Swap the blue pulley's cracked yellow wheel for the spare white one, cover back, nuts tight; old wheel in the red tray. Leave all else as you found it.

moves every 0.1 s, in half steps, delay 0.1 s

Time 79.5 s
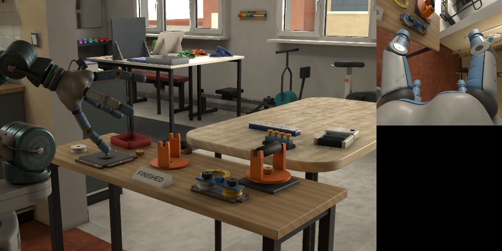C514 R462565544586550512527477407161t500407658i593500658m500593658r407500658e359566505

hold
B504500501
B515500505
B530500511
B543501515
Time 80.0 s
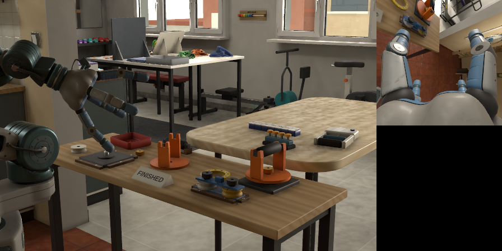C514 R465564547586550513528477407161t500407658i593500658m500593658r407500658e362566506

B552501518
B556501519
B556501518
B552501517
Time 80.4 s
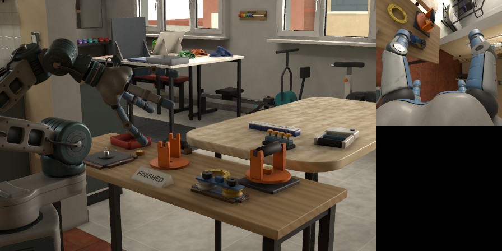C514 R487565566585550518534477409161t500407658i593500658m500593658r407500658e387566519

B543501514
B531500510
B516500504
hold
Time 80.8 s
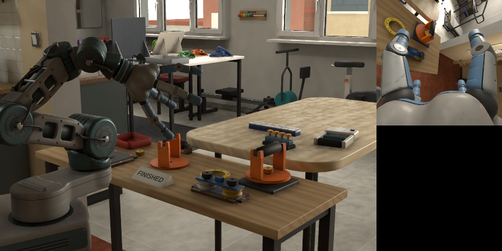C514 R498565576584550521537477410161t500407658i593500658m500593658r407500658e398566526

hold
hold
hold
hold
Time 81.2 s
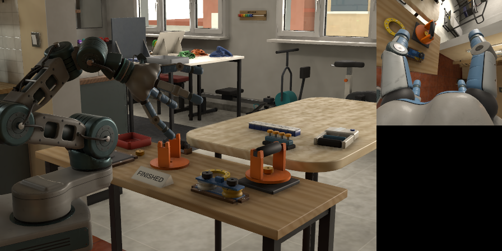C514 R497565576584550521537477410161t500407658i593500658m500593658r407500658e399566527

R502502500500500502500t500501500i499500500m500499500r501500500
R517516503505504513500t500512500i488500500m500488500r512500500
R532530506508510527500
R542538506509512535500t500511499i489500499m500489499r511500499
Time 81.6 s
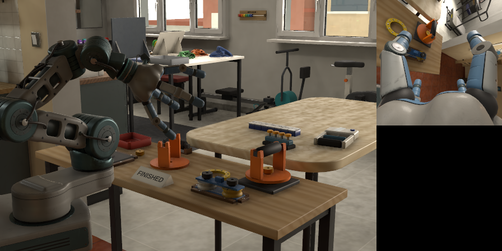C514 R501568577579558520536483408148t500417658i584500658m500584658r416500658e405560525

R542538508507512535500t500511499i490500499m500490499r510500499
R542538506507514535500t500512500i489500500m500489500r511500500
R540538506507516535500t500513500i488500500m500488500r512500500
R540538506507516533500t500513500i488500500m500488500r512500500
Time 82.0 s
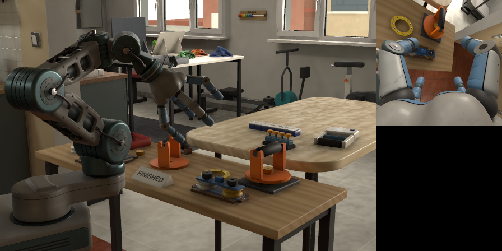C514 R509577578563576516528497404121t500431657i571500658m500571658r429500658e423542520

R540540506505516534500t500512500i488500500m500488500r512500500
R540540508505516534500t500512500i488500500m500488500r512500500
R540540508505516536500t500512500i488500500m500488500r512500500
R542540508503520536500t500512500i488500500m500488500r512500500
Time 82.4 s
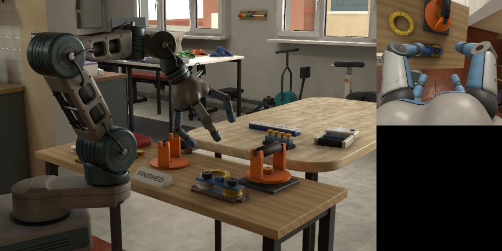C514 R516585579546588511516504401095t500445657i559500658m500559658r441500658e431529525

R542540508502522538500t500512500i488500500m500488500r512500500
R542540508501526543500t500512500i488500500m500488500r512500500
R542542506499528543500t500512500i488500500m500488500r512500500
R540546504498522531500t500510500i488500500m500488500r512500500
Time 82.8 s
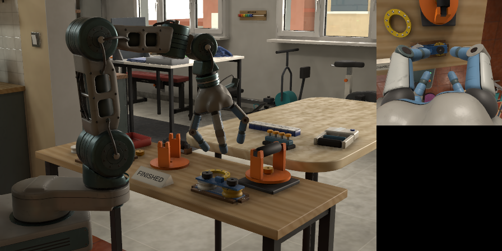C514 R525595581515599504493505400061t500463657i543500658m500543658r457500658e453521544

R534548505498514519500t500505500i488500500m500488500r512500500
R519546502497512513500t500503500i494500500m500494500r506500500
R511544502497512513500i498500499m500498499r502500499
R504528501498510509500t500506499i494500498m500494498r506500498
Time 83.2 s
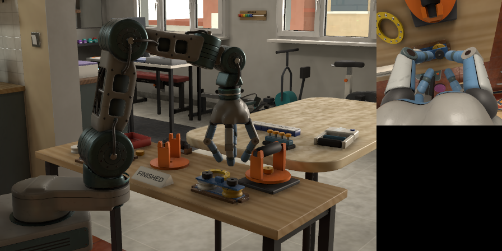C514 R530604582503600501484501401046t500469657i533500658m500533658r467500658e463522550

R500512500t500501500i498500500m500498500r502500500
Rt500499500
hold
hold
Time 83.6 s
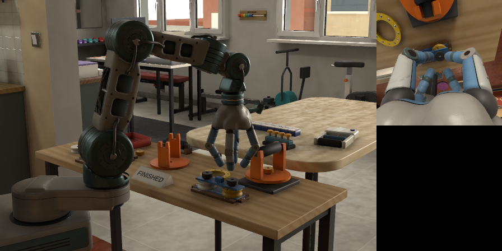C514 R530607582500600500480500402043t500469657i531500657m500531657r469500657e467523552

hold
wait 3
R502528498500500502500t500502499i496500499m500496499r504500499
R501552496t500507498i489500496m500489496r511500496
R501556496500502500500t500503499i495500498m500495498r505500498
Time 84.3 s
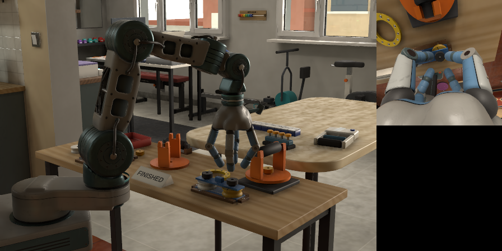C514 R530611581499600500481500402040t500471657i529500657m500529657r471500657e469524552

R500544498t500507498i489500496m500489496r511500496
R498524498t500497501i505500502m500505502r495500502
R500508500t500496502
Ri508500503m500508503r492500503
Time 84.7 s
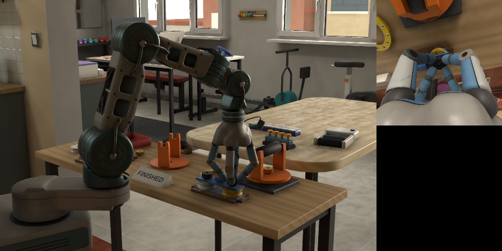C514 R530618581500600500480500402031t500474656i524500655m500524655r476500655e470524553

Ri504500502m500504502r496500502
Rt500505500i497500501m500497501r503500501
Ri495500500
Rt500505500i494500500m500494500r506500500
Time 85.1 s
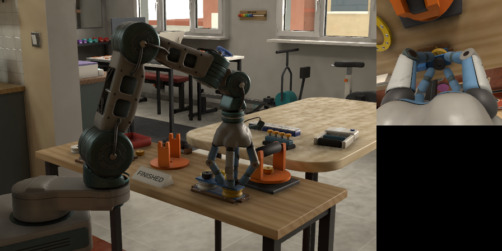C514 R530618581500600500480500402035t500474658i528500658m500528658r472500658e470524553

Rt500505500i494500500m500494500r506500500
Rt500505500i495500500m500494500r506500500
Rt500501499i499500499m500498499r502500499
Rt500503498i494500497m500494497r506500497
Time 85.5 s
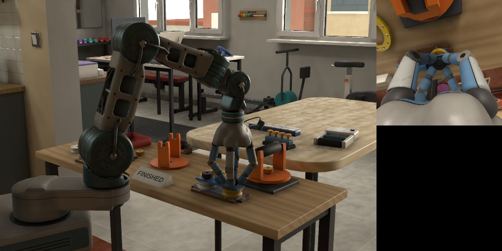C514 R530618581500600500480500402028t500477658i523500658m500523658r477500658e470524553

Rt500507497i489500495m500489495r511500495
R500500500500492500500t500509496i487500494m500487494r513500494
R500500500500452500500
R500498500500408500500
R500498500500386500500
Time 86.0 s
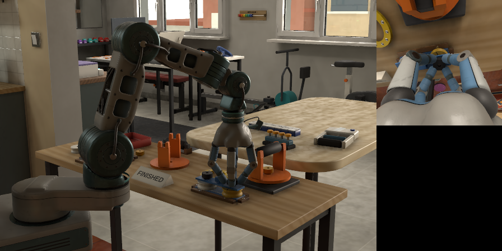C514 R530619581500600500504500400025t500478657i522500657m500522658r478500658e471525552

R500498500500382500500
R500498500500382500500
R500498500502382500500e507506482
R500498500502382500500
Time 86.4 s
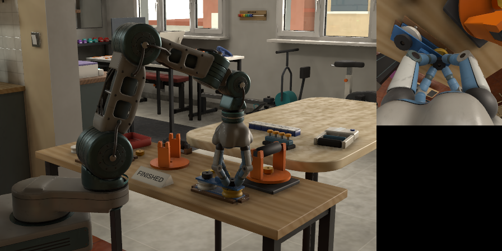C514 R530619581500600500579500438025t500478657i522500657m500522658r478500658e471525549

R500498498500382500500
R500498500500382500500
R500498500500382500500
R500498498500384500500
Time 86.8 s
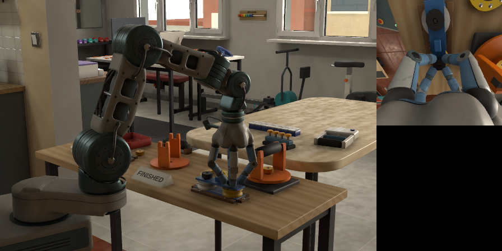C514 R530618581500600500598500521025t500478657i522500657m500522658r478500658e472526547

R500498500500384500500
R500498500500382500500
R500498500500382500500
R500498500500382500500
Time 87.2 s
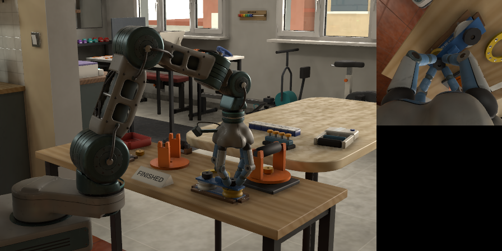C514 R530618581500600500557500582025t500478657i522500657m500522658r478500658e472527546

R500498500500382500500
R498498500500382500500e502508489
R498498500500382500500
R500498500500382500500
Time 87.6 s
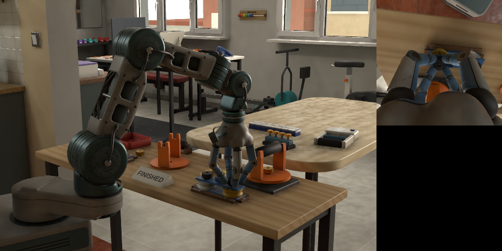C514 R530618581499600500463500593025t500478657i522500657m500522658r478500658e473528545

R500498502502384500500
R500498500502384500500
R500498500502382498500
R500498500500382498500
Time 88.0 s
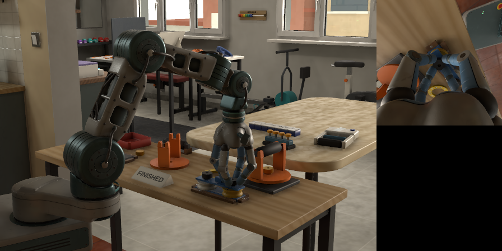C514 R530618581499600500405499532025t500478657i522500657m500522658r478500658e473529544

R498498500500390500500
R498498500500430500500
hold
hold
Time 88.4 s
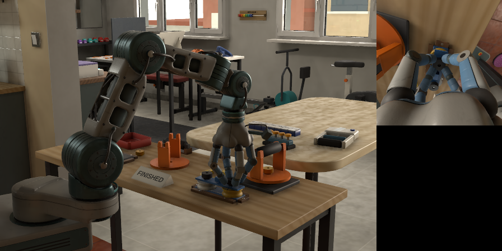C514 R530618581499600500405499469025t500478657i522500657m500522658r478500658e473529544

hold
R500498500500500500500
Rt500505498i491500497m500490496r510500496
Rt500502500i497500499m500497499r503500499
Rt500499500i501500500m500501500r499500500
Rt500497500i503500500m500503500r497500500
Rt500496499i504500499m500505499r496500499
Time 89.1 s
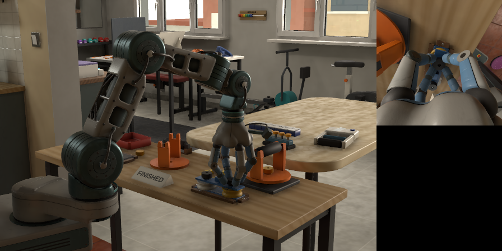C514 R530618581500600500405500469029t500476658i524500658m500524658r476500658e473529544

hold
Rt500498500i503500500m500503500r497500500
Rm500501500
R500498498500508500500t500499500
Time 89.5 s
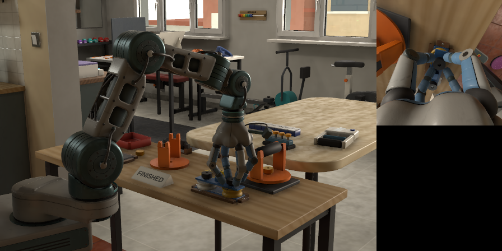C514 R530618581500600500405500469036t500473657i527500657m500528657r473500657e473529544

R500488498500548500500t500499500
R500480500500592500500
R500486502500614500500
R500494500500618500500e500500500
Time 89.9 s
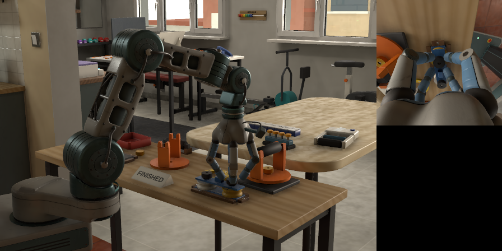C514 R530615581500600500403500524037t500472657i528500657m500528657r472500658e472528544

R500500500500618502500
R500500500500616502500
R500500502498616500500
R500500500498618500500
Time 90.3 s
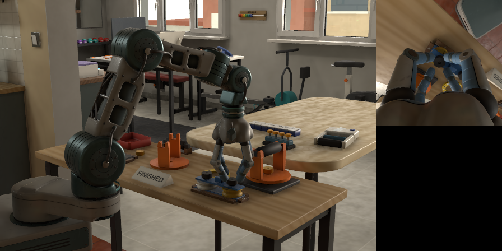C514 R530615581500600500456500590037t500472657i528500657m500528657r472500658e472527544

R500500498500618500500
R500500500500616500500
R500500502500616502500
R500498502500618500500
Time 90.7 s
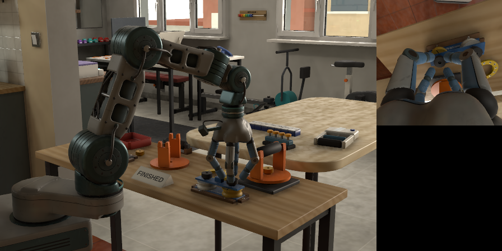C514 R530615581500600500540500592037t500472657i528500657m500528657r472500658e472526546

R500500498500618500500e500498500
R500500500500616500500
R502500498500616500500
R500500500500618502500
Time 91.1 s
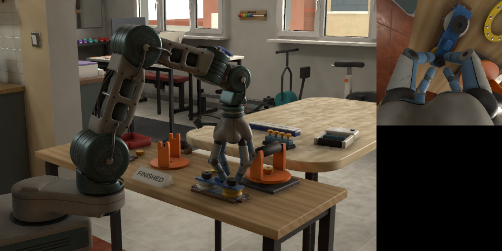C514 R530615581500600500596500528037t500472657i528500657m500528657r472500658e471526547

R498500500500618500500
R500500500500618500500
R500500502500616500500
R500500500500616500500
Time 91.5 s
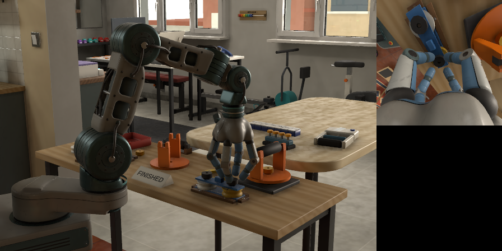C514 R530615581500600500583500444037t500472657i528500657m500528657r472500658e471525549

R500498498500618500500e497498505
R500502500500618500500
R500512500500616500500
R498520502500608500500
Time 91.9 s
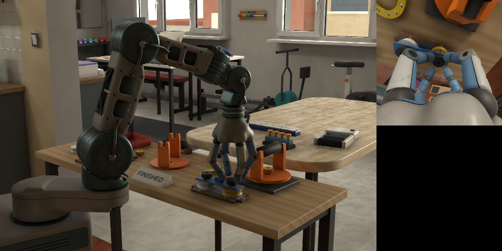C514 R530616581500600500511500401037t500472657i528500657m500528657r472500658e470524551

R500514500500570500500
hold
hold
hold
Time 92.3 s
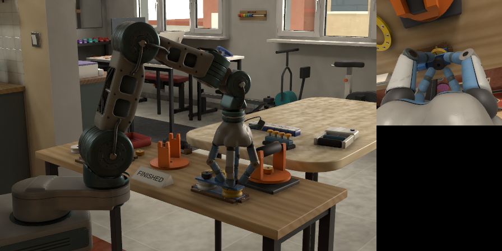C514 R530618581500600500480500402037t500472657i528500657m500528657r472500658e470524553

Rt500504500i495500500m500495500r505500500
hold
Rt500504500i495500500m500495500r505500500
Rt500499500i495500500m500495500r500500499
R500500500t500501499i498500499m500498499r504500498
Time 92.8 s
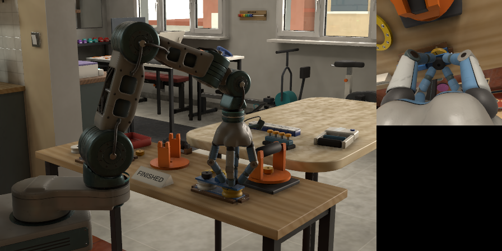C514 R530618581500600500481500402030t500475658i523500658m500524658r475500658e470524553

Rt500504498i494500497m500494497r508500497
R498500500500474500500t500504499i496500498m500496498r507500498
R500500500500428500500
R500500500500396500500i496500498
R500500500500384500500i495500498m500496498
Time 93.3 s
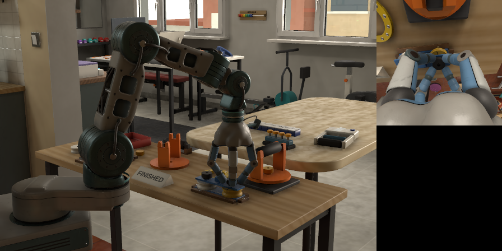C514 R530618581500600500505500400029t500476657i523500658m500523657r476500658e470524552

R500500500500382500500m500495498r507500498
R500500500500382500500i494500497r507500497e507506482
R500500498500384500500
R500500498500384500500
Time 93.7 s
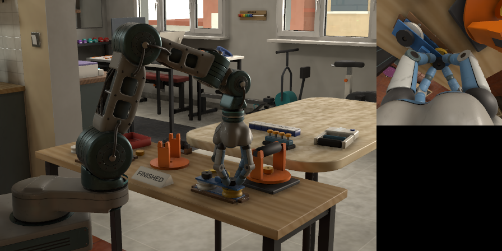C514 R530618581500600500585500448029t500476657i523500657m500523657r476500658e472525549

R500500500500382500500
R500500500500382500500
R500500500502382500500
R500500500500382500500
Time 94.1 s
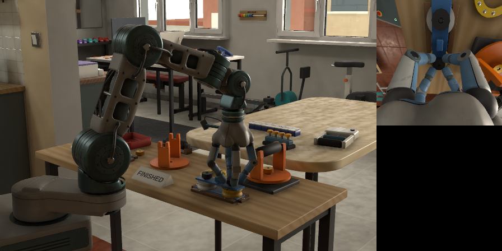C514 R530618581500600500595500531029t500476657i523500657m500523657r476500657e472526547

R500500500500382500500
R500500500500384500500
R502498500500384500500
R502498500500382500500
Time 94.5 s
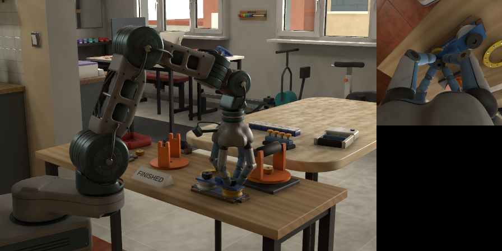C514 R530618581500600500538500593029t500476657i523500657m500523657r476500657e472527546

R500500500500382500500
R500500500502382500500e502508489
R500500500502384500500
R500498500500384500500
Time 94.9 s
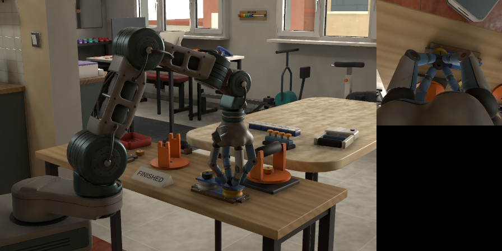C514 R530618581499600500453499588029t500476657i523500657m500523657r476500657e473528544

R500500502500382498500
R500500502502382498500
R500498500500382500500t500504499i494499498r506499498
R500500500500382500500
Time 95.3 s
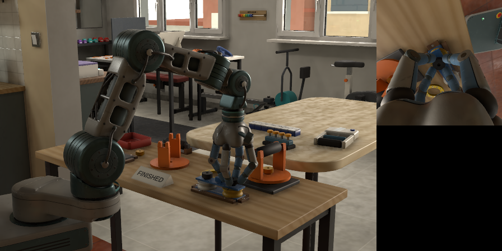C514 R530618581500600500402500521029t500476657i523500657m500523657r476500657e473529544

R500500500500408500500
R500500500500456500500
R500500500500488500500
Rt500503498i495499498r505499498
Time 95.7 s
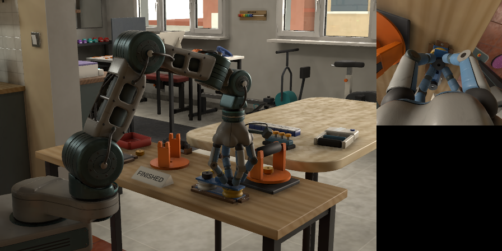C514 R530618581499600500405499469028t500476657i523500657m500523657r476500658e473529544

Ri496499498m500496498r504499498
Rt500501499i498500499m500498499r502500499
Rt500500501i499500500m500500501r501500500
Rt500498500i502500500m500502500r498500500
Rt500497500i504500500m500504500r496500500
Rr497500500
Rr498500500
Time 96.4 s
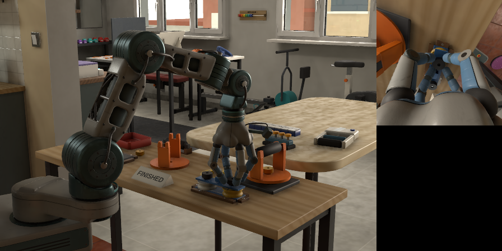C514 R530618581500600500405500469033t500474657i525500657m500525658r474500658e473529544

R498494500500526500500
R500484500500572500500
R500482500500606500500e497498496
R500490500500616500500
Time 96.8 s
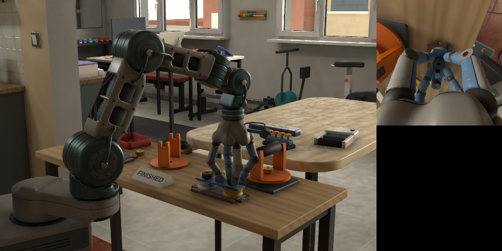C514 R530616581500600500400500503037t500472657i527500657m500528658r472500658e472528543

R500498500500618500500
R500500502500618500500
R500500500500618502500
R500500498500618502500
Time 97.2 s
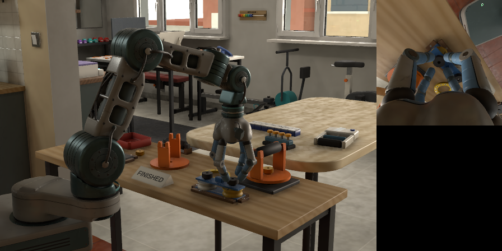C514 R530615581500600500438500579037t500472657i528500657m500528658r472500658e472527544

R500500500498618502500
R500500502498616500500
R500500500500616500500
R500500498500618500500
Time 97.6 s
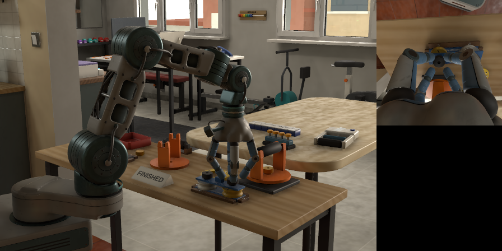C514 R530615581500600500520500598037t500472657i528500657m500528658r472500658e472526546

R500498500500618500500e500500502
R500500502500616500500
R500500498500616500500
R500500500500618502500
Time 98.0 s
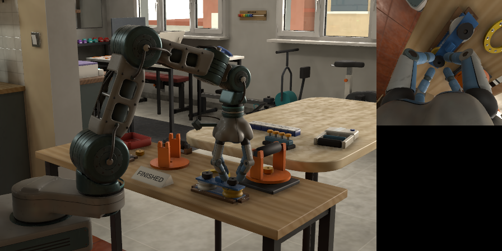C514 R530615581500600500588500548037t500472657i528500657m500528658r472500658e471526547

R500500502500618500500
R500500500500618500500
R500500500500616500500
R500500500500616500500
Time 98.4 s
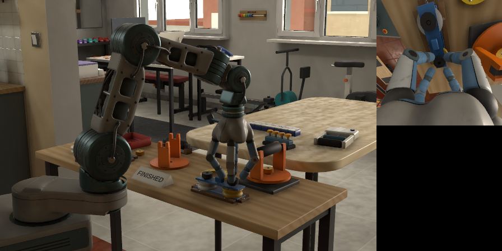C514 R530615581500600500596500473037t500472657i528500657m500528658r472500658e471525549

R500500500500618500500e499498504
R500500500500618500500
R500506498500616500500
R500516500500616500500
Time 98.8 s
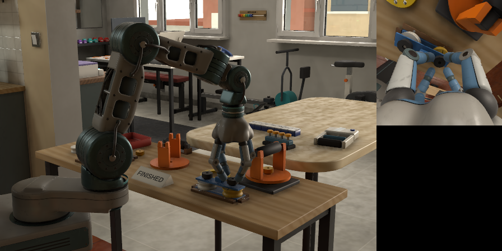C514 R530615581500600500532500405037t500472657i528500657m500528658r472500658e470524551

R500516500500592500500
R500508500500546500500
hold
R500500500
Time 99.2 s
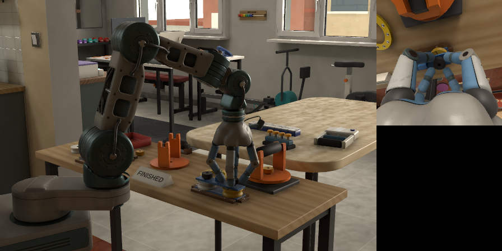C514 R530618581500600500480500402037t500472657i528500657m500528658r472500658e470524553

hold
Rt500505500i495500500m500495500r506500500
hold
Rt500505500i495500500m500495500r506500500
Rt500505500i495500500m500495500r506500500
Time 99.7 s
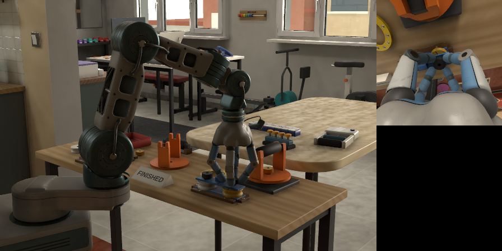C514 R530618581500600500480500402029t500476657i524500658m500524658r476500658e470524553

Rt500501499i498500499m500498499r502500499
Rt500503498i494500497m500493497r507500497
R500500500500474500500i493500496r507500496
R500500500500428500500t500504498i494500497
R500498500500396500500
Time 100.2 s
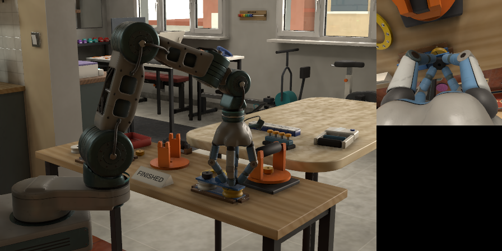C514 R530618581500600500494500400026t500477657i523500657m500522658r478500658e470524552

R500498500500384500500
R500498500500382500500t500503499
R500498500500382500500e507506482
R500498500500382500500
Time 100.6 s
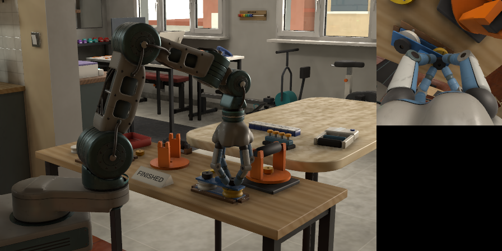C514 R530618581500600500571500430026t500477657i523500657m500522658r478500657e471525550

R500498500502382500500
R498498500500382500500
R498498500500382500500
R500498500500384500500
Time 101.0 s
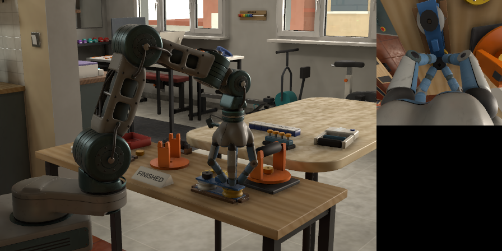C514 R530618581500600500600500510026t500477657i523500657m500522658r478500657e472526547

R500498500500384500500
R500498500500382500500
R500498500500382500500
R500498500500382500500
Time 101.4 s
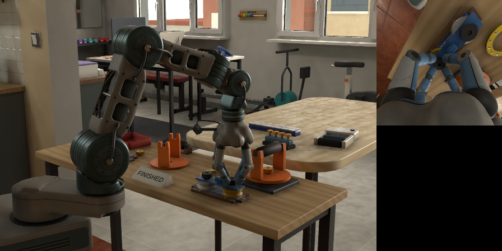C514 R530618581500600500557500582026t500477657i523500657m500522658r478500657e472527546

R500498500500382500500
R500498500500382500500
R498498500500384500500
R498498500500384500500e502508489
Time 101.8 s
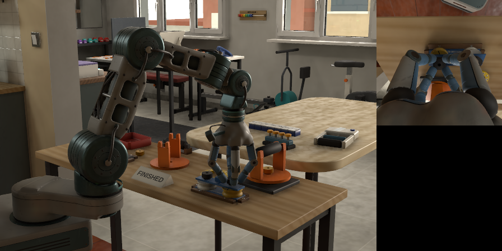C514 R530618581499600500473500596026t500477657i523500657m500522658r478500657e473527545

R500498500500382500500
R500498498502382500500
R500498500502382498500
R500498500500382498500
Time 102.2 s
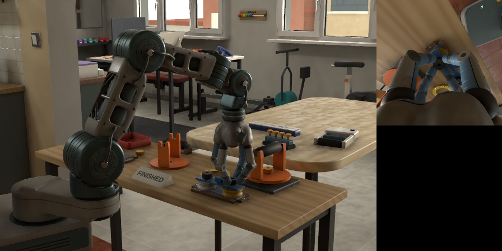C514 R530618581499600500414499552026t500477657i523500657m500522658r478500657e473529544

R500498500500382500500
R500498500500410500500
R500498498500456500500
R500498500500488500500
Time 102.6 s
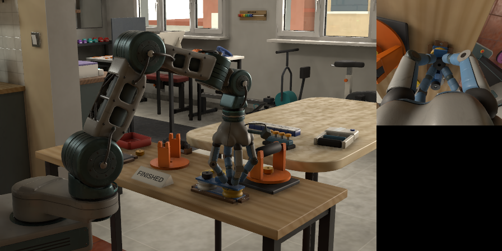C514 R530618581499600500404499471026t500477657i523500657m500522658r478500657e473529544

R500498500
hold
hold
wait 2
R500496500
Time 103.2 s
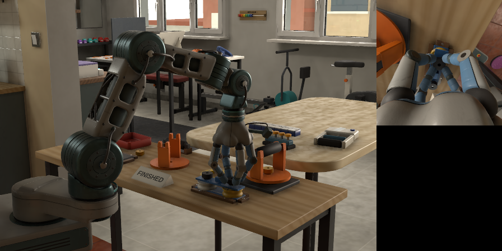C514 R530618581499600500405499469026t500477657i523500657m500522658r478500657e473529544

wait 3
Rt500502500i497500499m500497499r503500499
Rt500499500i501500500m500499500r501500500
Rt500498500i502500500m500502500r498500500
Rt500496500i504500500m500504500r496500500
hold
Rt500498500m500504500r496500500
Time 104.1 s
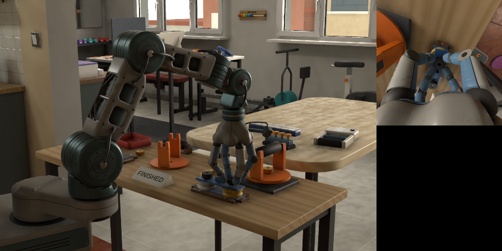C514 R530617581499600500405499469034t500474657i527500657m500526658r474500658e473529543

Rt500499500
Rt500499500
R500496500500526500500
R500486500500572500500
R500484500500606500500
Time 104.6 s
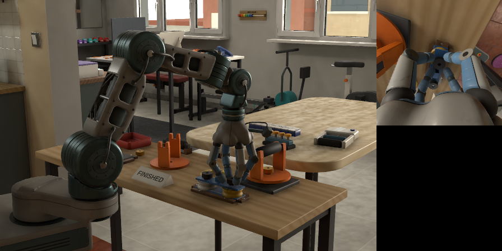C514 R530616581499600500401499483038t500472657i527500657m500528658r472500658e473528543

R498490500500616500500
R500498500500616500500e498500500
R500500500500616500500
R500500500500618500500
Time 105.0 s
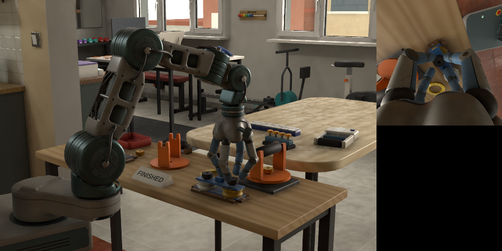C514 R530615581500600500422500563038t500472657i527500657m500529658r472500658e472528544

R500500500500618502500
R500500500500618502500
R500500500498618502500
R500500500498616500500
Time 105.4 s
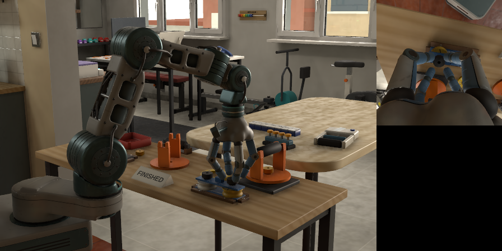C514 R530615581500600500499500600038t500472657i527500657m500529658r472500658e472527545

R500500500500616500500
R500500500500618500500e500498500
R500500500500618500500
R500500500500616500500
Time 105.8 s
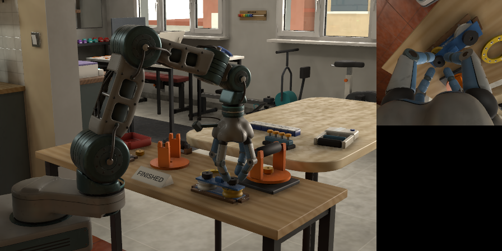C514 R530615581500600500568500573038t500472657i527500657m500529658r472500658e471526546

R500500500500616502500
R500500500500616500500
R500500498500618500500
R500500500500618500500
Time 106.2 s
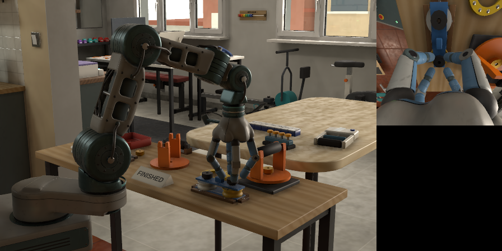C514 R530615581500600500599500485038t500472657i527500657m500529658r472500658e471525548

R500500500500616500500
R500500500500616500500e497498507
R500498500500618500500
R500504500500618500500
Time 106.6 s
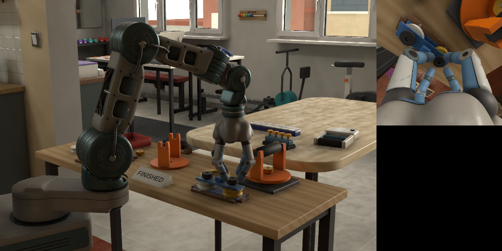C514 R530615581500600500552500414038t500472657i527500657m500529658r472500658e470524550

R498514502500616500500
R500516502500590500500
R500510500500546500500
hold
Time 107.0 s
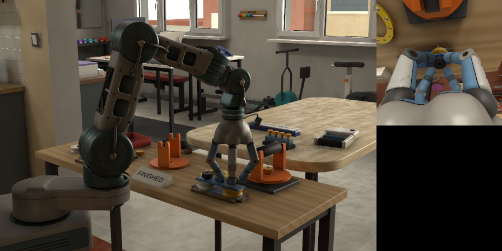C514 R530617581500600500485500401038t500472657i527500657m500529658r472500658e470524553

hold
hold
hold
hold
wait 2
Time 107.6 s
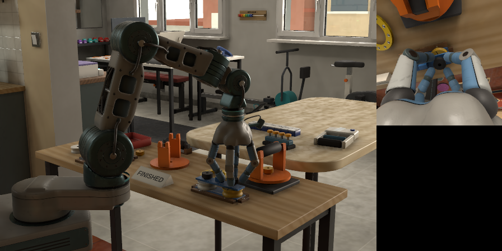C514 R530617581500600500480500402038t500472657i527500657m500529658r472500658e470524553

Rt500505500i495500500m500494500r506500500
hold
Rt500505500i495500500m500494500r506500500
Rt500505500i499500500m500493500r506500500
R500502500t500501500i497500499m500496499r503500499
Rt500504498i492500497m500492496r507500496
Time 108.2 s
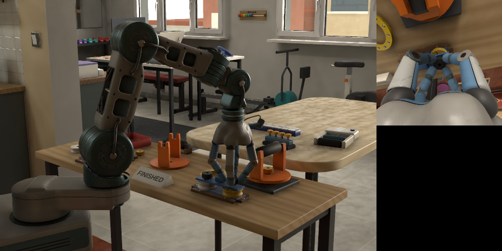C514 R530617581500600500480500402027t500477658i524500658m500523659r477500659e470524553

R500502500500474500500i493500497
R500500500500428500500t500503498i494500497m500494496r505500497
R500500500500394500500i495500498m500494497r505500498
R500500500500384500500e509506482
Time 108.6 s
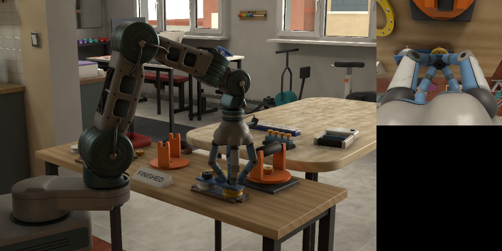C514 R530617581500600500525500403027t500478657i523500657m500523658r478500657e470524552

R500500500500382500500i494500498m500493498r506500498
R500500498500382500500m500493497r507500497
R500500500500382500500
R500500500500382500500
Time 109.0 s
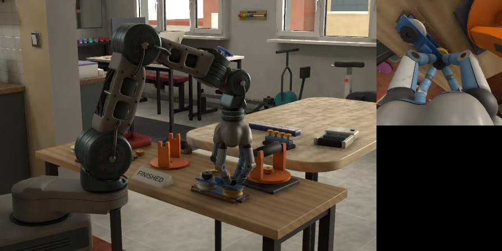C514 R530617581500600500590500457027t500477657i523500657m500523658r478500657e471525549

R500500500500384500500
R500500500500384500500
R500500500500382500500
R500500500500382500500
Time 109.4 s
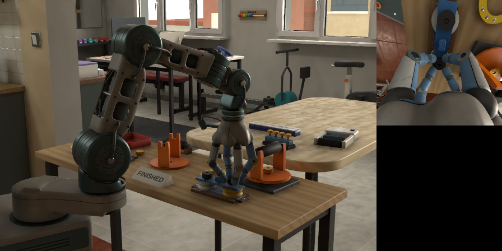C514 R530617581500600500591500541027t500477657i523500657m500523658r478500657e472526547

R500500500500382500500
R500500500500382500500
R500500500500384500500
R500500500500384500500e504508489
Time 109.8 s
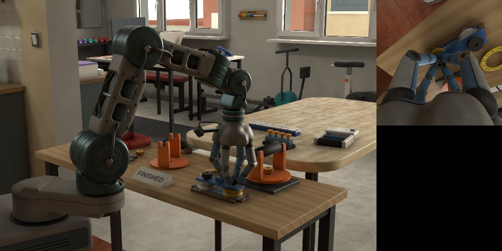C514 R530617581500600500527500596027t500477657i523500657m500523658r478500657e472527546

R498500500500382500500
R498498500500382500500
R500500502500382500500
R500500502502382500500
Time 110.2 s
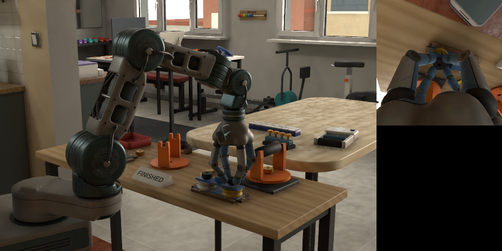C514 R530617581499600500444500583027t500477657i523500657m500523658r478500657e473528545

R500498500502382500500
R500500500502384498500
R500500500500384498500
R500498500500382500500
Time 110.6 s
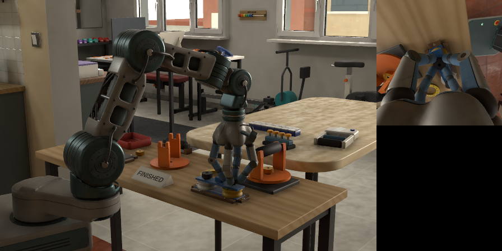C514 R530617581500600500401500511027t500477657i523500657m500523658r478500657e473529544

R500500500500408500500
R500500498502454500500
hold
R500500500500500500500m500494498r505500498
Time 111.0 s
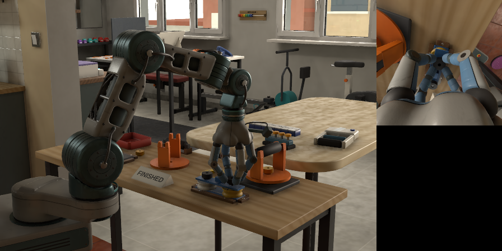C514 R530617581500600500405500469027t500477657i523500657m500523658r478500657e473529543

Ri495500498m500495498
hold
Rt500501500i497500499m500497499r502500499
Rt500499500i499500500m500499500r501500500
Rt500498500i502500500m500502500r498500500
Rt500496500i504500500m500504500r496500500
hold
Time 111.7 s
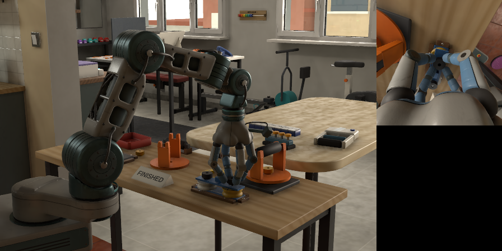C514 R530617581500600500405500469032t500475657i525500658m500525658r475500658e473529544

Ri503500500m500503500r497500500
Rt500499500
hold
R500494500500526500500
R500486500500572500500
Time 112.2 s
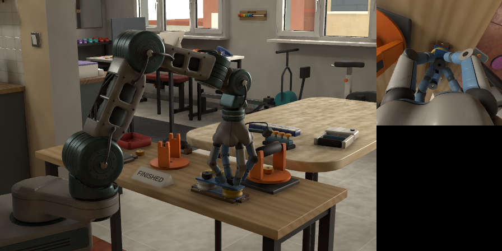C514 R530617581500600500403500476037t500473657i528500658m500528658r473500658e473529544

R500484500500606500500e497498496
R500492500500616500500
R500498498500618500500
R500500500500618502500
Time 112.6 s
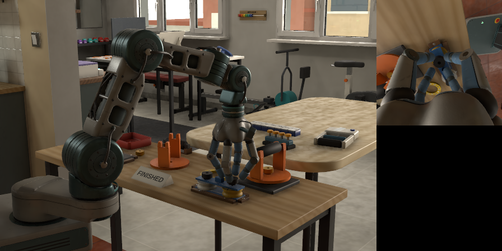C514 R530615581500600500416500555037t500473657i528500658m500528658r472500658e472528543

R500500500500618502500
R500500500498616500500
R500500500498616500500
R500500502500618500500
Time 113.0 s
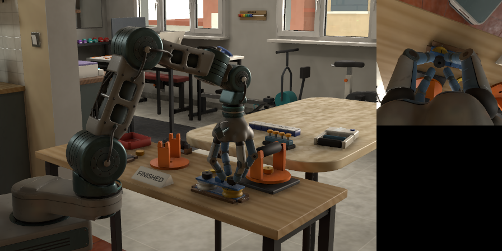C514 R530615581500600500487500599037t500473657i528500658m500528658r472500658e472527545

R500500500500618502500
R500500500500618502500
R500500500500618500500e498500502
R500500500500616500500
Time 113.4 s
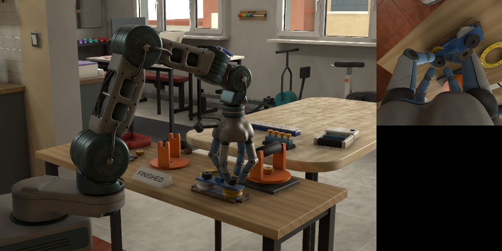C514 R530615581500600500560500580037t500473657i528500658m500528658r472500658e472526546

R500498498500616500500
R500500500500618500500
R500500500500618500500
R500500500500616502500
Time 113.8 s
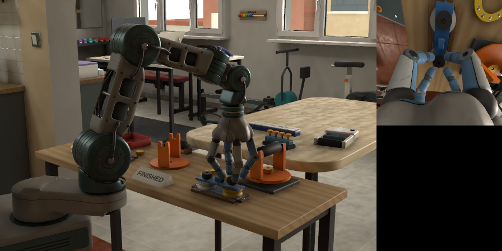C514 R530615581500600500600500495037t500473657i528500658m500528658r472500658e471525548

R500500500500616502500
R500500500500618500500e499498506
R500500500498618500500
R500500500500616500500
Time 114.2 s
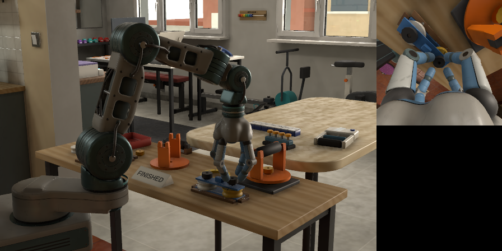C514 R530615581499600500560500420037t500473657i528500658m500528658r472500658e470525550

R500504502500616500500
R500512500500618500500
R500514500500592500500
R500510500500544500500
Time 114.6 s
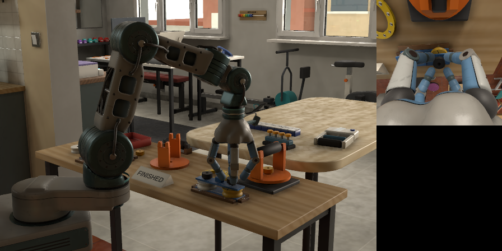C514 R530617581499600500485500401037t500473657i528500658m500528658r472500658e470524553

R500502500500512500500
hold
hold
Rt500505500i494500500m500494499r506500500
hold
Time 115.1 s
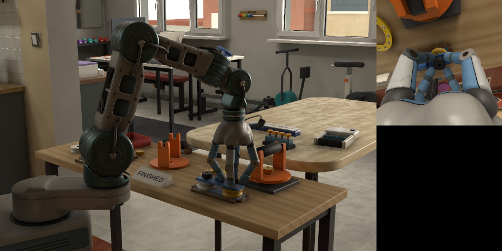C514 R530617581499600500479500402037t500473657i528500658m500528658r472500658e470524553

Rt500505500i494500500m500494500r506500500
Rt500499500m500499500r500500499
Rt500503498i495500497m500495497r506500497
Rt500505497i493500496m500493496r508500496
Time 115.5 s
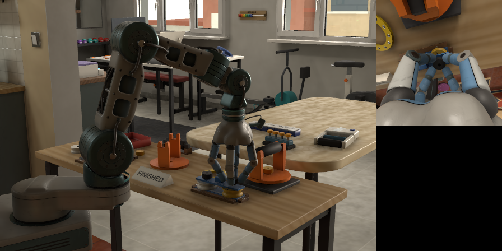C514 R530617581499600500479500402030t500476657i523500658m500524658r475500658e470524553

R500500500500472500500t500504499i495500498m500495498r507500498
R500498500500426500500t500503499e505502487
R500498500500394500500
R500500498500382500500i495500498r507500497
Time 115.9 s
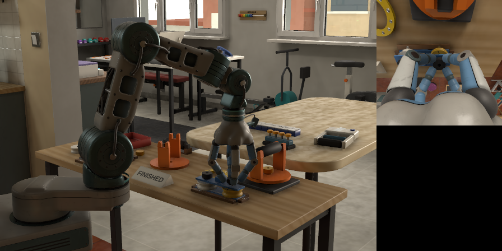C514 R530617581499600500525500403029t500477657i523500658m500524657r476500658e471525551

R500500500500380500500i494500497m500494498
R500500500502380500500r507500497
R500500500502380500500
R500500500500382500500
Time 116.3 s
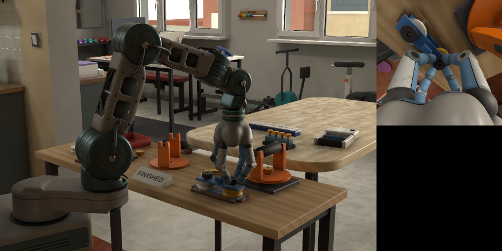C514 R530617581500600500591501459028t500477657i523500657m500523657r477500658e471525549

R500500500500382500500
R500500500500380500500
R500500500502380500500e503506485
R500500500500380500500
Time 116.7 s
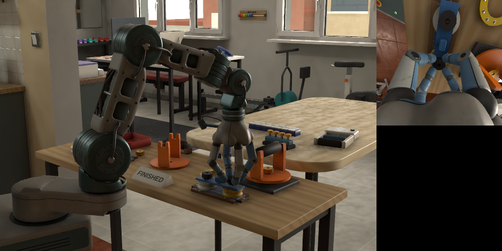C514 R530617581500600500594501534028t500477657i523500657m500523657r477500658e472526548

R500500500500380500500
R500500500500382500500
R500500500502382500500
R500500500500380500500
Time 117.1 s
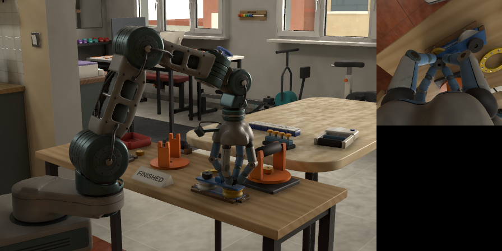C514 R530617581499600500534500594027t500477657i523500657m500523657r477500657e472527546

R500500500500380500500
R500500500500380500500
R500500500502382498500
R500500500502382498500
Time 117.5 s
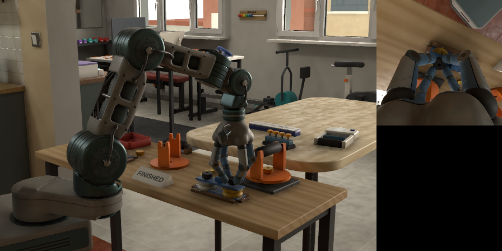C514 R530617581499600500439500579027t500477657i523500657m500523657r477500657e473528545

R500500500500380500500
R500500500500380500500e502508491
R500500500500380500500
R500500500500380500500
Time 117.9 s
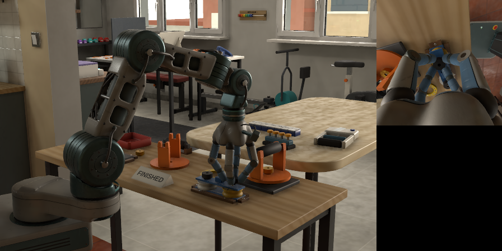C514 R530617581499600500401499514027t500477657i523500657m500523657r477500657e473529544

R500498502500408500500
R500492500502456500500
R500492498502488498500
R500496500i495499498r505499498
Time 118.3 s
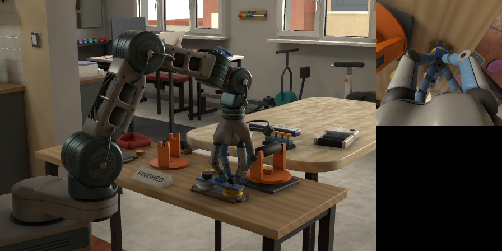C514 R530616581499600500408499462027t500477657i523500657m500523657r477500657e473529543

Ri496499498m500496498r504499498
Ri496499498r504499498
Ri496499498r505499498
Ri495499498r505499498
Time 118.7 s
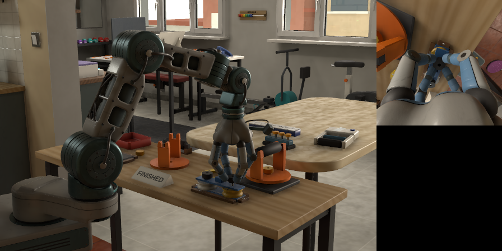C514 R530616581500600500408500462027t500477657i523500657m500523657r477500657e473529543

hold
hold
R500478500
R501458496500508500500
R508466470500544500500
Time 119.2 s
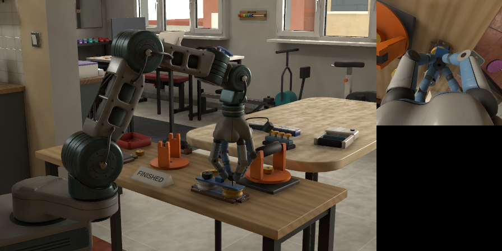C514 R530612581500600500407500464027t500477657i523500657m500523657r477500657e472528542

R519484441500586502500
R524496428500606502500
R524500428498608500500i495499498r505499498
R521504434498608500500t500503499i495499498m500495498r505499498
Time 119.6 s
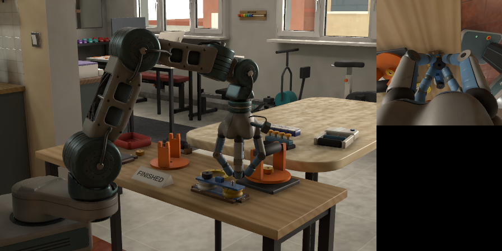C514 R535610567500600500406500533027t500477657i523500657m500523657r477500657e471527537

R521510443500610500500i494499498r506499498e508504478
R515526454500610500500i495499498r506499498
R510544467498606500500i495499498r505499498
R505558485498594500500
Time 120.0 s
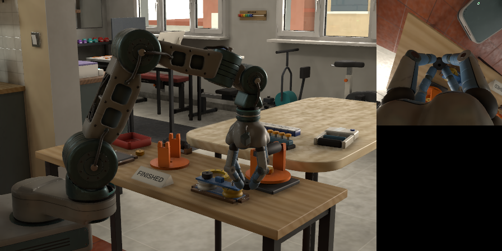C514 R538615557500600500458500591027t500477657i523500657m500523657r478500657e473528534

R501564496500578500500
R500554498500546500500
R498540500500516500500
R500522502
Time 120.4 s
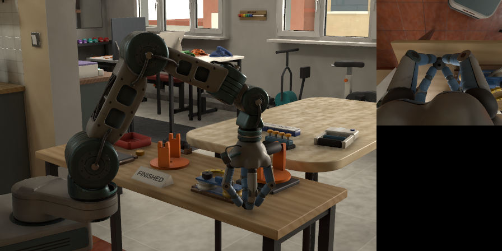C514 R538627556499600500494500600027t500477657i523500657m500523657r478500657e477530536

Ri496499499m500497499r504499499
R500500500t500502499i496499499r503499499
Ri495499498m500496498r504499498
Ri496499499m500496499r504499499
Rt500501500i499500500m500499500r501500500
Rt500499500i501500500m500501500r499500500
Rt500497500i503500500m500503500r497500500
Rt500495500i505500500m500505500r495500500
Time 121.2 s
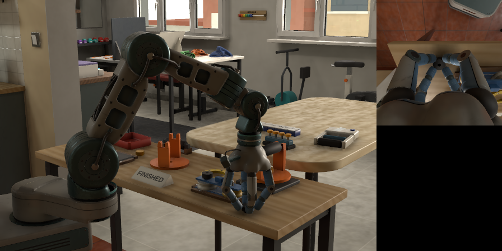C514 R538627556499600500494500600030t500476657i524500657m500524657r476500658e477530536

Rt500493500i507500500m500507500r493500500
Rm500505500
hold
hold
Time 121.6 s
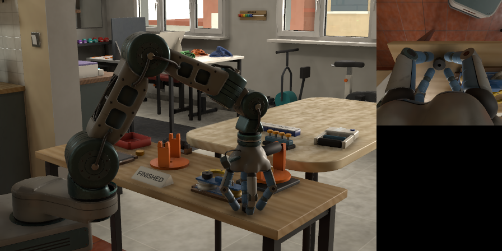C514 R538628556499600500494500600043t500469657i531500657m500531657r469500658e477530536

Rt500500501
R500494500
R500470500
R500442502500506500500
R495424507500530500500
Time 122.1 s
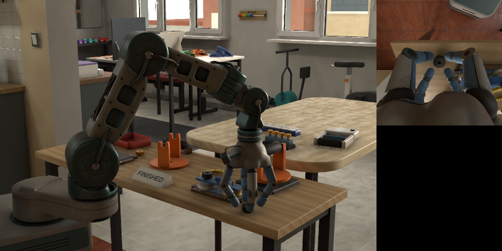C514 R538621556500600500496500600043t500469658i531500658m500531657r469500658e475528535

R491424516500560500500
R481450528500580500500
R475478540500592502500
R475494540500600502500e489494515
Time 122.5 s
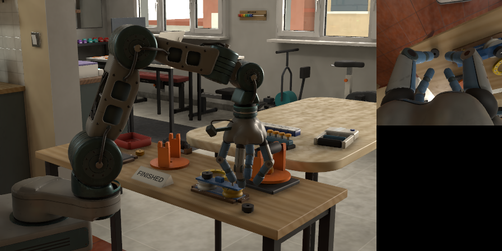C514 R535610562500600500548500588043t500469658i531500657m500531657r469500658e470525538

R479498535498606502500e491496514
R478498533500608502500
R477500539500608500500
R474500544500608500500
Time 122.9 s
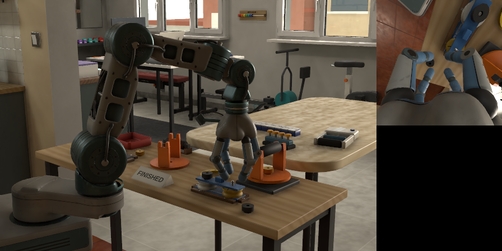C514 R530610570500600500596500527043t500469658i531500657m500531657r469500658e467524541

R470500545500608500500
R471498547500606500500
R471498549500606500500
R471500549500608502500
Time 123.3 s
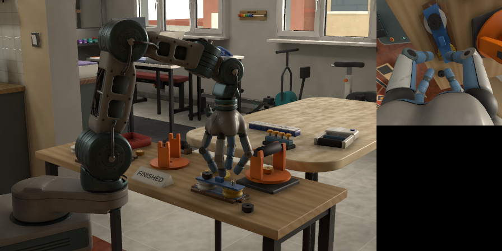C514 R524609580500600500587500450043t500469658i531500657m500531657r469500658e463522547

R471500547500608502500
R471500547500608500500e486498521
R471500547500606500500
R472500544500600500500
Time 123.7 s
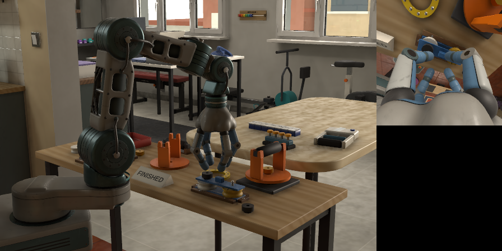C514 R517610590500600500525500403043t500469658i531500657m500531657r469500658e460522553

R475500540500586500500
R483500526500556500500
R492500510500526500500
R498500502500510500500
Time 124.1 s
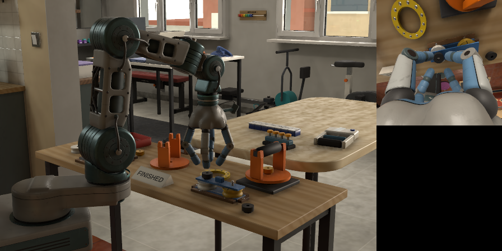C514 R514610596500600500481500402043t500469658i531500657m500531657r469500658e458522557

hold
hold
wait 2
R498520500500498500500t500503499i497500499m500497499r504500499
R498538498t500505498i493500498m500494498r507500498
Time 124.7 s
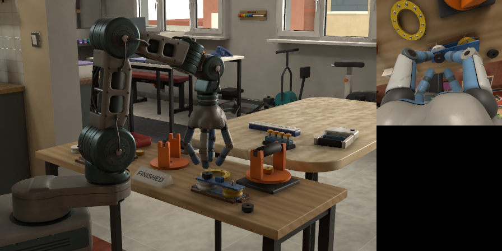C514 R514610596500600500480500402043t500469658i531500657m500531657r469500658e458522557

R500542498t500502499i497500499m500498499r503500499
R500534500t500503499i495500499m500496499r504500499
R500518500t500498501i502500501m500502501r497500501
R500506500r497500501
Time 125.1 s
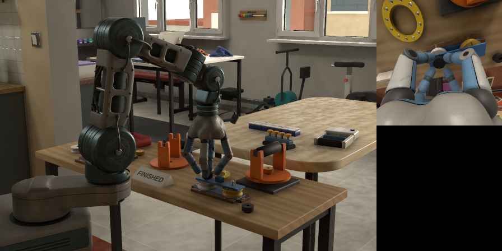C514 R513618596499600500481500402034t500473656i526500656m500526656r474500656e460522559

hold
hold
Rt500504500i496500500m500497500r504500500
Rm500497500
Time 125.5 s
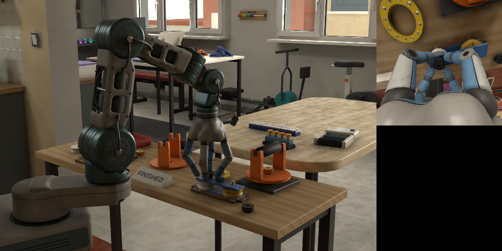C514 R513618596500600500481500402038t500471657i528500657m500528657r471500657e460522558

Rt500505500i496500500m500497500r504500500
Rt500505500i496500500m500497500r504500500
Rt500505500i496500500m500497500r504500500
Rt500499500i496500500m500497501r501500500
Rt500499500i501500500m500496501r499500500
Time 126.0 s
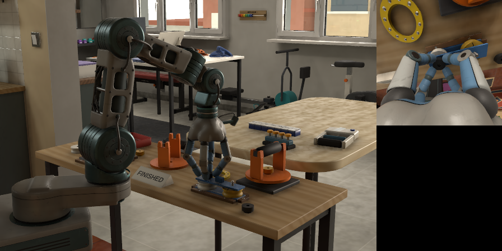C514 R513618596500600500481500402029t500476658i523500658m500524658r476500658e460522558

Rt500504498i496500498m500497498r505500498
Rt500508497i491500496m500493496r510500496
Rt500509496i489500495m500491495r512500495
R500498500500492500500t500508497
R500498500500452500500m500491496
R500498500502408500500i489500495
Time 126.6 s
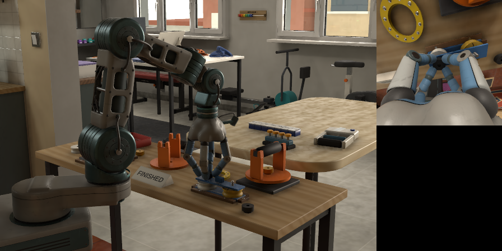C514 R513618596500600500487500401026t500478657i522500657m500523657r477500657e460522558

R500498500502386500500t500508497m500490496r512500495
R500498500500382500500i488500495
R500498500500382500500
R500498500500382500500m500490495e511502482
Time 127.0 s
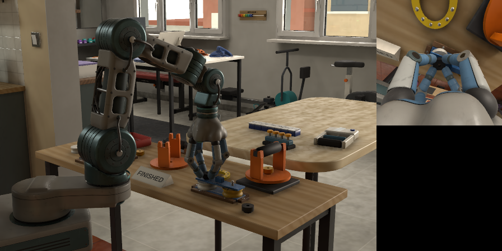C514 R513618596500600500564500423025t500478657i522500657m500523657r477500657e462522556

R500498498500382500500
R500498498502384500500
R500500500502384500500
R500498500500382500500
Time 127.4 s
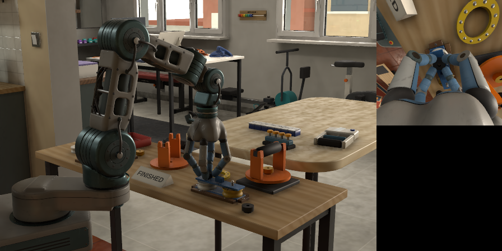C514 R513618596500600500599500489025t500478657i522500657m500522657r478500657e463523553

R500498500500382498500
R502498500500382498500
R500498500500382500500
R500500500500384500500
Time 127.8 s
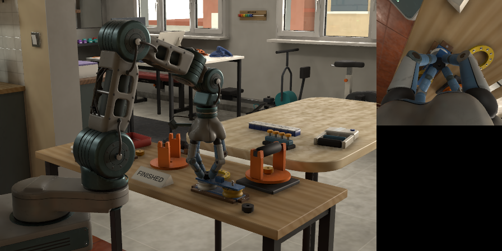C514 R513618596500600500565500576025t500478657i522500657m500523657r478500657e464523552

R500498500500384500500i488501495m500490496r512501495
R500498500500382500500i488501495r512501495
R500500500500382500500i488501495r512501495
R500498500502382500500i488502494r512502494
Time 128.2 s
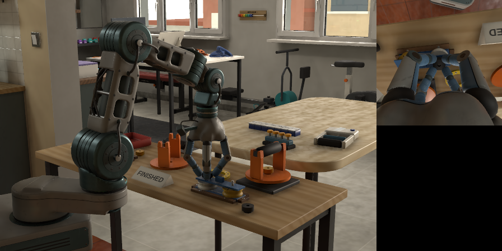C514 R513618596500600500494500600025t500478657i522500657m500523657r477500657e465524551

R500498500502382500500i488502494r512502494
R500498500500384498500i488502494r512502494
R500498500500384498500i488502495r512502495
R500498500500382500500i488502495r512502495
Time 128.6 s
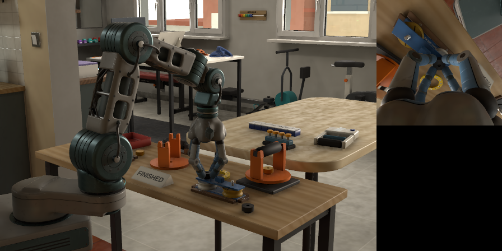C514 R513618596500600500414500551025t500478657i521500657m500523657r477500657e465525550

R500498500500382500500t500509496i488502495m501491496r512502495
R500498500502390500500i488502495r512502495
R500498500502432500500i488502494r512502494
R500498500500474500500t500508496i488502494r512502494
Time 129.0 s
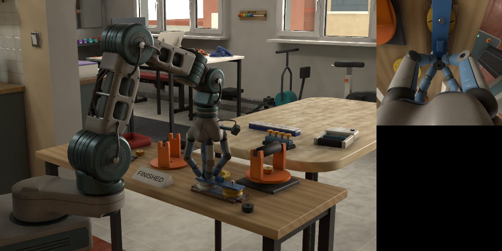C514 R513618596499600500404500473025t500479657i521500657m500523657r477500657e466525549

Ri488502494r512502494
Ri488502495m501490496r512502495
Ri488502495m501490496r512502495
Ri488502495m501490496r512502495
Ri488502495m501490496r512502495
Ri488503495r512503495
Ri488503494r512503494
Ri488503494r512503494
Ri488503494r512503494
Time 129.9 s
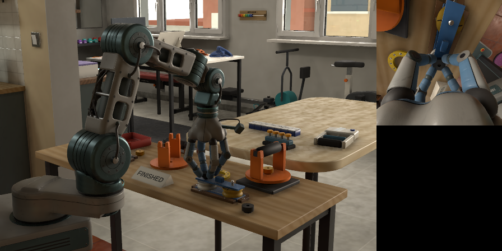C514 R513618596499600500405499469027t500478657i522500658m500523657r477500658e466525549

Rt500508497i488503495r512503495
Rt500504499i494501498m500495498r506501498
Rt500500499i500500501m500501500r500500501
Rt500498500i502500500m500502500r498500500
R498498500t500496500i504500500m500504500r496500500
Rr497500499
Rt500497500i503500500m500502500
Rm500501500
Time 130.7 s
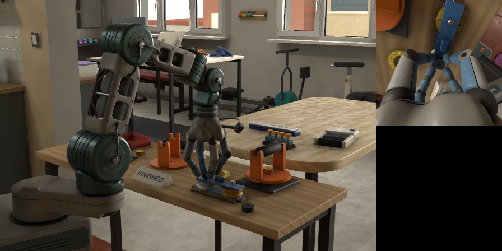C514 R513618596499600500405500469035t500473657i526500658m500527657r473500657e466525549

Ri502500500r499500500
R500494500500526500500t500499500m500501500e499504494
R500482500500572500500
R502480498500606500500
R500488500500616500500
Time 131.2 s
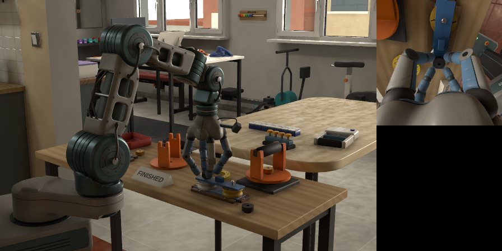C514 R513615596500600500400500503037t500472657i528500658m500528657r473500657e465525548

R500498500500618500500
R500500500500618500500
R500500502500618502500
R500502500500618502500
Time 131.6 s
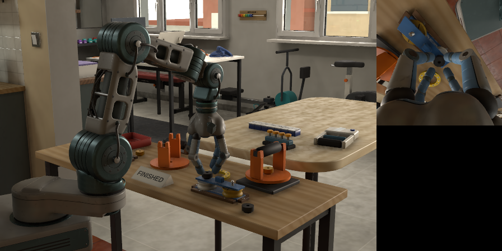C514 R513615596500600500438500578037t500472657i528500658m500528657r472500657e464524549

R502500500500618500500
R500500500498616500500e500498502
R500500500500616502500
R500500498500618502500
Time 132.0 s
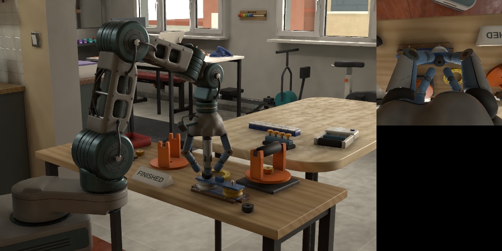C514 R513615596500600500520500598037t500472657i528500658m500528657r472500657e464523550

R500500500500618502500
R500500502500616500500
R500500500500616500500
R500500498500618500500
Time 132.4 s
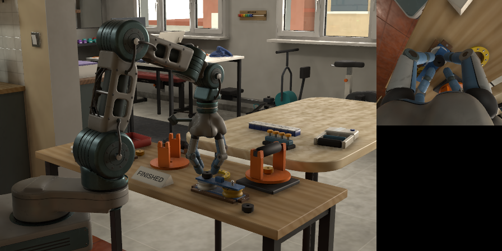C514 R513615596500600500588500548037t500472657i528500658m500528657r472500657e463523552

R500500500500618500500
R500500500500616500500
R500500500500616502500e497500505
R500500500500618502500
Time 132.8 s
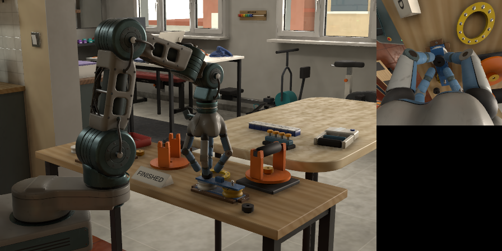C514 R513615596500600500597500474037t500472657i528500658m500528657r472500657e461522553

R500498500500618500500
R498498502500616500500
R500506500500616500500
R502518498500618500500
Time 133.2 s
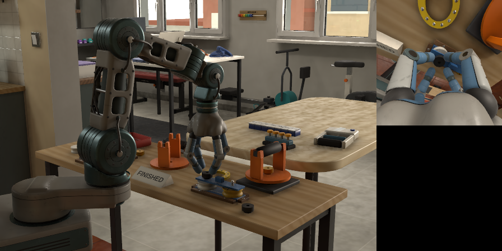C514 R513615596500600500532500405037t500472657i528500658m500528657r472500657e460522556

R500518500500592500500
R498510500500544500500
R500502500500512500500
hold
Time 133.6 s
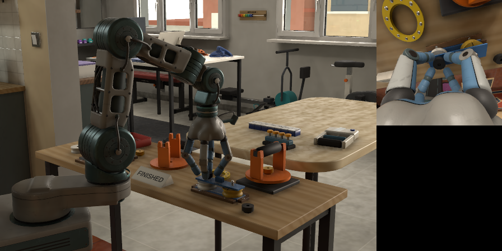C514 R513618596500600501480500402037t500472657i528500658m500528657r472500657e459522558

hold
Rt500505500i494500499m500495500r504500500
hold
Rt500505500i495500500m500495500r504500500
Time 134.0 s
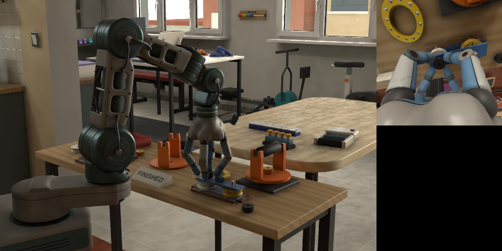C514 R513618596500600500480500402031t500475658i524500657m500525657r475500657e459522558

Rt500499500i501500500m500498500r501500500
Rt500503498i496500498m500496498r504500498
Rt500505498i493500497m500494497r506500498
R500500500500474500500t500504498i495500498m500496498r504500498e506500491
R500498500500428500500t500503499
R500498500500394500500
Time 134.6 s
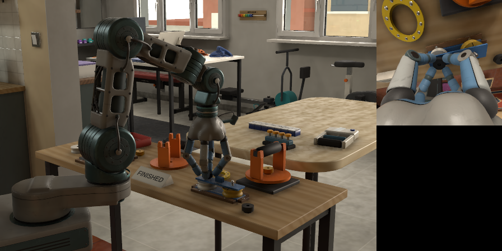C514 R513618596500600500487500401029t500476657i523500657m500524657r476500657e460522558

R500500500500384498500m500495498
R500500500500382500500t500504499i495500498r505500498
R500498500500382500500
R500498500500382500500
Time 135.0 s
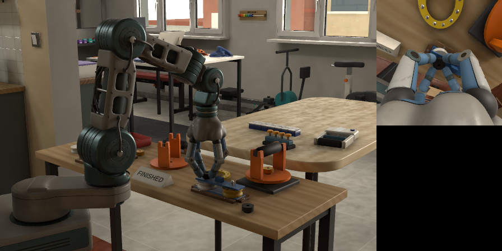C514 R513618596500600500564500423029t500476657i523500657m500524657r476500657e462522556

R500498498502382500500
R500500500500382500500
R500500500500382500500
R500498500500384500500
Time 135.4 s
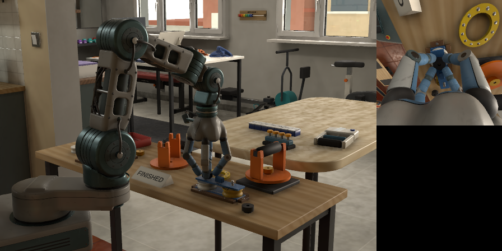C514 R513618596500600500600500499029t500477657i523500657m500524657r476500657e463523553

R500498500500384500500
R500500500500382500500
R500498500500382500500
R500498500500382500500e507506486
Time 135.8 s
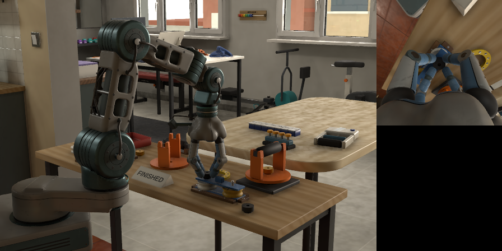C514 R513618596500600500556500583029t500477657i523500657m500524657r476500657e464523552

R500500500500382500500
R500498500502382500500
R500498500502384500500
R500498500500382498500
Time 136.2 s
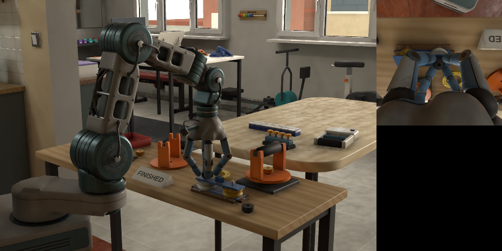C514 R513618596499600500484500599029t500477657i523500657m500524657r476500657e465524550

R500500500500382498500
R500500500500382500500
R500498500500382500500
R500498500502384500500
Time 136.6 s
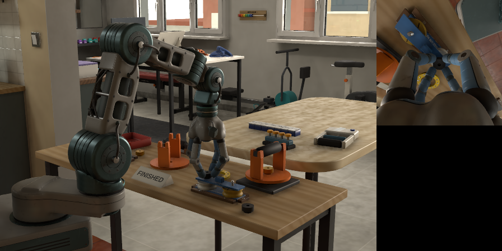C514 R513618596499600500409500541029t500477657i523500657m500524657r476500657e466525549

R500498500502384500500
R500500500500408498500
R500500500500454498500
R500498500500488500500
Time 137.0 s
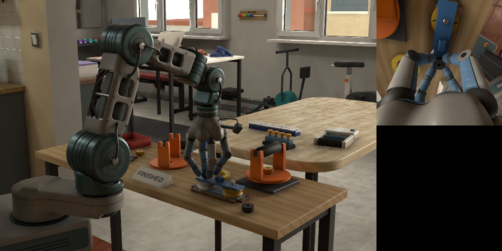C514 R513617596500600500404500474029t500477657i523500657m500524657r476500657e466525549

hold
Rt500503499r504500499
Rt500501499i498500499m500498499r502500499
Rt500501500i499500500m500501500r500500499
Rt500498500i502500500m500502500r498500500
Rt500497500i503500500m500503500r497500500
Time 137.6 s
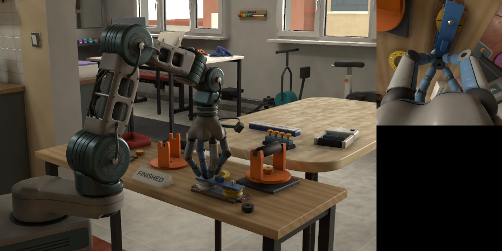C514 R513617596500600500405500469030t500476658i524500657m500525657r475500657e466525548

R498500500
Rt500497500i502500500r499500500
R500496500500526500500
R500484500500572500500t500499500i501500500
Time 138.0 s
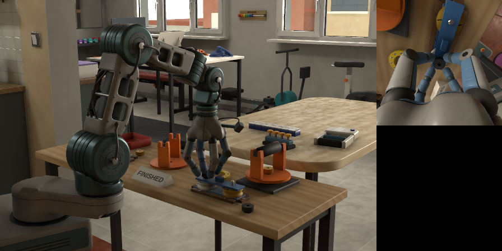C514 R513617596500600500403500476037t500472658i527500657m500528657r473500657e465525548

R500482500500606500500r499500500
R500490500500616500500
R500498500500618502500
R500500500500618502500e502500500
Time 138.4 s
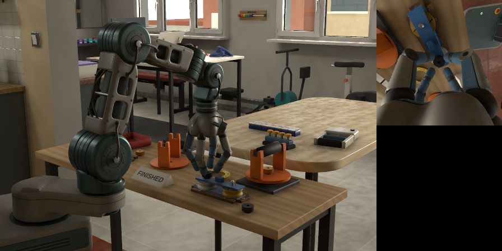C514 R513615596500600500416500554037t500472658i528500657m500528657r472500657e464524549

R500500500500616500500
R500500500500616500500
R500500502500618502500
R500500500500618502500
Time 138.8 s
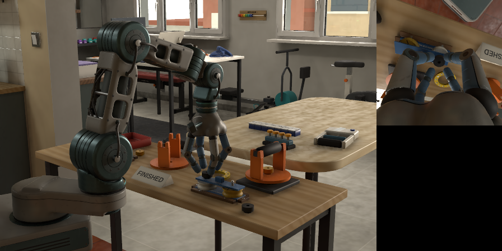C514 R513615596500600500487500599037t500472658i528500657m500528657r472500657e464524549

R502500498500616500500
R500500500500616500500
R500500500500618502500
R500500500500618502500
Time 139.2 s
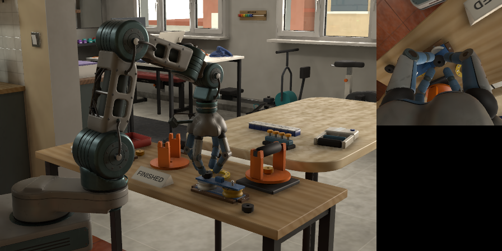C514 R513615596500600500568500574037t500472658i528500657m500528657r472500657e463523551

R500500500500616502500
R500500500500616500500e499500504
R500500500498618500500
R500498498500618500500
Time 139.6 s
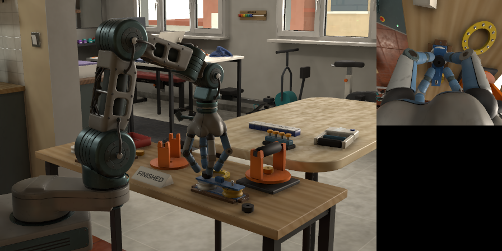C514 R513615596500600500600500496037t500472658i528500657m500528657r472500657e462523552

R500500500500616500500
R500500500500616500500
R500500500500618500500
R500500500500618500500
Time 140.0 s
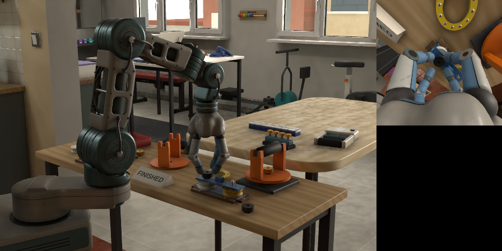C514 R513615596500600500561500421037t500472658i528500657m500528657r472500657e460522555

R500506500500616500500e496500509
R500516500500616500500
R500516500500592500500
R498508502500546500500
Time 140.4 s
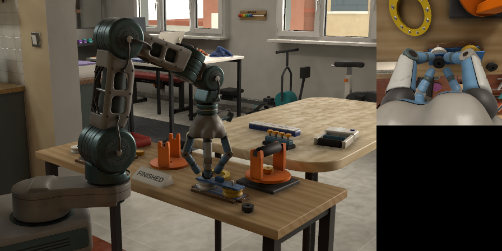C514 R513617595500600500492500400037t500472658i528500657m500528657r472500657e460522557

hold
hold
Rt500505500i495500500m500495500r504500500
hold
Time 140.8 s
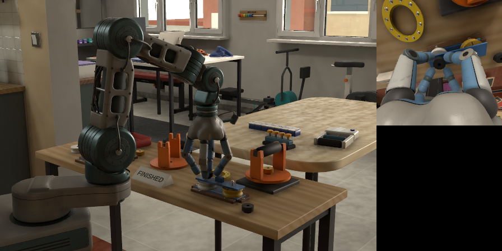C514 R513617596500600500480500402035t500473658i527500657m500527657r472500657e460522558

Rt500505500i495500500m500495500
Rt500505500i495500500m500495500r504500500
Rt500501500i501500500m500500499r504500501
Ri501500500
Rt500504498i495500498m500495498r502500499
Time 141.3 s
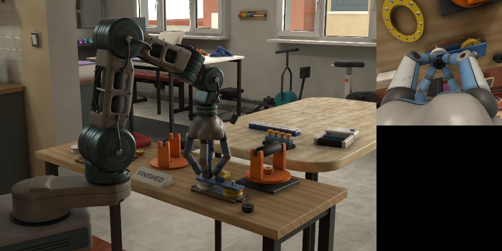C514 R513617596500600500481500402028t500477658i524500658m500524657r477500658e459522558

Rt500505498i492500497m500492498r503500497
R502502498500492500500
R500500500500452500500i494500498m500494498r504500498
R500500500500408500500i495500498
R500500500500386500500
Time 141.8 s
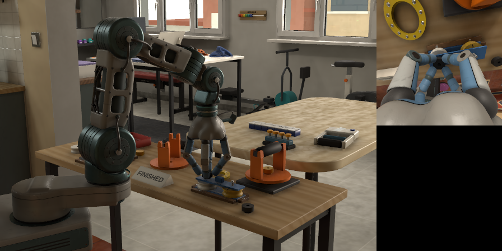C514 R513617596500600500504500400026t500478658i522500658m500523658r477500657e460522557

R500500500500382500500t500505498i494500498m500494498r505500498
R500500500500382500500m500493497
R500500500500384500500
R500500500500384500500
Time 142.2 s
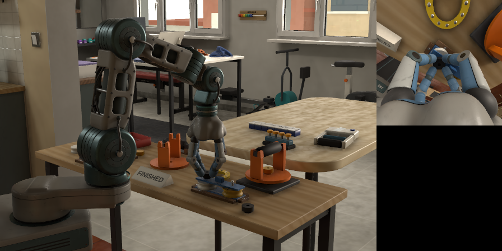C514 R513617596500600500572500431026t500478658i522500658m500523658r477500657e461522555

R500500500500382500500
R500500500500382500500e511504483
R500500500500382500500
R500500500500382500500
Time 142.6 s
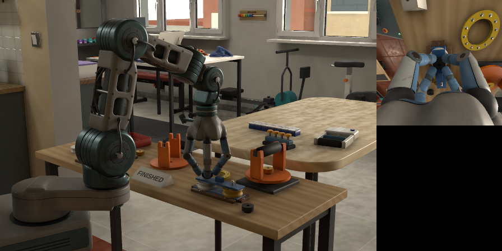C514 R513617596500600500598500521026t500478658i522500658m500522658r477500657e463523552

R500500500500382500500
R500500500500382500500
R500500500500384500500
R500500500500384500500
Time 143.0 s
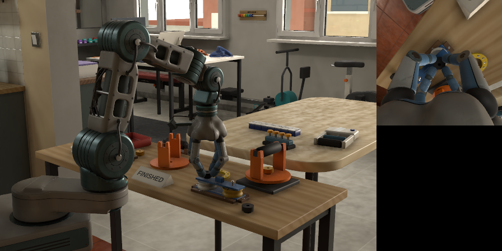C514 R513617596500600500556500583026t500478658i522500658m500522658r477500657e464523551

R500500500500382500500
R500500500500382500500
R500500500500382498500
R500500500500382498500
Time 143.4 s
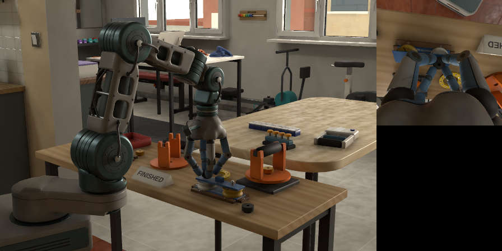C514 R513617596500600500473500596026t500478658i522500658m500522658r477500657e465524550

R500500500500382500500
R500500500500384500500
R500500500500384500500
R500500500500382498500i493499497
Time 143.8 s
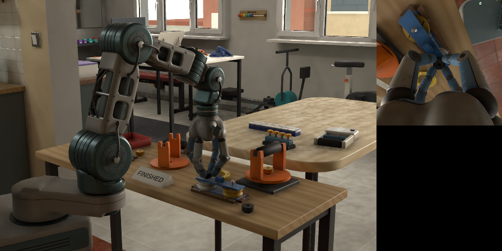C514 R513617596500600500405500531026t500478658i522500658m500522658r477500657e465525549

R500500500502390500500
R500500500502430500500
hold
hold
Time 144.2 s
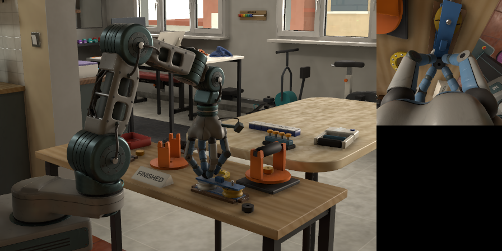C514 R513617596500600500405500470026t500478658i522500658m500522658r477500657e466525549

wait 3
R500502500
hold
hold
Rt500503499i497500499m500497499r503500499
Rt500501500i501500500m500501500r501500500
Rt500498500i502500500m500502500r498500500
Rt500496500i504500500m500504500r496500500
Rt500495500i504500500m500504500r495500500
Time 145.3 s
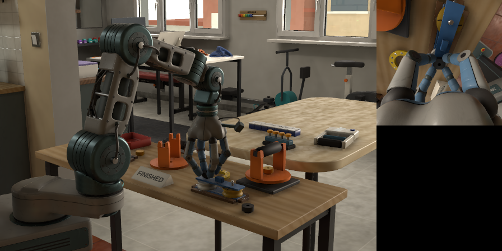C514 R513617596500600500405500469030t500476658i525500658m500525658r475500657e466525548

Ri504500500r497500500
Rr499500500
hold
R500494500500526500500
R500486500500572500500
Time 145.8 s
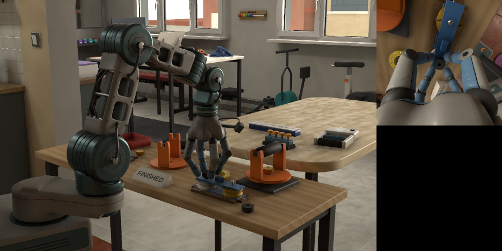C514 R513617596500600501404500471037t500472658i528500658m500528658r473500657e465525548

R500484500498604500500e497498496
R500490500498616500500r499500501
R500498500500618500500
R500500502500618500500
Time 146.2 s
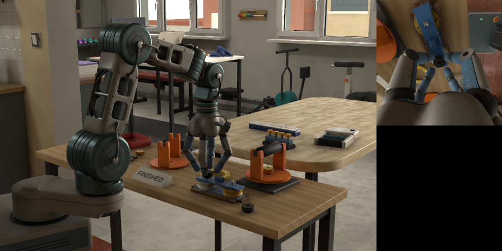C514 R513615596500600500406500534037t500472658i528500658m500528658r472500657e465524548

R500500500500616502500
R500500500500616502500
R500500500500618500500
R500500500500618500500
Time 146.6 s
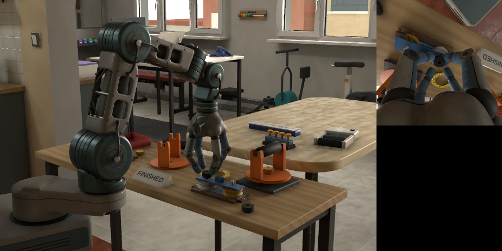C514 R513615596500600500476500597037t500472658i528500658m500528658r471500658e464523550

R500500500500618500500
R500500500500616502500
R500500500500616502500
R500500500500618500500e498500502
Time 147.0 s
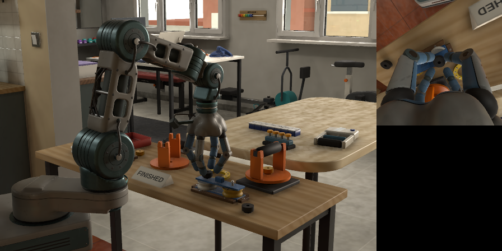C514 R513615596500600500559500581037t500472658i528500658m500528658r471500658e463523551

R500500500500618500500
R500500500500616500500
R500500500500616502500
R500500500500618502500
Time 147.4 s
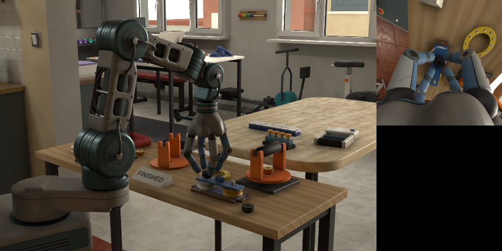C514 R513615596500600500598500518037t500472658i528500658m500528658r471500658e462523552

R500500498500618500500
R500500500500616500500
R500500500500616500500
R500500500500616500500
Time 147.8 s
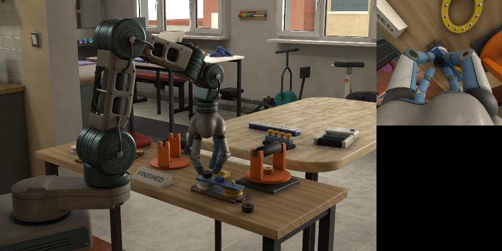C514 R513615596500600500570500428037t500472658i528500658m500528658r471500658e460522555

R498506500500618500500e496500509
R500514502500618500500
R502516500500592500500
R500508500500544500500
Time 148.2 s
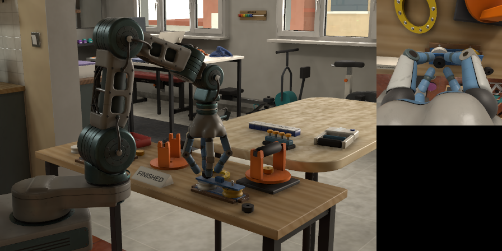C514 R513617596500600500492500400037t500472658i528500658m500528658r471500658e460522558

hold
R500500498500500500500
hold
Rt500506500i494500500m500494500r506500500
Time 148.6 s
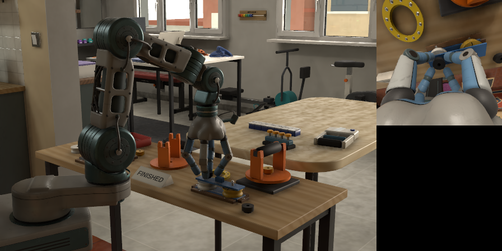C514 R513617596500600500481500402037t500472658i528500658m500528658r471500658e460522558

hold
Rt500506500i494500500m500494500r506500500
Rt500501499i494500499m500494499r506500499
Rt500503498i497500498m500496498r504500498
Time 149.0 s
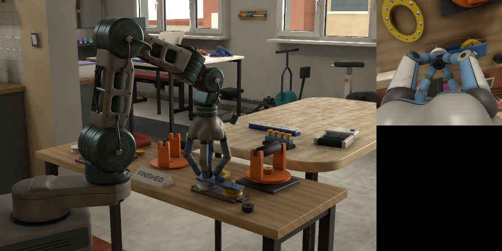C514 R513617596500600500481500402028t500477659i523500658m500523658r476500658e460522558

R500500500t500506497i493500496m500492496r508500496
R500500500500474500500i493500497m500493497
R500498500500428500500m500493497r507500497
R500498500500394500500
R500498500500384500500
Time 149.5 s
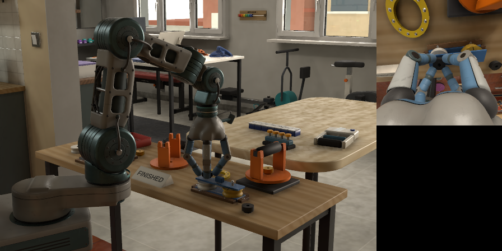C514 R513618596500600500515500401027t500477657i523500658m500523658r477500658e461522557

R500498500500382500500
R500498500500382500500
R500498500502382500500
R500498500502384500500
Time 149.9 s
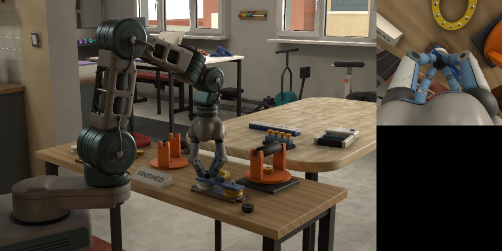C514 R513617596500600500585500448027t500477657i523500658m500523658r477500658e462522554

R500498500500384500500
R500498500500382500500
R500498500500382500500e509504486
R500498500500382500500
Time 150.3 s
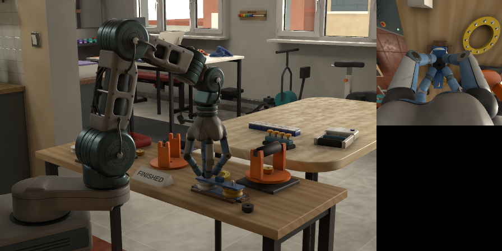C514 R513617596500600500598500521027t500477657i523500658m500523658r477500658e463523553

R500498500500382500500
R500498500500382500500
R500498500500382500500
R500498500500384500500
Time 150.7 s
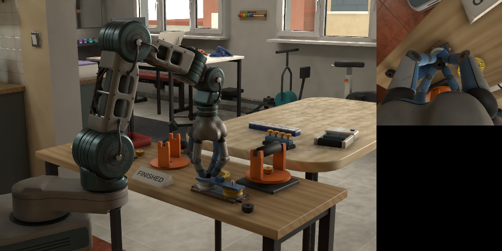C514 R513617596499600500536500593027t500477657i523500658m500523658r477500658e465524551

R500498500502384498500
R500498500502382498500
R500498500500382500500
R500498500500382500500
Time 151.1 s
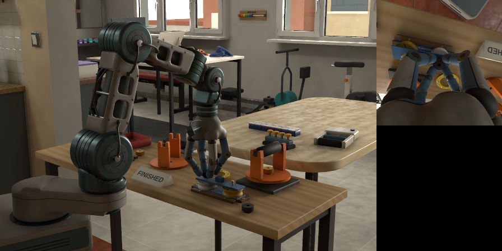C514 R513617596500600500452500588027t500477657i523500658m500523658r477500658e465524550

R500498500500382498500
R500498498500384498500
R500498500500384500500
R500498500500382500500
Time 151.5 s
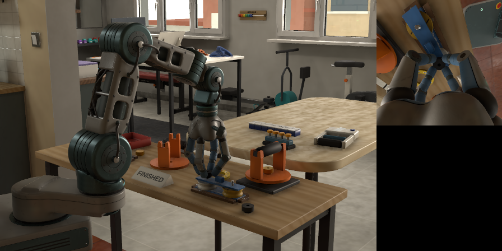C514 R513617596500600500402500521027t500477657i523500658m500523658r477500658e466525549

R500498500500408500500
R500498500500454500500
hold
hold
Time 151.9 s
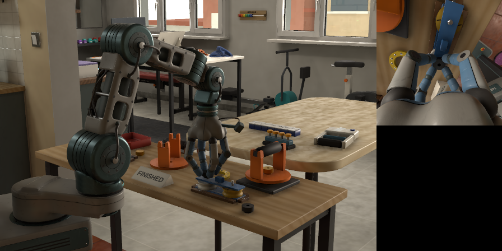C514 R513617596499600500405499468027t500477657i523500658m500523658r477500658e466525549

hold
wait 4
R500496500t500502499i497500498m500496498r503500498
Rt500500501i501500500m500501500r499500500
Rt500498500i502500500m500502500r498500500
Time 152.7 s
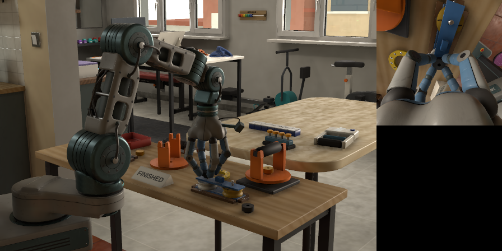C514 R513617596500600500405499468027t500477658i523500658m500523658r477500658e466525549

Rt500496500i504500500m500504500r496500500
Rt500496499i504500500m500504500r496500500
hold
hold
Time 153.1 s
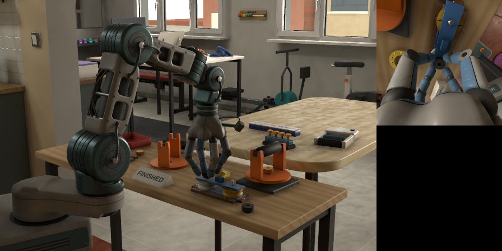C514 R513617596500600500405500468036t500473657i527500658m500527658r473500658e466525549

hold
R500496500500526500500
R500486500500572500500m500500499
R498484500500606500500e494500493
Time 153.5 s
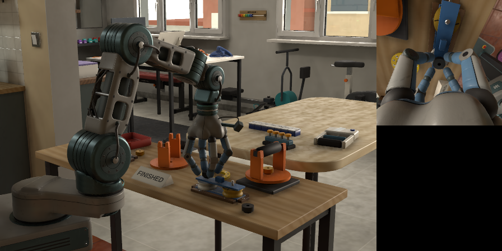C514 R513615596500600500400500492037t500472657i528500658m500528658r472500658e465524549

R498492498500616500500
R500500498500618500500
R502500502500618500500
R500500502500618502500
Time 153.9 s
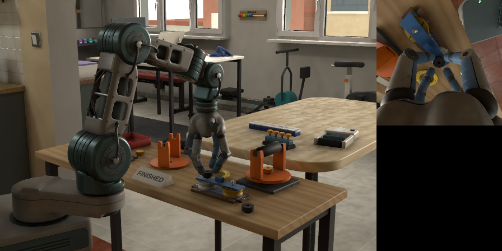C514 R513615596500600500429500571037t500472657i528500658m500528657r472500658e464524548

R500500500500616502500
R500500498500616500500
R500500500500618500500
R500498500500618502500
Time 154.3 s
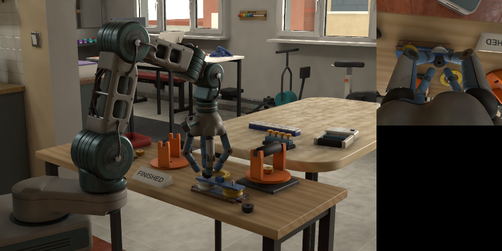C514 R513614596500600500509499600037t500472657i528500658m500528657r472500658e463523550

R500500500500618502500
R500500500500618500500
R500500500500616500500e501498504
R500500500500616502500
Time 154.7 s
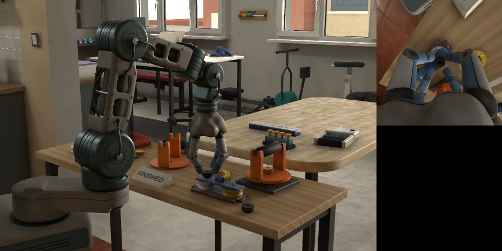C514 R513614596500600500575499566037t500472657i528500658m500528657r472500658e462523551

R500500498500618502500
R500500500500618500500
R500500500500618500500
R500500500500616500500
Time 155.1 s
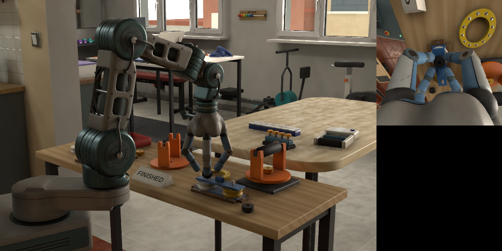C514 R513614596500600500597500474037t500472657i528500658m500528657r472500658e461522553

R500500500500616502500
R500500500500618500500
R500500500500618500500e495500507
R500504500500618500500
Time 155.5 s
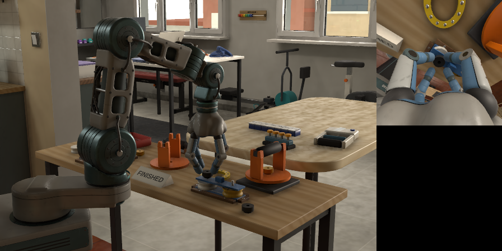C514 R513615596500600500542500409037t500472657i528500658m500528657r472500658e460522555

R500512500500616500500
R500516502500590500500
R500508500500546500500
hold
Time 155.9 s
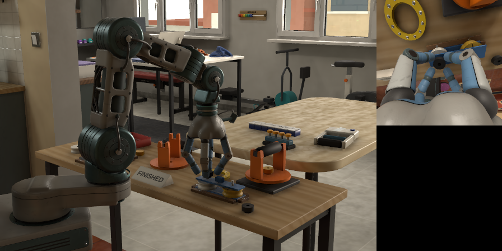C514 R513617596500600500482500402037t500472657i528500658m500528657r472500658e460522558

hold
hold
Rt500504500i494500499m500496500r506500499
R500500500
Rt500505500i495500500m500496500r506500500
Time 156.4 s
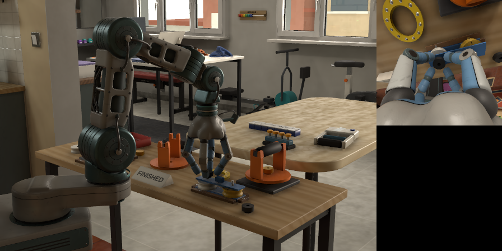C514 R513617596500600500480500402033t500474657i525500657m500526657r474500657e459522558

Rt500499500i501500500m500496500r499500500
Rt500499500i501500500m500496500r499500500
Rt500503499i496500498m500498499r504500498
Rt500506498i492500497m500495497r509500497
Rm500495497
R500500500500474500500r507500498
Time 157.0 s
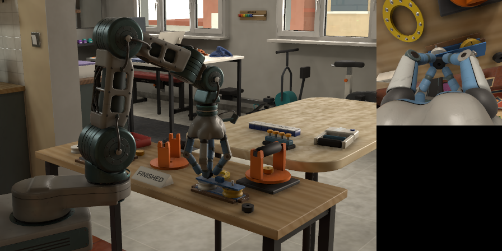C514 R513617596500600500480500402028t500476657i523500657m500523657r477500657e459522558

R500500500500430500500
R500500500500398500500
R500500500500386500500m500495498
R500500500500386500500
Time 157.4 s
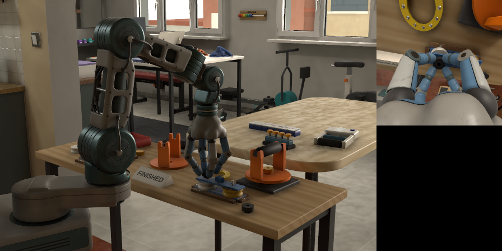C514 R513617596500600500544500410028t500476657i523500657m500523657r477500658e461522556

R500500500500386500500
R500500500500386500500
R498500500500386500500e509504484
R500500500500386500500
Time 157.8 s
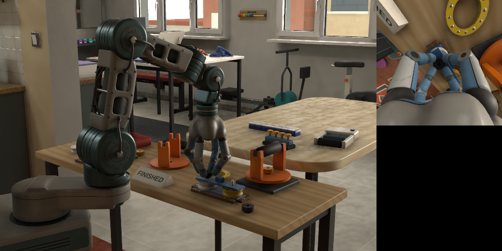C514 R513617596500600500596500473028t500477657i523500657m500523657r477500658e462523553

R500500500500384500500
R500502500500384500500
R500500500500386500500
R500500500500386500500i494501498r506501497
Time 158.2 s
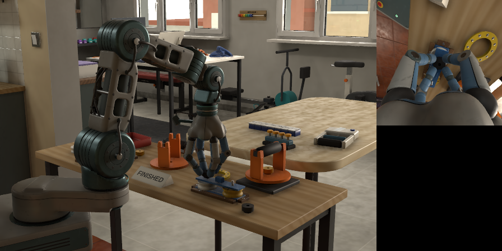C514 R513617596500600500589500546027t500477657i523500657m500523657r478500657e463523552

R500502500500386500500
R500502500500386500500i494501498r506501497
R500500500500386500500i494501497r506501497
R500500500500386500500i494501497r506501497
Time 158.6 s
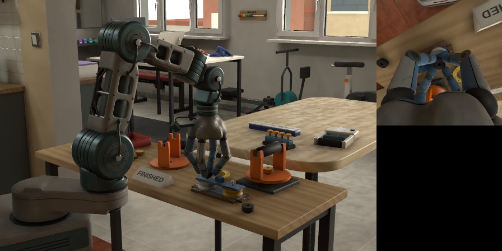C514 R513617596500600500525500597027t500477657i523500657m500523657r477500657e464524551

R498502500500386500500i494502497r506502497
R500502500500386500500i494502498r506502498
R500500500500386500500i494502498r506502498
R500500500502386500500i494502498r507502497
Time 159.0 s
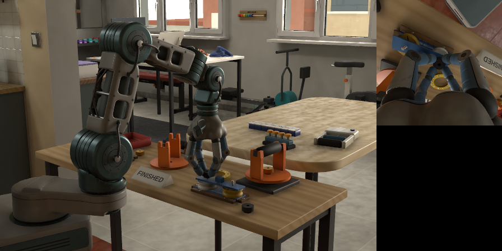C514 R513617596499600500444500583027t500477657i523500657m500523657r477500657e465524550

R500502500502386498500i494502498r507502497
R500502500500386498500t500502499i494502498r507502497
R500500500500386500500i494502498r506502498
R500502500500384500500i494502498r506502498
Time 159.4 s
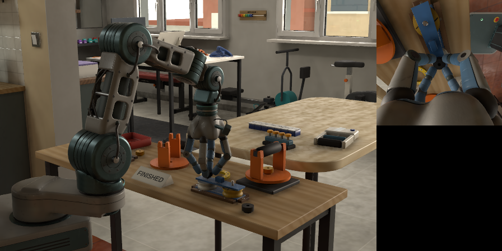C514 R513617596500600500401500513027t500477657i523500657m500523657r477500657e465525549

R500502498502386500500i494502497m500495498r506502497
R500498500500412500500i494502497r507502497
R500494500500456500500i494502497r507502497
R500492500i494502498r506502498
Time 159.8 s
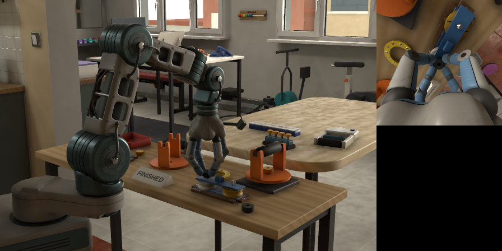C514 R513617596499600500417499445027t500477657i523500657m500523657r477500657e466525549

Ri494502498r506502498
Ri493502498r507502498
Ri493502497r507502497
Ri493502497r507502497
Ri493502497r507502497
Ri494502497r506502497
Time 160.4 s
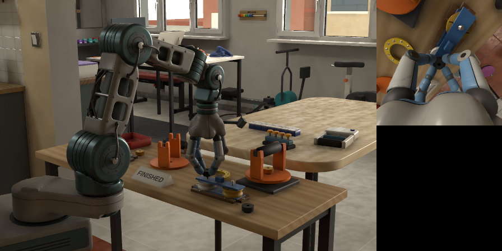C514 R513616596499600500417500444027t500477657i523500657m500523657r477500657e465525548

Ri494502497r506502497
Ri494502497r506502497
R500488500i493502498r506502498
R500468500i493502498r506502498
R514462489500520500500i493502498r507502498
R542476467500556500500i493502497r507502497e514506487
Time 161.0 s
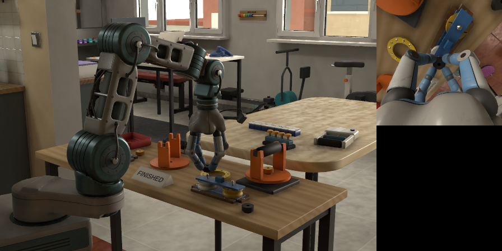C514 R514610595500600500414500448027t500477657i523500657m500523657r477500657e464524547

R566492452500584500500i493502497r507502497
R574500442500598500500i494502497r507502497
R576500444500602500500i494502497r506502497
R578500441498602500500i493502497r506502497
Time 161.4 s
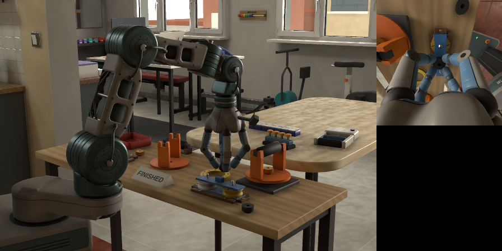C514 R527609585500600501400500505027t500477657i523500657m500523657r478500657e469526545

R578500441498602500500i493502497r506502497
R574502444500604500500i493502497r506502497
R564514452500604498500t500502500i493502498r506502498
R551534461500602498500i493502498r506502498
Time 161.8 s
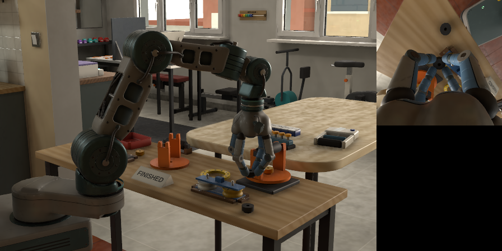C514 R545610572499600500439499579027t500477657i523500657m500523657r477500657e480530545

R532554477500594498500i493502497r506502497
R512568489500578500500i493502497r507502497
R502564498500552500500i493502497r506502498
R498550502500524498500i493502497r506502498
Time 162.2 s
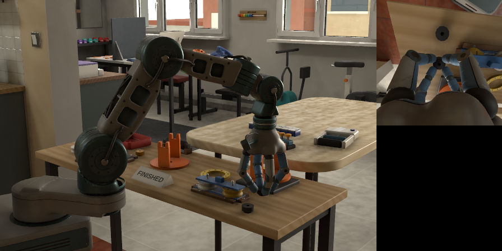C514 R549623569499600501491499600027t500477657i523500657m500523657r477500657e486533547

R498530500i493502497r506502498
Ri493502497r507502498
R500502498i494502497r507502497
Ri494502497r507502497
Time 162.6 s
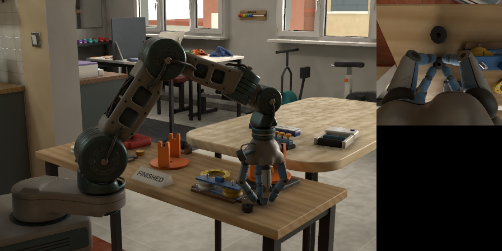C514 R549627569500600500494500600027t500477657i522500657m500523657r477500657e486533547

Ri494502497r507502497
Rt500501499i497501499m500498499r503501499
Rt500499500i500500501m500501500r499500500
Rt500498500i502500500m500502500r498500500
Rt500496500i504500500m500504500r496500500
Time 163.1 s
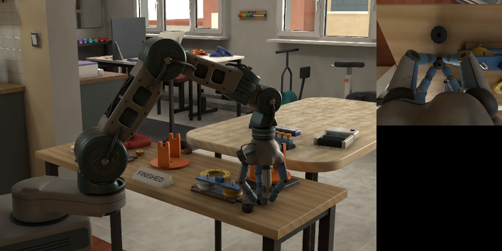C514 R549627569500600500494500600030t500476657i524500658m500524657r476500657e486533547

Rt500496500
R500500500i503500500m500502500r497500500
Rr498500500
Rm500501500
Ri501500500m500501501
hold
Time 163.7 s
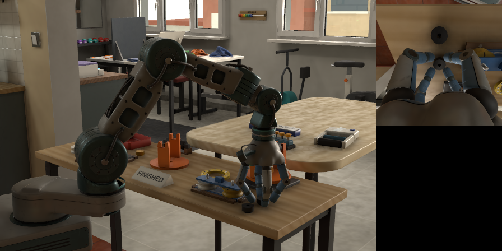C514 R549627569500600500494500600037t500472657i528500657m500528657r472500657e486533547

R500484500
R500456500
R495430505500508500500e480488492
R484414511500522502500
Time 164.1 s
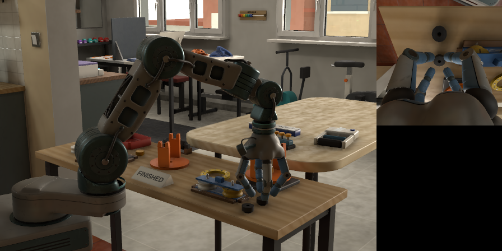C514 R549619569501600500496500600037t500472657i528500657m500528658r472500657e484532546

R460428526500542502500
R431464551500562502500
R412490567498570502500
R409500565498568502500
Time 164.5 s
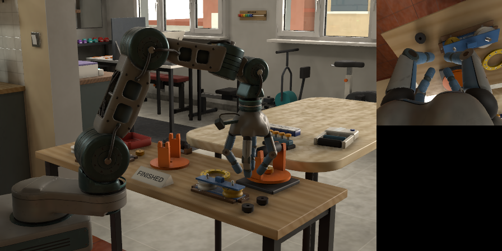C514 R536609578500600500536500593037t500472657i528500657m500528658r472500657e473526548

R422500557500556502500
R441500543500542500500
R461500528500528502500
R480502514500514502500
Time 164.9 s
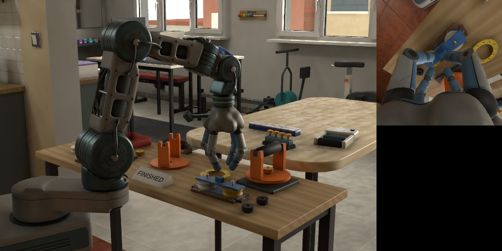C514 R523609588500600500565500576037t500472657i528500657m500528658r472500657e464523550

hold
R500500500
hold
hold
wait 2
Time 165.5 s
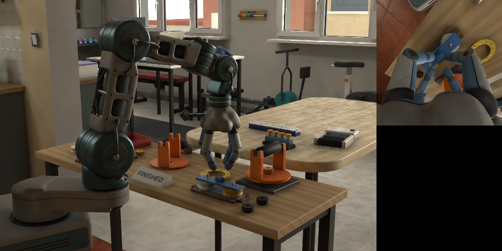C514 R522609588500600500566500575037t500472657i528500657m500528658r472500657e464523550

hold
R498524502i499500500m500499500r501500500
R496548503t500503499i495500498m500494498r506500498
R498550502t500499500i499500500m500499500r501500500
R500538500t500503499i496500498m500495498r504500498
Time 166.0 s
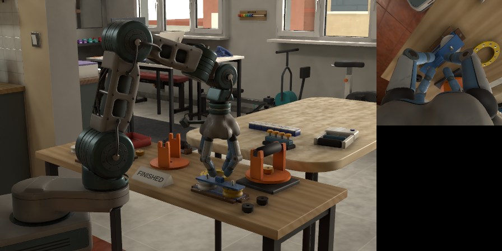C514 R522617589500600500566500575033t500473657i526500656m500525657r475500657e466524552

R500520500t500499501i502500501m500501501r498500501
Rt500502499i497500499m500496499r503500499
Rt500502499i496500499m500496499r504500499
Rt500500501i501500501m500502501r498500501
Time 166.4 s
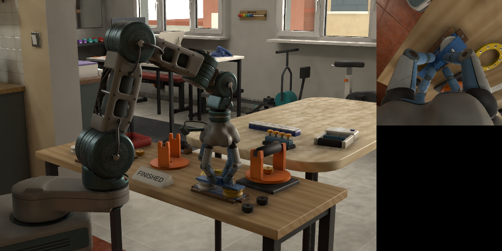C514 R522619589500600500566500575029t500475656i524500656m500522656r477500656e467524552

R500500500t500502501i499500501m500498501r502500501
Rt500503501i498500501m500498501
Rt500505500m500496500r504500500
Rt500505500i496500500m500495500r504500500
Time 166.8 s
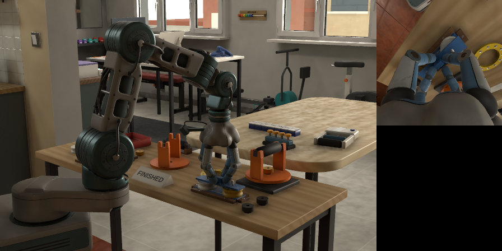C514 R522619589500600500566500575024t500478657i522500657m500521657r478500657e467524552

Rt500505500i496500500m500495500r504500500
Rt500505500i496500500m500495500r499500500
Rt500505500i501500500m500495500r499500500
Rt500505500m500495500
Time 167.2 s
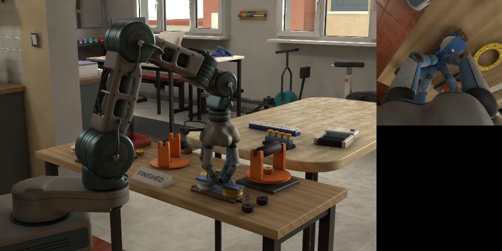C514 R522619589500600500566500575013t500484658i520500657m500515658r478500658e467524552

Rt500501500i499500500m500499500r501500500
Rt500503498i494500498m500495497r506500498
R500498500t500505497i491500497m500492495r509500496
R500474498
R504448497500504500500r507500497
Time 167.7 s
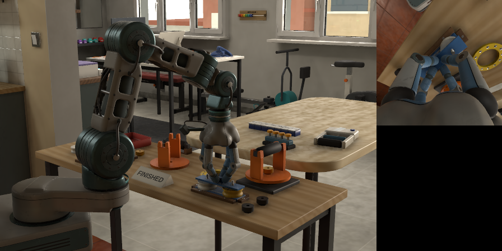C514 R522617589500600500566500575010t500485657i519500657m500514657r480500657e466524552

R516452487500520500500
R533470473500538500500
R552488457500560500500
R564496444500576500500
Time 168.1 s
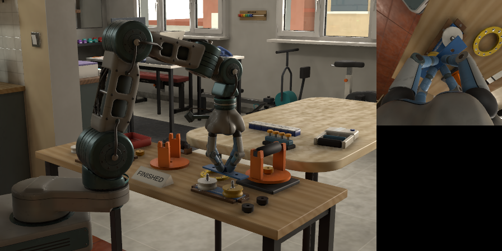C514 R528610583500600500584500555010t500485657i519500657m500514657r480500657e467524550

R570500441500582500500
R569500439500582500500e547514490
R569500439500584500500e549518488
R571500439500584500500
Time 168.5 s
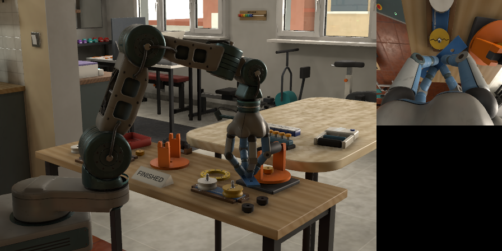C514 R541610572499600500600501504010t500485657i519500657m500514657r480500657e474526549

R572500441500582498500
R568504443498580498500
R555520450500568498500
R542542465500548498500
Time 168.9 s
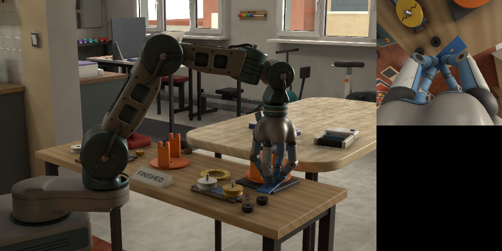C514 R557612558499600500582501442010t500485657i519500657m500514657r480500657e488532547

R523560483500526498500
R507568496
R498558500
R498540500
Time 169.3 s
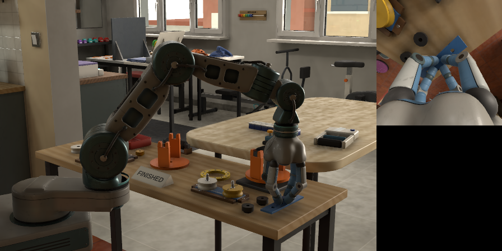C514 R560624556499600500574501433010t500485657i519500657m500514657r480500657e492536547

R498520500
hold
hold
Rt500502499i496500499m500496499r503500499
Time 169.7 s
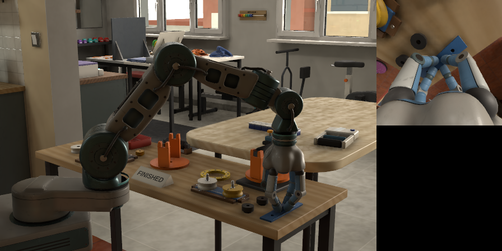C514 R560627556500600500574500433011t500485657i519500658m500515658r479500657e493536547

Rt500499500i501500500m500499500r501500500
Rt500498500i502500500m500502500r498500500
Rt500496500i504500500m500504500r496500500
Rt500488500i510500500m500513500r489500500
Rt500477500i525500499m500528499r474500499
Rt500476500i532500498m500528499r467500498
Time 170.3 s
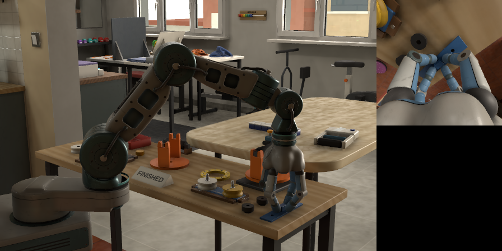C514 R560627556500600500575500433028t500476657i526500657m500523658r473500657e493536547

Ri529500498m500517500r470500498
Ri508500500r487500499
Ri495500501r505500501
Ri491500501r512500502
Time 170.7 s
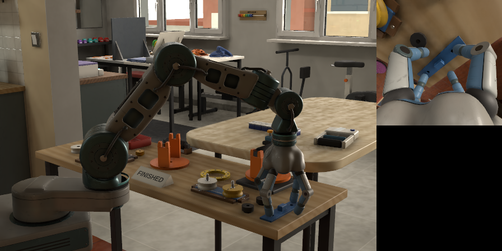C514 R560627556500600500575500433070t500455657i551500657m500544657r445500656e493536547

Ri494500501
Rr506500501
Rr504500500
Rr503500500
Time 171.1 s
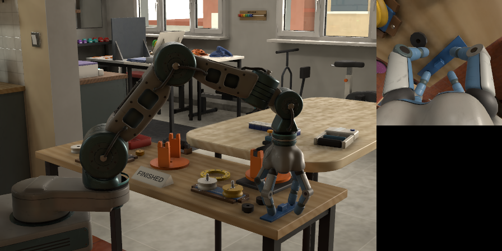C514 R560627556500600500575500433071t500455657i545500657m500545657r455500658e493536547

Rr503500500
R500484500
R500454500
R491428508500490500500r499500500
R474418522500468500500
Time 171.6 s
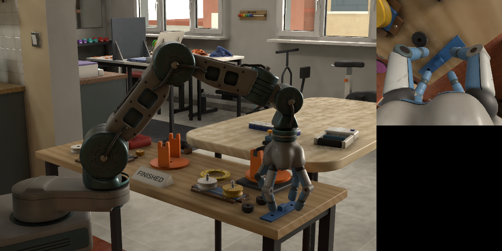C514 R560621556500600500575500434071t500455657i545500658m500545657r457500658e490534547

R450434543500450500500
R421468565500440502500
R408494578498436502500e435468509
R406500580498438502500
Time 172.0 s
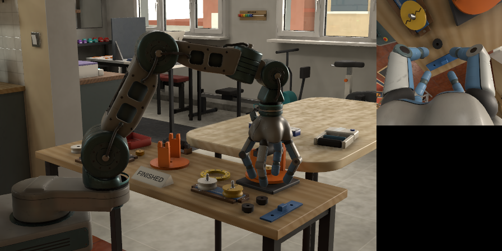C514 R547610567500600500594500466071t500455657i545500658m500545657r456500658e477527550

R417500566500446502500
R437500554500458502500
R460500535500474502500
R481500516500488502500
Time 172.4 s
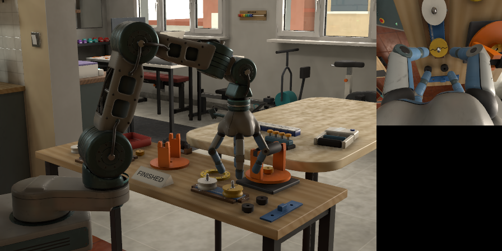C514 R533610579500600500600500500071t500455657i545500658m500545657r456500658e469524551

hold
hold
R500500502500500500500
hold
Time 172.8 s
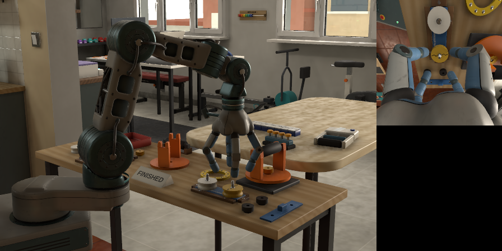C514 R530610581500600500600500505071t500455657i545500658m500545657r456500658e468524551

hold
hold
R500522500502500500500
R500546502
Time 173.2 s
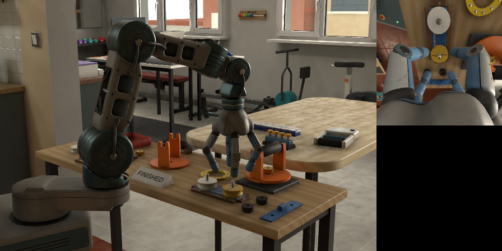C514 R530610581500600500600500505071t500455657i545500658m500545657r456500658e468524551

R500558500
R500556502
R500546500
R500532500
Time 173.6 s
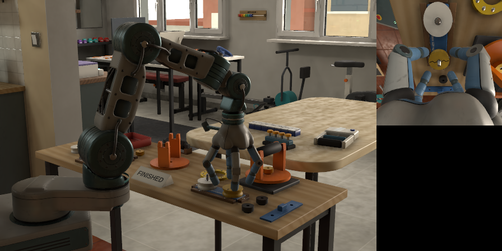C514 R530622581500600500600500505071t500455657i545500658m500545657r456500658e472525553

R500516500
hold
hold
hold
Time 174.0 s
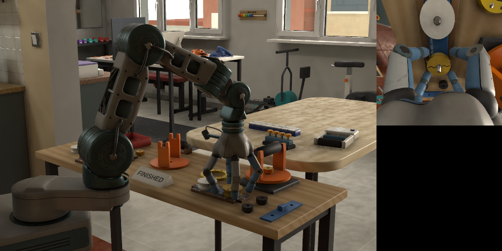C514 R530625581500600500600500505071t500455657i545500658m500545657r456500658e473525553

Rt500505500i495500500m500495500r505500500
hold
Rt500505500i495500500m500495500r505500500
Rt500505500i495500500m500495500r505500500
Rt500505500i495500500m500495500r505500500
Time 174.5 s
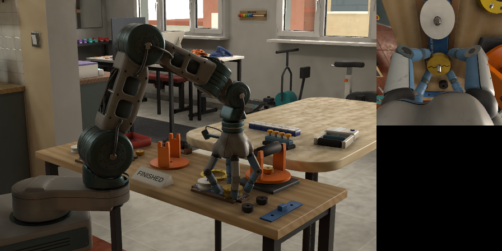C514 R530625581500600500600500505060t500461657i540500657m500540657r461500658e473525553

Rt500505500i495500500m500495500r505500500
Rt500505500i495500500m500495500r500500499
Rt500499500i495500500m500500499
Rt500503498i496500498m500495498r506500498
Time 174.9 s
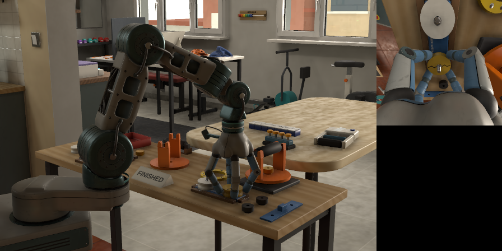C514 R530625581500600500600500505053t500464658i535500658m500537658r462500657e473525553

Rt500506498i492500497m500490497r512500497
R500488500t500507498i492500497m500489497r513500497
R500468500r511500497
R500440498501498496500
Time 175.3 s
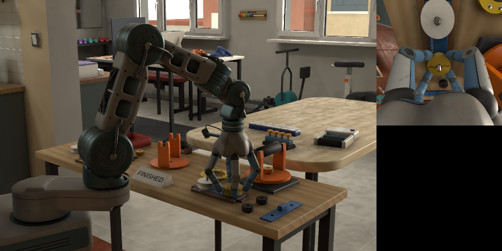C514 R530624581500600500600500505052t500465657i534500657m500536657r464500657e473525553

R500414498506494489500
R494402509512490479500
R489408527517486472500
R484426552522484469500
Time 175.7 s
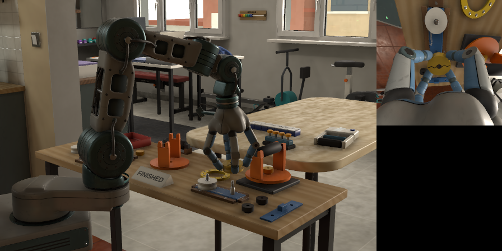C514 R529603584514599509598485511052t500465657i534500657m500536657r464500657e458521546

R477446576529482470500
R472458593531480469500
R472460602532480467500
R472462606532482467500e464506475
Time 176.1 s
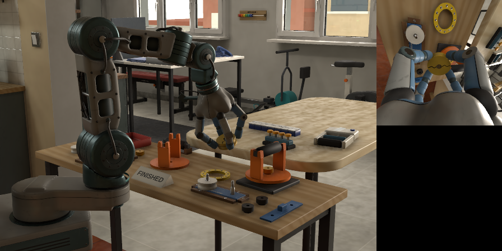C514 R525593603534588533589459518052t500465657i534500657m500536657r464500657e445521540

R472462604530484467500
R471462600528484466500
R472464595526486466500
R478470582523488471500
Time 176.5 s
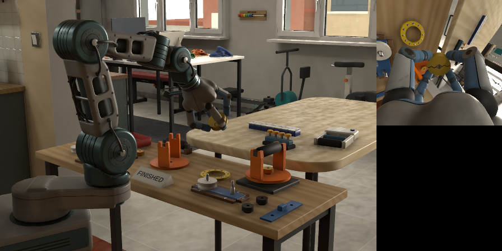C514 R519584625549569553574435517051t500465657i534500657m500536657r464500657e441523537

R483476565520492476500
R488484543513494483500
R494492520
hold
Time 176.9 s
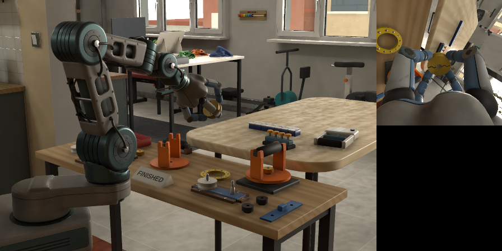C514 R517580635554557562565425514051t500465657i534500657m500536657r464500657e441523538

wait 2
Ri491500497m499490497
Rm499490497
R502502500m499490497
Ri492500497m499490497
R500502500m498490497
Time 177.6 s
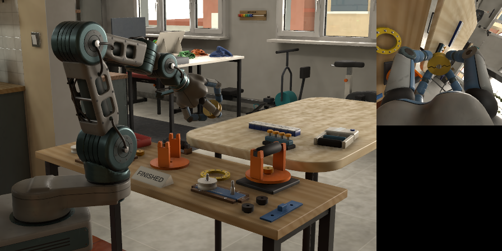C514 R517580635554557562565425514051t500465657i534500657m500536657r464500657e441523539

Rm498490497
Rm498490497
Rm498490497 B501500501
Rm498490497 B504500510
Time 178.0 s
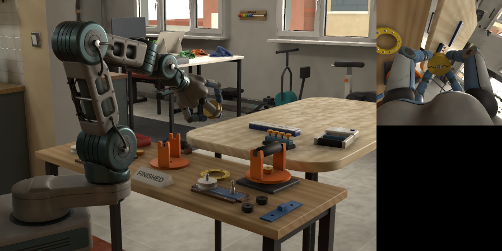C514 R517581635554557562565425514051t500465657i534500657m500536657r464500657e441523539

Rm498490497 B509500526
R501500504m498490497 B515501544
Rm498490497 B520501557
R499500504m498490497 B522501563
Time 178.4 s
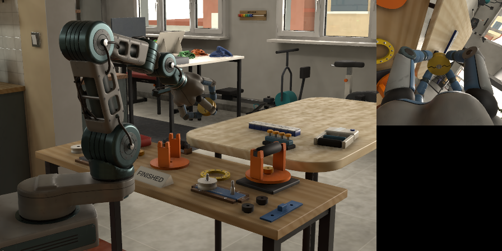C514 R510581652546557568563425521051t500465657i534500657m500536657r464500657e446523548

Rm498490497 B522501563
Rm498490497 B520501558
Rm498490497 B517501547
Rm498490497 B511501531
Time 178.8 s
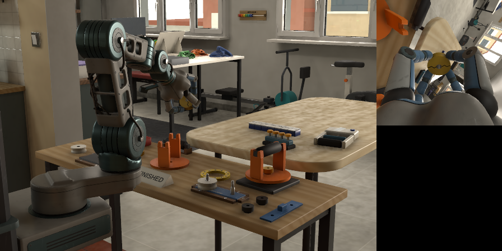C514 R495581675534558575558425532051t500465657i534500657m500536657r464500657e450523561

R502500498m498490497
R503498495m498490497
R503498495m498490497
Rm498490497
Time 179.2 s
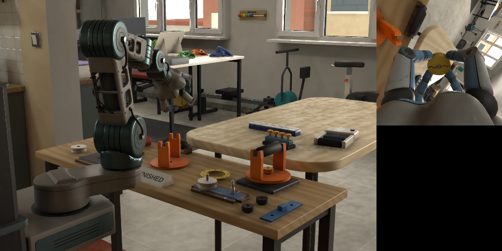C514 R493580677532557575557425533051t500465657i534500657m500536657r464500657e450523563

Rm498490497
Rm498490497
Rm498490497
Rm498490497
Rm498490497
Ri493500498m498490497
Rm498490497
R487504509494496499500m498490497
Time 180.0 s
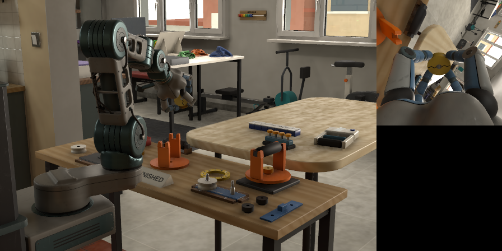C514 R494581677532557575557425533051t500465657i534500657m500536657r464500657e450523562

R467510527485488497500m498490497
R444520548474480495500m498490497
R425526564466472495500m498490497
R415530572464468495500m498490497
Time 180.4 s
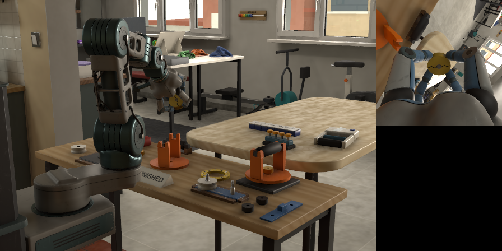C514 R485584684526567570551429549051t500465657i534500657m500536657r464500657e451522573

R411532573465464497500m498490497
R411532573465460499500m498490497r510500498
R415532572465456499500m498490497
R415534572465456499500m497490497r511500497
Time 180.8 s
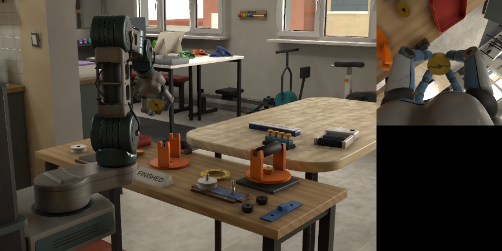C514 R465591699510583554532446578051t500465657i534500657m500536657r464500658e450522597

R413536573467462497500m497490497
R416542570466466493500m497490497
R422546567464464493500m497490497r510500497
R441548551466470495500m497490497
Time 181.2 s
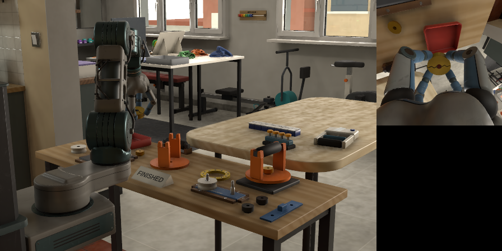C514 R449599712501594535509465593052t500465657i534500657m500536657r464500658e446527618

R467546529475486497500m497490497
R488536513485496499500m497490497
R499520504494500499500m497490497
Rm497490497
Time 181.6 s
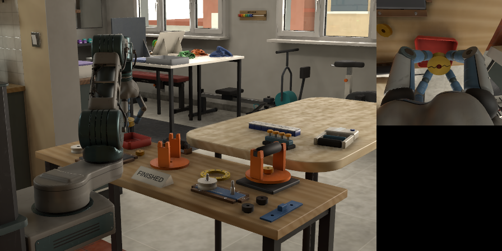C514 R440609719499599514494486599052t500465657i534500657m500536657r464500658e440537638

Rm497490497
Rm497490497r511500497
R500500500m497490497
Rm497490497
Rm497490497r510500497
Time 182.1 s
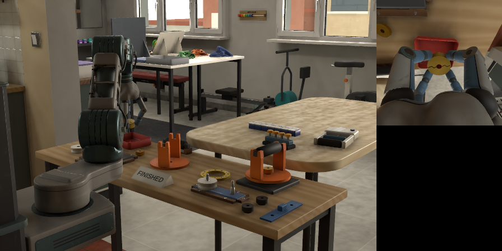C514 R440609719500599514495486599052t500465657i534500657m500536657r464500658e440537638

Rm497490497
Ri494500498m497490497
Rm497490497
R500500500498500500500m497490497r511500497
R502504502496502501500m497490496
R510524508484510501500m497490497
R515546513472518502500m497490497r510500497
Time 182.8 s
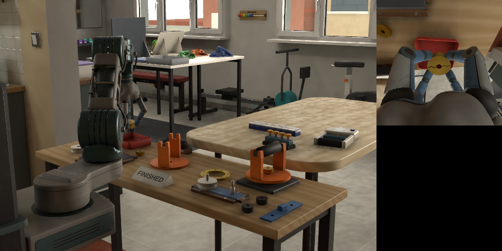C514 R441611719499600509498491600051t500465657i534500657m500536657r464500658e440540642

R513566512478514500500m497490497
R505570505492506500500m497490497
R504552497m497490497
R502538500m497490497
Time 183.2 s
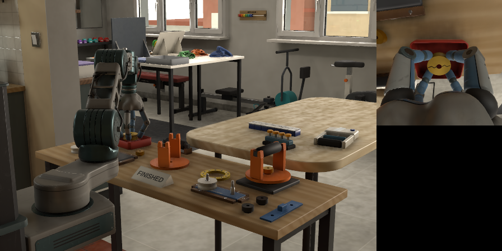C514 R443624721499600499504501600051t500465657i534500657m500536657r464500658e440548650

R500520500m497490497r511500497
Rm497490497
Rm497490497r510500497
Rm497490497
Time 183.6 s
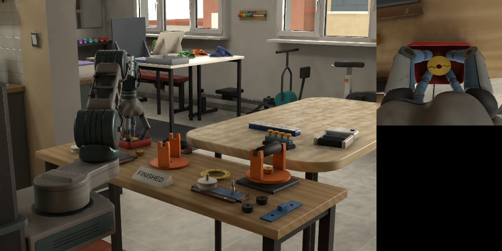C514 R443627721500600499504501600051t500465657i535500657m500536657r464500658e440549650

Rt500504499i495500499m498492498r508500498
Rt500501499i498500499m499497499r503500499
Rt500499500i501500500m500501500r499500500
Rt500497500i503500500m500503500r497500500
Rt500495500i505500500m500505500r495500500
Rt500492500i508500500m500508500r492500500
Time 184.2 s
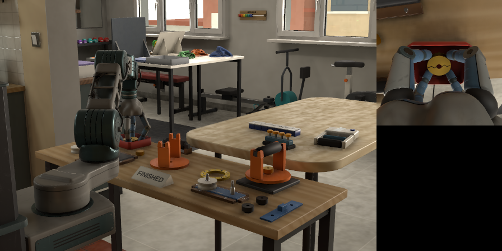C514 R443627721499600499504501600058t500462657i538500657m500539657r461500658e440549650

Rt500494500m500505500r495500500
hold
R500494500
R500470500
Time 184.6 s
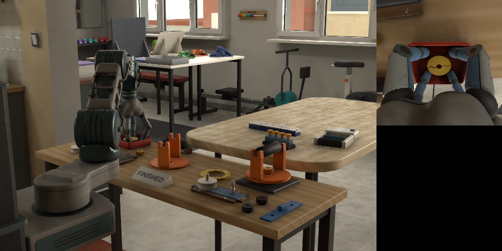C514 R443627721499600499504501600069t500456657i544500657m500544657r456500658e440548650

R498440500
R484418493500498500500
R464416483500496500500
R432444465500494500500
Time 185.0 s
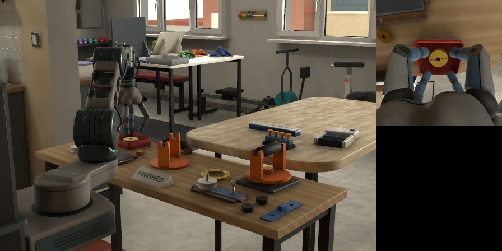C514 R439611719499600500503500600069t500456657i544500657m500544657r456500658e438544647

R405478452498494500500
R391496445498494500500
R389500445498494500500
R396500448500494500500
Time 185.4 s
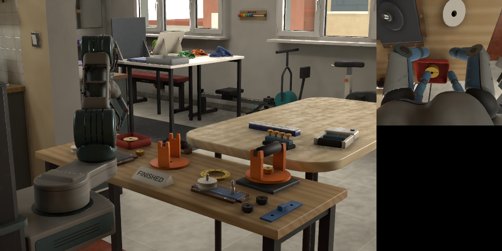C514 R417609708500600500498500600069t500456657i544500657m500544657r456500658e429535637

R403498452500494500500e469484469
R423500461498496500500
R447504472
R471506486
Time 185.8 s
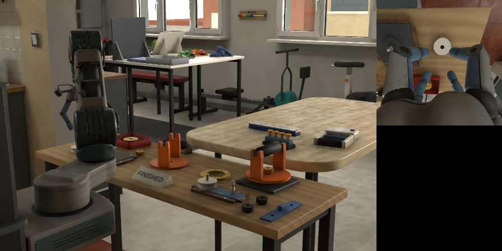C514 R401609700500600500495500600069t500456657i544500657m500544657r456500658e423532632

R491506496
hold
hold
R500500500500498500500
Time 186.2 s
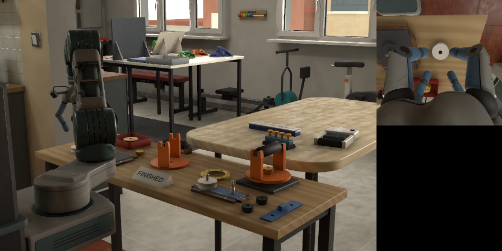C514 R399610699500600499495501600069t500456657i544500657m500544657r456500658e423532632

hold
hold
R493524497
R489550496502500502500
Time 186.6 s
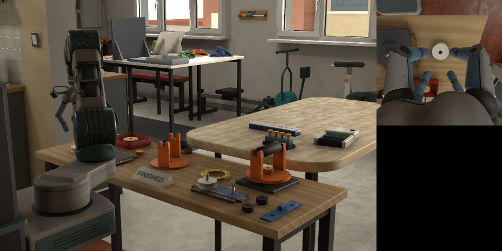C514 R399612699500600499495501600069t500456657i544500657m500544657r456500658e422532632

R491566498
R496568499
R498556500
R500538500500500500500
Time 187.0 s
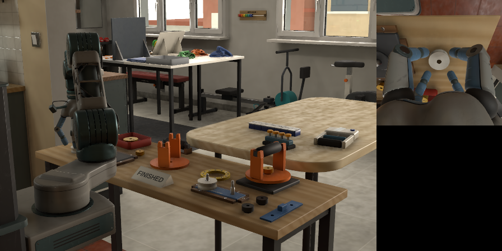C514 R398625699499600500495500600069t500456657i544500657m500544657r456500658e421535635

R502518498
R500506498
hold
hold
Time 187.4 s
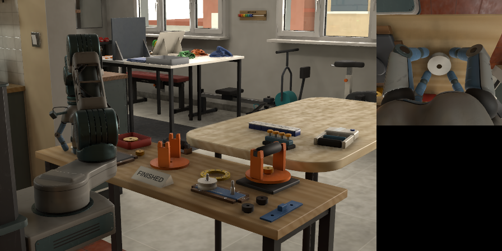C514 R398628698499600500495500600069t500456657i544500657m500544657r456500658e421535636

hold
hold
hold
R500498500
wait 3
Rt500504500i496500500m500495500r506500499
hold
Rt500504500i496500500m500495500
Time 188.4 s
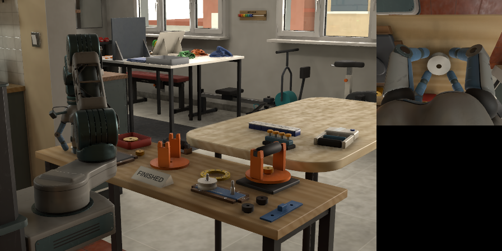C514 R398628698499600500495500600063t500459657i542500657m500540657r460500657e421535636

Rt500504500i496500500m500495500r505500500
Rt500504500i496500500m500495500
Rt500504500i496500500m500495500r504500500
Rt500504500i496500500m500495500r504500500
Rt500499500i496500500m500501500r499500500
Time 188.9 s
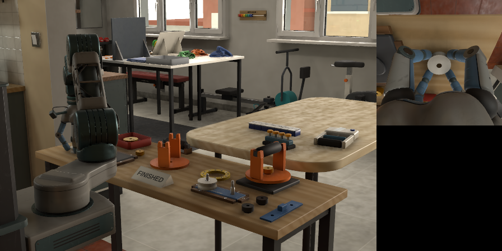C514 R398628698499600500495500600054t500463657i536500658m500536658r464500658e421535636

Rt500501500i498500500m500497499r502500500
Rt500504499i494500498m500492497r507500498
Rt500507498i491500497m500489497r510500497
hold
R500488500
R500464500
R502434498507504503500
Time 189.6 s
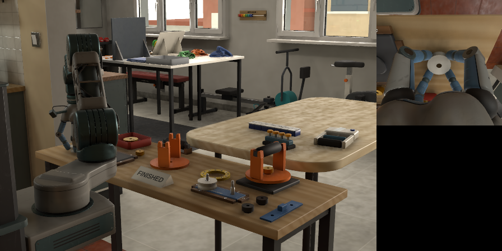C514 R397624699499600500495500600051t500465657i535500657m500534657r465500657e421534635

R502408498516514507500
R515396495524520507500
R535400491528520507500
R562422485529520502500
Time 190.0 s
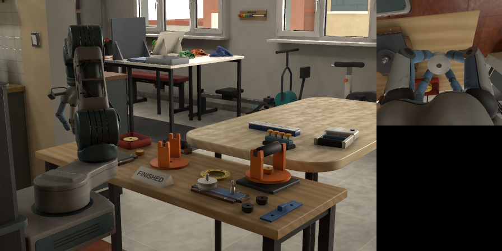C514 R401604698496599517507484598051t500465657i535500657m500534657r465500657e428526620

R590450482528522498500
R608468480529522494500
R614472479529520494500
R614472477529520494500
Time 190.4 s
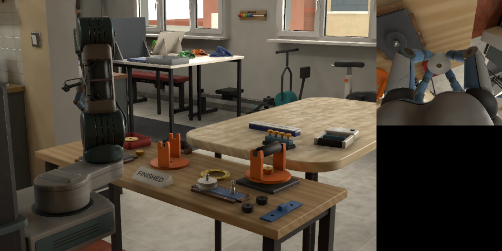C514 R419596695501593536520465591051t500465657i535500657m500534658r465500657e436522606

R614474477530520496500
R614474477530518496500
R614474477532518498500
R612474477533518500500
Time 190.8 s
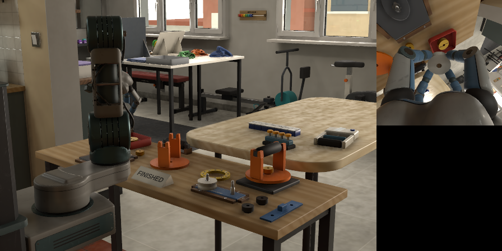C514 R447589690510581558532442575051t500465657i535500657m500534657r465500657e448521583

R614474477533518500500
R610474480531516500500
R604474481529514502500
R590478482527512503500
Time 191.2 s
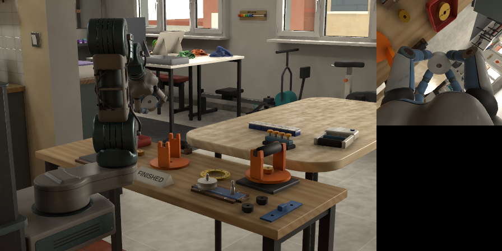C514 R471583687518566573540427556051t500465657i535500657m500534657r465500657e452522570

R573484485523510502500
R547490490515506501500
R520496496
hold
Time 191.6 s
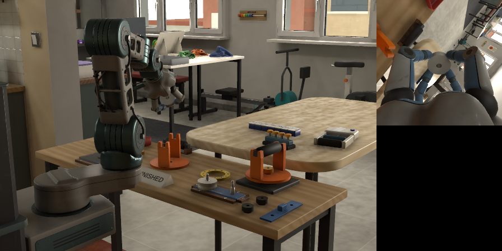C514 R482581685521558579543422545051t500465657i535500657m500534657r465500657e452522566

hold
hold
B500500499
R500498500 B497500490
B491500474
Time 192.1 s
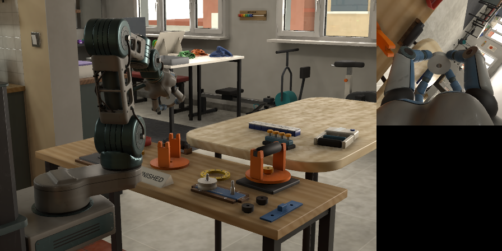C514 R483581684522558579544422545051t500465657i535500657m500534657r465500657e452522565

R502498498 B484501457
R501498496 B480501448
B478501445
R500500500 B478501445
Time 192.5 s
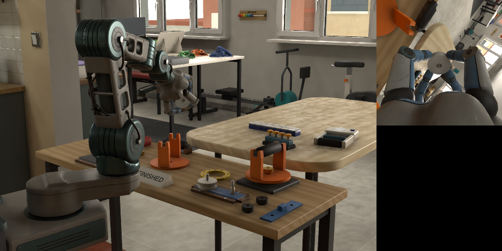C514 R499581663534558574551422537051t500465657i535500657m500534657r465500657e448522552

Rm501490496 B480501448
Rm501490496 B484500458
Rm501491497 B490500473
Rm501491497 B496500488
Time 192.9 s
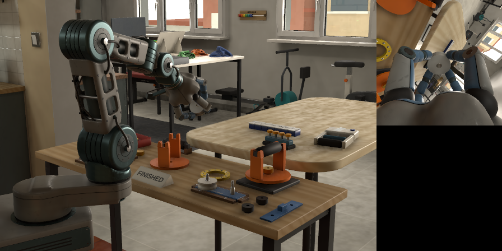C514 R508580645544558569555422530051t500464657i535500657m500534657r465500657e443522541

R499502504m501491497
R498500502m501491497
Rm501491497
Rm501491497
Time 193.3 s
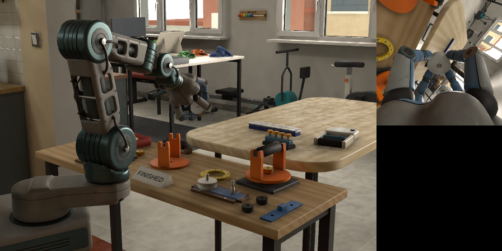C514 R508581646544558569555422530051t500464657i535500657m500534657r465500657e443522541

Rm502491497
Rm502491497
R500500500m502491497
Rm502491497
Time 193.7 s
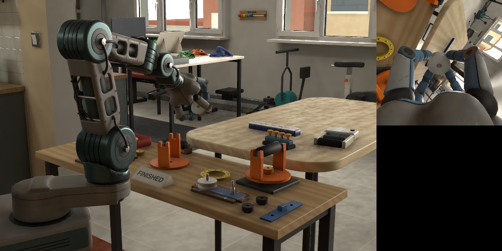C514 R508581645544558569555422530051t500465657i535500657m500534657r465500657e443522541

Rm502491497
Rm502491497
R505504487497502505500m502491497
R517512462492508512500m502491497
R530520435486514519500m502491497
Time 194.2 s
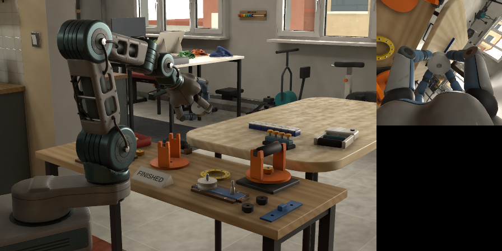C514 R509582643543560567558424530051t500465657i535500657m500534657r465500657e443522540

R538526415480518524500m502491497
R541532402477520527500m502491497
R544534397477522527500m502491497
R547532399475524528500m502491497
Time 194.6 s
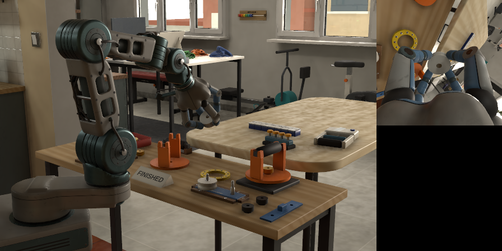C514 R516587627540574554572438531051t500465657i535500657m500534657r465500657e443522539

R547534399473526526500m502491497
R545536399473528526500m502491497
R545536399473528528500m502491497
R545536401471528530500m502491497
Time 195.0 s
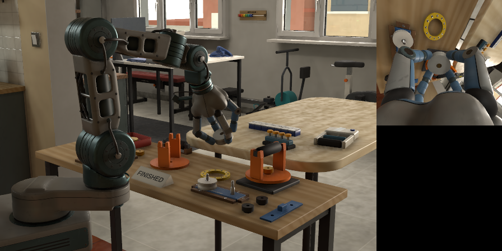C514 R526596602531591529589462525051t500465657i535500657m500534657r465500657e450521543

R546538403473526536500m502491497
R543540412475522538500m502491497
R539540423475520536500m502491497
R528542445479516527500m502491497
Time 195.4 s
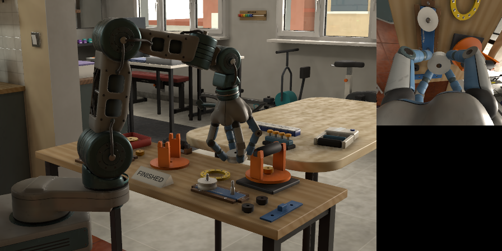C514 R535604581509599507599490513051t500465657i535500657m500534657r465500657e467523549

R514544471m502491497
R505536487496504503500m502491497
R501520494m502491497
Rm502491497
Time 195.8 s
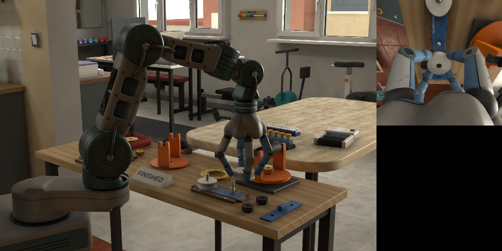C514 R538612575499600500600501507051t500465657i535500657m500534657r465500657e474526551

Rm502491497
R500500500m502491497
Rm502491497
Rm502491497
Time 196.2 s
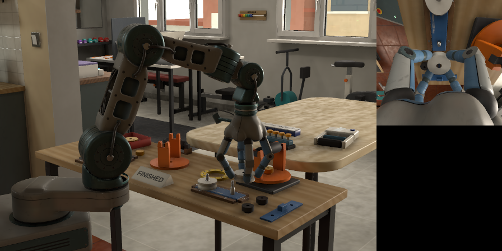C514 R538612575500600500600500507051t500465657i535500657m500534657r465500657e473526551

Rm502491497
Ri491500497m502491497
Rm502491497
Rm502491497
Rm502491497
Rm502491497
R498500502m502491497
R495500505m502491497
R491500508m502491497
R491502508m502491497
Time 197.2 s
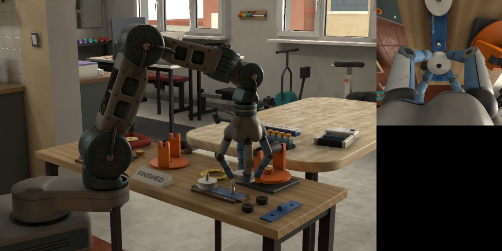C514 R537613575500600500600500507051t500465657i535500657m500534657r465500657e473525551

R491502508m502491497
R491502508m502491497
R489500506m502491497
R489500506m502491497
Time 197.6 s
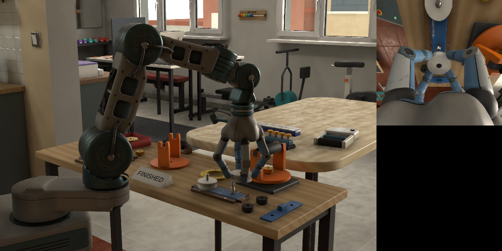C514 R535613577500600500600500507051t500465657i535500657m500534657r465500657e472525551

R491500508m502491497
R491502508m502491497
R491502508m502491497
R491502508m502491497
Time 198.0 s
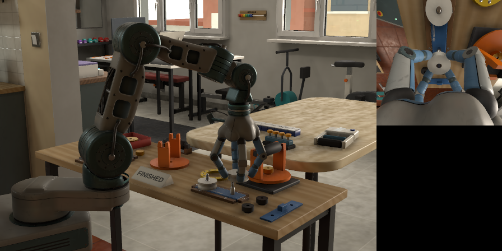C514 R533613578500600500600500507051t500465657i535500657m500534657r465500657e470525552

R491500508m502491497
R491500508m502491497
R491502506m502491497
R491502506m502491497
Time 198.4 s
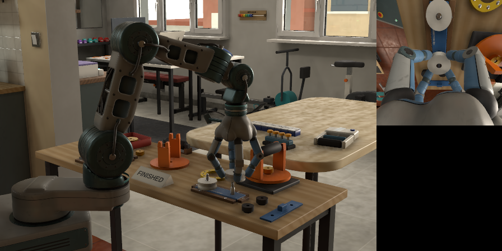C514 R531614580500600500600500507051t500465657i535500657m500534657r465500657e469524552

R495504505m502491497
R498508502m502491497
R500512500m502491497
R500510500m502491497
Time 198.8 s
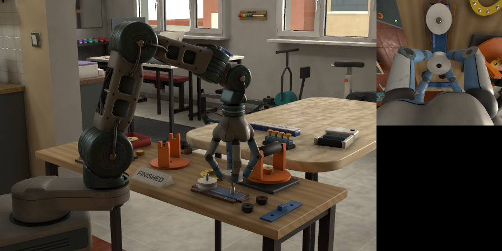C514 R530615581500600500600500507051t500465657i535500657m500534657r465500657e470524553

R500510500m502491497
R500510500m502491497
R500510500m502491497
R500510500m502491497
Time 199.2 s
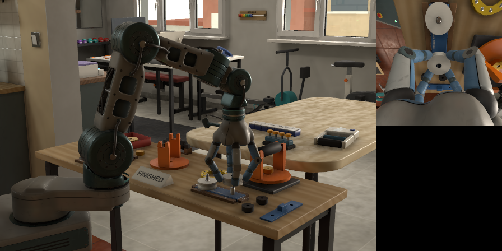C514 R531617581500600500600500507051t500465657i535500657m500534657r465500657e470524553

R500510500m502491497
R500510500m503491497
R498510500m503491497
R498510500m503492497
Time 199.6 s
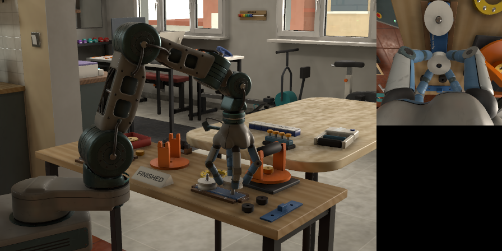C514 R531620581500600500600500507051t500465657i535500657m500534657r465500657e471525553

R500510500m503492497
R500510500m503491497
R500510498m503491497
R500510500m503491498
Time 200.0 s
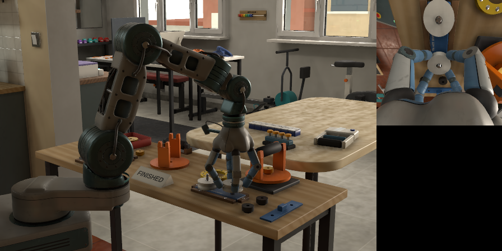C514 R530622581500600500600500507051t500465657i535500657m500534657r465500657e472525554

R500510500m503491498
R500510500m503491497
R500510500m503491497
R500510500m503491497
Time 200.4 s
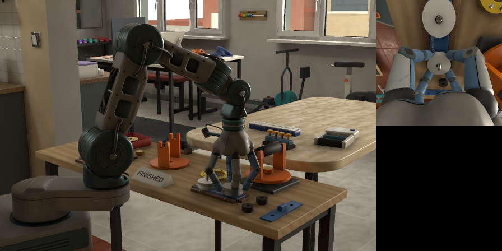C514 R530624581500600500600500507051t500465657i535500657m500534657r465500657e472525554

R500506500m503491497
Rm503492497
Ri492500497m503492497r508500497
Ri492500498m503491498
Rt500505498i494500498m502493498r506500498
Rt500502499i498500499m501497499r502500499
Rt500499500i501500500m500501500r499500500
Rt500497500i503500500m500503500r497500500
Rt500495500i504500500m500505500r496500500
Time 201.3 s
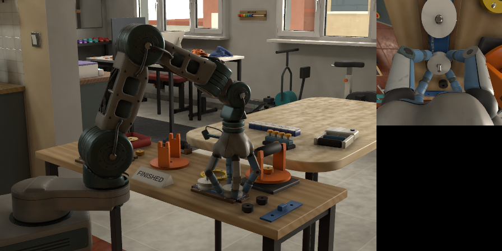C514 R530625581500600500600500507054t500463657i537500657m500536657r463500657e473526554

hold
Ri503500500m500504500r497500500
Rr498500500
hold
Rr499500500
R500496500
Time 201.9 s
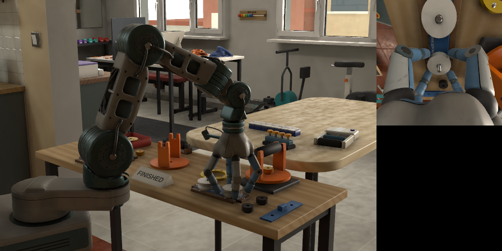C514 R530625581500600500600500507064t500459657i541500657m500541657r459500657e473526554

R500472500e491496486
R502444498500496500500i501500500e482494481
R519430482500478500500
R541434469500458500500
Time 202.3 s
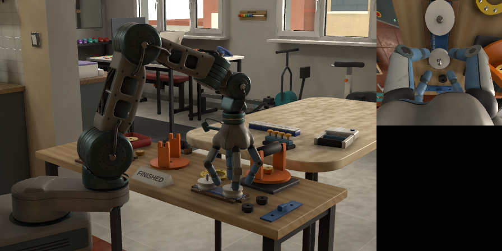C514 R532615580500600500599500514064t500459657i541500657m500541657r459500657e471525551

R567460446500444500500
R586488430500436500500
R593504424500436500500
R590506429500442500500
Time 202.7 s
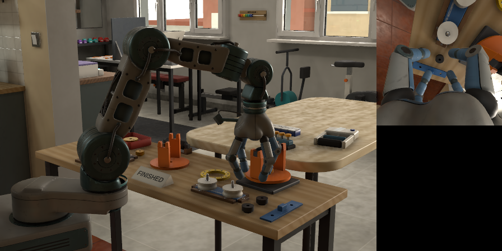C514 R546610569500600500587500550064t500459657i542500657m500541657r459500657e477527548

R572504441500454498500
R552504457500466498500
R530502476500480498500
R513500491
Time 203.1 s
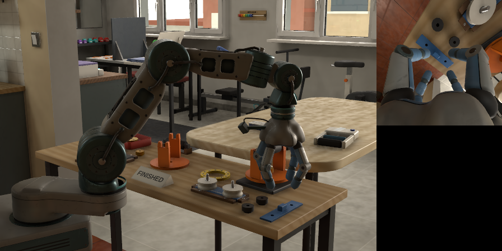C514 R560611557499600501566500575064t500459657i542500657m500541657r459500657e490535543

R504500497500498498500
hold
hold
hold
hold
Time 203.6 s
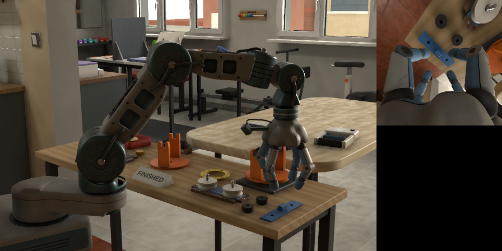C514 R560611557500600501565499576064t500459657i542500657m500541657r459500657e490535543

hold
R497522496498500500500t500503500i496500500m500495500r504500500
R495546495498502502500t500511500i489500500m500488500r511500500
R497560496i489500500m500488500r511500500
R500560498500502500500t500509500i490500500m500495500r510500500
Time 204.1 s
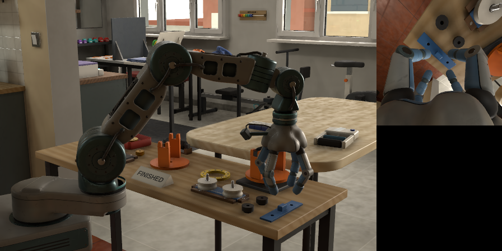C514 R560618556499600500566501575050t500466657i535500657m500534658r465500657e492536543

R500548498i496500500m500495500r505500500
R500532500t500499500i499500500m500498500r501500500
R500516500t500503499i495500498m500492498r505500498
Rt500501500i498500500m500499500r501500500
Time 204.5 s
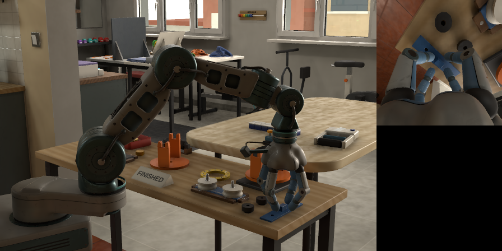C514 R560627556499600500566501575039t500470657i529500657m500528657r472500657e493538544

R500500500t500502500i497500499m500497499r504500499
Rt500504499i494500498m500493498r507500498
Rt500503501i498500501m500497501r503500501
Rt500503501m500498501r502500501
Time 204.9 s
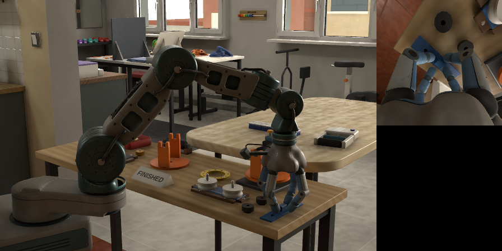C514 R560627556500600500566501575029t500475656i524500655m500522656r477500656e493538544

Rt500503501i499500502m500498502r501500502
Rt500505501i497500501m500496501r503500501
Rt500505500i496500500m500495500r504500500
Rt500506500i495500500m500497500r505500500
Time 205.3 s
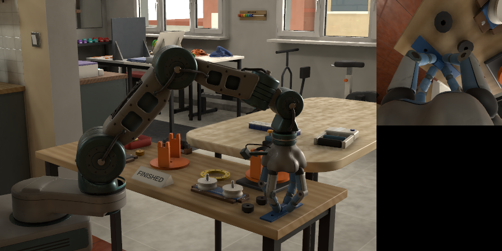C514 R560627556500600500566500575023t500479658i522500658m500520658r479500658e493538544

Rt500501499i495500500m500499499r505500500
Ri495500500r505500500
Ri495500500r505500500
Ri495500500r501500500
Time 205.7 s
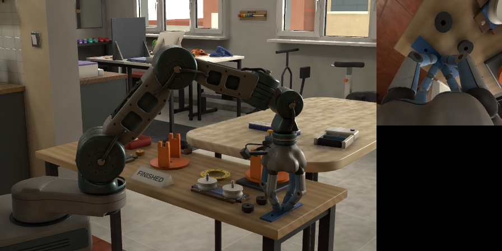C514 R560627556500600500566500575022t500479658i517500658m500520658r484500658e493538543

Ri495500500
Rt500503499i496500498m500495498r505500498
Rt500505498i494500496m500492497r509500496
Rt500504498i496500496m500493497r508500496
R500496500
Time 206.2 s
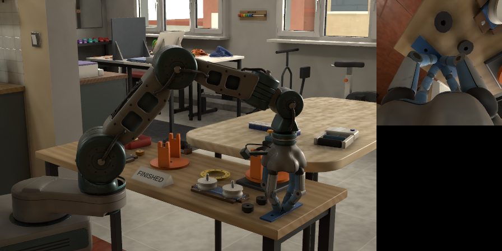C514 R560627556500600500566500575020t500480657i515500657m500519658r485500658e493538544

R500474500500494500500
R498444502500484500500i495500498
R490416510500460500500
R480404522500438500500
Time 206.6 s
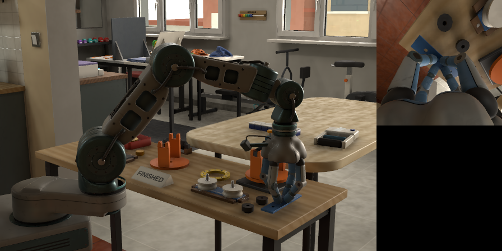C514 R559617557500600500555500584020t500480657i515500657m500519658r485500658e490535543

R462422542500422500500t500504498i494500497m500493496r508500496
R445452560498416502500t500505498i493500497m500492496r509500496
R437480572498420502500
R434494577500424502500
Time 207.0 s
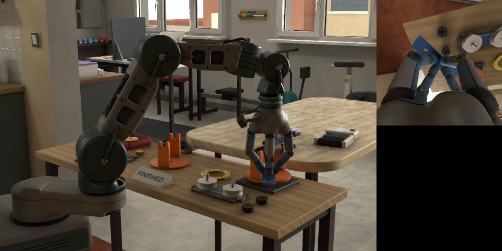C514 R549605568500600499499501600020t500480657i514500657m500519657r486500658e481530546

R432500575500426502500e461486508
R432500575500428500500
R432506575500426502500
R435516572500426502500
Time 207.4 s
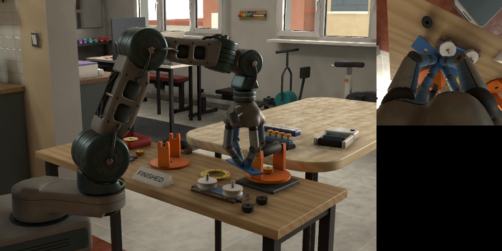C514 R534605584500600499447501585020t500480657i514500657m500519657r486500658e473527549

R450532557502444502500
R465540538502468502500
R481530518500486500500
R493512506500496500500
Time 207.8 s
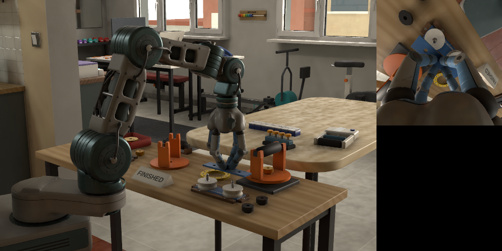C514 R526613593500600499425500566020t500480657i514500657m500519657r486500658e471527552

R500502500
hold
hold
hold
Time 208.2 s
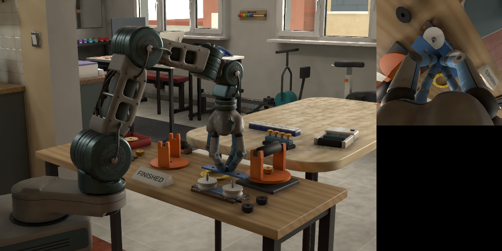C514 R526613593500600500425500566020t500480657i514500657m500519657r486500658e471527552

hold
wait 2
R497500496
R494500493
R492500491
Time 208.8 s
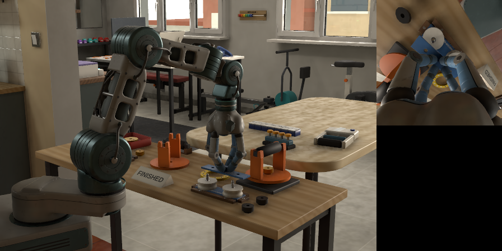C514 R526613593500600499425500566020t500480657i514500657m500519657r486500658e471527551

R492500491
R492500491500498500500
R492500491
R494500491m499492497
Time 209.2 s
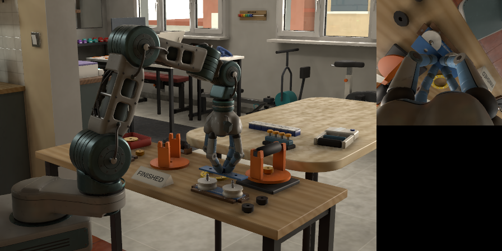C514 R524613591500600500424500565020t500480657i514500657m500519657r486500658e469526549

R494500491
R492502491
R492502491
R492502491
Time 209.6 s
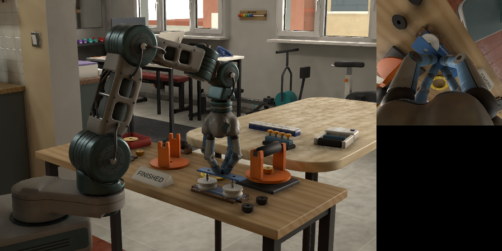C514 R522614589500600500424500565020t500480657i514500657m500519657r486500658e468525548

R495504495
R498508498m499492496r509500495
R500510500m499492496
R500510500m499492496
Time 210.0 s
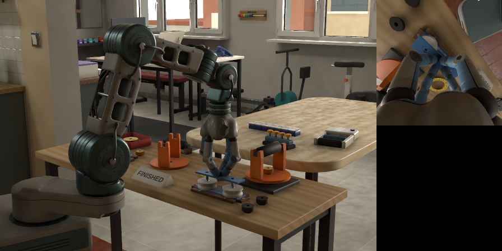C514 R522615588500600500424500565020t500480657i514500657m500519657r486500657e468525547

R500510500m499492497
R500512500m499492497
R500512500m499492497
R500510500m499492497
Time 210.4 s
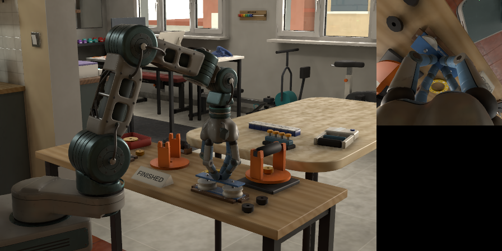C514 R522618588500600499424500565020t500480657i514500657m500519658r486500657e469526548

R500510500m499492497
R500510500m499492497
Rm499492496
Rm499492496
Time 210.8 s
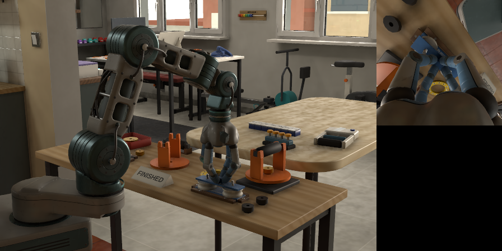C514 R522619588500600500424500565021t500480657i515500657m500520658r485500658e469526548

Rm499492496
Rm499492497
Rt500503499i495500498m499494498r507500497
Rt500501499i498500499m500498499r502500499
Rt500499500i501500500m500501500r499500500
Rt500497500i503500500m500503500r497500500
R500502500t500495500i505500500m500505500r495500500
Rt500488500i515500500m500512500r483500500
Rt500493500i513500500m500514500r483500500
Rt500495500m500513500r490500500
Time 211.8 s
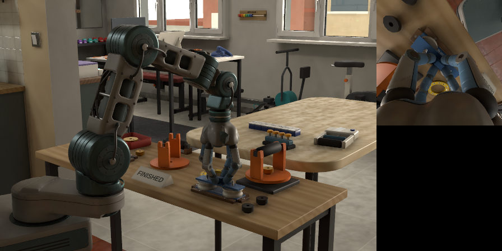C514 R522620588500600500424500565036t500471657i524500657m500526657r475500658e469526548

Rm500509500r498500500
Rt500497501m500509501
hold
Rt500498501i498500500m500505502r502500499
R500496500t500502500i494500498m500498501r507500498
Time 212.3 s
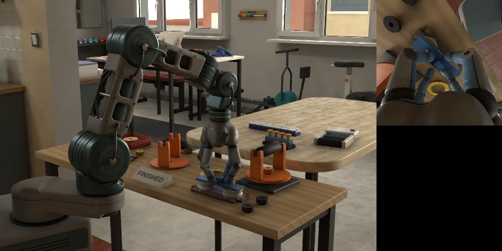C514 R522619588500600500424500565040t500471657i530500657m500530655r470500657e469526548

R502468500500506500500t500503499i492500497m500496500r508500497
R509444494500520500500t500504499m500495499
R543452469500546500500t500497501i505500502m500501502r495500502
R581478445500568500500m500503502
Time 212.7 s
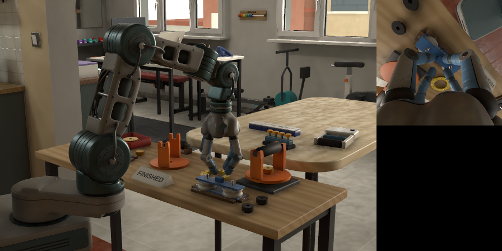C514 R525611586500600500436500577035t500473656i524500655m500527656r476500655e468525547

R599498433500576500500r494500502
R597504433500572500500
R577504448500558500500
R556504462500540498500
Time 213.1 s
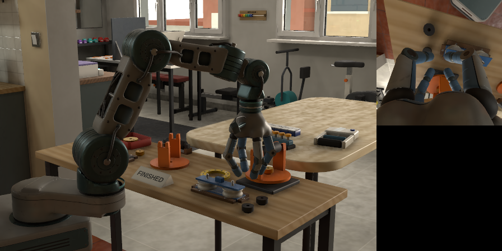C514 R545611573499600500482500598042t500470657i530500658m500530657r470500658e480530546

R531502480500522498500
R513500491500510498500
R504500497
hold
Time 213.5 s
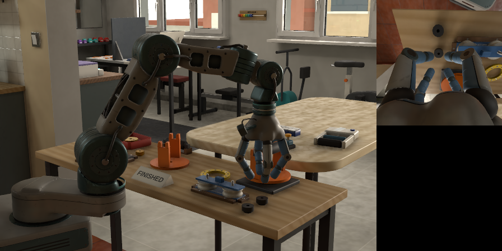C514 R549611570500600500493500600042t500470657i530500658m500530657r470500658e482531546

R500500500
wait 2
R500524498
R500548498
R500562498
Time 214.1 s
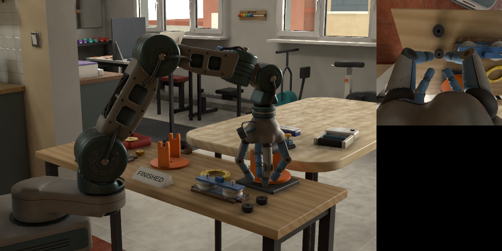C514 R549616569500600500493500600042t500470657i530500658m500530657r470500658e483532546

R500562498e516516497
R500552498e514514497
R500536500e510510500
R500518502
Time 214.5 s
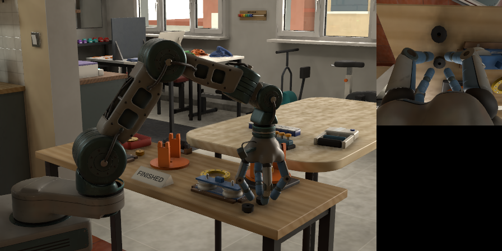C514 R549627569500600500492500600042t500470657i530500658m500530657r470500658e486534546

hold
hold
hold
Rt500505500i494500500m500495500r505500500
hold
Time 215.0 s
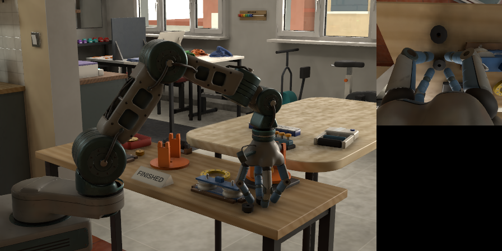C514 R549628569500600500493500600040t500471657i529500658m500529658r471500658e487535546

Rt500505500i494500500m500495500r505500500
Rt500505500i494500500m500495500r505500500
Rt500505500i494500500m500495500r505500500
Rt500505500i494500500m500495500r505500500
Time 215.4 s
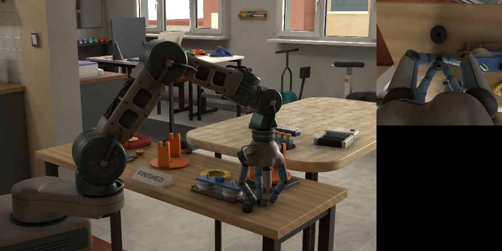C514 R549628569500600500492500600027t500477658i522500659m500523658r476500658e487535546

Rt500502499i496500498m500497498r503500498
Rt500504498i492500496m500493497r507500497
R500496500
R500472500500492500500t500504498m500494497r507500497
R496444503500478500500i493500497
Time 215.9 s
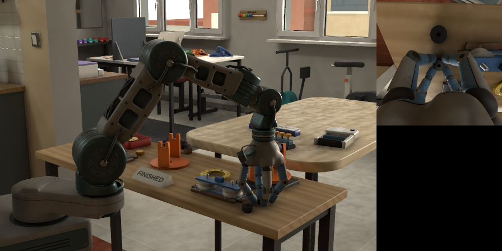C514 R549627569500600500492500600026t500478658i522500658m500523658r477500658e486534546

R482418512500450500500
R465410528500420500500
R435436550498406500500
R408472570498404500500
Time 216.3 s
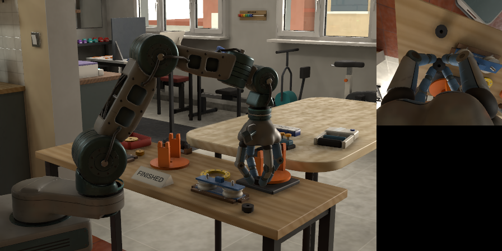C514 R545612572500600500458500591026t500478657i522500658m500523657r477500658e480530545

R395494578498406502500
R395500578500408502500
R399504576500408502500
R406510570500412502500
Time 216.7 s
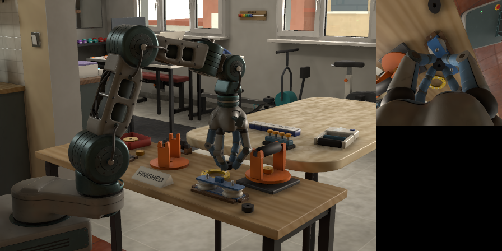C514 R525609588501600500409501542026t500478657i522500658m500523657r477500658e468525547

R429520553500430502500
R456528533500452502500
R479524517500474502500
R493512506
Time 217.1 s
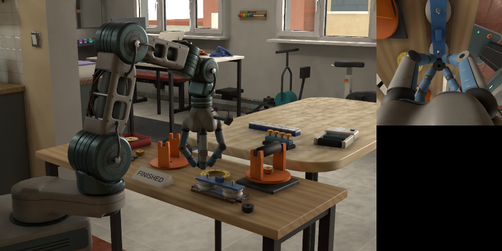C514 R509613599500600499401500489026t500478657i522500658m500523657r477500658e463524549

R500504500500498500500
R502500498
hold
hold
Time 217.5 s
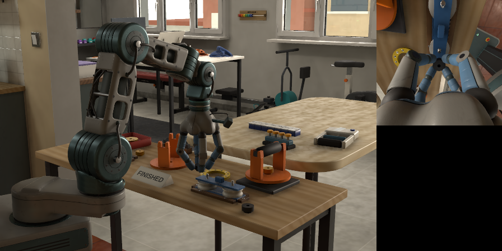C514 R508614600500600499401500486026t500478657i522500658m500523657r477500658e463524549

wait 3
R502500500
R505500497
R509500492
R509500492502500500500
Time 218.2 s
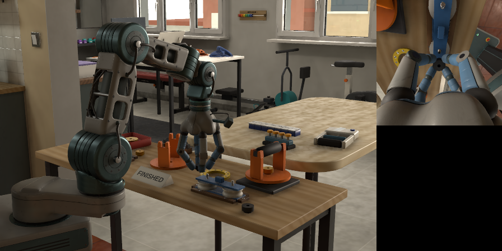C514 R509614599500600499401500486026t500478657i522500658m500523657r477500658e463524549

R509500492
R509500492
R509500492
R509502492
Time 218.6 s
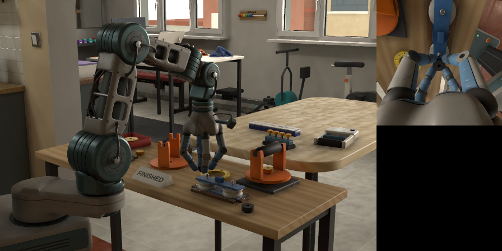C514 R511614598500600500401500486026t500478657i522500658m500523657r477500658e464525548

R509502492
R509500494
R509500494
R507502494500494500500
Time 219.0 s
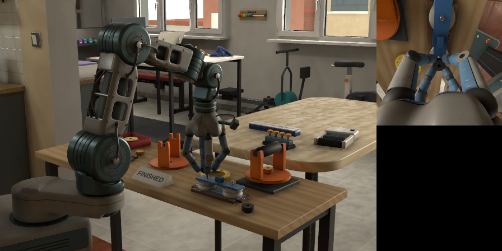C514 R513615596500600500401500486026t500478657i522500658m500523657r477500658e465525548

R504504497500484500500
R500506500500476500500
R498506500500474500500
R500506500500476500500i493500496m500495498
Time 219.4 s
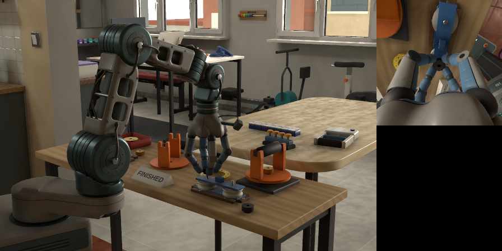C514 R513616595500600500403500474026t500478657i522500658m500523657r477500658e465525548

R500506500500476500500
R500506502500476500500
R500506500500476500500
R500506500500476500500
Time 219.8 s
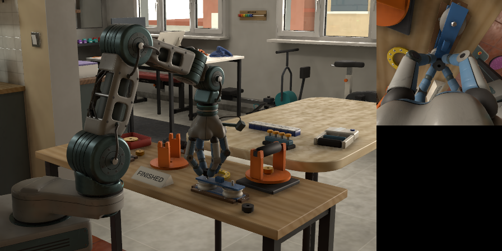C514 R513617596500600500410500457026t500478657i522500657m500523657r477500658e466525548

R500506500500476500500
R500504500502484500500
hold
hold
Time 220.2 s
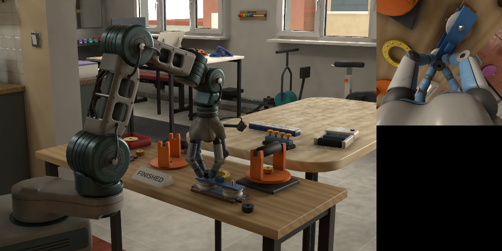C514 R513618596500600500416500445026t500478657i522500657m500523657r477500657e466526548

R500502500
hold
R500502500498532500500
R500502500498578500500
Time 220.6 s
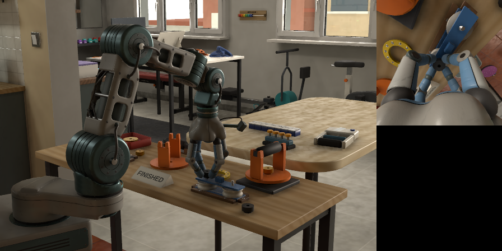C514 R513618596500600501412500452026t500478657i522500657m500523657r477500657e466525549

R500502500500606500500e500500498
R500502500500614500500
R500502500500616500500
R500502500500616502500
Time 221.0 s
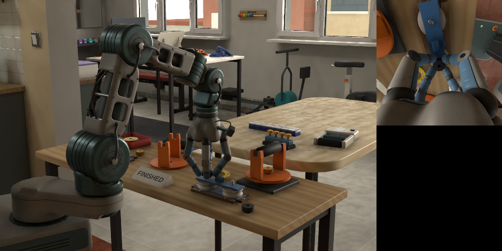C514 R513618596500600500405500531026t500478657i522500657m500523657r477500657e465525549

R500502500500614502500
R500502500500614500500
R500502502498614500500
R500502502500614502500
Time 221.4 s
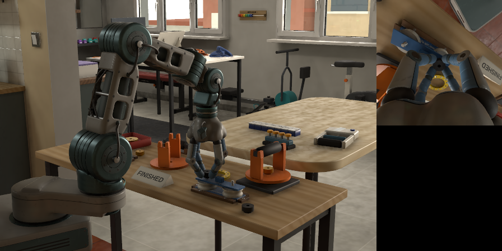C514 R513618596500600500460500592026t500478657i522500657m500523657r477500657e465524550

R500502500500614502500
R500502500500614502500
R500502502500614502500e500500502
R500502500500614500500
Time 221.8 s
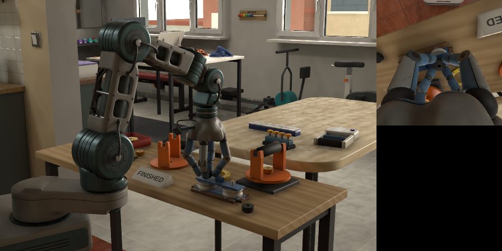C514 R513618596500600501542500591026t500478657i522500657m500523657r477500657e464524551

R500502500500614500500
R502502502500614502500
R502502500500612502500
R502502500500614500500
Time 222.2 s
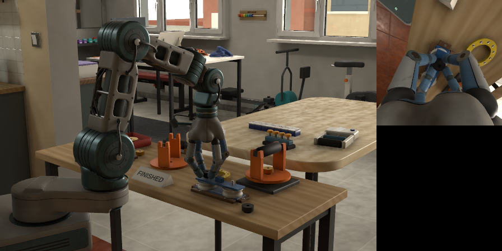C514 R513618596500600500596500529026t500478657i522500657m500523657r477500657e463523553

R502502500500614500500
R502502500500614500500
R502502500500614502500e499498504
R502502500500614500500
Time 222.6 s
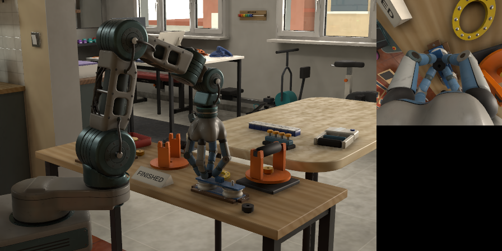C514 R513618596500600500585500448026t500478657i522500657m500523657r477500657e462523554

R502502500500614500500
R500502500500614500500
R500502500500614500500
R500502500500612500500i494500498
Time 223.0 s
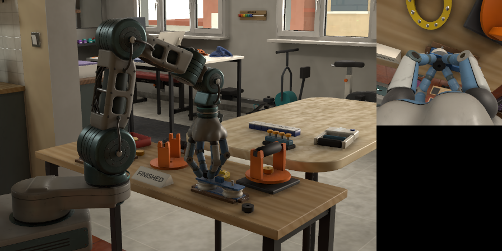C514 R513618596500600500517500402026t500478657i522500657m500523657r477500657e461522557

R500502500500580500500
R500502500500536500500
hold
hold
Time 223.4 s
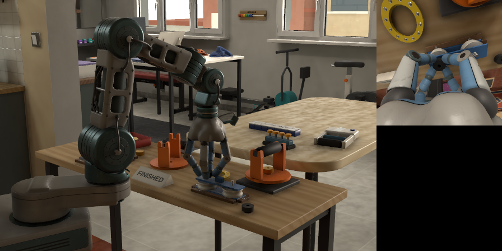C514 R513618596500600500480500402026t500478657i522500657m500523657r477500657e460522558

hold
Rt500501499i497500499m500498499r503500499
Rt500499500i501500500m500501500r499500500
Rt500497500i503500500m500503500r497500500
Rt500496500i504500500m500504500r496500500
hold
Rt500498500i503500500
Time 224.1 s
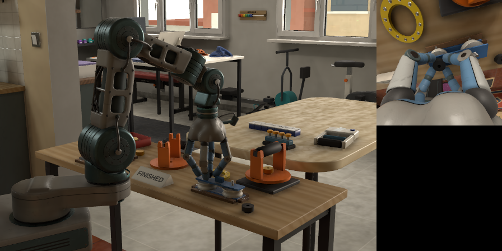C514 R513619596500600500481500402033t500474657i525500658m500526657r474500657e460522558

Rt500499500
R500498500500498500500
R500490500500464500500t500499500i501500500e503500487
R500478500500418500500
R502480498500392500500
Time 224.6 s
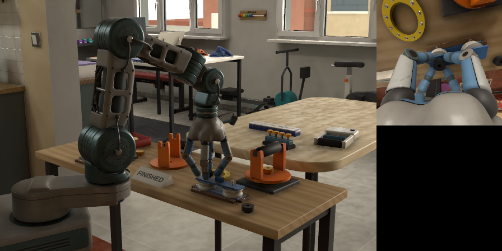C514 R513618596500600500491500400036t500472657i528500658m500527657r473500657e460522557

R500490498500384500500m500501500
R500498500500382500500
R500500500500382500500
R500500500502384500500
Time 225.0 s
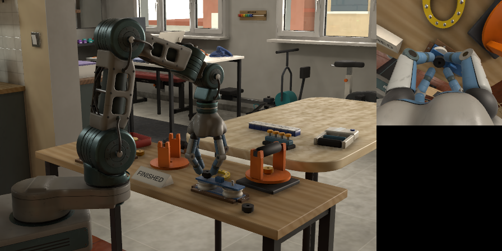C514 R513615596500600500576500434037t500472657i528500658m500528657r473500657e461522554

R500500500502384500500
R500500500500382500500
R500500500500382498500
R500500500500384498500
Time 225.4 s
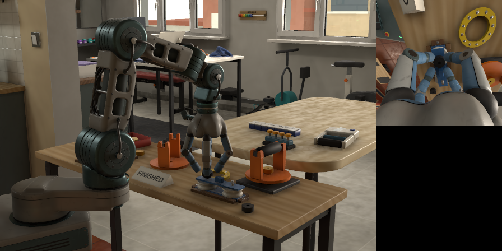C514 R513615596500600500599500516038t500472657i528500658m500528657r473500657e462523552

R500500498500384500500
R500500500500382500500
R500500500500382500500
R500500500500384500500e508506490
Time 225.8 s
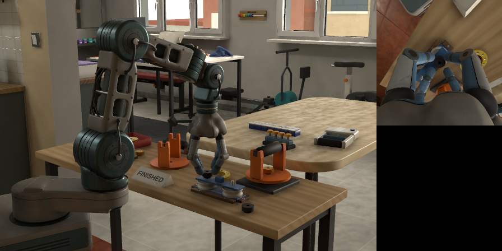C514 R513615596500600501552499586038t500472657i528500658m500528657r473500657e463523550

R500500500500384498500
R500500500500382498500
R500500502500382500500
R500500500500384500500
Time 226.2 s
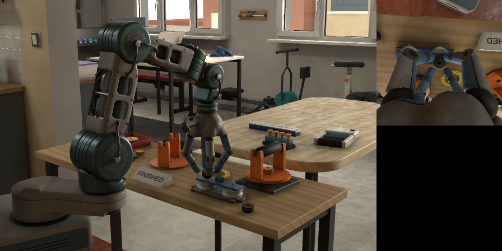C514 R513615596500600500468500595038t500472657i528500658m500528657r473500657e465524549

R500500498500384498500
R500500500500382498500
R500500502500382500500
R500506500500384500500
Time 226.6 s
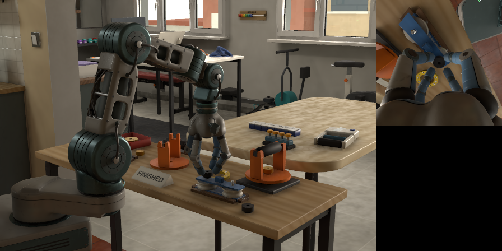C514 R513615596500600500411500546038t500472657i528500658m500528657r473500657e465525548

R500516498500386500500
R500516500500418500500
R500506502502462500500
R500500500
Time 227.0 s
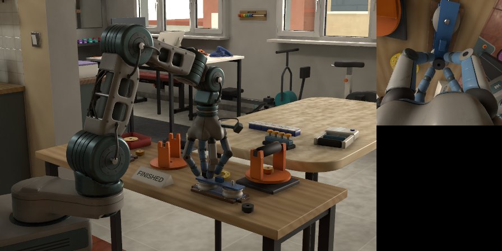C514 R513618596499600500405499469038t500472657i528500658m500528657r472500657e466525549

hold
Rt500502500i497500500m500498500r502500500
Rt500504500i495500500m500496500r505500500
Rt500504500i495500500m500496500r505500500
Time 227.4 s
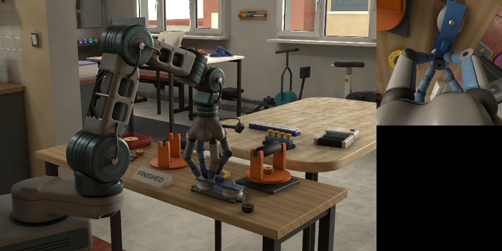C514 R513618596500600501405500468036t500473657i527500658m500527657r473500657e466525548

Rt500504500i495500500m500496500r505500500
Rt500504500i499500500m500495500r500500499
Rt500501499i496500498m500497499r504500498
R500500500500502500500t500503498i492500496m500494497r508500496
R500500500500536500500r508500497
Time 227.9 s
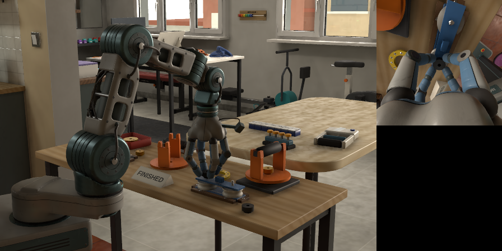C514 R513617596500600501405500468029t500476658i524500658m500524658r475500658e466525548

R500500500500582500500i493500497
R500500500500608500500m500495498
R500500500498616500500r507500498e500500500
R500500500498618500500
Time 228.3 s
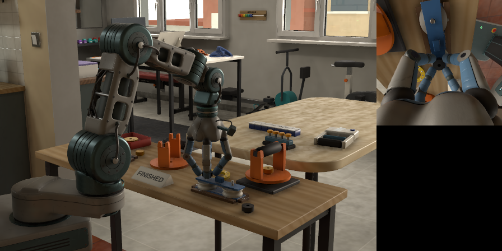C514 R513618596500600501404500527029t500477657i523500657m500524657r476500657e465525549

R500500500500618500500
R500500500500618502500
R500500500500618502500
R500500500500616500500
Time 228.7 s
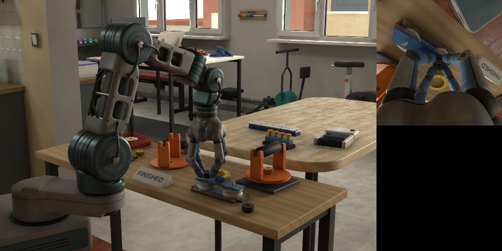C514 R513618596500600500459500591029t500477657i523500657m500524657r476500658e465524550

R500500500500616500500
R500500500500618502500
R500500500500618502500
R500500500500618502500
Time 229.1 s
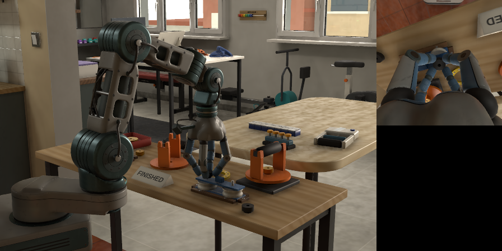C514 R513618596500600500533500594029t500477657i523500657m500524657r477500658e464524551

R500500500500618502500
R500500500500616500500e498500502
R500500500500616500500
R500500500500618502500
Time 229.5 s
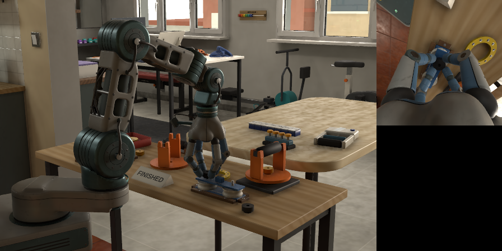C514 R513618596500600500597500525029t500477657i523500657m500524657r477500658e463523552

R500500500500618502500
R500500500500616500500
R500500500500616500500
R500500500500618500500
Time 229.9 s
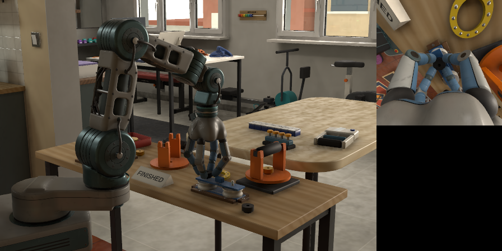C514 R513618596500600500582500442029t500476657i523500657m500524657r477500658e462523555

R500500500500618500500
R500500500500618500500e495498507
R500500500500616500500
R500500498500582500500
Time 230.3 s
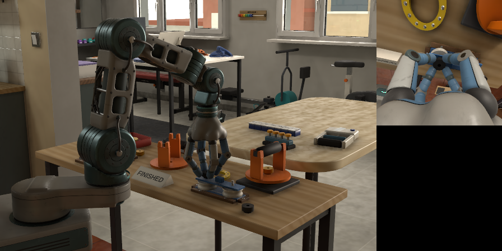C514 R513618596500600500519500402029t500477657i523500657m500524657r477500658e461522556

R500500500500536500500
hold
hold
Ri494500498r506500497
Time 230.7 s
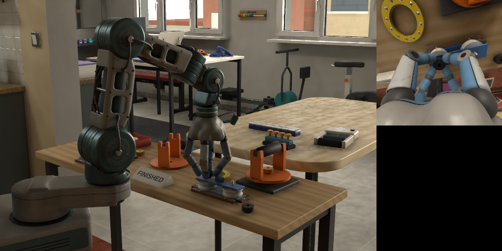C514 R513618596500600500482500402029t500476657i523500658m500524657r477500658e460522557

Rt500501500i497500499m500498499r503500499
Rt500499500i501500500m500501500r499500500
Rt500497500i503500500m500503500r497500500
Rt500497500m500503500r497500500
hold
Ri502500500r498500500
R500492500500466500500
R500482500500418500500
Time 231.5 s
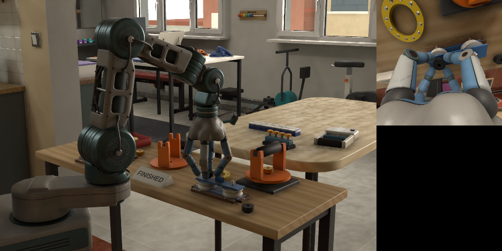C514 R513618596500600500485500401036t500473657i527500658m500527657r473500658e460522557

R500484498500390500500t500499500
R500492500500384500500
R500498500500382500500
R500500500500382500500
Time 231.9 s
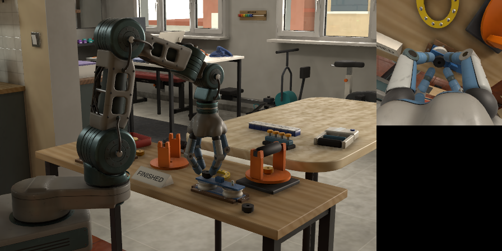C514 R513615596500600500568500427037t500472657i528500658m500527657r472500658e461522554

R500500500502382500500
R500500500502384500500
R500500500500384500500
R500500500500382498500e510506488
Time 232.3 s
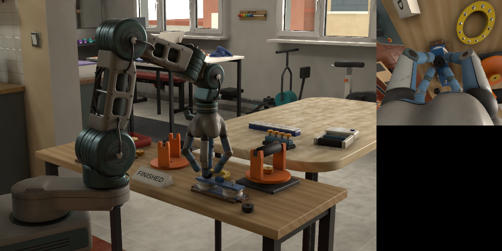C514 R513615596500600500600500505037t500472657i528500658m500527657r472500658e462523552

R500500500500382498500
R500500498500384500500
R500500502500384500500
R500500502500382500500
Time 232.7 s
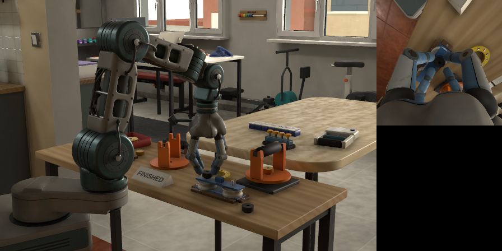C514 R513615596500600500561500580037t500472657i528500658m500528657r472500658e464523550

R500500498500382500500
R500500500500382498500
R500500500500384498500
R500500500500384500500
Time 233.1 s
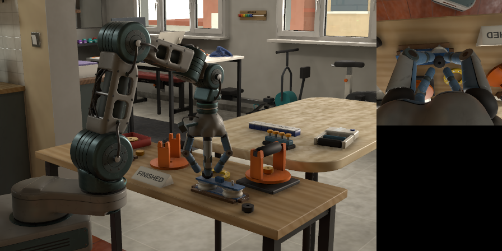C514 R513615596500600500478500598037t500472657i528500658m500528657r472500658e464524549

R500500500500384500500
R500500500500382498500
R500498500500382498500
R500500500500384500500
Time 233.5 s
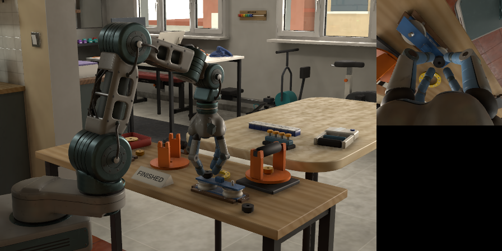C514 R513615596500600500411500546037t500472657i528500658m500528657r472500658e465525548

R500508500500384500500
R500516500500384500500
R500514500500416500500
R500508500502464498500
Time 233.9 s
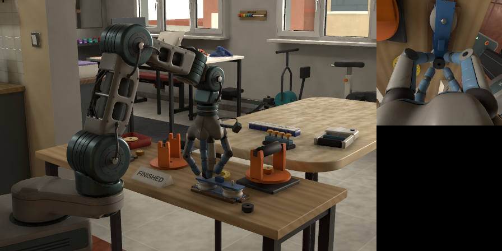C514 R513617596499600500404499471037t500472657i528500658m500528657r472500658e466525549

hold
R500500498500500500500
R500500500
Rt500502500i497500500m500498500r503500500
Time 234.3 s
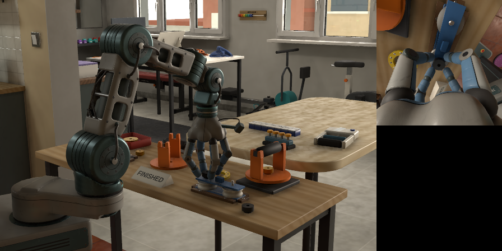C514 R513618596500600500406500467037t500472657i528500658m500528657r472500658e466525548

Rt500504500i494500500m500495500r506500500
Rt500504500
Rt500504500i494500500m500495500r506500500
Rt500504500i497500499m500495500r501500499
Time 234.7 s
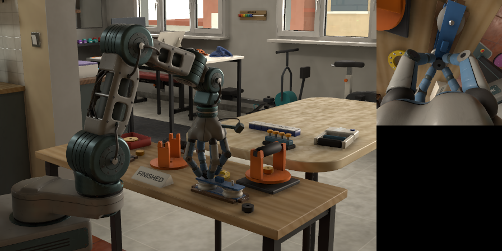C514 R513618596500600500405500467027t500477658i523500658m500523658r477500658e466525548

Rt500499500i498500499m500499500r502500499
R500500500t500502499i493500497m500495498r507500497
Rt500503498m500495497r508500497
R500500500500502500500t500503499i494500498r507500498
R500500500500534500500
R500500500500580500500e502502498
R500500500500610500500
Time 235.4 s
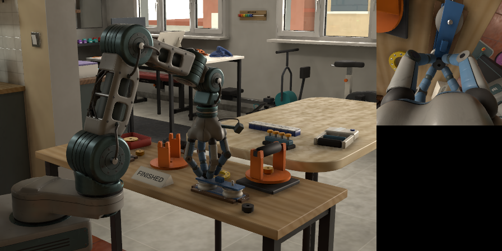C514 R513618596500600500403500477027t500477657i522500658m500522657r477500658e466525549

R500500500500618500500i493500497m500495498r507500497
R500500500500618502500t500503499i493500497m500494498
R502500500500618502500r508500497
R502500500500618500500
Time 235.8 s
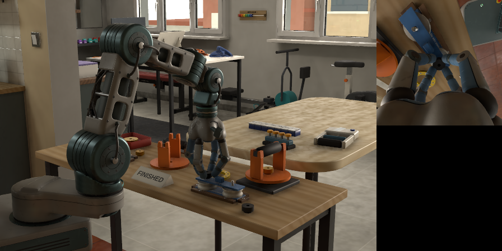C514 R513618596500600500424500565027t500477657i522500658m500522657r477500658e465525549

R500500500500618500500
R500500500500618502500
R500500500500618502500
R500500500500618502500
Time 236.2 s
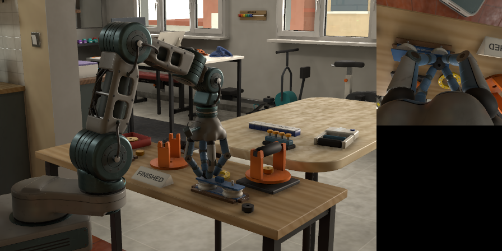C514 R513618596500600501490499600026t500477657i522500658m500522658r477500658e465524550

R500500498500616500500
R500500498498616500500e500500502
R500500500500618502500
R500500500500618502500
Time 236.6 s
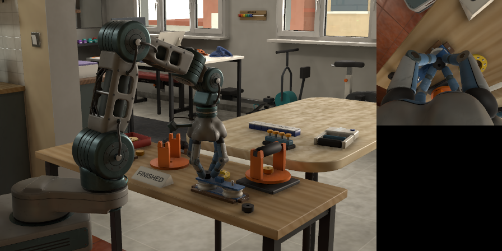C514 R513618596500600500577500564026t500477657i522500658m500522658r478500658e464524551

R500500500500618502500
R500500500500618500500
R500500500500618500500
R500500500500616500500
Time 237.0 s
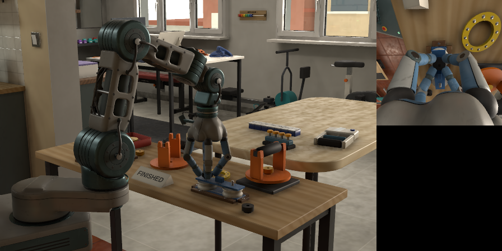C514 R513618596500600500600500492026t500477657i522500658m500522657r478500658e464523553

R500500500500616500500
R500500500500618500500
R500500500500618500500
R500500500500618500500e495500505
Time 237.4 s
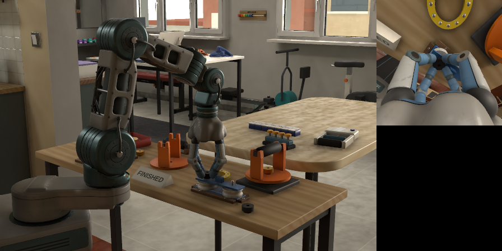C514 R513618596500600500549500413026t500477657i522500658m500522657r478500658e462522556

R500500500500616500500
R500500500500582500500
R500500500500536500500
hold
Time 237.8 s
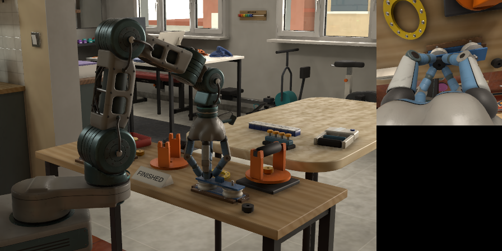C514 R513618596500600500482500402026t500477657i522500658m500522657r478500658e461522557

hold
Rr507500497
Rt500501500i497500499m500498499r503500499
Rt500499500i501500500m500501500r499500500
Rt500497500i503500500m500503500r497500500
R500500500t500495500i505500500m500504500r496500500
Rm500504500r496500500
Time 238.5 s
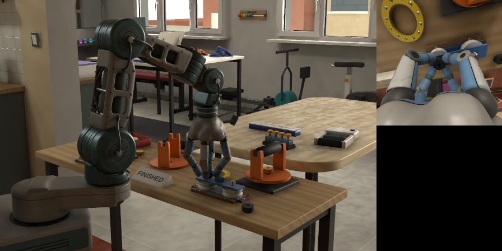C514 R513618596500600500482500402030t500476657i524500658m500524658r476500658e461522557

Rt500499500i504500500r496500500
Ri502500500
Ri501500499r499500499
R500492500500466500500t500499500
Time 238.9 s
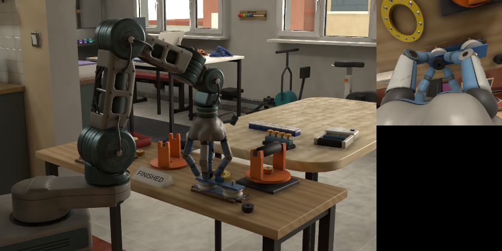C514 R513618596500600500482500402036t500473657i528500658m500528658r471500658e461522557

R500480500500418500500t500499500
R500482500500390500500r501500500
R500492500500384500500
R500500500500384500500
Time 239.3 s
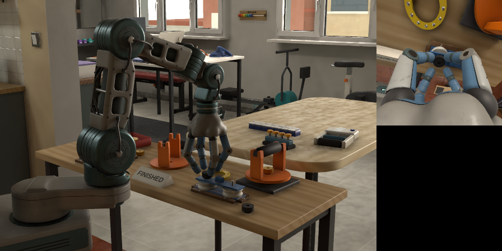C514 R513615596500600500550500414037t500472657i528500657m500528658r472500658e461522554

R500500500502382500500
R500500500502382500500
R500500500500384498500
R500500500500384498500
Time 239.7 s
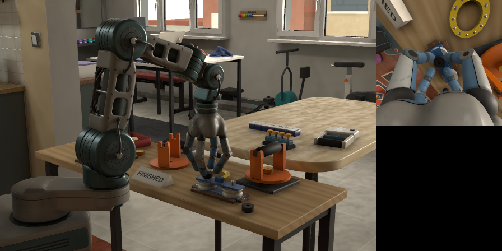C514 R513615596500600500599500483037t500472657i528500657m500528658r472500658e462523552

R500500500500382500500
R502500500500382500500
R500500500500384500500e510504488
R500500500500384500500
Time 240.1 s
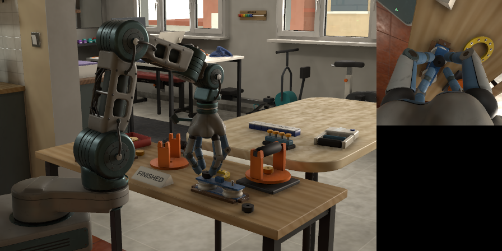C514 R513615596500600501583500556037t500472657i528500657m500528658r472500658e463523551

R500500498500384500500
R498500500500382498500
R500498500500382498500
R500498500500384500500
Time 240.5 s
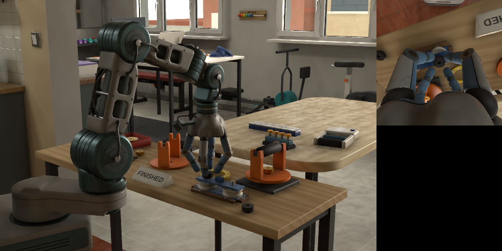C514 R513615596500600500500500600037t500472657i528500657m500528658r472500658e464524549

R500500502500384500500
R500502500500382498500
R500500500500382498500
R500500500500384500500
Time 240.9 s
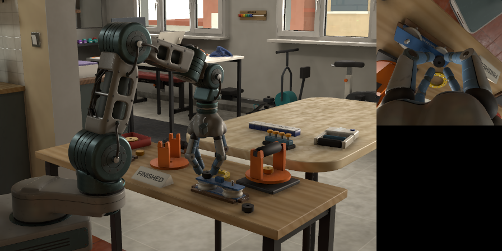C514 R513615596500600500424500564037t500472657i528500657m500528658r472500658e465524548

R500500500500384500500
R500508500500382500500
R500516500500384498500
R500516500502418498500
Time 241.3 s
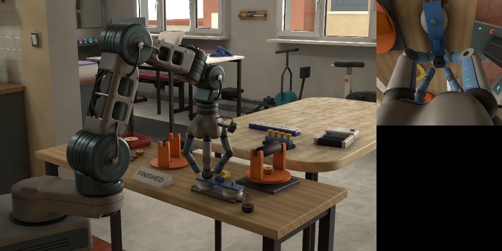C514 R513616596499600500400499494037t500472657i528500657m500528658r472500658e465525548

R500508498502464500500
hold
hold
Rt500502500i498500500m500497500r503500500
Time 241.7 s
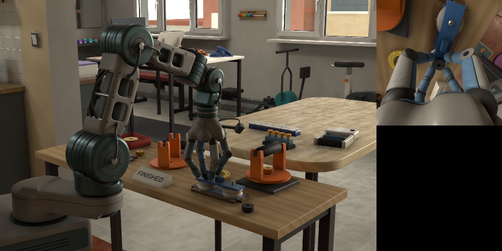C514 R513618596500600501405500468037t500472657i528500657m500528658r472500658e466525548

Rt500505500i496500500m500494500r505500500
Rt500505500i496500500r505500500
Rt500505500i496500500m500494500r505500500
Rt500501500i496500501m500499500r500500499
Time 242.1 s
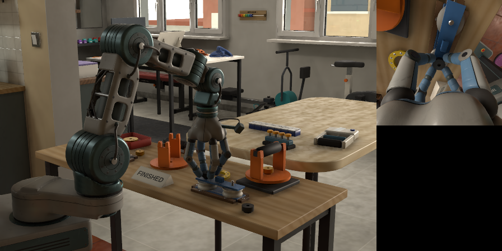C514 R513618596500600501405500468028t500476658i524500657m500523658r476500658e466525548

Ri496500500r500500499
Rt500502499i499500500m500497499r502500499
Rt500505498i496500498m500492497r508500498
hold
R500500500500534500500
R500500500500582500500i496500498r506500498e502504500
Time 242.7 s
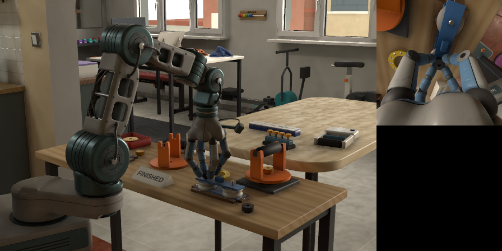C514 R513618596500600501403500477027t500477658i523500658m500522658r477500658e466525548

R500500500498610500500
R500500500500616500500i495500497r507500497
R500500502500618500500m500492497
R500500500500618502500t500505498
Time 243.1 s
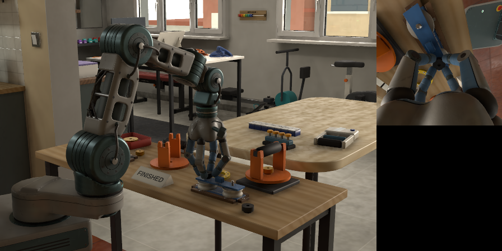C514 R513618596500600500412500548027t500477658i523500657m500522658r477500658e466525548

R502500500500618502500i494500498
R500500500500618502500
R500500500500618500500
R500500500498618500500
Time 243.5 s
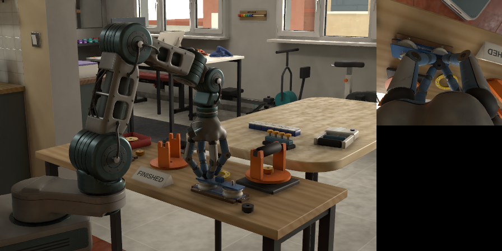C514 R513618596500600501491499600027t500477657i523500657m500522658r477500658e465524550

R500500498500618502500
R500500498500616502500
R500500498500616502500e500500502
R502500500500618502500
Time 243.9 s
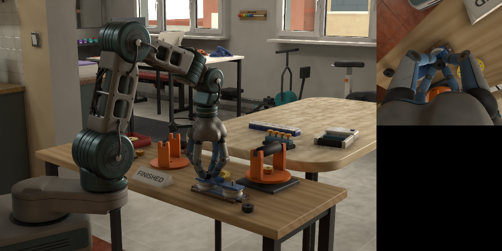C514 R513618596500600500570500571026t500477657i523500657m500522658r477500658e464524551

R500500500500618500500
R500500500500618500500
R500500500500618502500
R500500500500618502500
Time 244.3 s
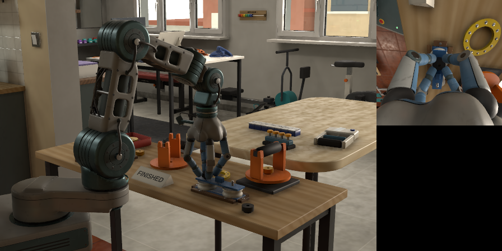C514 R513618596500600500600500492026t500477657i523500657m500522658r477500658e463523553

R500500500500616500500e497498505
R500500500500616500500
R500500500500618500500
R500500500500618500500
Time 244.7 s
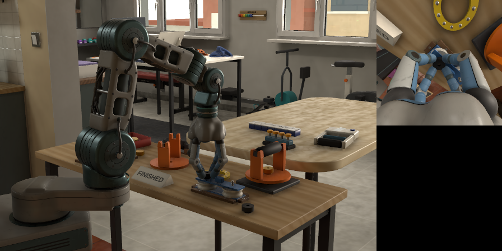C514 R513618596500600500558500419026t500477657i523500657m500522658r477500658e462523554

R500500500500616500500
R500500500500616500500
R500500500500584500500
R500500500500536500500
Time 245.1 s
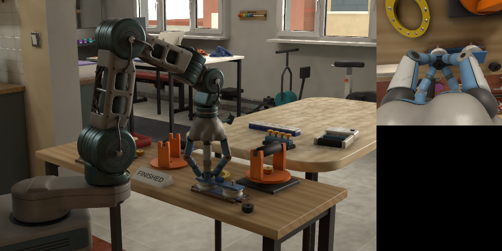C514 R513618596500600500484500401026t500477657i523500657m500522658r477500658e460522557

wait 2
Rt500503499i496500498m500494498r505500498
Rt500501500i499500500m500499500r501500500
Rt500498500i502500500m500502500r498500500
Rt500496500i504500500m500504500r496500500
Rt500496500i505500500m500504500r496500500
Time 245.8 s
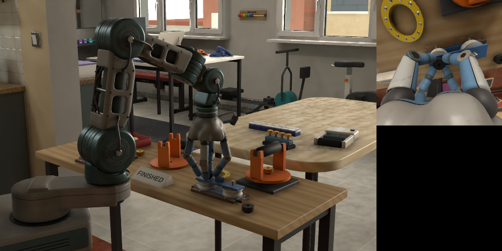C514 R513618596500600500482500402030t500476658i524500658m500524659r475500658e460522557

Ri503500500m500504500
Rm500503499
hold
R500496500500486500500m500500499r500500499
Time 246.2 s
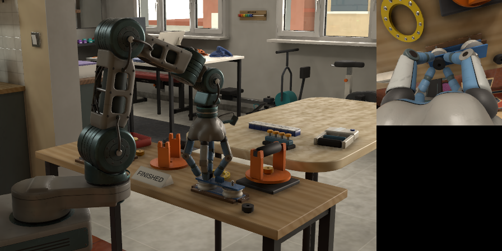C514 R513618596500600500482500402037t500472658i527500657m500528658r472500658e460522557

R500486500500442500500e503500483
R500480500500402500500
R500486498500386500500
R500494500500384500500
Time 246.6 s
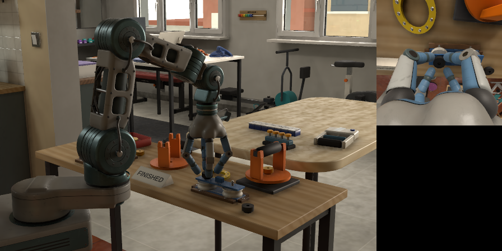C514 R513615595500600500531500405037t500472658i527500657m500528657r472500657e461522554

R500500500500382500500
R500500500500382500500
R500500500500384500500
R500500500500384500500
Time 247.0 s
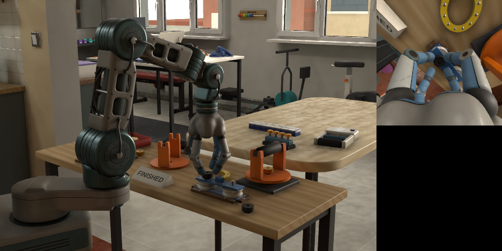C514 R513615596500600500593500462037t500472658i527500657m500528657r472500657e462523552

R500500500500382500500
R500500500500382500500
R500500500500384500500
R500500500500384500500
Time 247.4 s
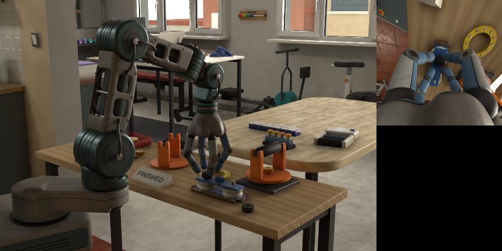C514 R513615596500600500593500537037t500472658i527500657m500528657r472500657e463523551

R500500500500382500500
R500500500500382500500
R500500500500384500500e506506489
R500500500500384500500
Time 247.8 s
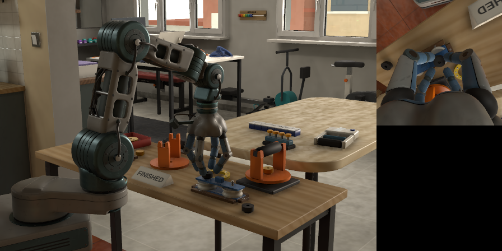C514 R513615596500600500522500598037t500472658i527500657m500528657r472500657e464524549

R500500500502382498500
R500500502502382498500
R500500500500384498500
R500500500500384500500
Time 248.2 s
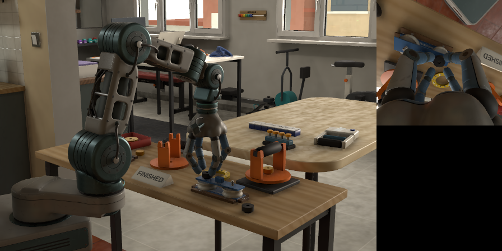C514 R513615596500600501439500579037t500472658i527500657m500528657r472500657e465525548

R500500500500382500500
R500502500500382498500
R500512500500382498500
R500520500500398500500
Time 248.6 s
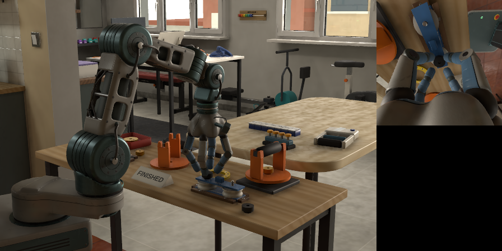C514 R513615596500600500401500515037t500472658i527500657m500528657r472500657e465525548

R500514500500442500500
R500504500500480500500
hold
hold
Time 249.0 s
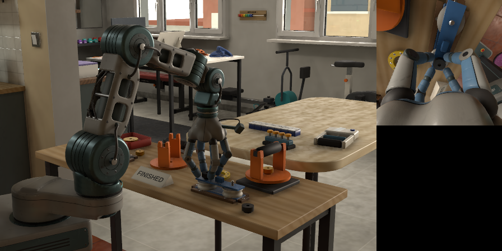C514 R513618596500600500405500467037t500472658i527500657m500528657r472500657e466526548

Rt500506500i495500500m500495500r504500500
hold
Rt500506499i495500500m500495500r504500500
Rt500501499i499500500m500499500r504500500
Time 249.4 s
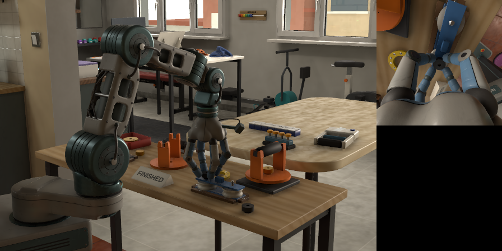C514 R513618596500600500405500468028t500477657i523500657m500524657r476500657e466526548

Rt500504498i496500498m500496498r503500498
Rt500507497i491500496m500491496r507500497
Rt500508497i489500495m500489495r509500496
Rt500507498i491500497m500491497r508500497
R498500500500514500500
R498500500500554500500i491500496m500491496
R500500500500592500500t500507497
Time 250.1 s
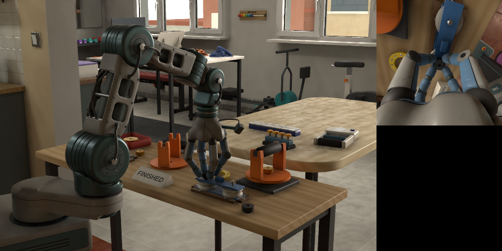C514 R513618596500600500401500485027t500478658i523500658m500524658r476500657e466526548

R500500500500608500500i490500495m500489495r509500496
R500500500500612500500t500508496i489500495m500488495r510500495e500502498
R500500500500612500500r511500495
R500500500500610502500i488500495
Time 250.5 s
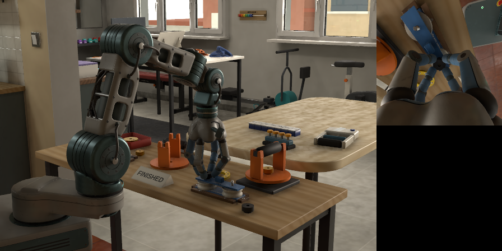C514 R513618596500600500421500561027t500478657i523500657m500524657r477500657e466525548

R500500500500610502500
R500500500500612500500
R500500500500612500500
R500500500500610502500
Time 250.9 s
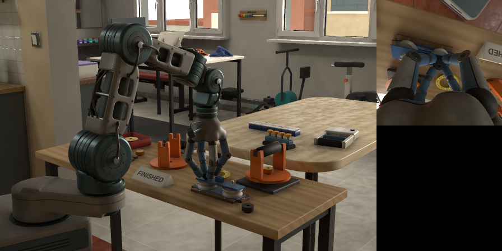C514 R513618596500600501491500600027t500478657i522500657m500524657r477500657e465525549

R500500500500610502500
R500500500500612500500
R500500500498612500500
R502500500500610502500
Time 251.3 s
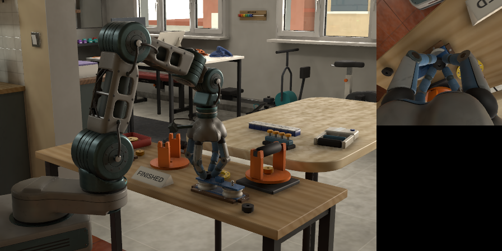C514 R513618596500600500567500574027t500478657i522500657m500524657r477500657e464524551

R502500500500610502500e502500500
R500500498500612500500
R500500498500612500500
R502500500500612500500
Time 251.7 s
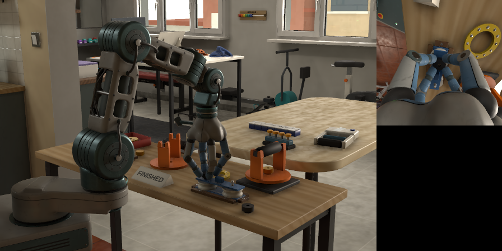C514 R513618596500600500600500501027t500478657i523500657m500524657r477500657e464523552

R502500500500610502500
R502500500500610500500
R500500500500612500500
R500500498500606500500
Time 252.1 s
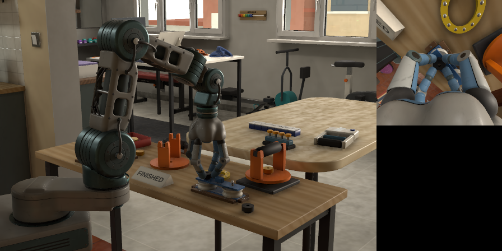C514 R513618596500600500569500427027t500478657i523500657m500523657r477500657e463523554

R500500498500584500500
R500500498500566500500
R500500498500560500500e500500500
R500498500500560500500
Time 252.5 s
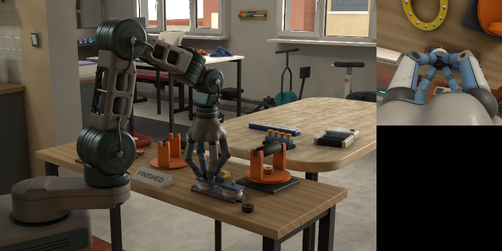C514 R513618596500600500521500402026t500478657i522500657m500523657r478500656e462523555

R500498500500558500500
R500500500500558500500
R500500498500558500500
R500498498500560502500
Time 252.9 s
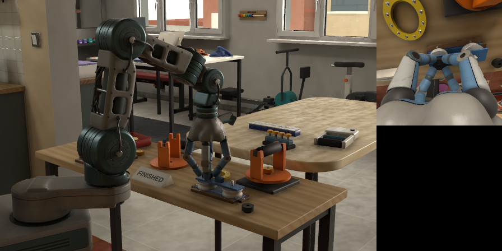C514 R513618596500600500478500402025t500478657i522500657m500522657r478500656e461522556

R500498498500560502500
R500500500500560500500
R500500500500560500500
R500500500500552500500
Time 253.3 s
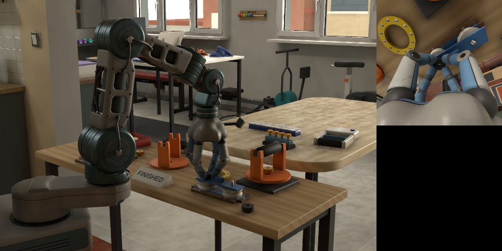C514 R513618596500600501439501421025t500478657i522500657m500522657r478500656e460522558

R500500498498532500500
hold
hold
Rt500507498i490500495r508500497
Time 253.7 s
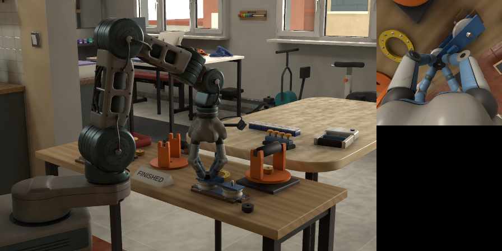C514 R513618596500600500429500429026t500478657i522500657m500522657r477500656e460522559

Rt500503499i495500498m500495498r504500499
Rt500499500i501500500m500501500r499500500
Rt500498500i503500500m500503500r498500500
Rt500498500m500503500r498500500
Rt500499499
hold
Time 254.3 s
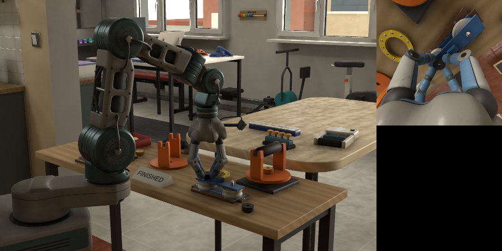C514 R513618596500600500428500430032t500475657i523500657m500526657r475500657e460522559

R500496500i503500501
R500490500r501500499
R500482500i503500501
R500476500t500499500r501500500
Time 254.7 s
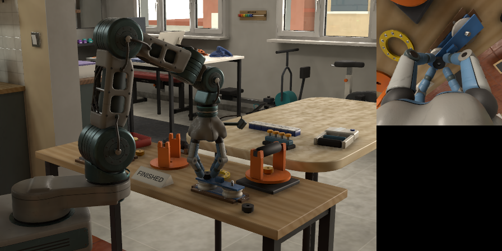C514 R513616595500600500428500430032t500475657i526500657m500526657r475500656e459522558

R500472500i501500500r499500501e493498487
R500468500t500499501
R500476500m500501500r498500501
hold
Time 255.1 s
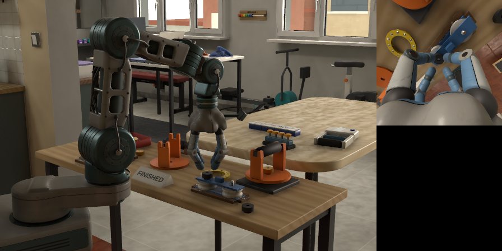C514 R513610595500600500428500430034t500474658i526500657m500526657r475500657e457522556

hold
hold
R506476491500492500500t500498500i502500500m500502500r498500500
R512458481500480500500t500496500i504500500m500504500r496500500
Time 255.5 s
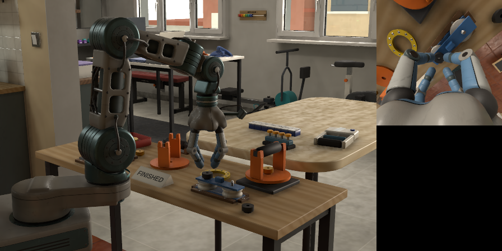C514 R514609595500600500430500429035t500473658i527500657m500527657r473500658e457522556

R518470470502446500500
R525496462500412500500
R531510451500394500500
R537512441500390500500
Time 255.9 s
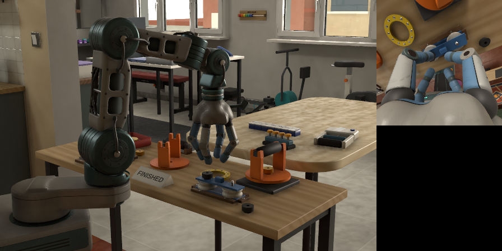C514 R519606587500600500479500402042t500470658i530500657m500531657r470500658e459522551

R540510437500390500500
R540510437500390498500
R539512439500390498500e525506462
R538512437500390500500
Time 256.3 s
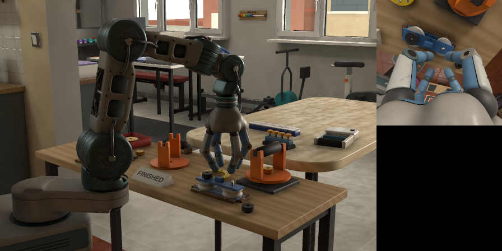C514 R527608574500600500557500418042t500470658i530500657m500531657r470500658e465523544

R540512435500390500500
R541512439500390500500
R534510446500400498500
R529508453500418498500
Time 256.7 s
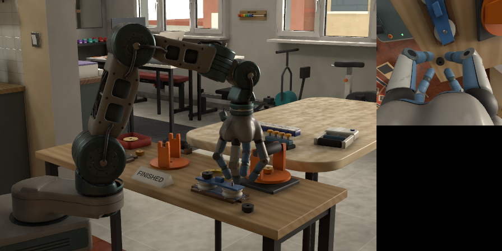C514 R536611561500600500598500482042t500470658i530500657m500531657r470500658e470525538

R519504472500448498500
R508502488500476500500
R502500498
R500500498
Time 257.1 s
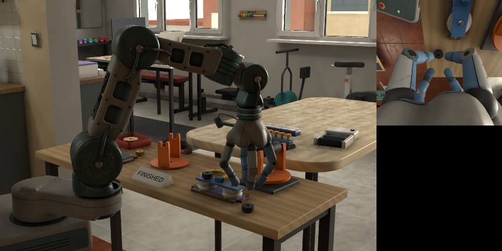C514 R538611557500600500600500507042t500470658i530500657m500531657r470500658e472526537

hold
R500500500500500500500
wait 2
R500524498
R500550498
R500564498
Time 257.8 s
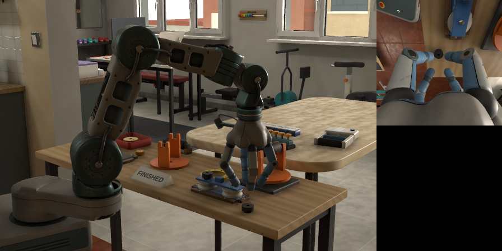C514 R538615557500600500600500507042t500470658i530500657m500531657r470500658e473527537

R500562500
R500550500
R500534500500500498500
R500518500
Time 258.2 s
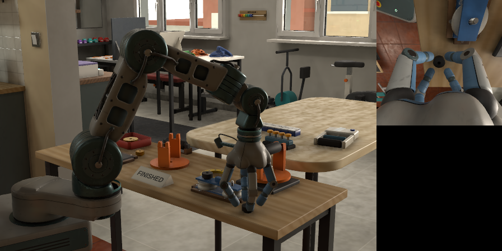C514 R538627556500600500600500507042t500470658i530500657m500531657r470500658e477528538

hold
R500500500
hold
Rt500506500i495500500m500495500r505500500
hold
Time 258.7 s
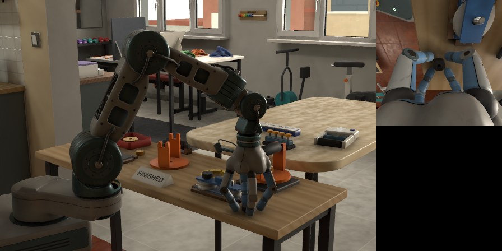C514 R538628556500600500600500507042t500470658i530500657m500531657r470500658e477528538

Rt500506500i495500500r505500500
Rt500506500i495500500m500495500r505500500
Rt500506500i495500500m500495500r505500500
Rt500506500i495500500m500495500r505500500
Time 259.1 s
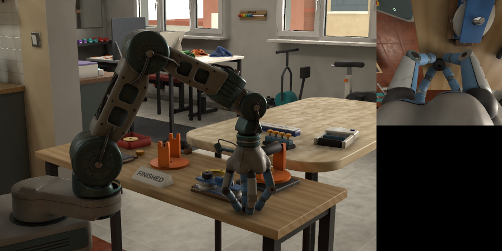C514 R538628556500600500600500507028t500478658i524500658m500525657r476500658e477528538

Rt500502499i499500499m500499499r502500499
Rt500505497i494500497m500494497r506500497
R500498500i493500497m500492497r507500497
R500478500500494500500m500493497r507500497
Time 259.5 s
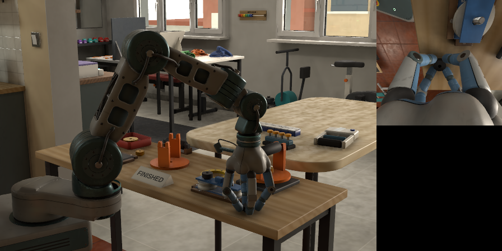C514 R538628556500600500600500507026t500480658i522500657m500524658r477500658e477528538

R500458500500482500500i494500498
R500450500500450500500
R498452502498416500500
R496452509498400500500e485500489
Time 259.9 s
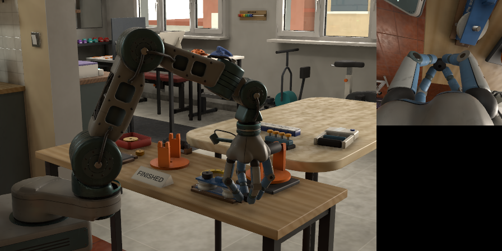C514 R538620556500600500595500533026t500479658i522500657m500524657r477500658e474527537

R491456518500396500500
R489470525500396502500
R488484533498396500500
R484494542498398500500
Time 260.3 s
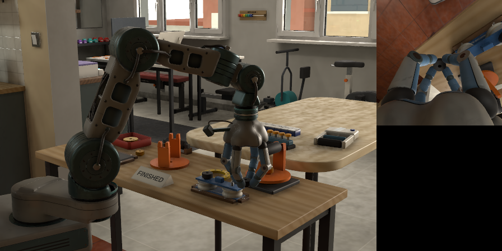C514 R536612562500600500536500593026t500479658i522500657m500524657r477500658e471527536

R481498549500398500500
R480500553500398500500
R480500553500398500500
R478500553500396500500
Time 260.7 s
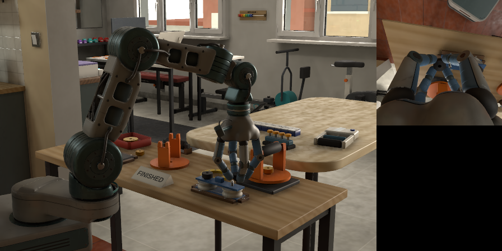C514 R532611572500600500462500593026t500479658i522500657m500524657r477500658e470527540

R478500551500396500500
R481500547500398500500
R485502538500400500500
R488510533500414500500
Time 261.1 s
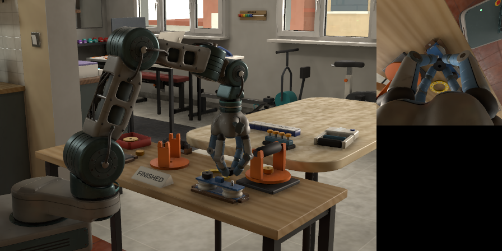C514 R528611582500600500409500541026t500479658i522500657m500524657r478500658e470527543

R489518527500434500500
R493514516500460500500
R497506505500482500500
R500502500502494500500
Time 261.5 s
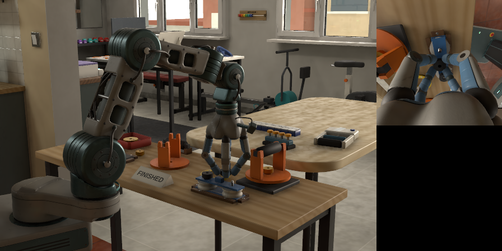C514 R526614586500600499400500508026t500479658i522500657m500524657r478500658e471528545

hold
R500500500500500500500
hold
R500500500
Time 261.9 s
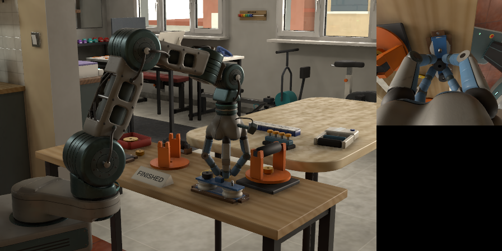C514 R526614586500600500400500507026t500479658i522500657m500524657r478500658e471528545

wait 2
R502500498
R505500495
R507500493
R506500491
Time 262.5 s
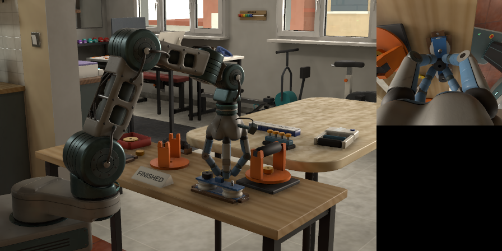C514 R527614585500600500400500507026t500479658i522500657m500524657r478500658e471528545

R506500491
R508500490
R508500490
R506500491
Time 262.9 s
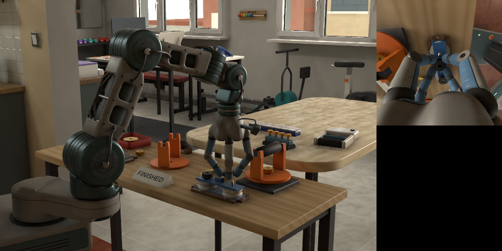C514 R528614583500600500400500507026t500479658i522500657m500524657r478500658e471528544

R506500491
R506500491
R508500490
R507502493500496500500
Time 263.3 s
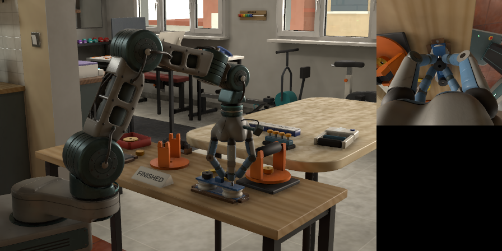C514 R530614581500600500400500507026t500479658i522500657m500524657r478500658e472528543

R505504495500488500500
R502504500500480500500e505508495
R500504500500476500500
R498506500500476500500
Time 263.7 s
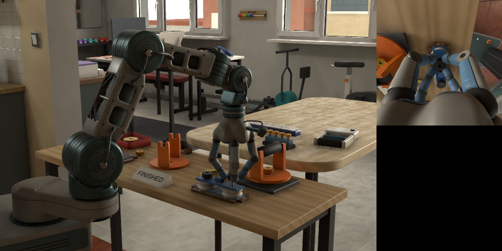C514 R531615581500600500400500497026t500479658i522500657m500524657r478500658e473529543

R500508500500476500500
R500508500500476500500
R500506500500476500500
R500506500500476500500
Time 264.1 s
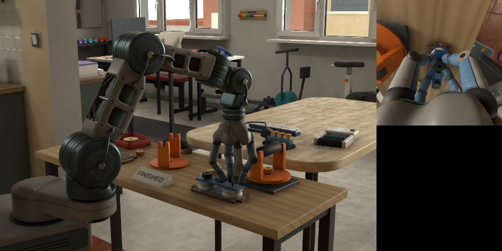C514 R531617581500600500402500479026t500480658i522500657m500524657r478500658e473530543

R500506500500474500500
R500506500500478500500
R500504500500488500500i494501497r507501497
R500502500500496500500
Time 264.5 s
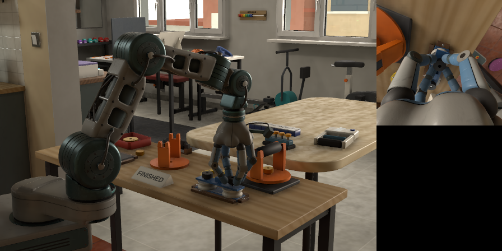C514 R530618581500600500407500463026t500480658i522500657m500524657r477500658e474530543

hold
hold
R500500498500548500500
R500500498500598500500
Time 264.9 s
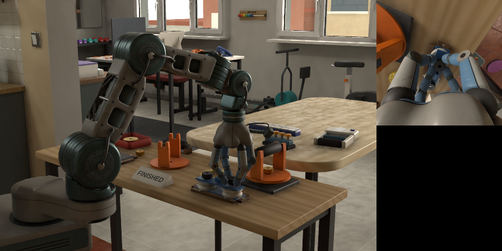C514 R530618581500600500403500474026t500479658i522500657m500524657r477500657e473530543

R500502498500618500500
R499502496500618500500
R499500496500618500500
R498502498500620500500
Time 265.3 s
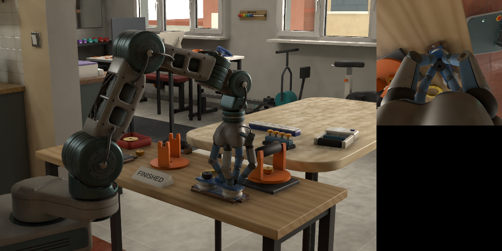C514 R530618580500600500418500558026t500480658i522500657m500524657r477500658e473528543

R498502498500620500500
R498502498498618502500e500502500
R498502498498618502500
R498502498500618500500
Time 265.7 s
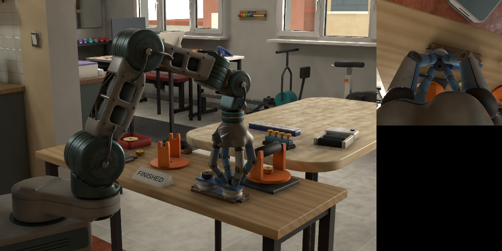C514 R530618580500600500492500600026t500480658i522500657m500524657r477500657e473528544

R498502500500620500500
R498502500500620502500
R498502500500618502500t500504499i494501498r507501497
R498502500500618500500i494501498r507501498
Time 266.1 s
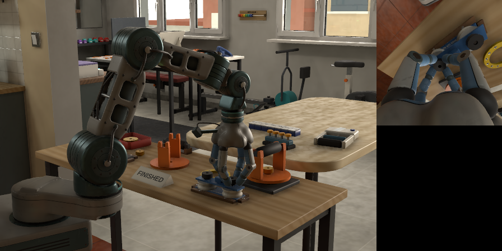C514 R530618580500600500572500569026t500480658i522500657m500524657r478500657e472527545

R498502502500618500500i494501498r507501498
R498502502500618500500i494501497r507501497
R498502502500618500500i494501498r507501497e501500504
R500502502500620500500i494501498r507501497
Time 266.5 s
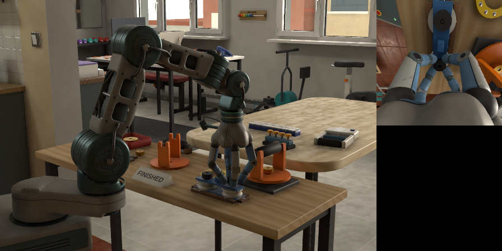C514 R530618581500600500599500489026t500480658i522500657m500524657r478500658e471526547

R500502502500620502500i494501498r507501497
R500504502500618502500i494501497r507501497
R500504502500618500500i494501497r507501497
R502502502500618500500i494501497r507501497
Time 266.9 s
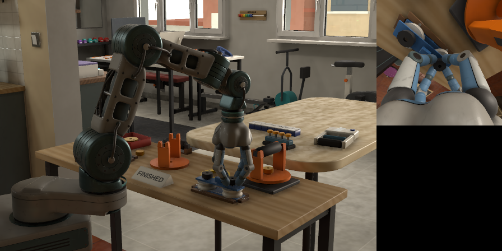C514 R530618581500600500554500416026t500480658i522500657m500524657r478500657e471525549

R502502500500618500500i494501498r507501497
R502504500500610500500i494501498r507501497
R502502500500570500500i494501498r507501497
R500502500500526500500i494501498r507501497
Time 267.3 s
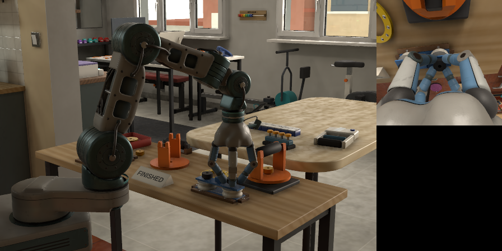C514 R530618581499600500484500401026t500480658i522500657m500524657r478500657e471525552

Ri494501498r507501497
Ri494501498r507501497
Rt500503498i496501498m500495498r505501498
Rt500501499i499500499m500498499r502500499
Rt500499500i501500500m500501500r499500500
Rt500497500i503500500m500503500r497500500
Rt500495500i505500500m500505500r495500500
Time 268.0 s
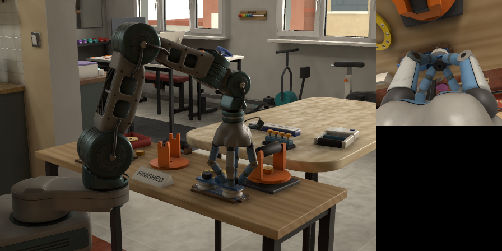C514 R530618581500600500482500402027t500479658i523500657m500525657r477500658e471525552

Rt500492500i506500500m500506500r494500500
Rt500495500i503500500m500502500r497500500
Rt500498500m500499500
R502498500500492500500
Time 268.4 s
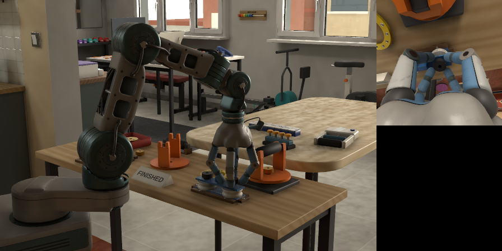C514 R530619581500600500482500402040t500471658i529500657m500530657r472500658e471525552

R500488498500452500500e499500486
R499478496500408500500t500501500e496500480
R499482496500388500500e497502484
R500492500500384500500e502502487
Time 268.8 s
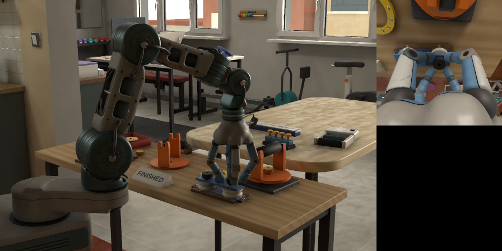C514 R530616580500600500527500404037t500472658i529500657m500528657r472500658e470525549

R500500502500382500500e504504489
R500500500500382500500
R498500500500384500500
R500500500500384500500
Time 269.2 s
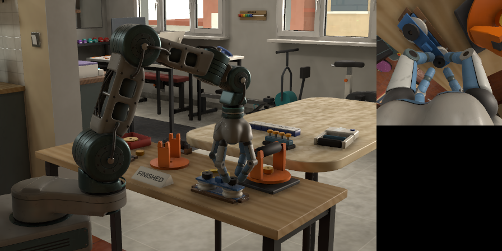C514 R530615580500600500586500449037t500472658i529500657m500528657r472500658e471526547

R500500500500382500500
R500500500500382500500
R500500500500384500500
R500500500500384500500
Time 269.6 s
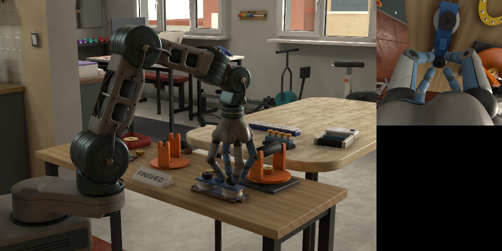C514 R530615581500600500594500533037t500472658i529500657m500528657r472500658e471526546

R500500500500382500500
R500500500500382500500
R500500500500384500500
R500500500500384500500
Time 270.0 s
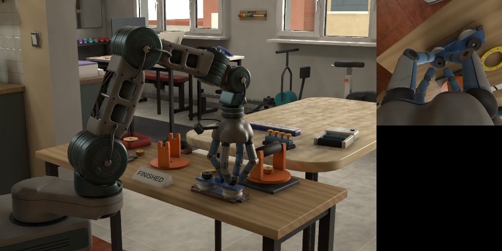C514 R530615581500600500525500597037t500472658i529500657m500528657r472500658e472527545

R500500500500382500500e504508491
R500500500500382500500
R500500500500384500500
R498500502500384500500
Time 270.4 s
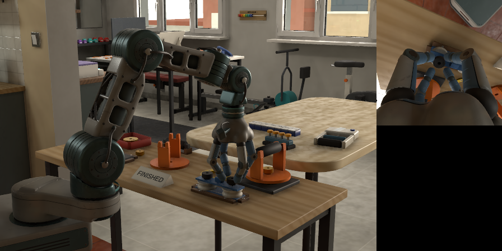C514 R530615580499600500451500587037t500472658i529500657m500528657r472500658e472528543

R500500500500382498500
R500500498502382498500
R500508500500384500500
R500516500500392500500
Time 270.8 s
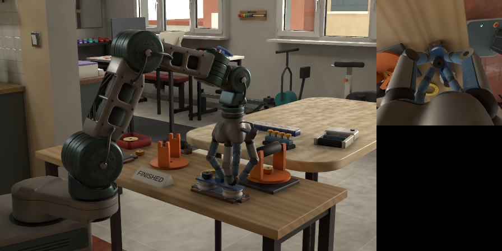C514 R530616580500600500400500508037t500472658i529500657m500528657r472500658e472529543

R500514502500430500500
hold
R500500500
hold
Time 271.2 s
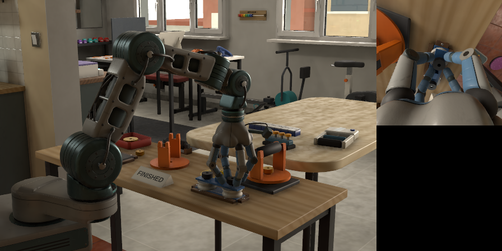C514 R530618581500600500405500467037t500472658i529500657m500528657r472500658e473529543

hold
R500500500500500500500
Rt500506500i495500500m500496500r505500500
hold
Rt500506500i495500500m500496500r505500500
Rt500500499i495500500m500496500r505500500
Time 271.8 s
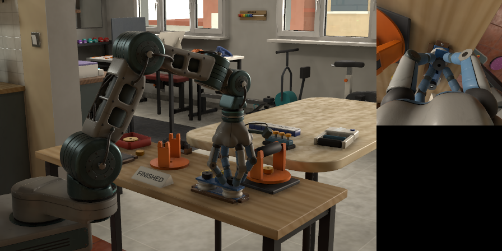C514 R530618581500600500405500468030t500476658i525500657m500525657r475500658e473529543

Rt500503498i499500499m500499499r502500499
Rt500507497i494500497m500495497r506500497
R500500500500526500500
R500500500500572500500t500506498m500495498r506500497
R498498500500606500500e500502498
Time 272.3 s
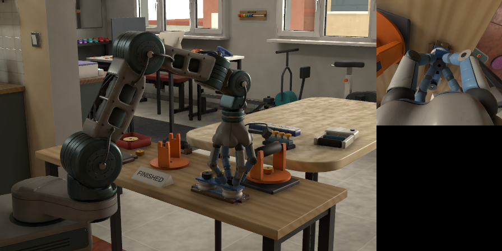C514 R530618581500600500402500481028t500477658i524500657m500524657r477500657e473529543

R498498498500616500500
R500498498500618500500
R500500500500618500500
R500500500500618500500
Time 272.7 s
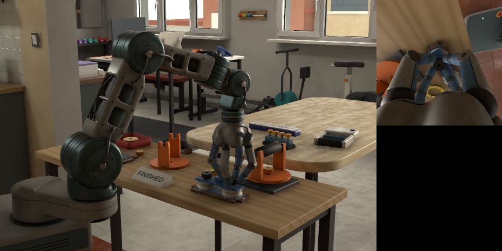C514 R530618581500600500421500562028t500477658i524500657m500524657r476500657e473529543

R500498500500618500500
R500500500500618502500
R500500500500616502500
R500500500500616500500
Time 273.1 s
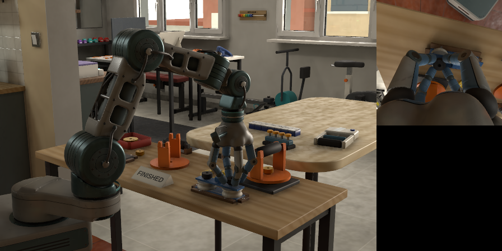C514 R530618581500600500486500599028t500478658i523500657m500524657r477500657e473528544

R500500500500618500500e498498502
R500498500500618500500
R500498500500618500500
R500500500500618500500
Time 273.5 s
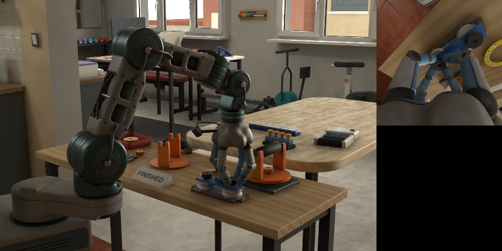C514 R530618581500600500574500567028t500478658i524500657m500524657r477500657e472527546

R500500500500616500500
R500500500500616500500e500498502
R500500500500618500500
R500498500500618500500
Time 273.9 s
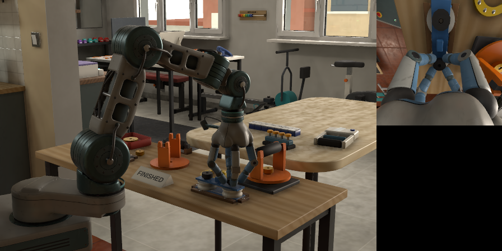C514 R530618581500600500599500487028t500477658i524500657m500524657r477500657e472526547

R500500500500618500500
R500500498500618500500
R500498498500618500500
R500500498500618500500
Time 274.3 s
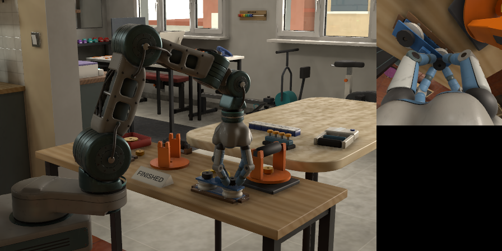C514 R530618581500600500553500415028t500477658i524500657m500524657r477500657e471525549

R500500498500616500500
R500500498500590500500e498500502
R500500500500546500500
hold
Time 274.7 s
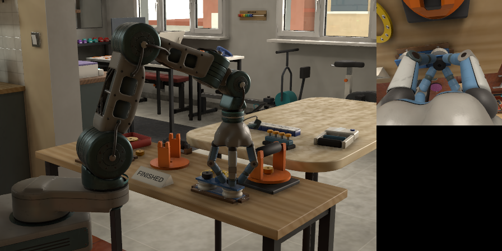C514 R530618581500600500487500401028t500477658i524500657m500524657r477500657e471525551

hold
hold
hold
Rt500504499i496500499r504500499
Rt500501500i499500500m500499500r501500500
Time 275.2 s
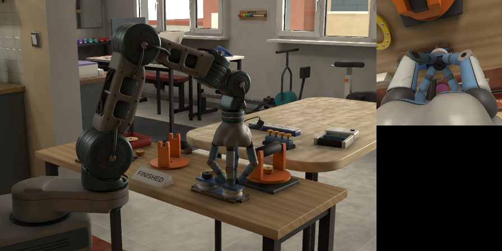C514 R530618581500600500482500402029t500477658i524500657m500524657r476500658e471525550

Rt500499500i501500500m500501500r499500500
Rt500497500i503500500m500503500r497500500
R500500498t500497500i504500500m500504500r496500500
Rm500502500r498500500
Ri500500499m500499500
Rt500498500i499500500m500499500
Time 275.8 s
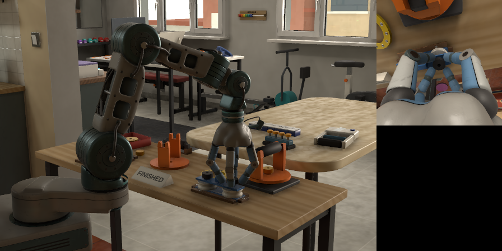C514 R530618580500600500482500402035t500473658i528500657m500527657r473500658e471525550

R500498502500492500500t500498499i499500500m500500501
R500488502500452500500t500499499i501500500m500501500r499500500
R500480500500408500500i501500500m500501500
R500486498500386500500
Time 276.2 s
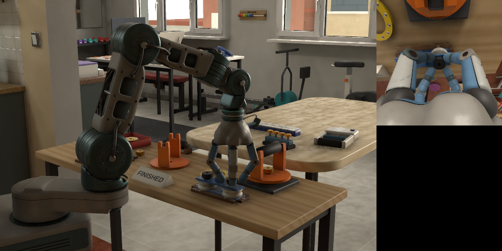C514 R530616581500600500516500401037t500472657i528500657m500527657r472500658e470525549

R500496498500384500500
R500500500500384500500
R500500502500382500500
R500500500500382500500
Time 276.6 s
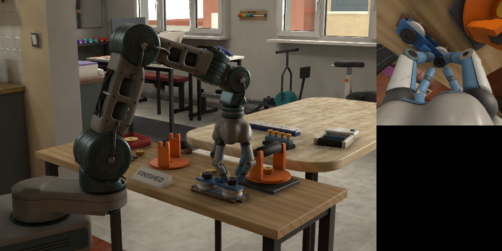C514 R530615581500600500586500449037t500472657i528500657m500528657r472500658e471525548

R500500500500382500500
R500500500500382500500e505506487
R500500500500382500500
R500500498500384500500
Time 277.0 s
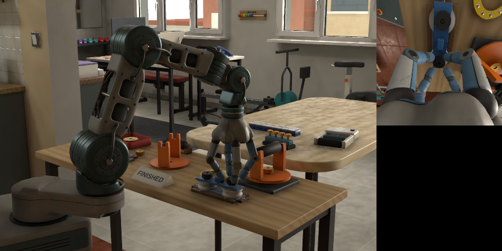C514 R530615580500600500594500533037t500472657i528500657m500528657r472500658e471526545

R500500500500384500500
R500500502500382500500
R500500500500382500500
R500500500500384500500
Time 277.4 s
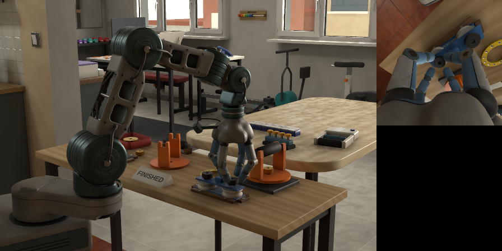C514 R530615580500600500545500589037t500472657i528500657m500528657r472500658e472527545

R500500500500384500500
R500500500500382500500
R498500500500382500500
R500498500500384500500
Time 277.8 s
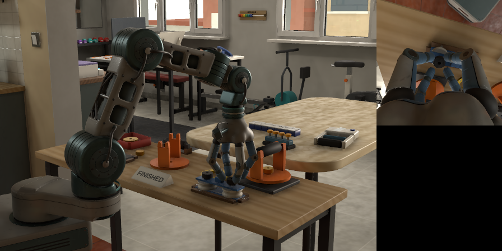C514 R530615581499600500461500592037t500472657i528500657m500528657r472500658e472528544

R500498500500384498500e500508492
R500500500500382498500
R500502500500382500500
R500510502500382500500
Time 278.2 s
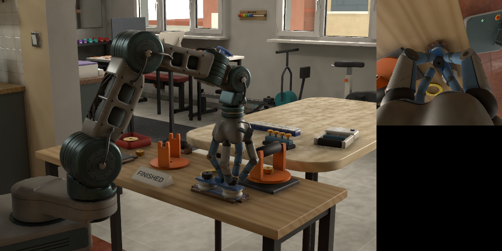C514 R530615581500600500402500519037t500472657i528500657m500528657r472500658e473529543

R500518500500392500500
R500514498500432500500
R500506500502474500500
hold
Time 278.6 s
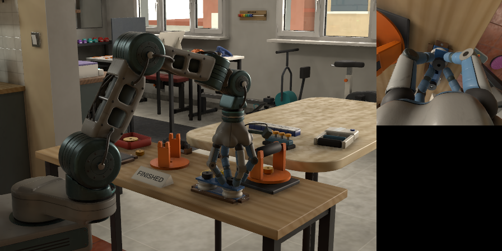C514 R530618581500600500406500467037t500472657i528500657m500528657r472500658e473530543

hold
Rt500504500i496500500m500495500r505500500
hold
Rt500504500i496500500m500495500r505500500
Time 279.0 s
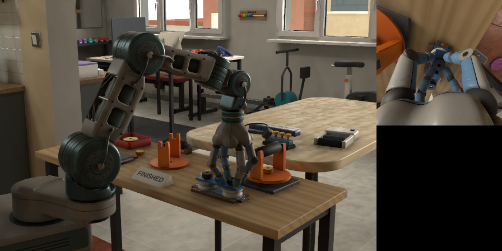C514 R530618581500600500406500467033t500474657i526500657m500526657r474500658e473530542

Rt500504500i496500500m500495500r505500500
Rt500499500i496500500m500499500r501500500
Rt500501499i498500499m500497498r503500498
R500500500t500504498i494500497m500493497r508500496
Ri495500497
R500498500500508500500
R500498500500548500500
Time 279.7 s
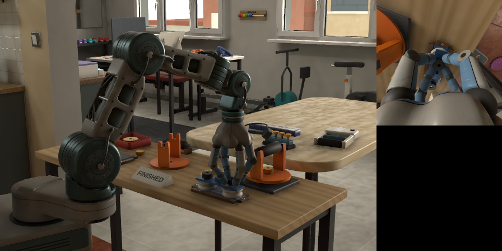C514 R530618581500600500405500468027t500476657i523500657m500522657r477500657e473530542

R500500500498592500500r507500498
R500500500498614500500
R500498500500618500500
R500498498500618500500e500500498
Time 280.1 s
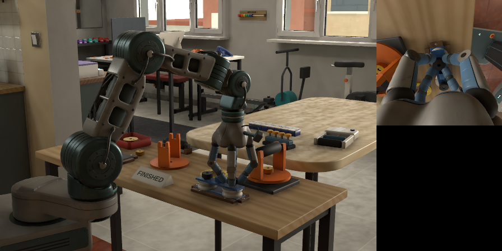C514 R530618581500600500403500523027t500476657i523500657m500522657r477500658e473529543

R500500498500618500500
R500500498500618500500
R500500498500618500500
R500500498500616502500
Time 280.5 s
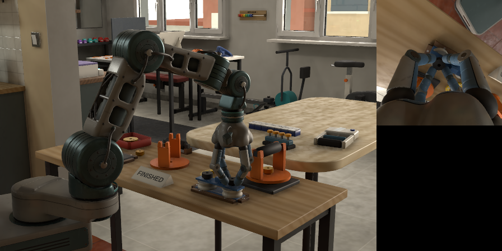C514 R530618581500600500465500594027t500477657i523500657m500522657r477500658e473528544

R500500498500618502500
R500500500498618502500
R500500500498618500500
R500500498500618500500e498500500
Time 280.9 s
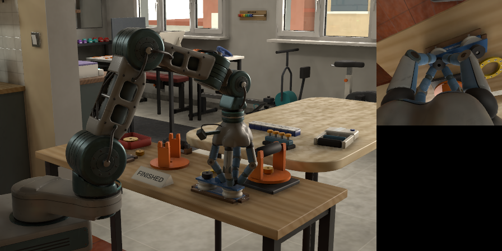C514 R530618581500600500549500587027t500477657i523500657m500522657r477500658e473527546

R498500498500616500500
R498500498500616500500
R500500500500618500500
R500500500500618500500
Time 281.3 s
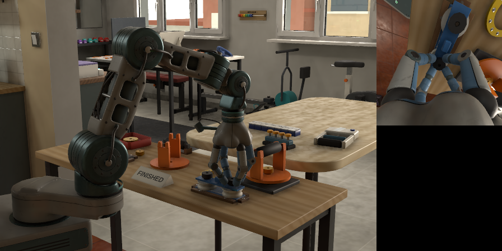C514 R530618581500600499598500519027t500477657i523500657m500522657r478500658e472527547

R498500500500618500500
R498500500500618500500
R500500500502616500500e498498502
R500500500502616500500
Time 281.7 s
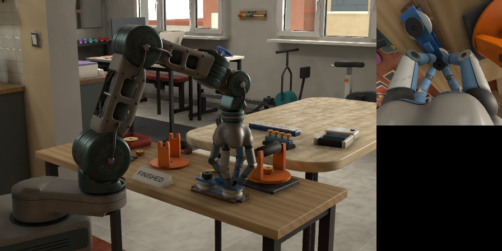C514 R530618581500600499577500437027t500477657i523500657m500522657r478500658e471526548

R500500500500618500500
R500500500500618500500
R500500500500610500500
R500500500500570500500
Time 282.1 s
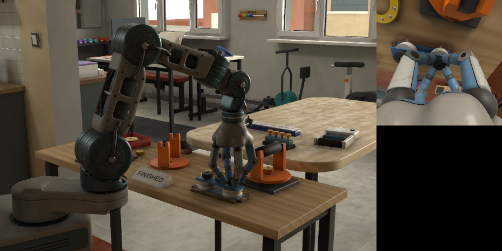C514 R530618581500600500503500400027t500477657i523500657m500522657r478500658e471525550

hold
hold
hold
R500500500500500500500t500502499i498500499m500497498r503500498
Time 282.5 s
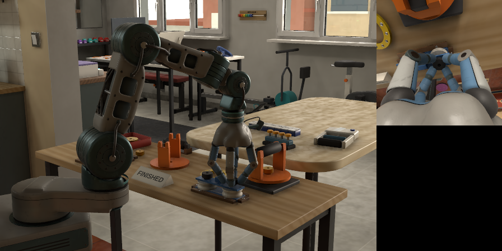C514 R530618581500600500482500402028t500476657i524500657m500523658r477500658e471525551

Rt500499500i499500500m500499500r499500500
Rt500498500i502500500m500502500r498500500
Rt500496500i504500500m500504500r496500500
Rr497500500
Rt500499500i502500500m500504500r496500500
hold
Rt500500501
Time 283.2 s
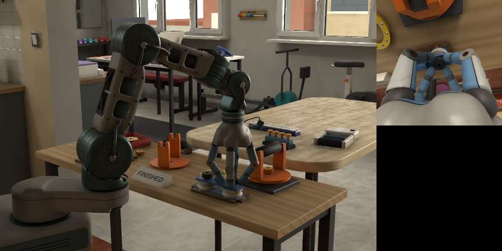C514 R530618581500600500482500402036t500473657i527500657m500527657r472500658e471525551

R500492500500474500500
R500482500500428500500t500499500i501500501e499500484
R500482500500394500500
R500490498500384500500
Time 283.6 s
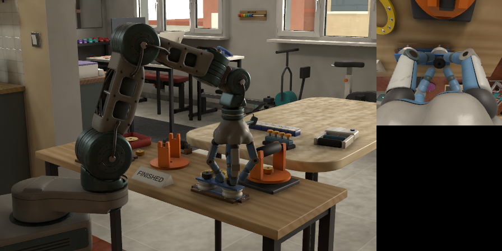C514 R530616580500600500527500404037t500472657i528500658m500528658r471500658e470525549

R500498502500382500500
R500500500500382500500r501500500
R500500498500384500500
R500500500500384500500
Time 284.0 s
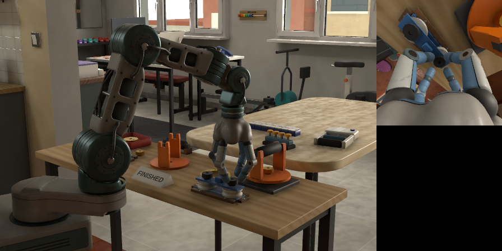C514 R530615580500600500591500458037t500472657i528500658m500528658r472500658e471526547

R500500502500382500500
R500500500500382500500
R500500500500382500500e504508489
R500500500500384500500
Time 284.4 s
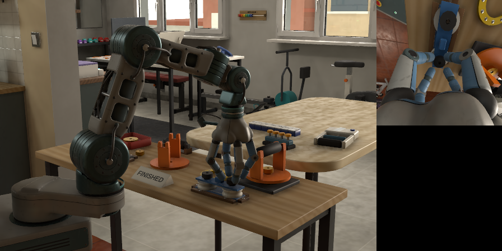C514 R530615581500600500590500543037t500472657i528500658m500528658r472500658e471527545

R500500500500384500500
R500498500500382500500
R500500500500382500500
R500500500500384500500
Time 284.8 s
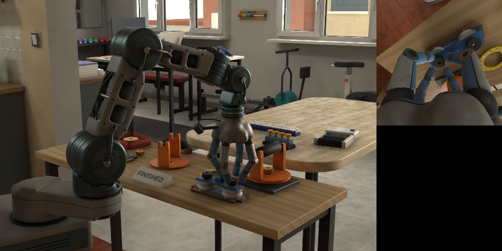C514 R530615581500600500535500594037t500472657i528500658m500528658r472500658e472527544

R500500500500384500500
R500500500500382500500
R500500500500382498500
R500500500500382498500
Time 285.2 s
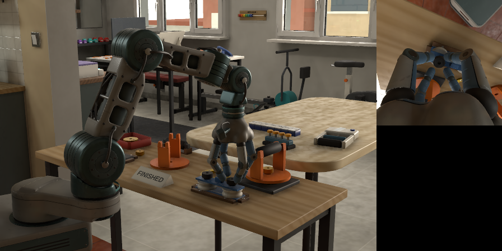C514 R530615580500600500442500582037t500472657i528500658m500528658r472500658e472528543

R500500500500384500500
R500500500500384500500e503508493
R500506500500382500500
R498514500500382500500
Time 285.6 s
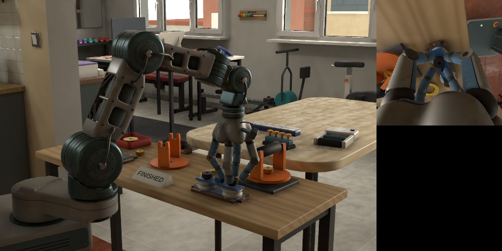C514 R530616580499600500400499508037t500472657i528500658m500528658r472500658e473529543

R500518502500410500500
R500510500500456498500
hold
hold
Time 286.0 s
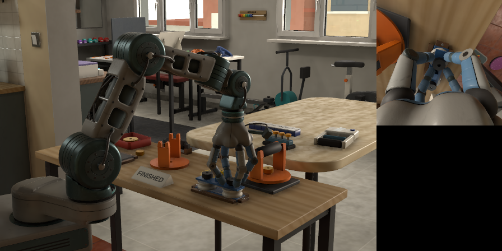C514 R530618581500600499406500467037t500472657i528500658m500528658r472500658e473530543

hold
R500500500500500502500t500505500i494500500m500495500r506500500
R500500500
Rt500505500i494500500m500495500r506500500
Rt500501500i494500500m500495500r501500500
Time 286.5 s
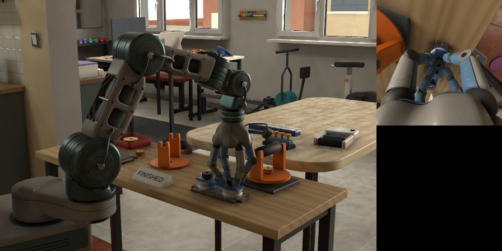C514 R530618581499600500406499467029t500476658i524500658m500524658r476500658e473530543

Rt500499500i499500499m500495500r501500499
Rt500503499i495500498m500497499r505500498
Rt500505498i493500496m500495497r509500496
Ri494500497m500496497r508500497
R500500500500526500500r507500498
R500500500500572498500t500503499i494500498
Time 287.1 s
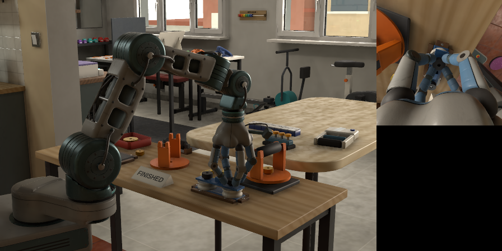C514 R530618581499600500405499469027t500477657i522500658m500522657r477500658e473530543

R500500500500606498500
R500500500500616500500t500504499i493500497m500495498r507500497
R500500500500618500500i492500497m500494498r508500497e500500500
R500500500500618500500
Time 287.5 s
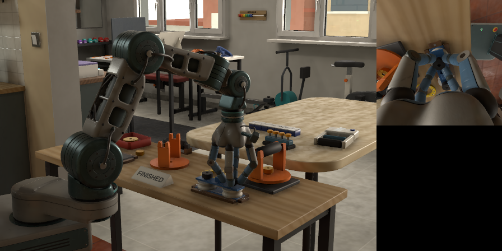C514 R530618581500600500410500543027t500477657i522500658m500522657r478500658e473529543

R500500498500618500500t500504498
R500500500500618502500
R500500500500618502500
R500500498500618500500
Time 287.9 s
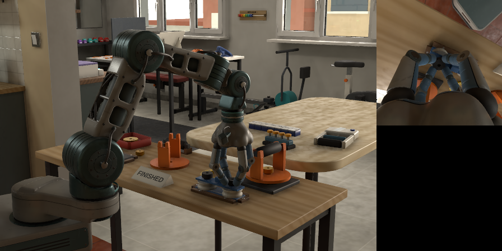C514 R530618581500600500475500597026t500477657i522500658m500522657r477500658e473528544

R500500498500618500500
R500500498500616500500
R500500498500616502500e502500502
R500500500500618502500
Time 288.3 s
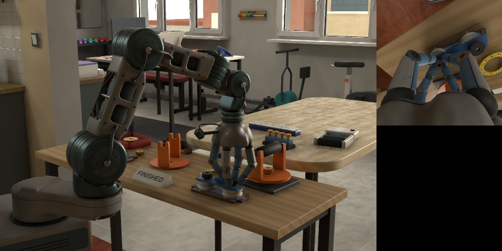C514 R530618581500600500558500582026t500477657i522500658m500522657r478500658e472527545

R500500498500618500500
R500500500500618500500
R498500498500618500500
R500500498500618500500
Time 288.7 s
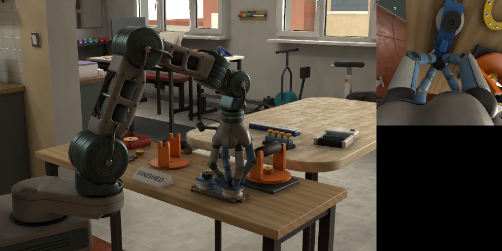C514 R530618581500600500600500508026t500477657i522500658m500522657r478500658e472526547

R500500500500618500500e500498502
R500500500500616502500
R498500498500616500500
R498500500500618500500
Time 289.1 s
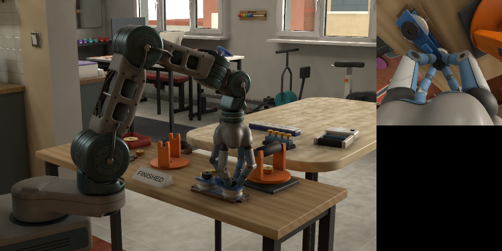C514 R530618581500600500571500429026t500477657i522500658m500522657r478500658e472526548

R498500500500618500500
R500500500500618500500
R500500500500592500500
R500500500500544500500
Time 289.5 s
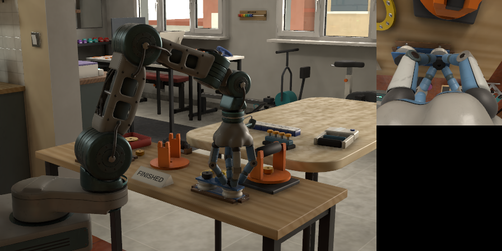C514 R530618581500600500493500400026t500477657i522500658m500522657r478500658e471525550

hold
hold
R500500500500500500500t500503499i494499497m500496498r506499497
Rt500501499i498500499m500499499r502500499
Rt500499500i501500500m500501500r499500500
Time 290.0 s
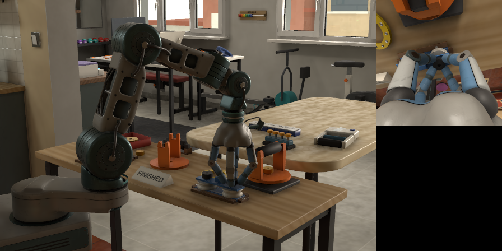C514 R530618581499600500482500402028t500476657i523500658m500523657r477500658e471525550

Rt500497500i503500500m500503500r497500500
Rt500495500i505500500m500505500r495500500
Ri504500500m500504500r496500500
Rt500499500i503500500r496500500
Rr498500499
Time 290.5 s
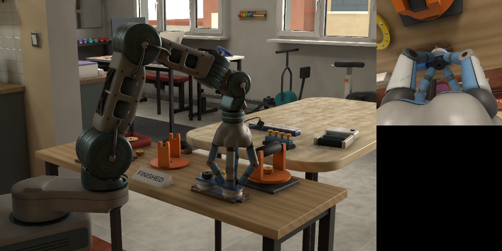C514 R530618581499600500482500402037t500472657i528500658m500527657r472500658e471525550

R500498500500492500500r500500499
R500488500500452500500
R500478500500408500500
R500482500500386500500e498504482
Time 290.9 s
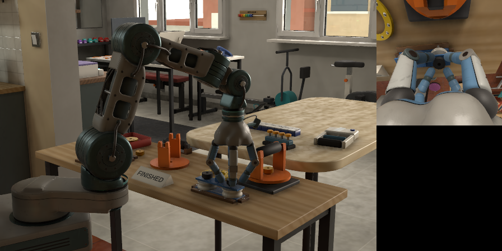C514 R530616581500600500516500401036t500473657i528500658m500528658r472500657e471525549

R500494500500382500500
R500500498500382500500
R500500500502384500500t500499500i500500499
R500500500500384500500
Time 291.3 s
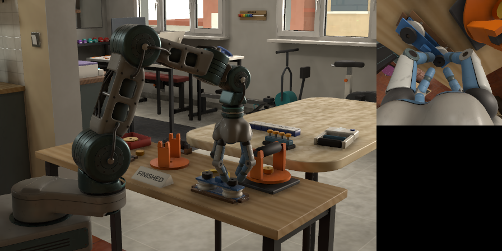C514 R530615581500600500586500449036t500472657i528500658m500528658r472500657e471526547

R500500500500382500500
R500500502500382500500
R500500500500384500500
R500502498500384500500
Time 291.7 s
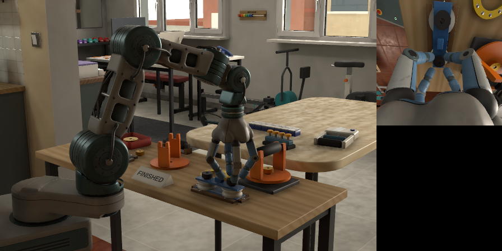C514 R530615581500600500594500533037t500472657i528500657m500528658r472500657e471526545

R500502500500382500500
R500500500500382500500e504508491
R500498502500382500500
R500500500500384500500
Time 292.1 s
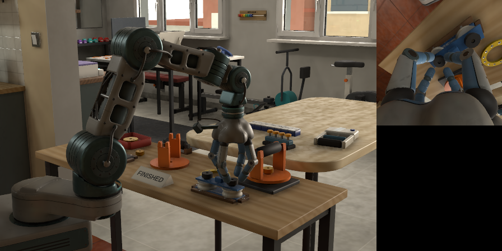C514 R530615580500600500535500594037t500472657i528500657m500528658r472500657e472528544

R500500500500384500500
R498500500500382500500
R500500500500382498500
R500500500500382498500
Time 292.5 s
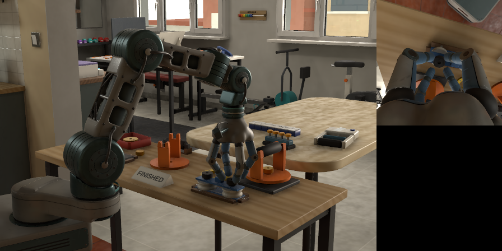C514 R530615581500600500451500587037t500472657i528500657m500528658r472500657e472528543

R500500500500382500500
R500500500500384500500
R500502500500384500500
R500510500500382500500e503510493
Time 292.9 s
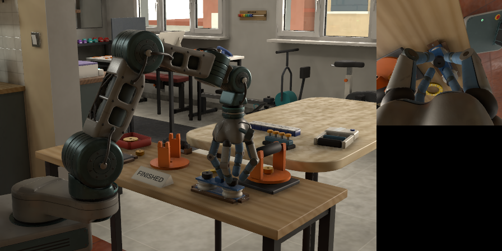C514 R530616581499600500402499519037t500472657i528500657m500528658r472500657e472529543

R500520500500390500500
R500516500500432500500
R500506500500476498500
R500500500502496498500
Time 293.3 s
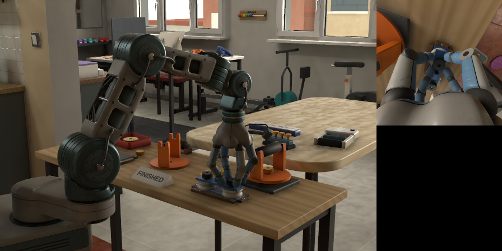C514 R530618581500600499406499467037t500472657i528500657m500528658r472500657e473531543

hold
hold
Rt500504500i496500500m500495500r505500500
hold
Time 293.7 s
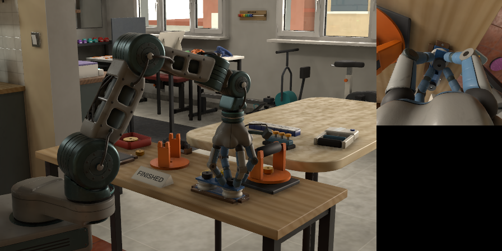C514 R530618581500600500406500467035t500473657i527500657m500527658r473500657e473530542

Rt500504500i496500500m500495500r505500500
Rt500504500i496500500m500499500r501500500
Rt500499500i496500500
Rt500502499i497500499m500495498r505500498
Rt500505498i493500497m500489496r510500496
Rt500506498i493500496r510500496
R500500500500508500500
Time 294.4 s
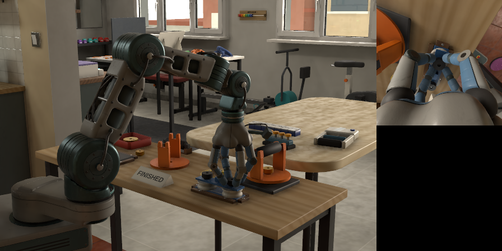C514 R530618581500600500406500467029t500476657i523500657m500523658r476500657e473530542

R500500500500548500500
R500500500500590500500i493500497
R500500500500610500500t500505498i492500497m500490496r510500496
R500500500500614500500t500506497i491500496m500489495r511500495
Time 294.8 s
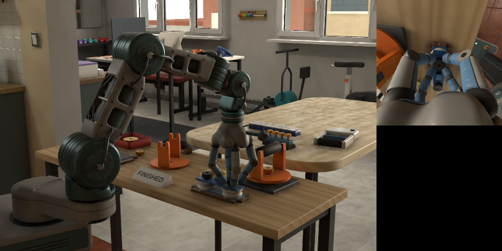C514 R530618581500600500401500511028t500477657i523500657m500523658r476500657e473530543

R500500500500614502500t500507497i490500496m500488495r512500495
R500500500500614502500i489500495m500487494
R500500500498614500500
R500500500498614500500r513500494e498500500
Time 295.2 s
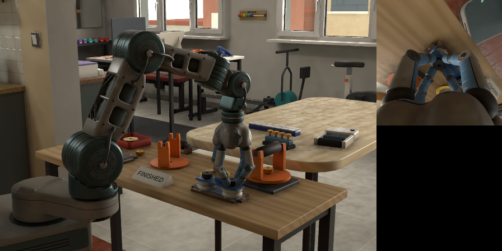C514 R530618581500600500442500581027t500477657i523500657m500523657r477500657e473528544

R500498498500614500500
R500498498500614500500
R500500500500614500500
R500500500500614500500
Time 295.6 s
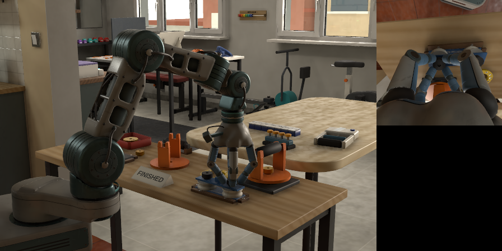C514 R530619581500600500522500597027t500477657i523500657m500523658r477500657e473528544

R500498498500614502500
R500500500500614502500
R500500500500614500500
R500498498500614500500e498498500
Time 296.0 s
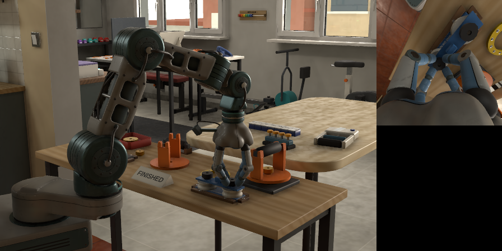C514 R530619581500600500588500548027t500477657i523500657m500523657r477500657e472527546

R500500498500614500500
R500500498500614500500
R500500500500616500500
R500498500500616500500
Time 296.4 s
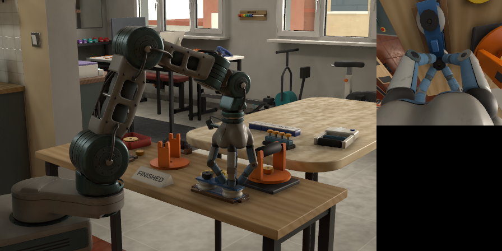C514 R530619581500600500594500466027t500477657i523500657m500523657r477500657e472526547

R498498500500614500500
R498500500500610500500e498498502
R500500500500592500500
R500498498500570500500
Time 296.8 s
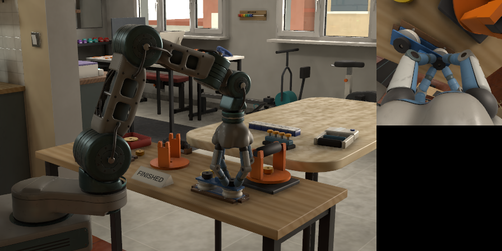C514 R530619581500600500539500408027t500477657i523500657m500523657r477500657e472526548

R500498500500560500500
R500498500500558500500
R500498500500558500500
R500500500500560500500r511500495
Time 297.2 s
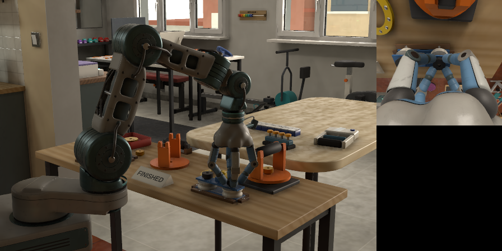C514 R530619581499600500500500400027t500477657i523500657m500522657r477500657e471525549

R500500500500560500500
R500498500500558500500
R500498500500558498500
R500500500498560498500
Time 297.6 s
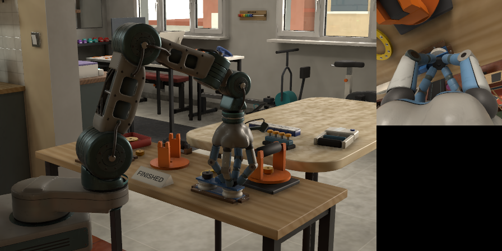C514 R530619581500600500453500412025t500477657i522500656m500521657r478500657e470525551

R500500500498560500500e500500502
R500500500500556500500
R500500500500536500500
hold
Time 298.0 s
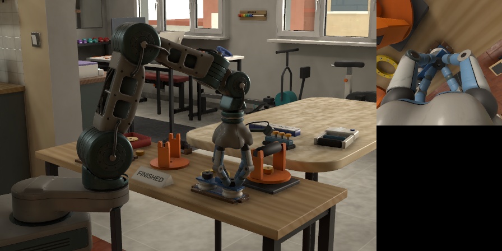C514 R530619581500600500425500434025t500477657i522500656m500521657r478500657e470525551

hold
Rt500505498i493500497m500492497r508500497
Rt500502499i498500499m500497499r503500499
Rt500499500i501500500m500501500r499500500
Rt500498500i502500500m500502500r498500500
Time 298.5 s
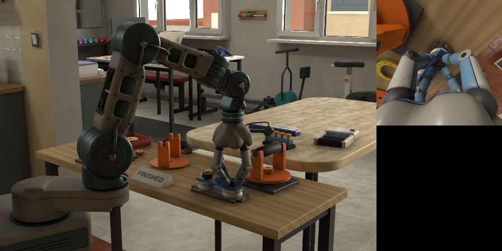C514 R530619581500600499421500439028t500476657i523500657m500522657r477500657e470525552

hold
hold
R500498500
R500494500i499500500r498500500
R500490500
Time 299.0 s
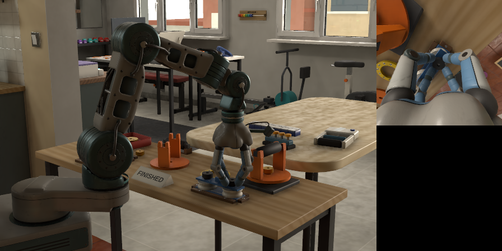C514 R530618580500600500421500439030t500474657i525500656m500524657r476500657e470525551

R500482500
R500474500i501500500m500502500
R500468500r499500500
R500468500t500499500i502500501m500502500r499500501
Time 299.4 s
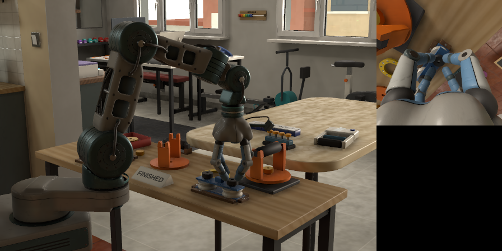C514 R530613581500600500421500439032t500475657i525500656m500525657r475500657e469524551

R500480500i502500501m500502500r499500501
R500494500r499500501
hold
hold
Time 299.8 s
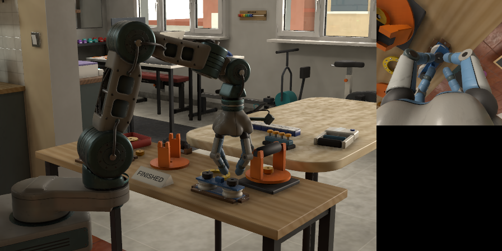C514 R530611581500600499421500439034t500474657i526500657m500527657r474500658e468524551

R500474500505476487500t500493501i507500500m500507500r493500500
R498448498511454471500t500481501i519500500m500518500r482500500
R495432497511444463500t500479500i522500500m500521500r478500500
R500432500508444460500m500516500
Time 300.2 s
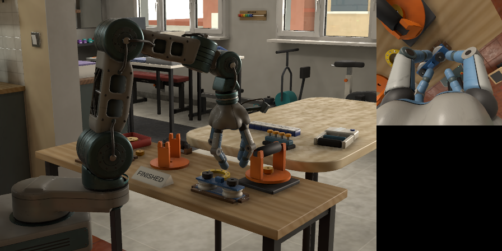C514 R530601580516598507441516421065t500457658i541500658m500541658r459500658e457521544

R504440501505446456500
R502448500503448453500t500498500
R502450500498450451500
R504448499494452450500
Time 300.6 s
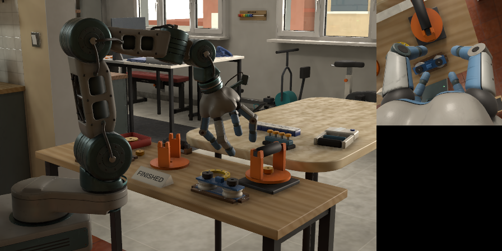C514 R532589581543588521485530406080t500451657i549500657m500549657r450500658e441522532

R504444501491456447500e444516446
R504444501489458447500
R504448501485462448500
R504454501486468452500
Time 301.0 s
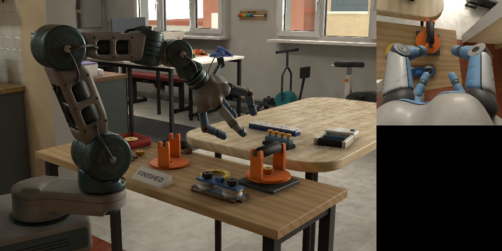C514 R533577582566568532526520405080t500451657i550500657m500549657r450500658e430526522

R502472502492482469500
R502490500
hold
hold
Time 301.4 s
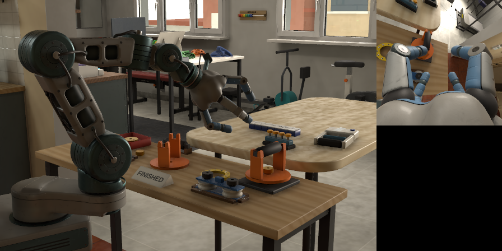C514 R534573582572560535535512407080t500451657i550500657m500549657r450500658e427527519

hold
hold
R500500500
hold
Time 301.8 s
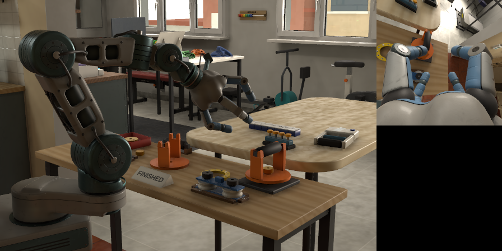C514 R534573582572560535535512407080t500451657i550500657m500549657r450500658e427527519

hold
hold
hold
hold
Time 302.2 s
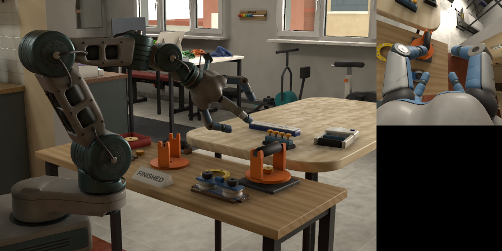C514 R534573582572560535535512407080t500451657i550500657m500549657r450500658e427527519

done
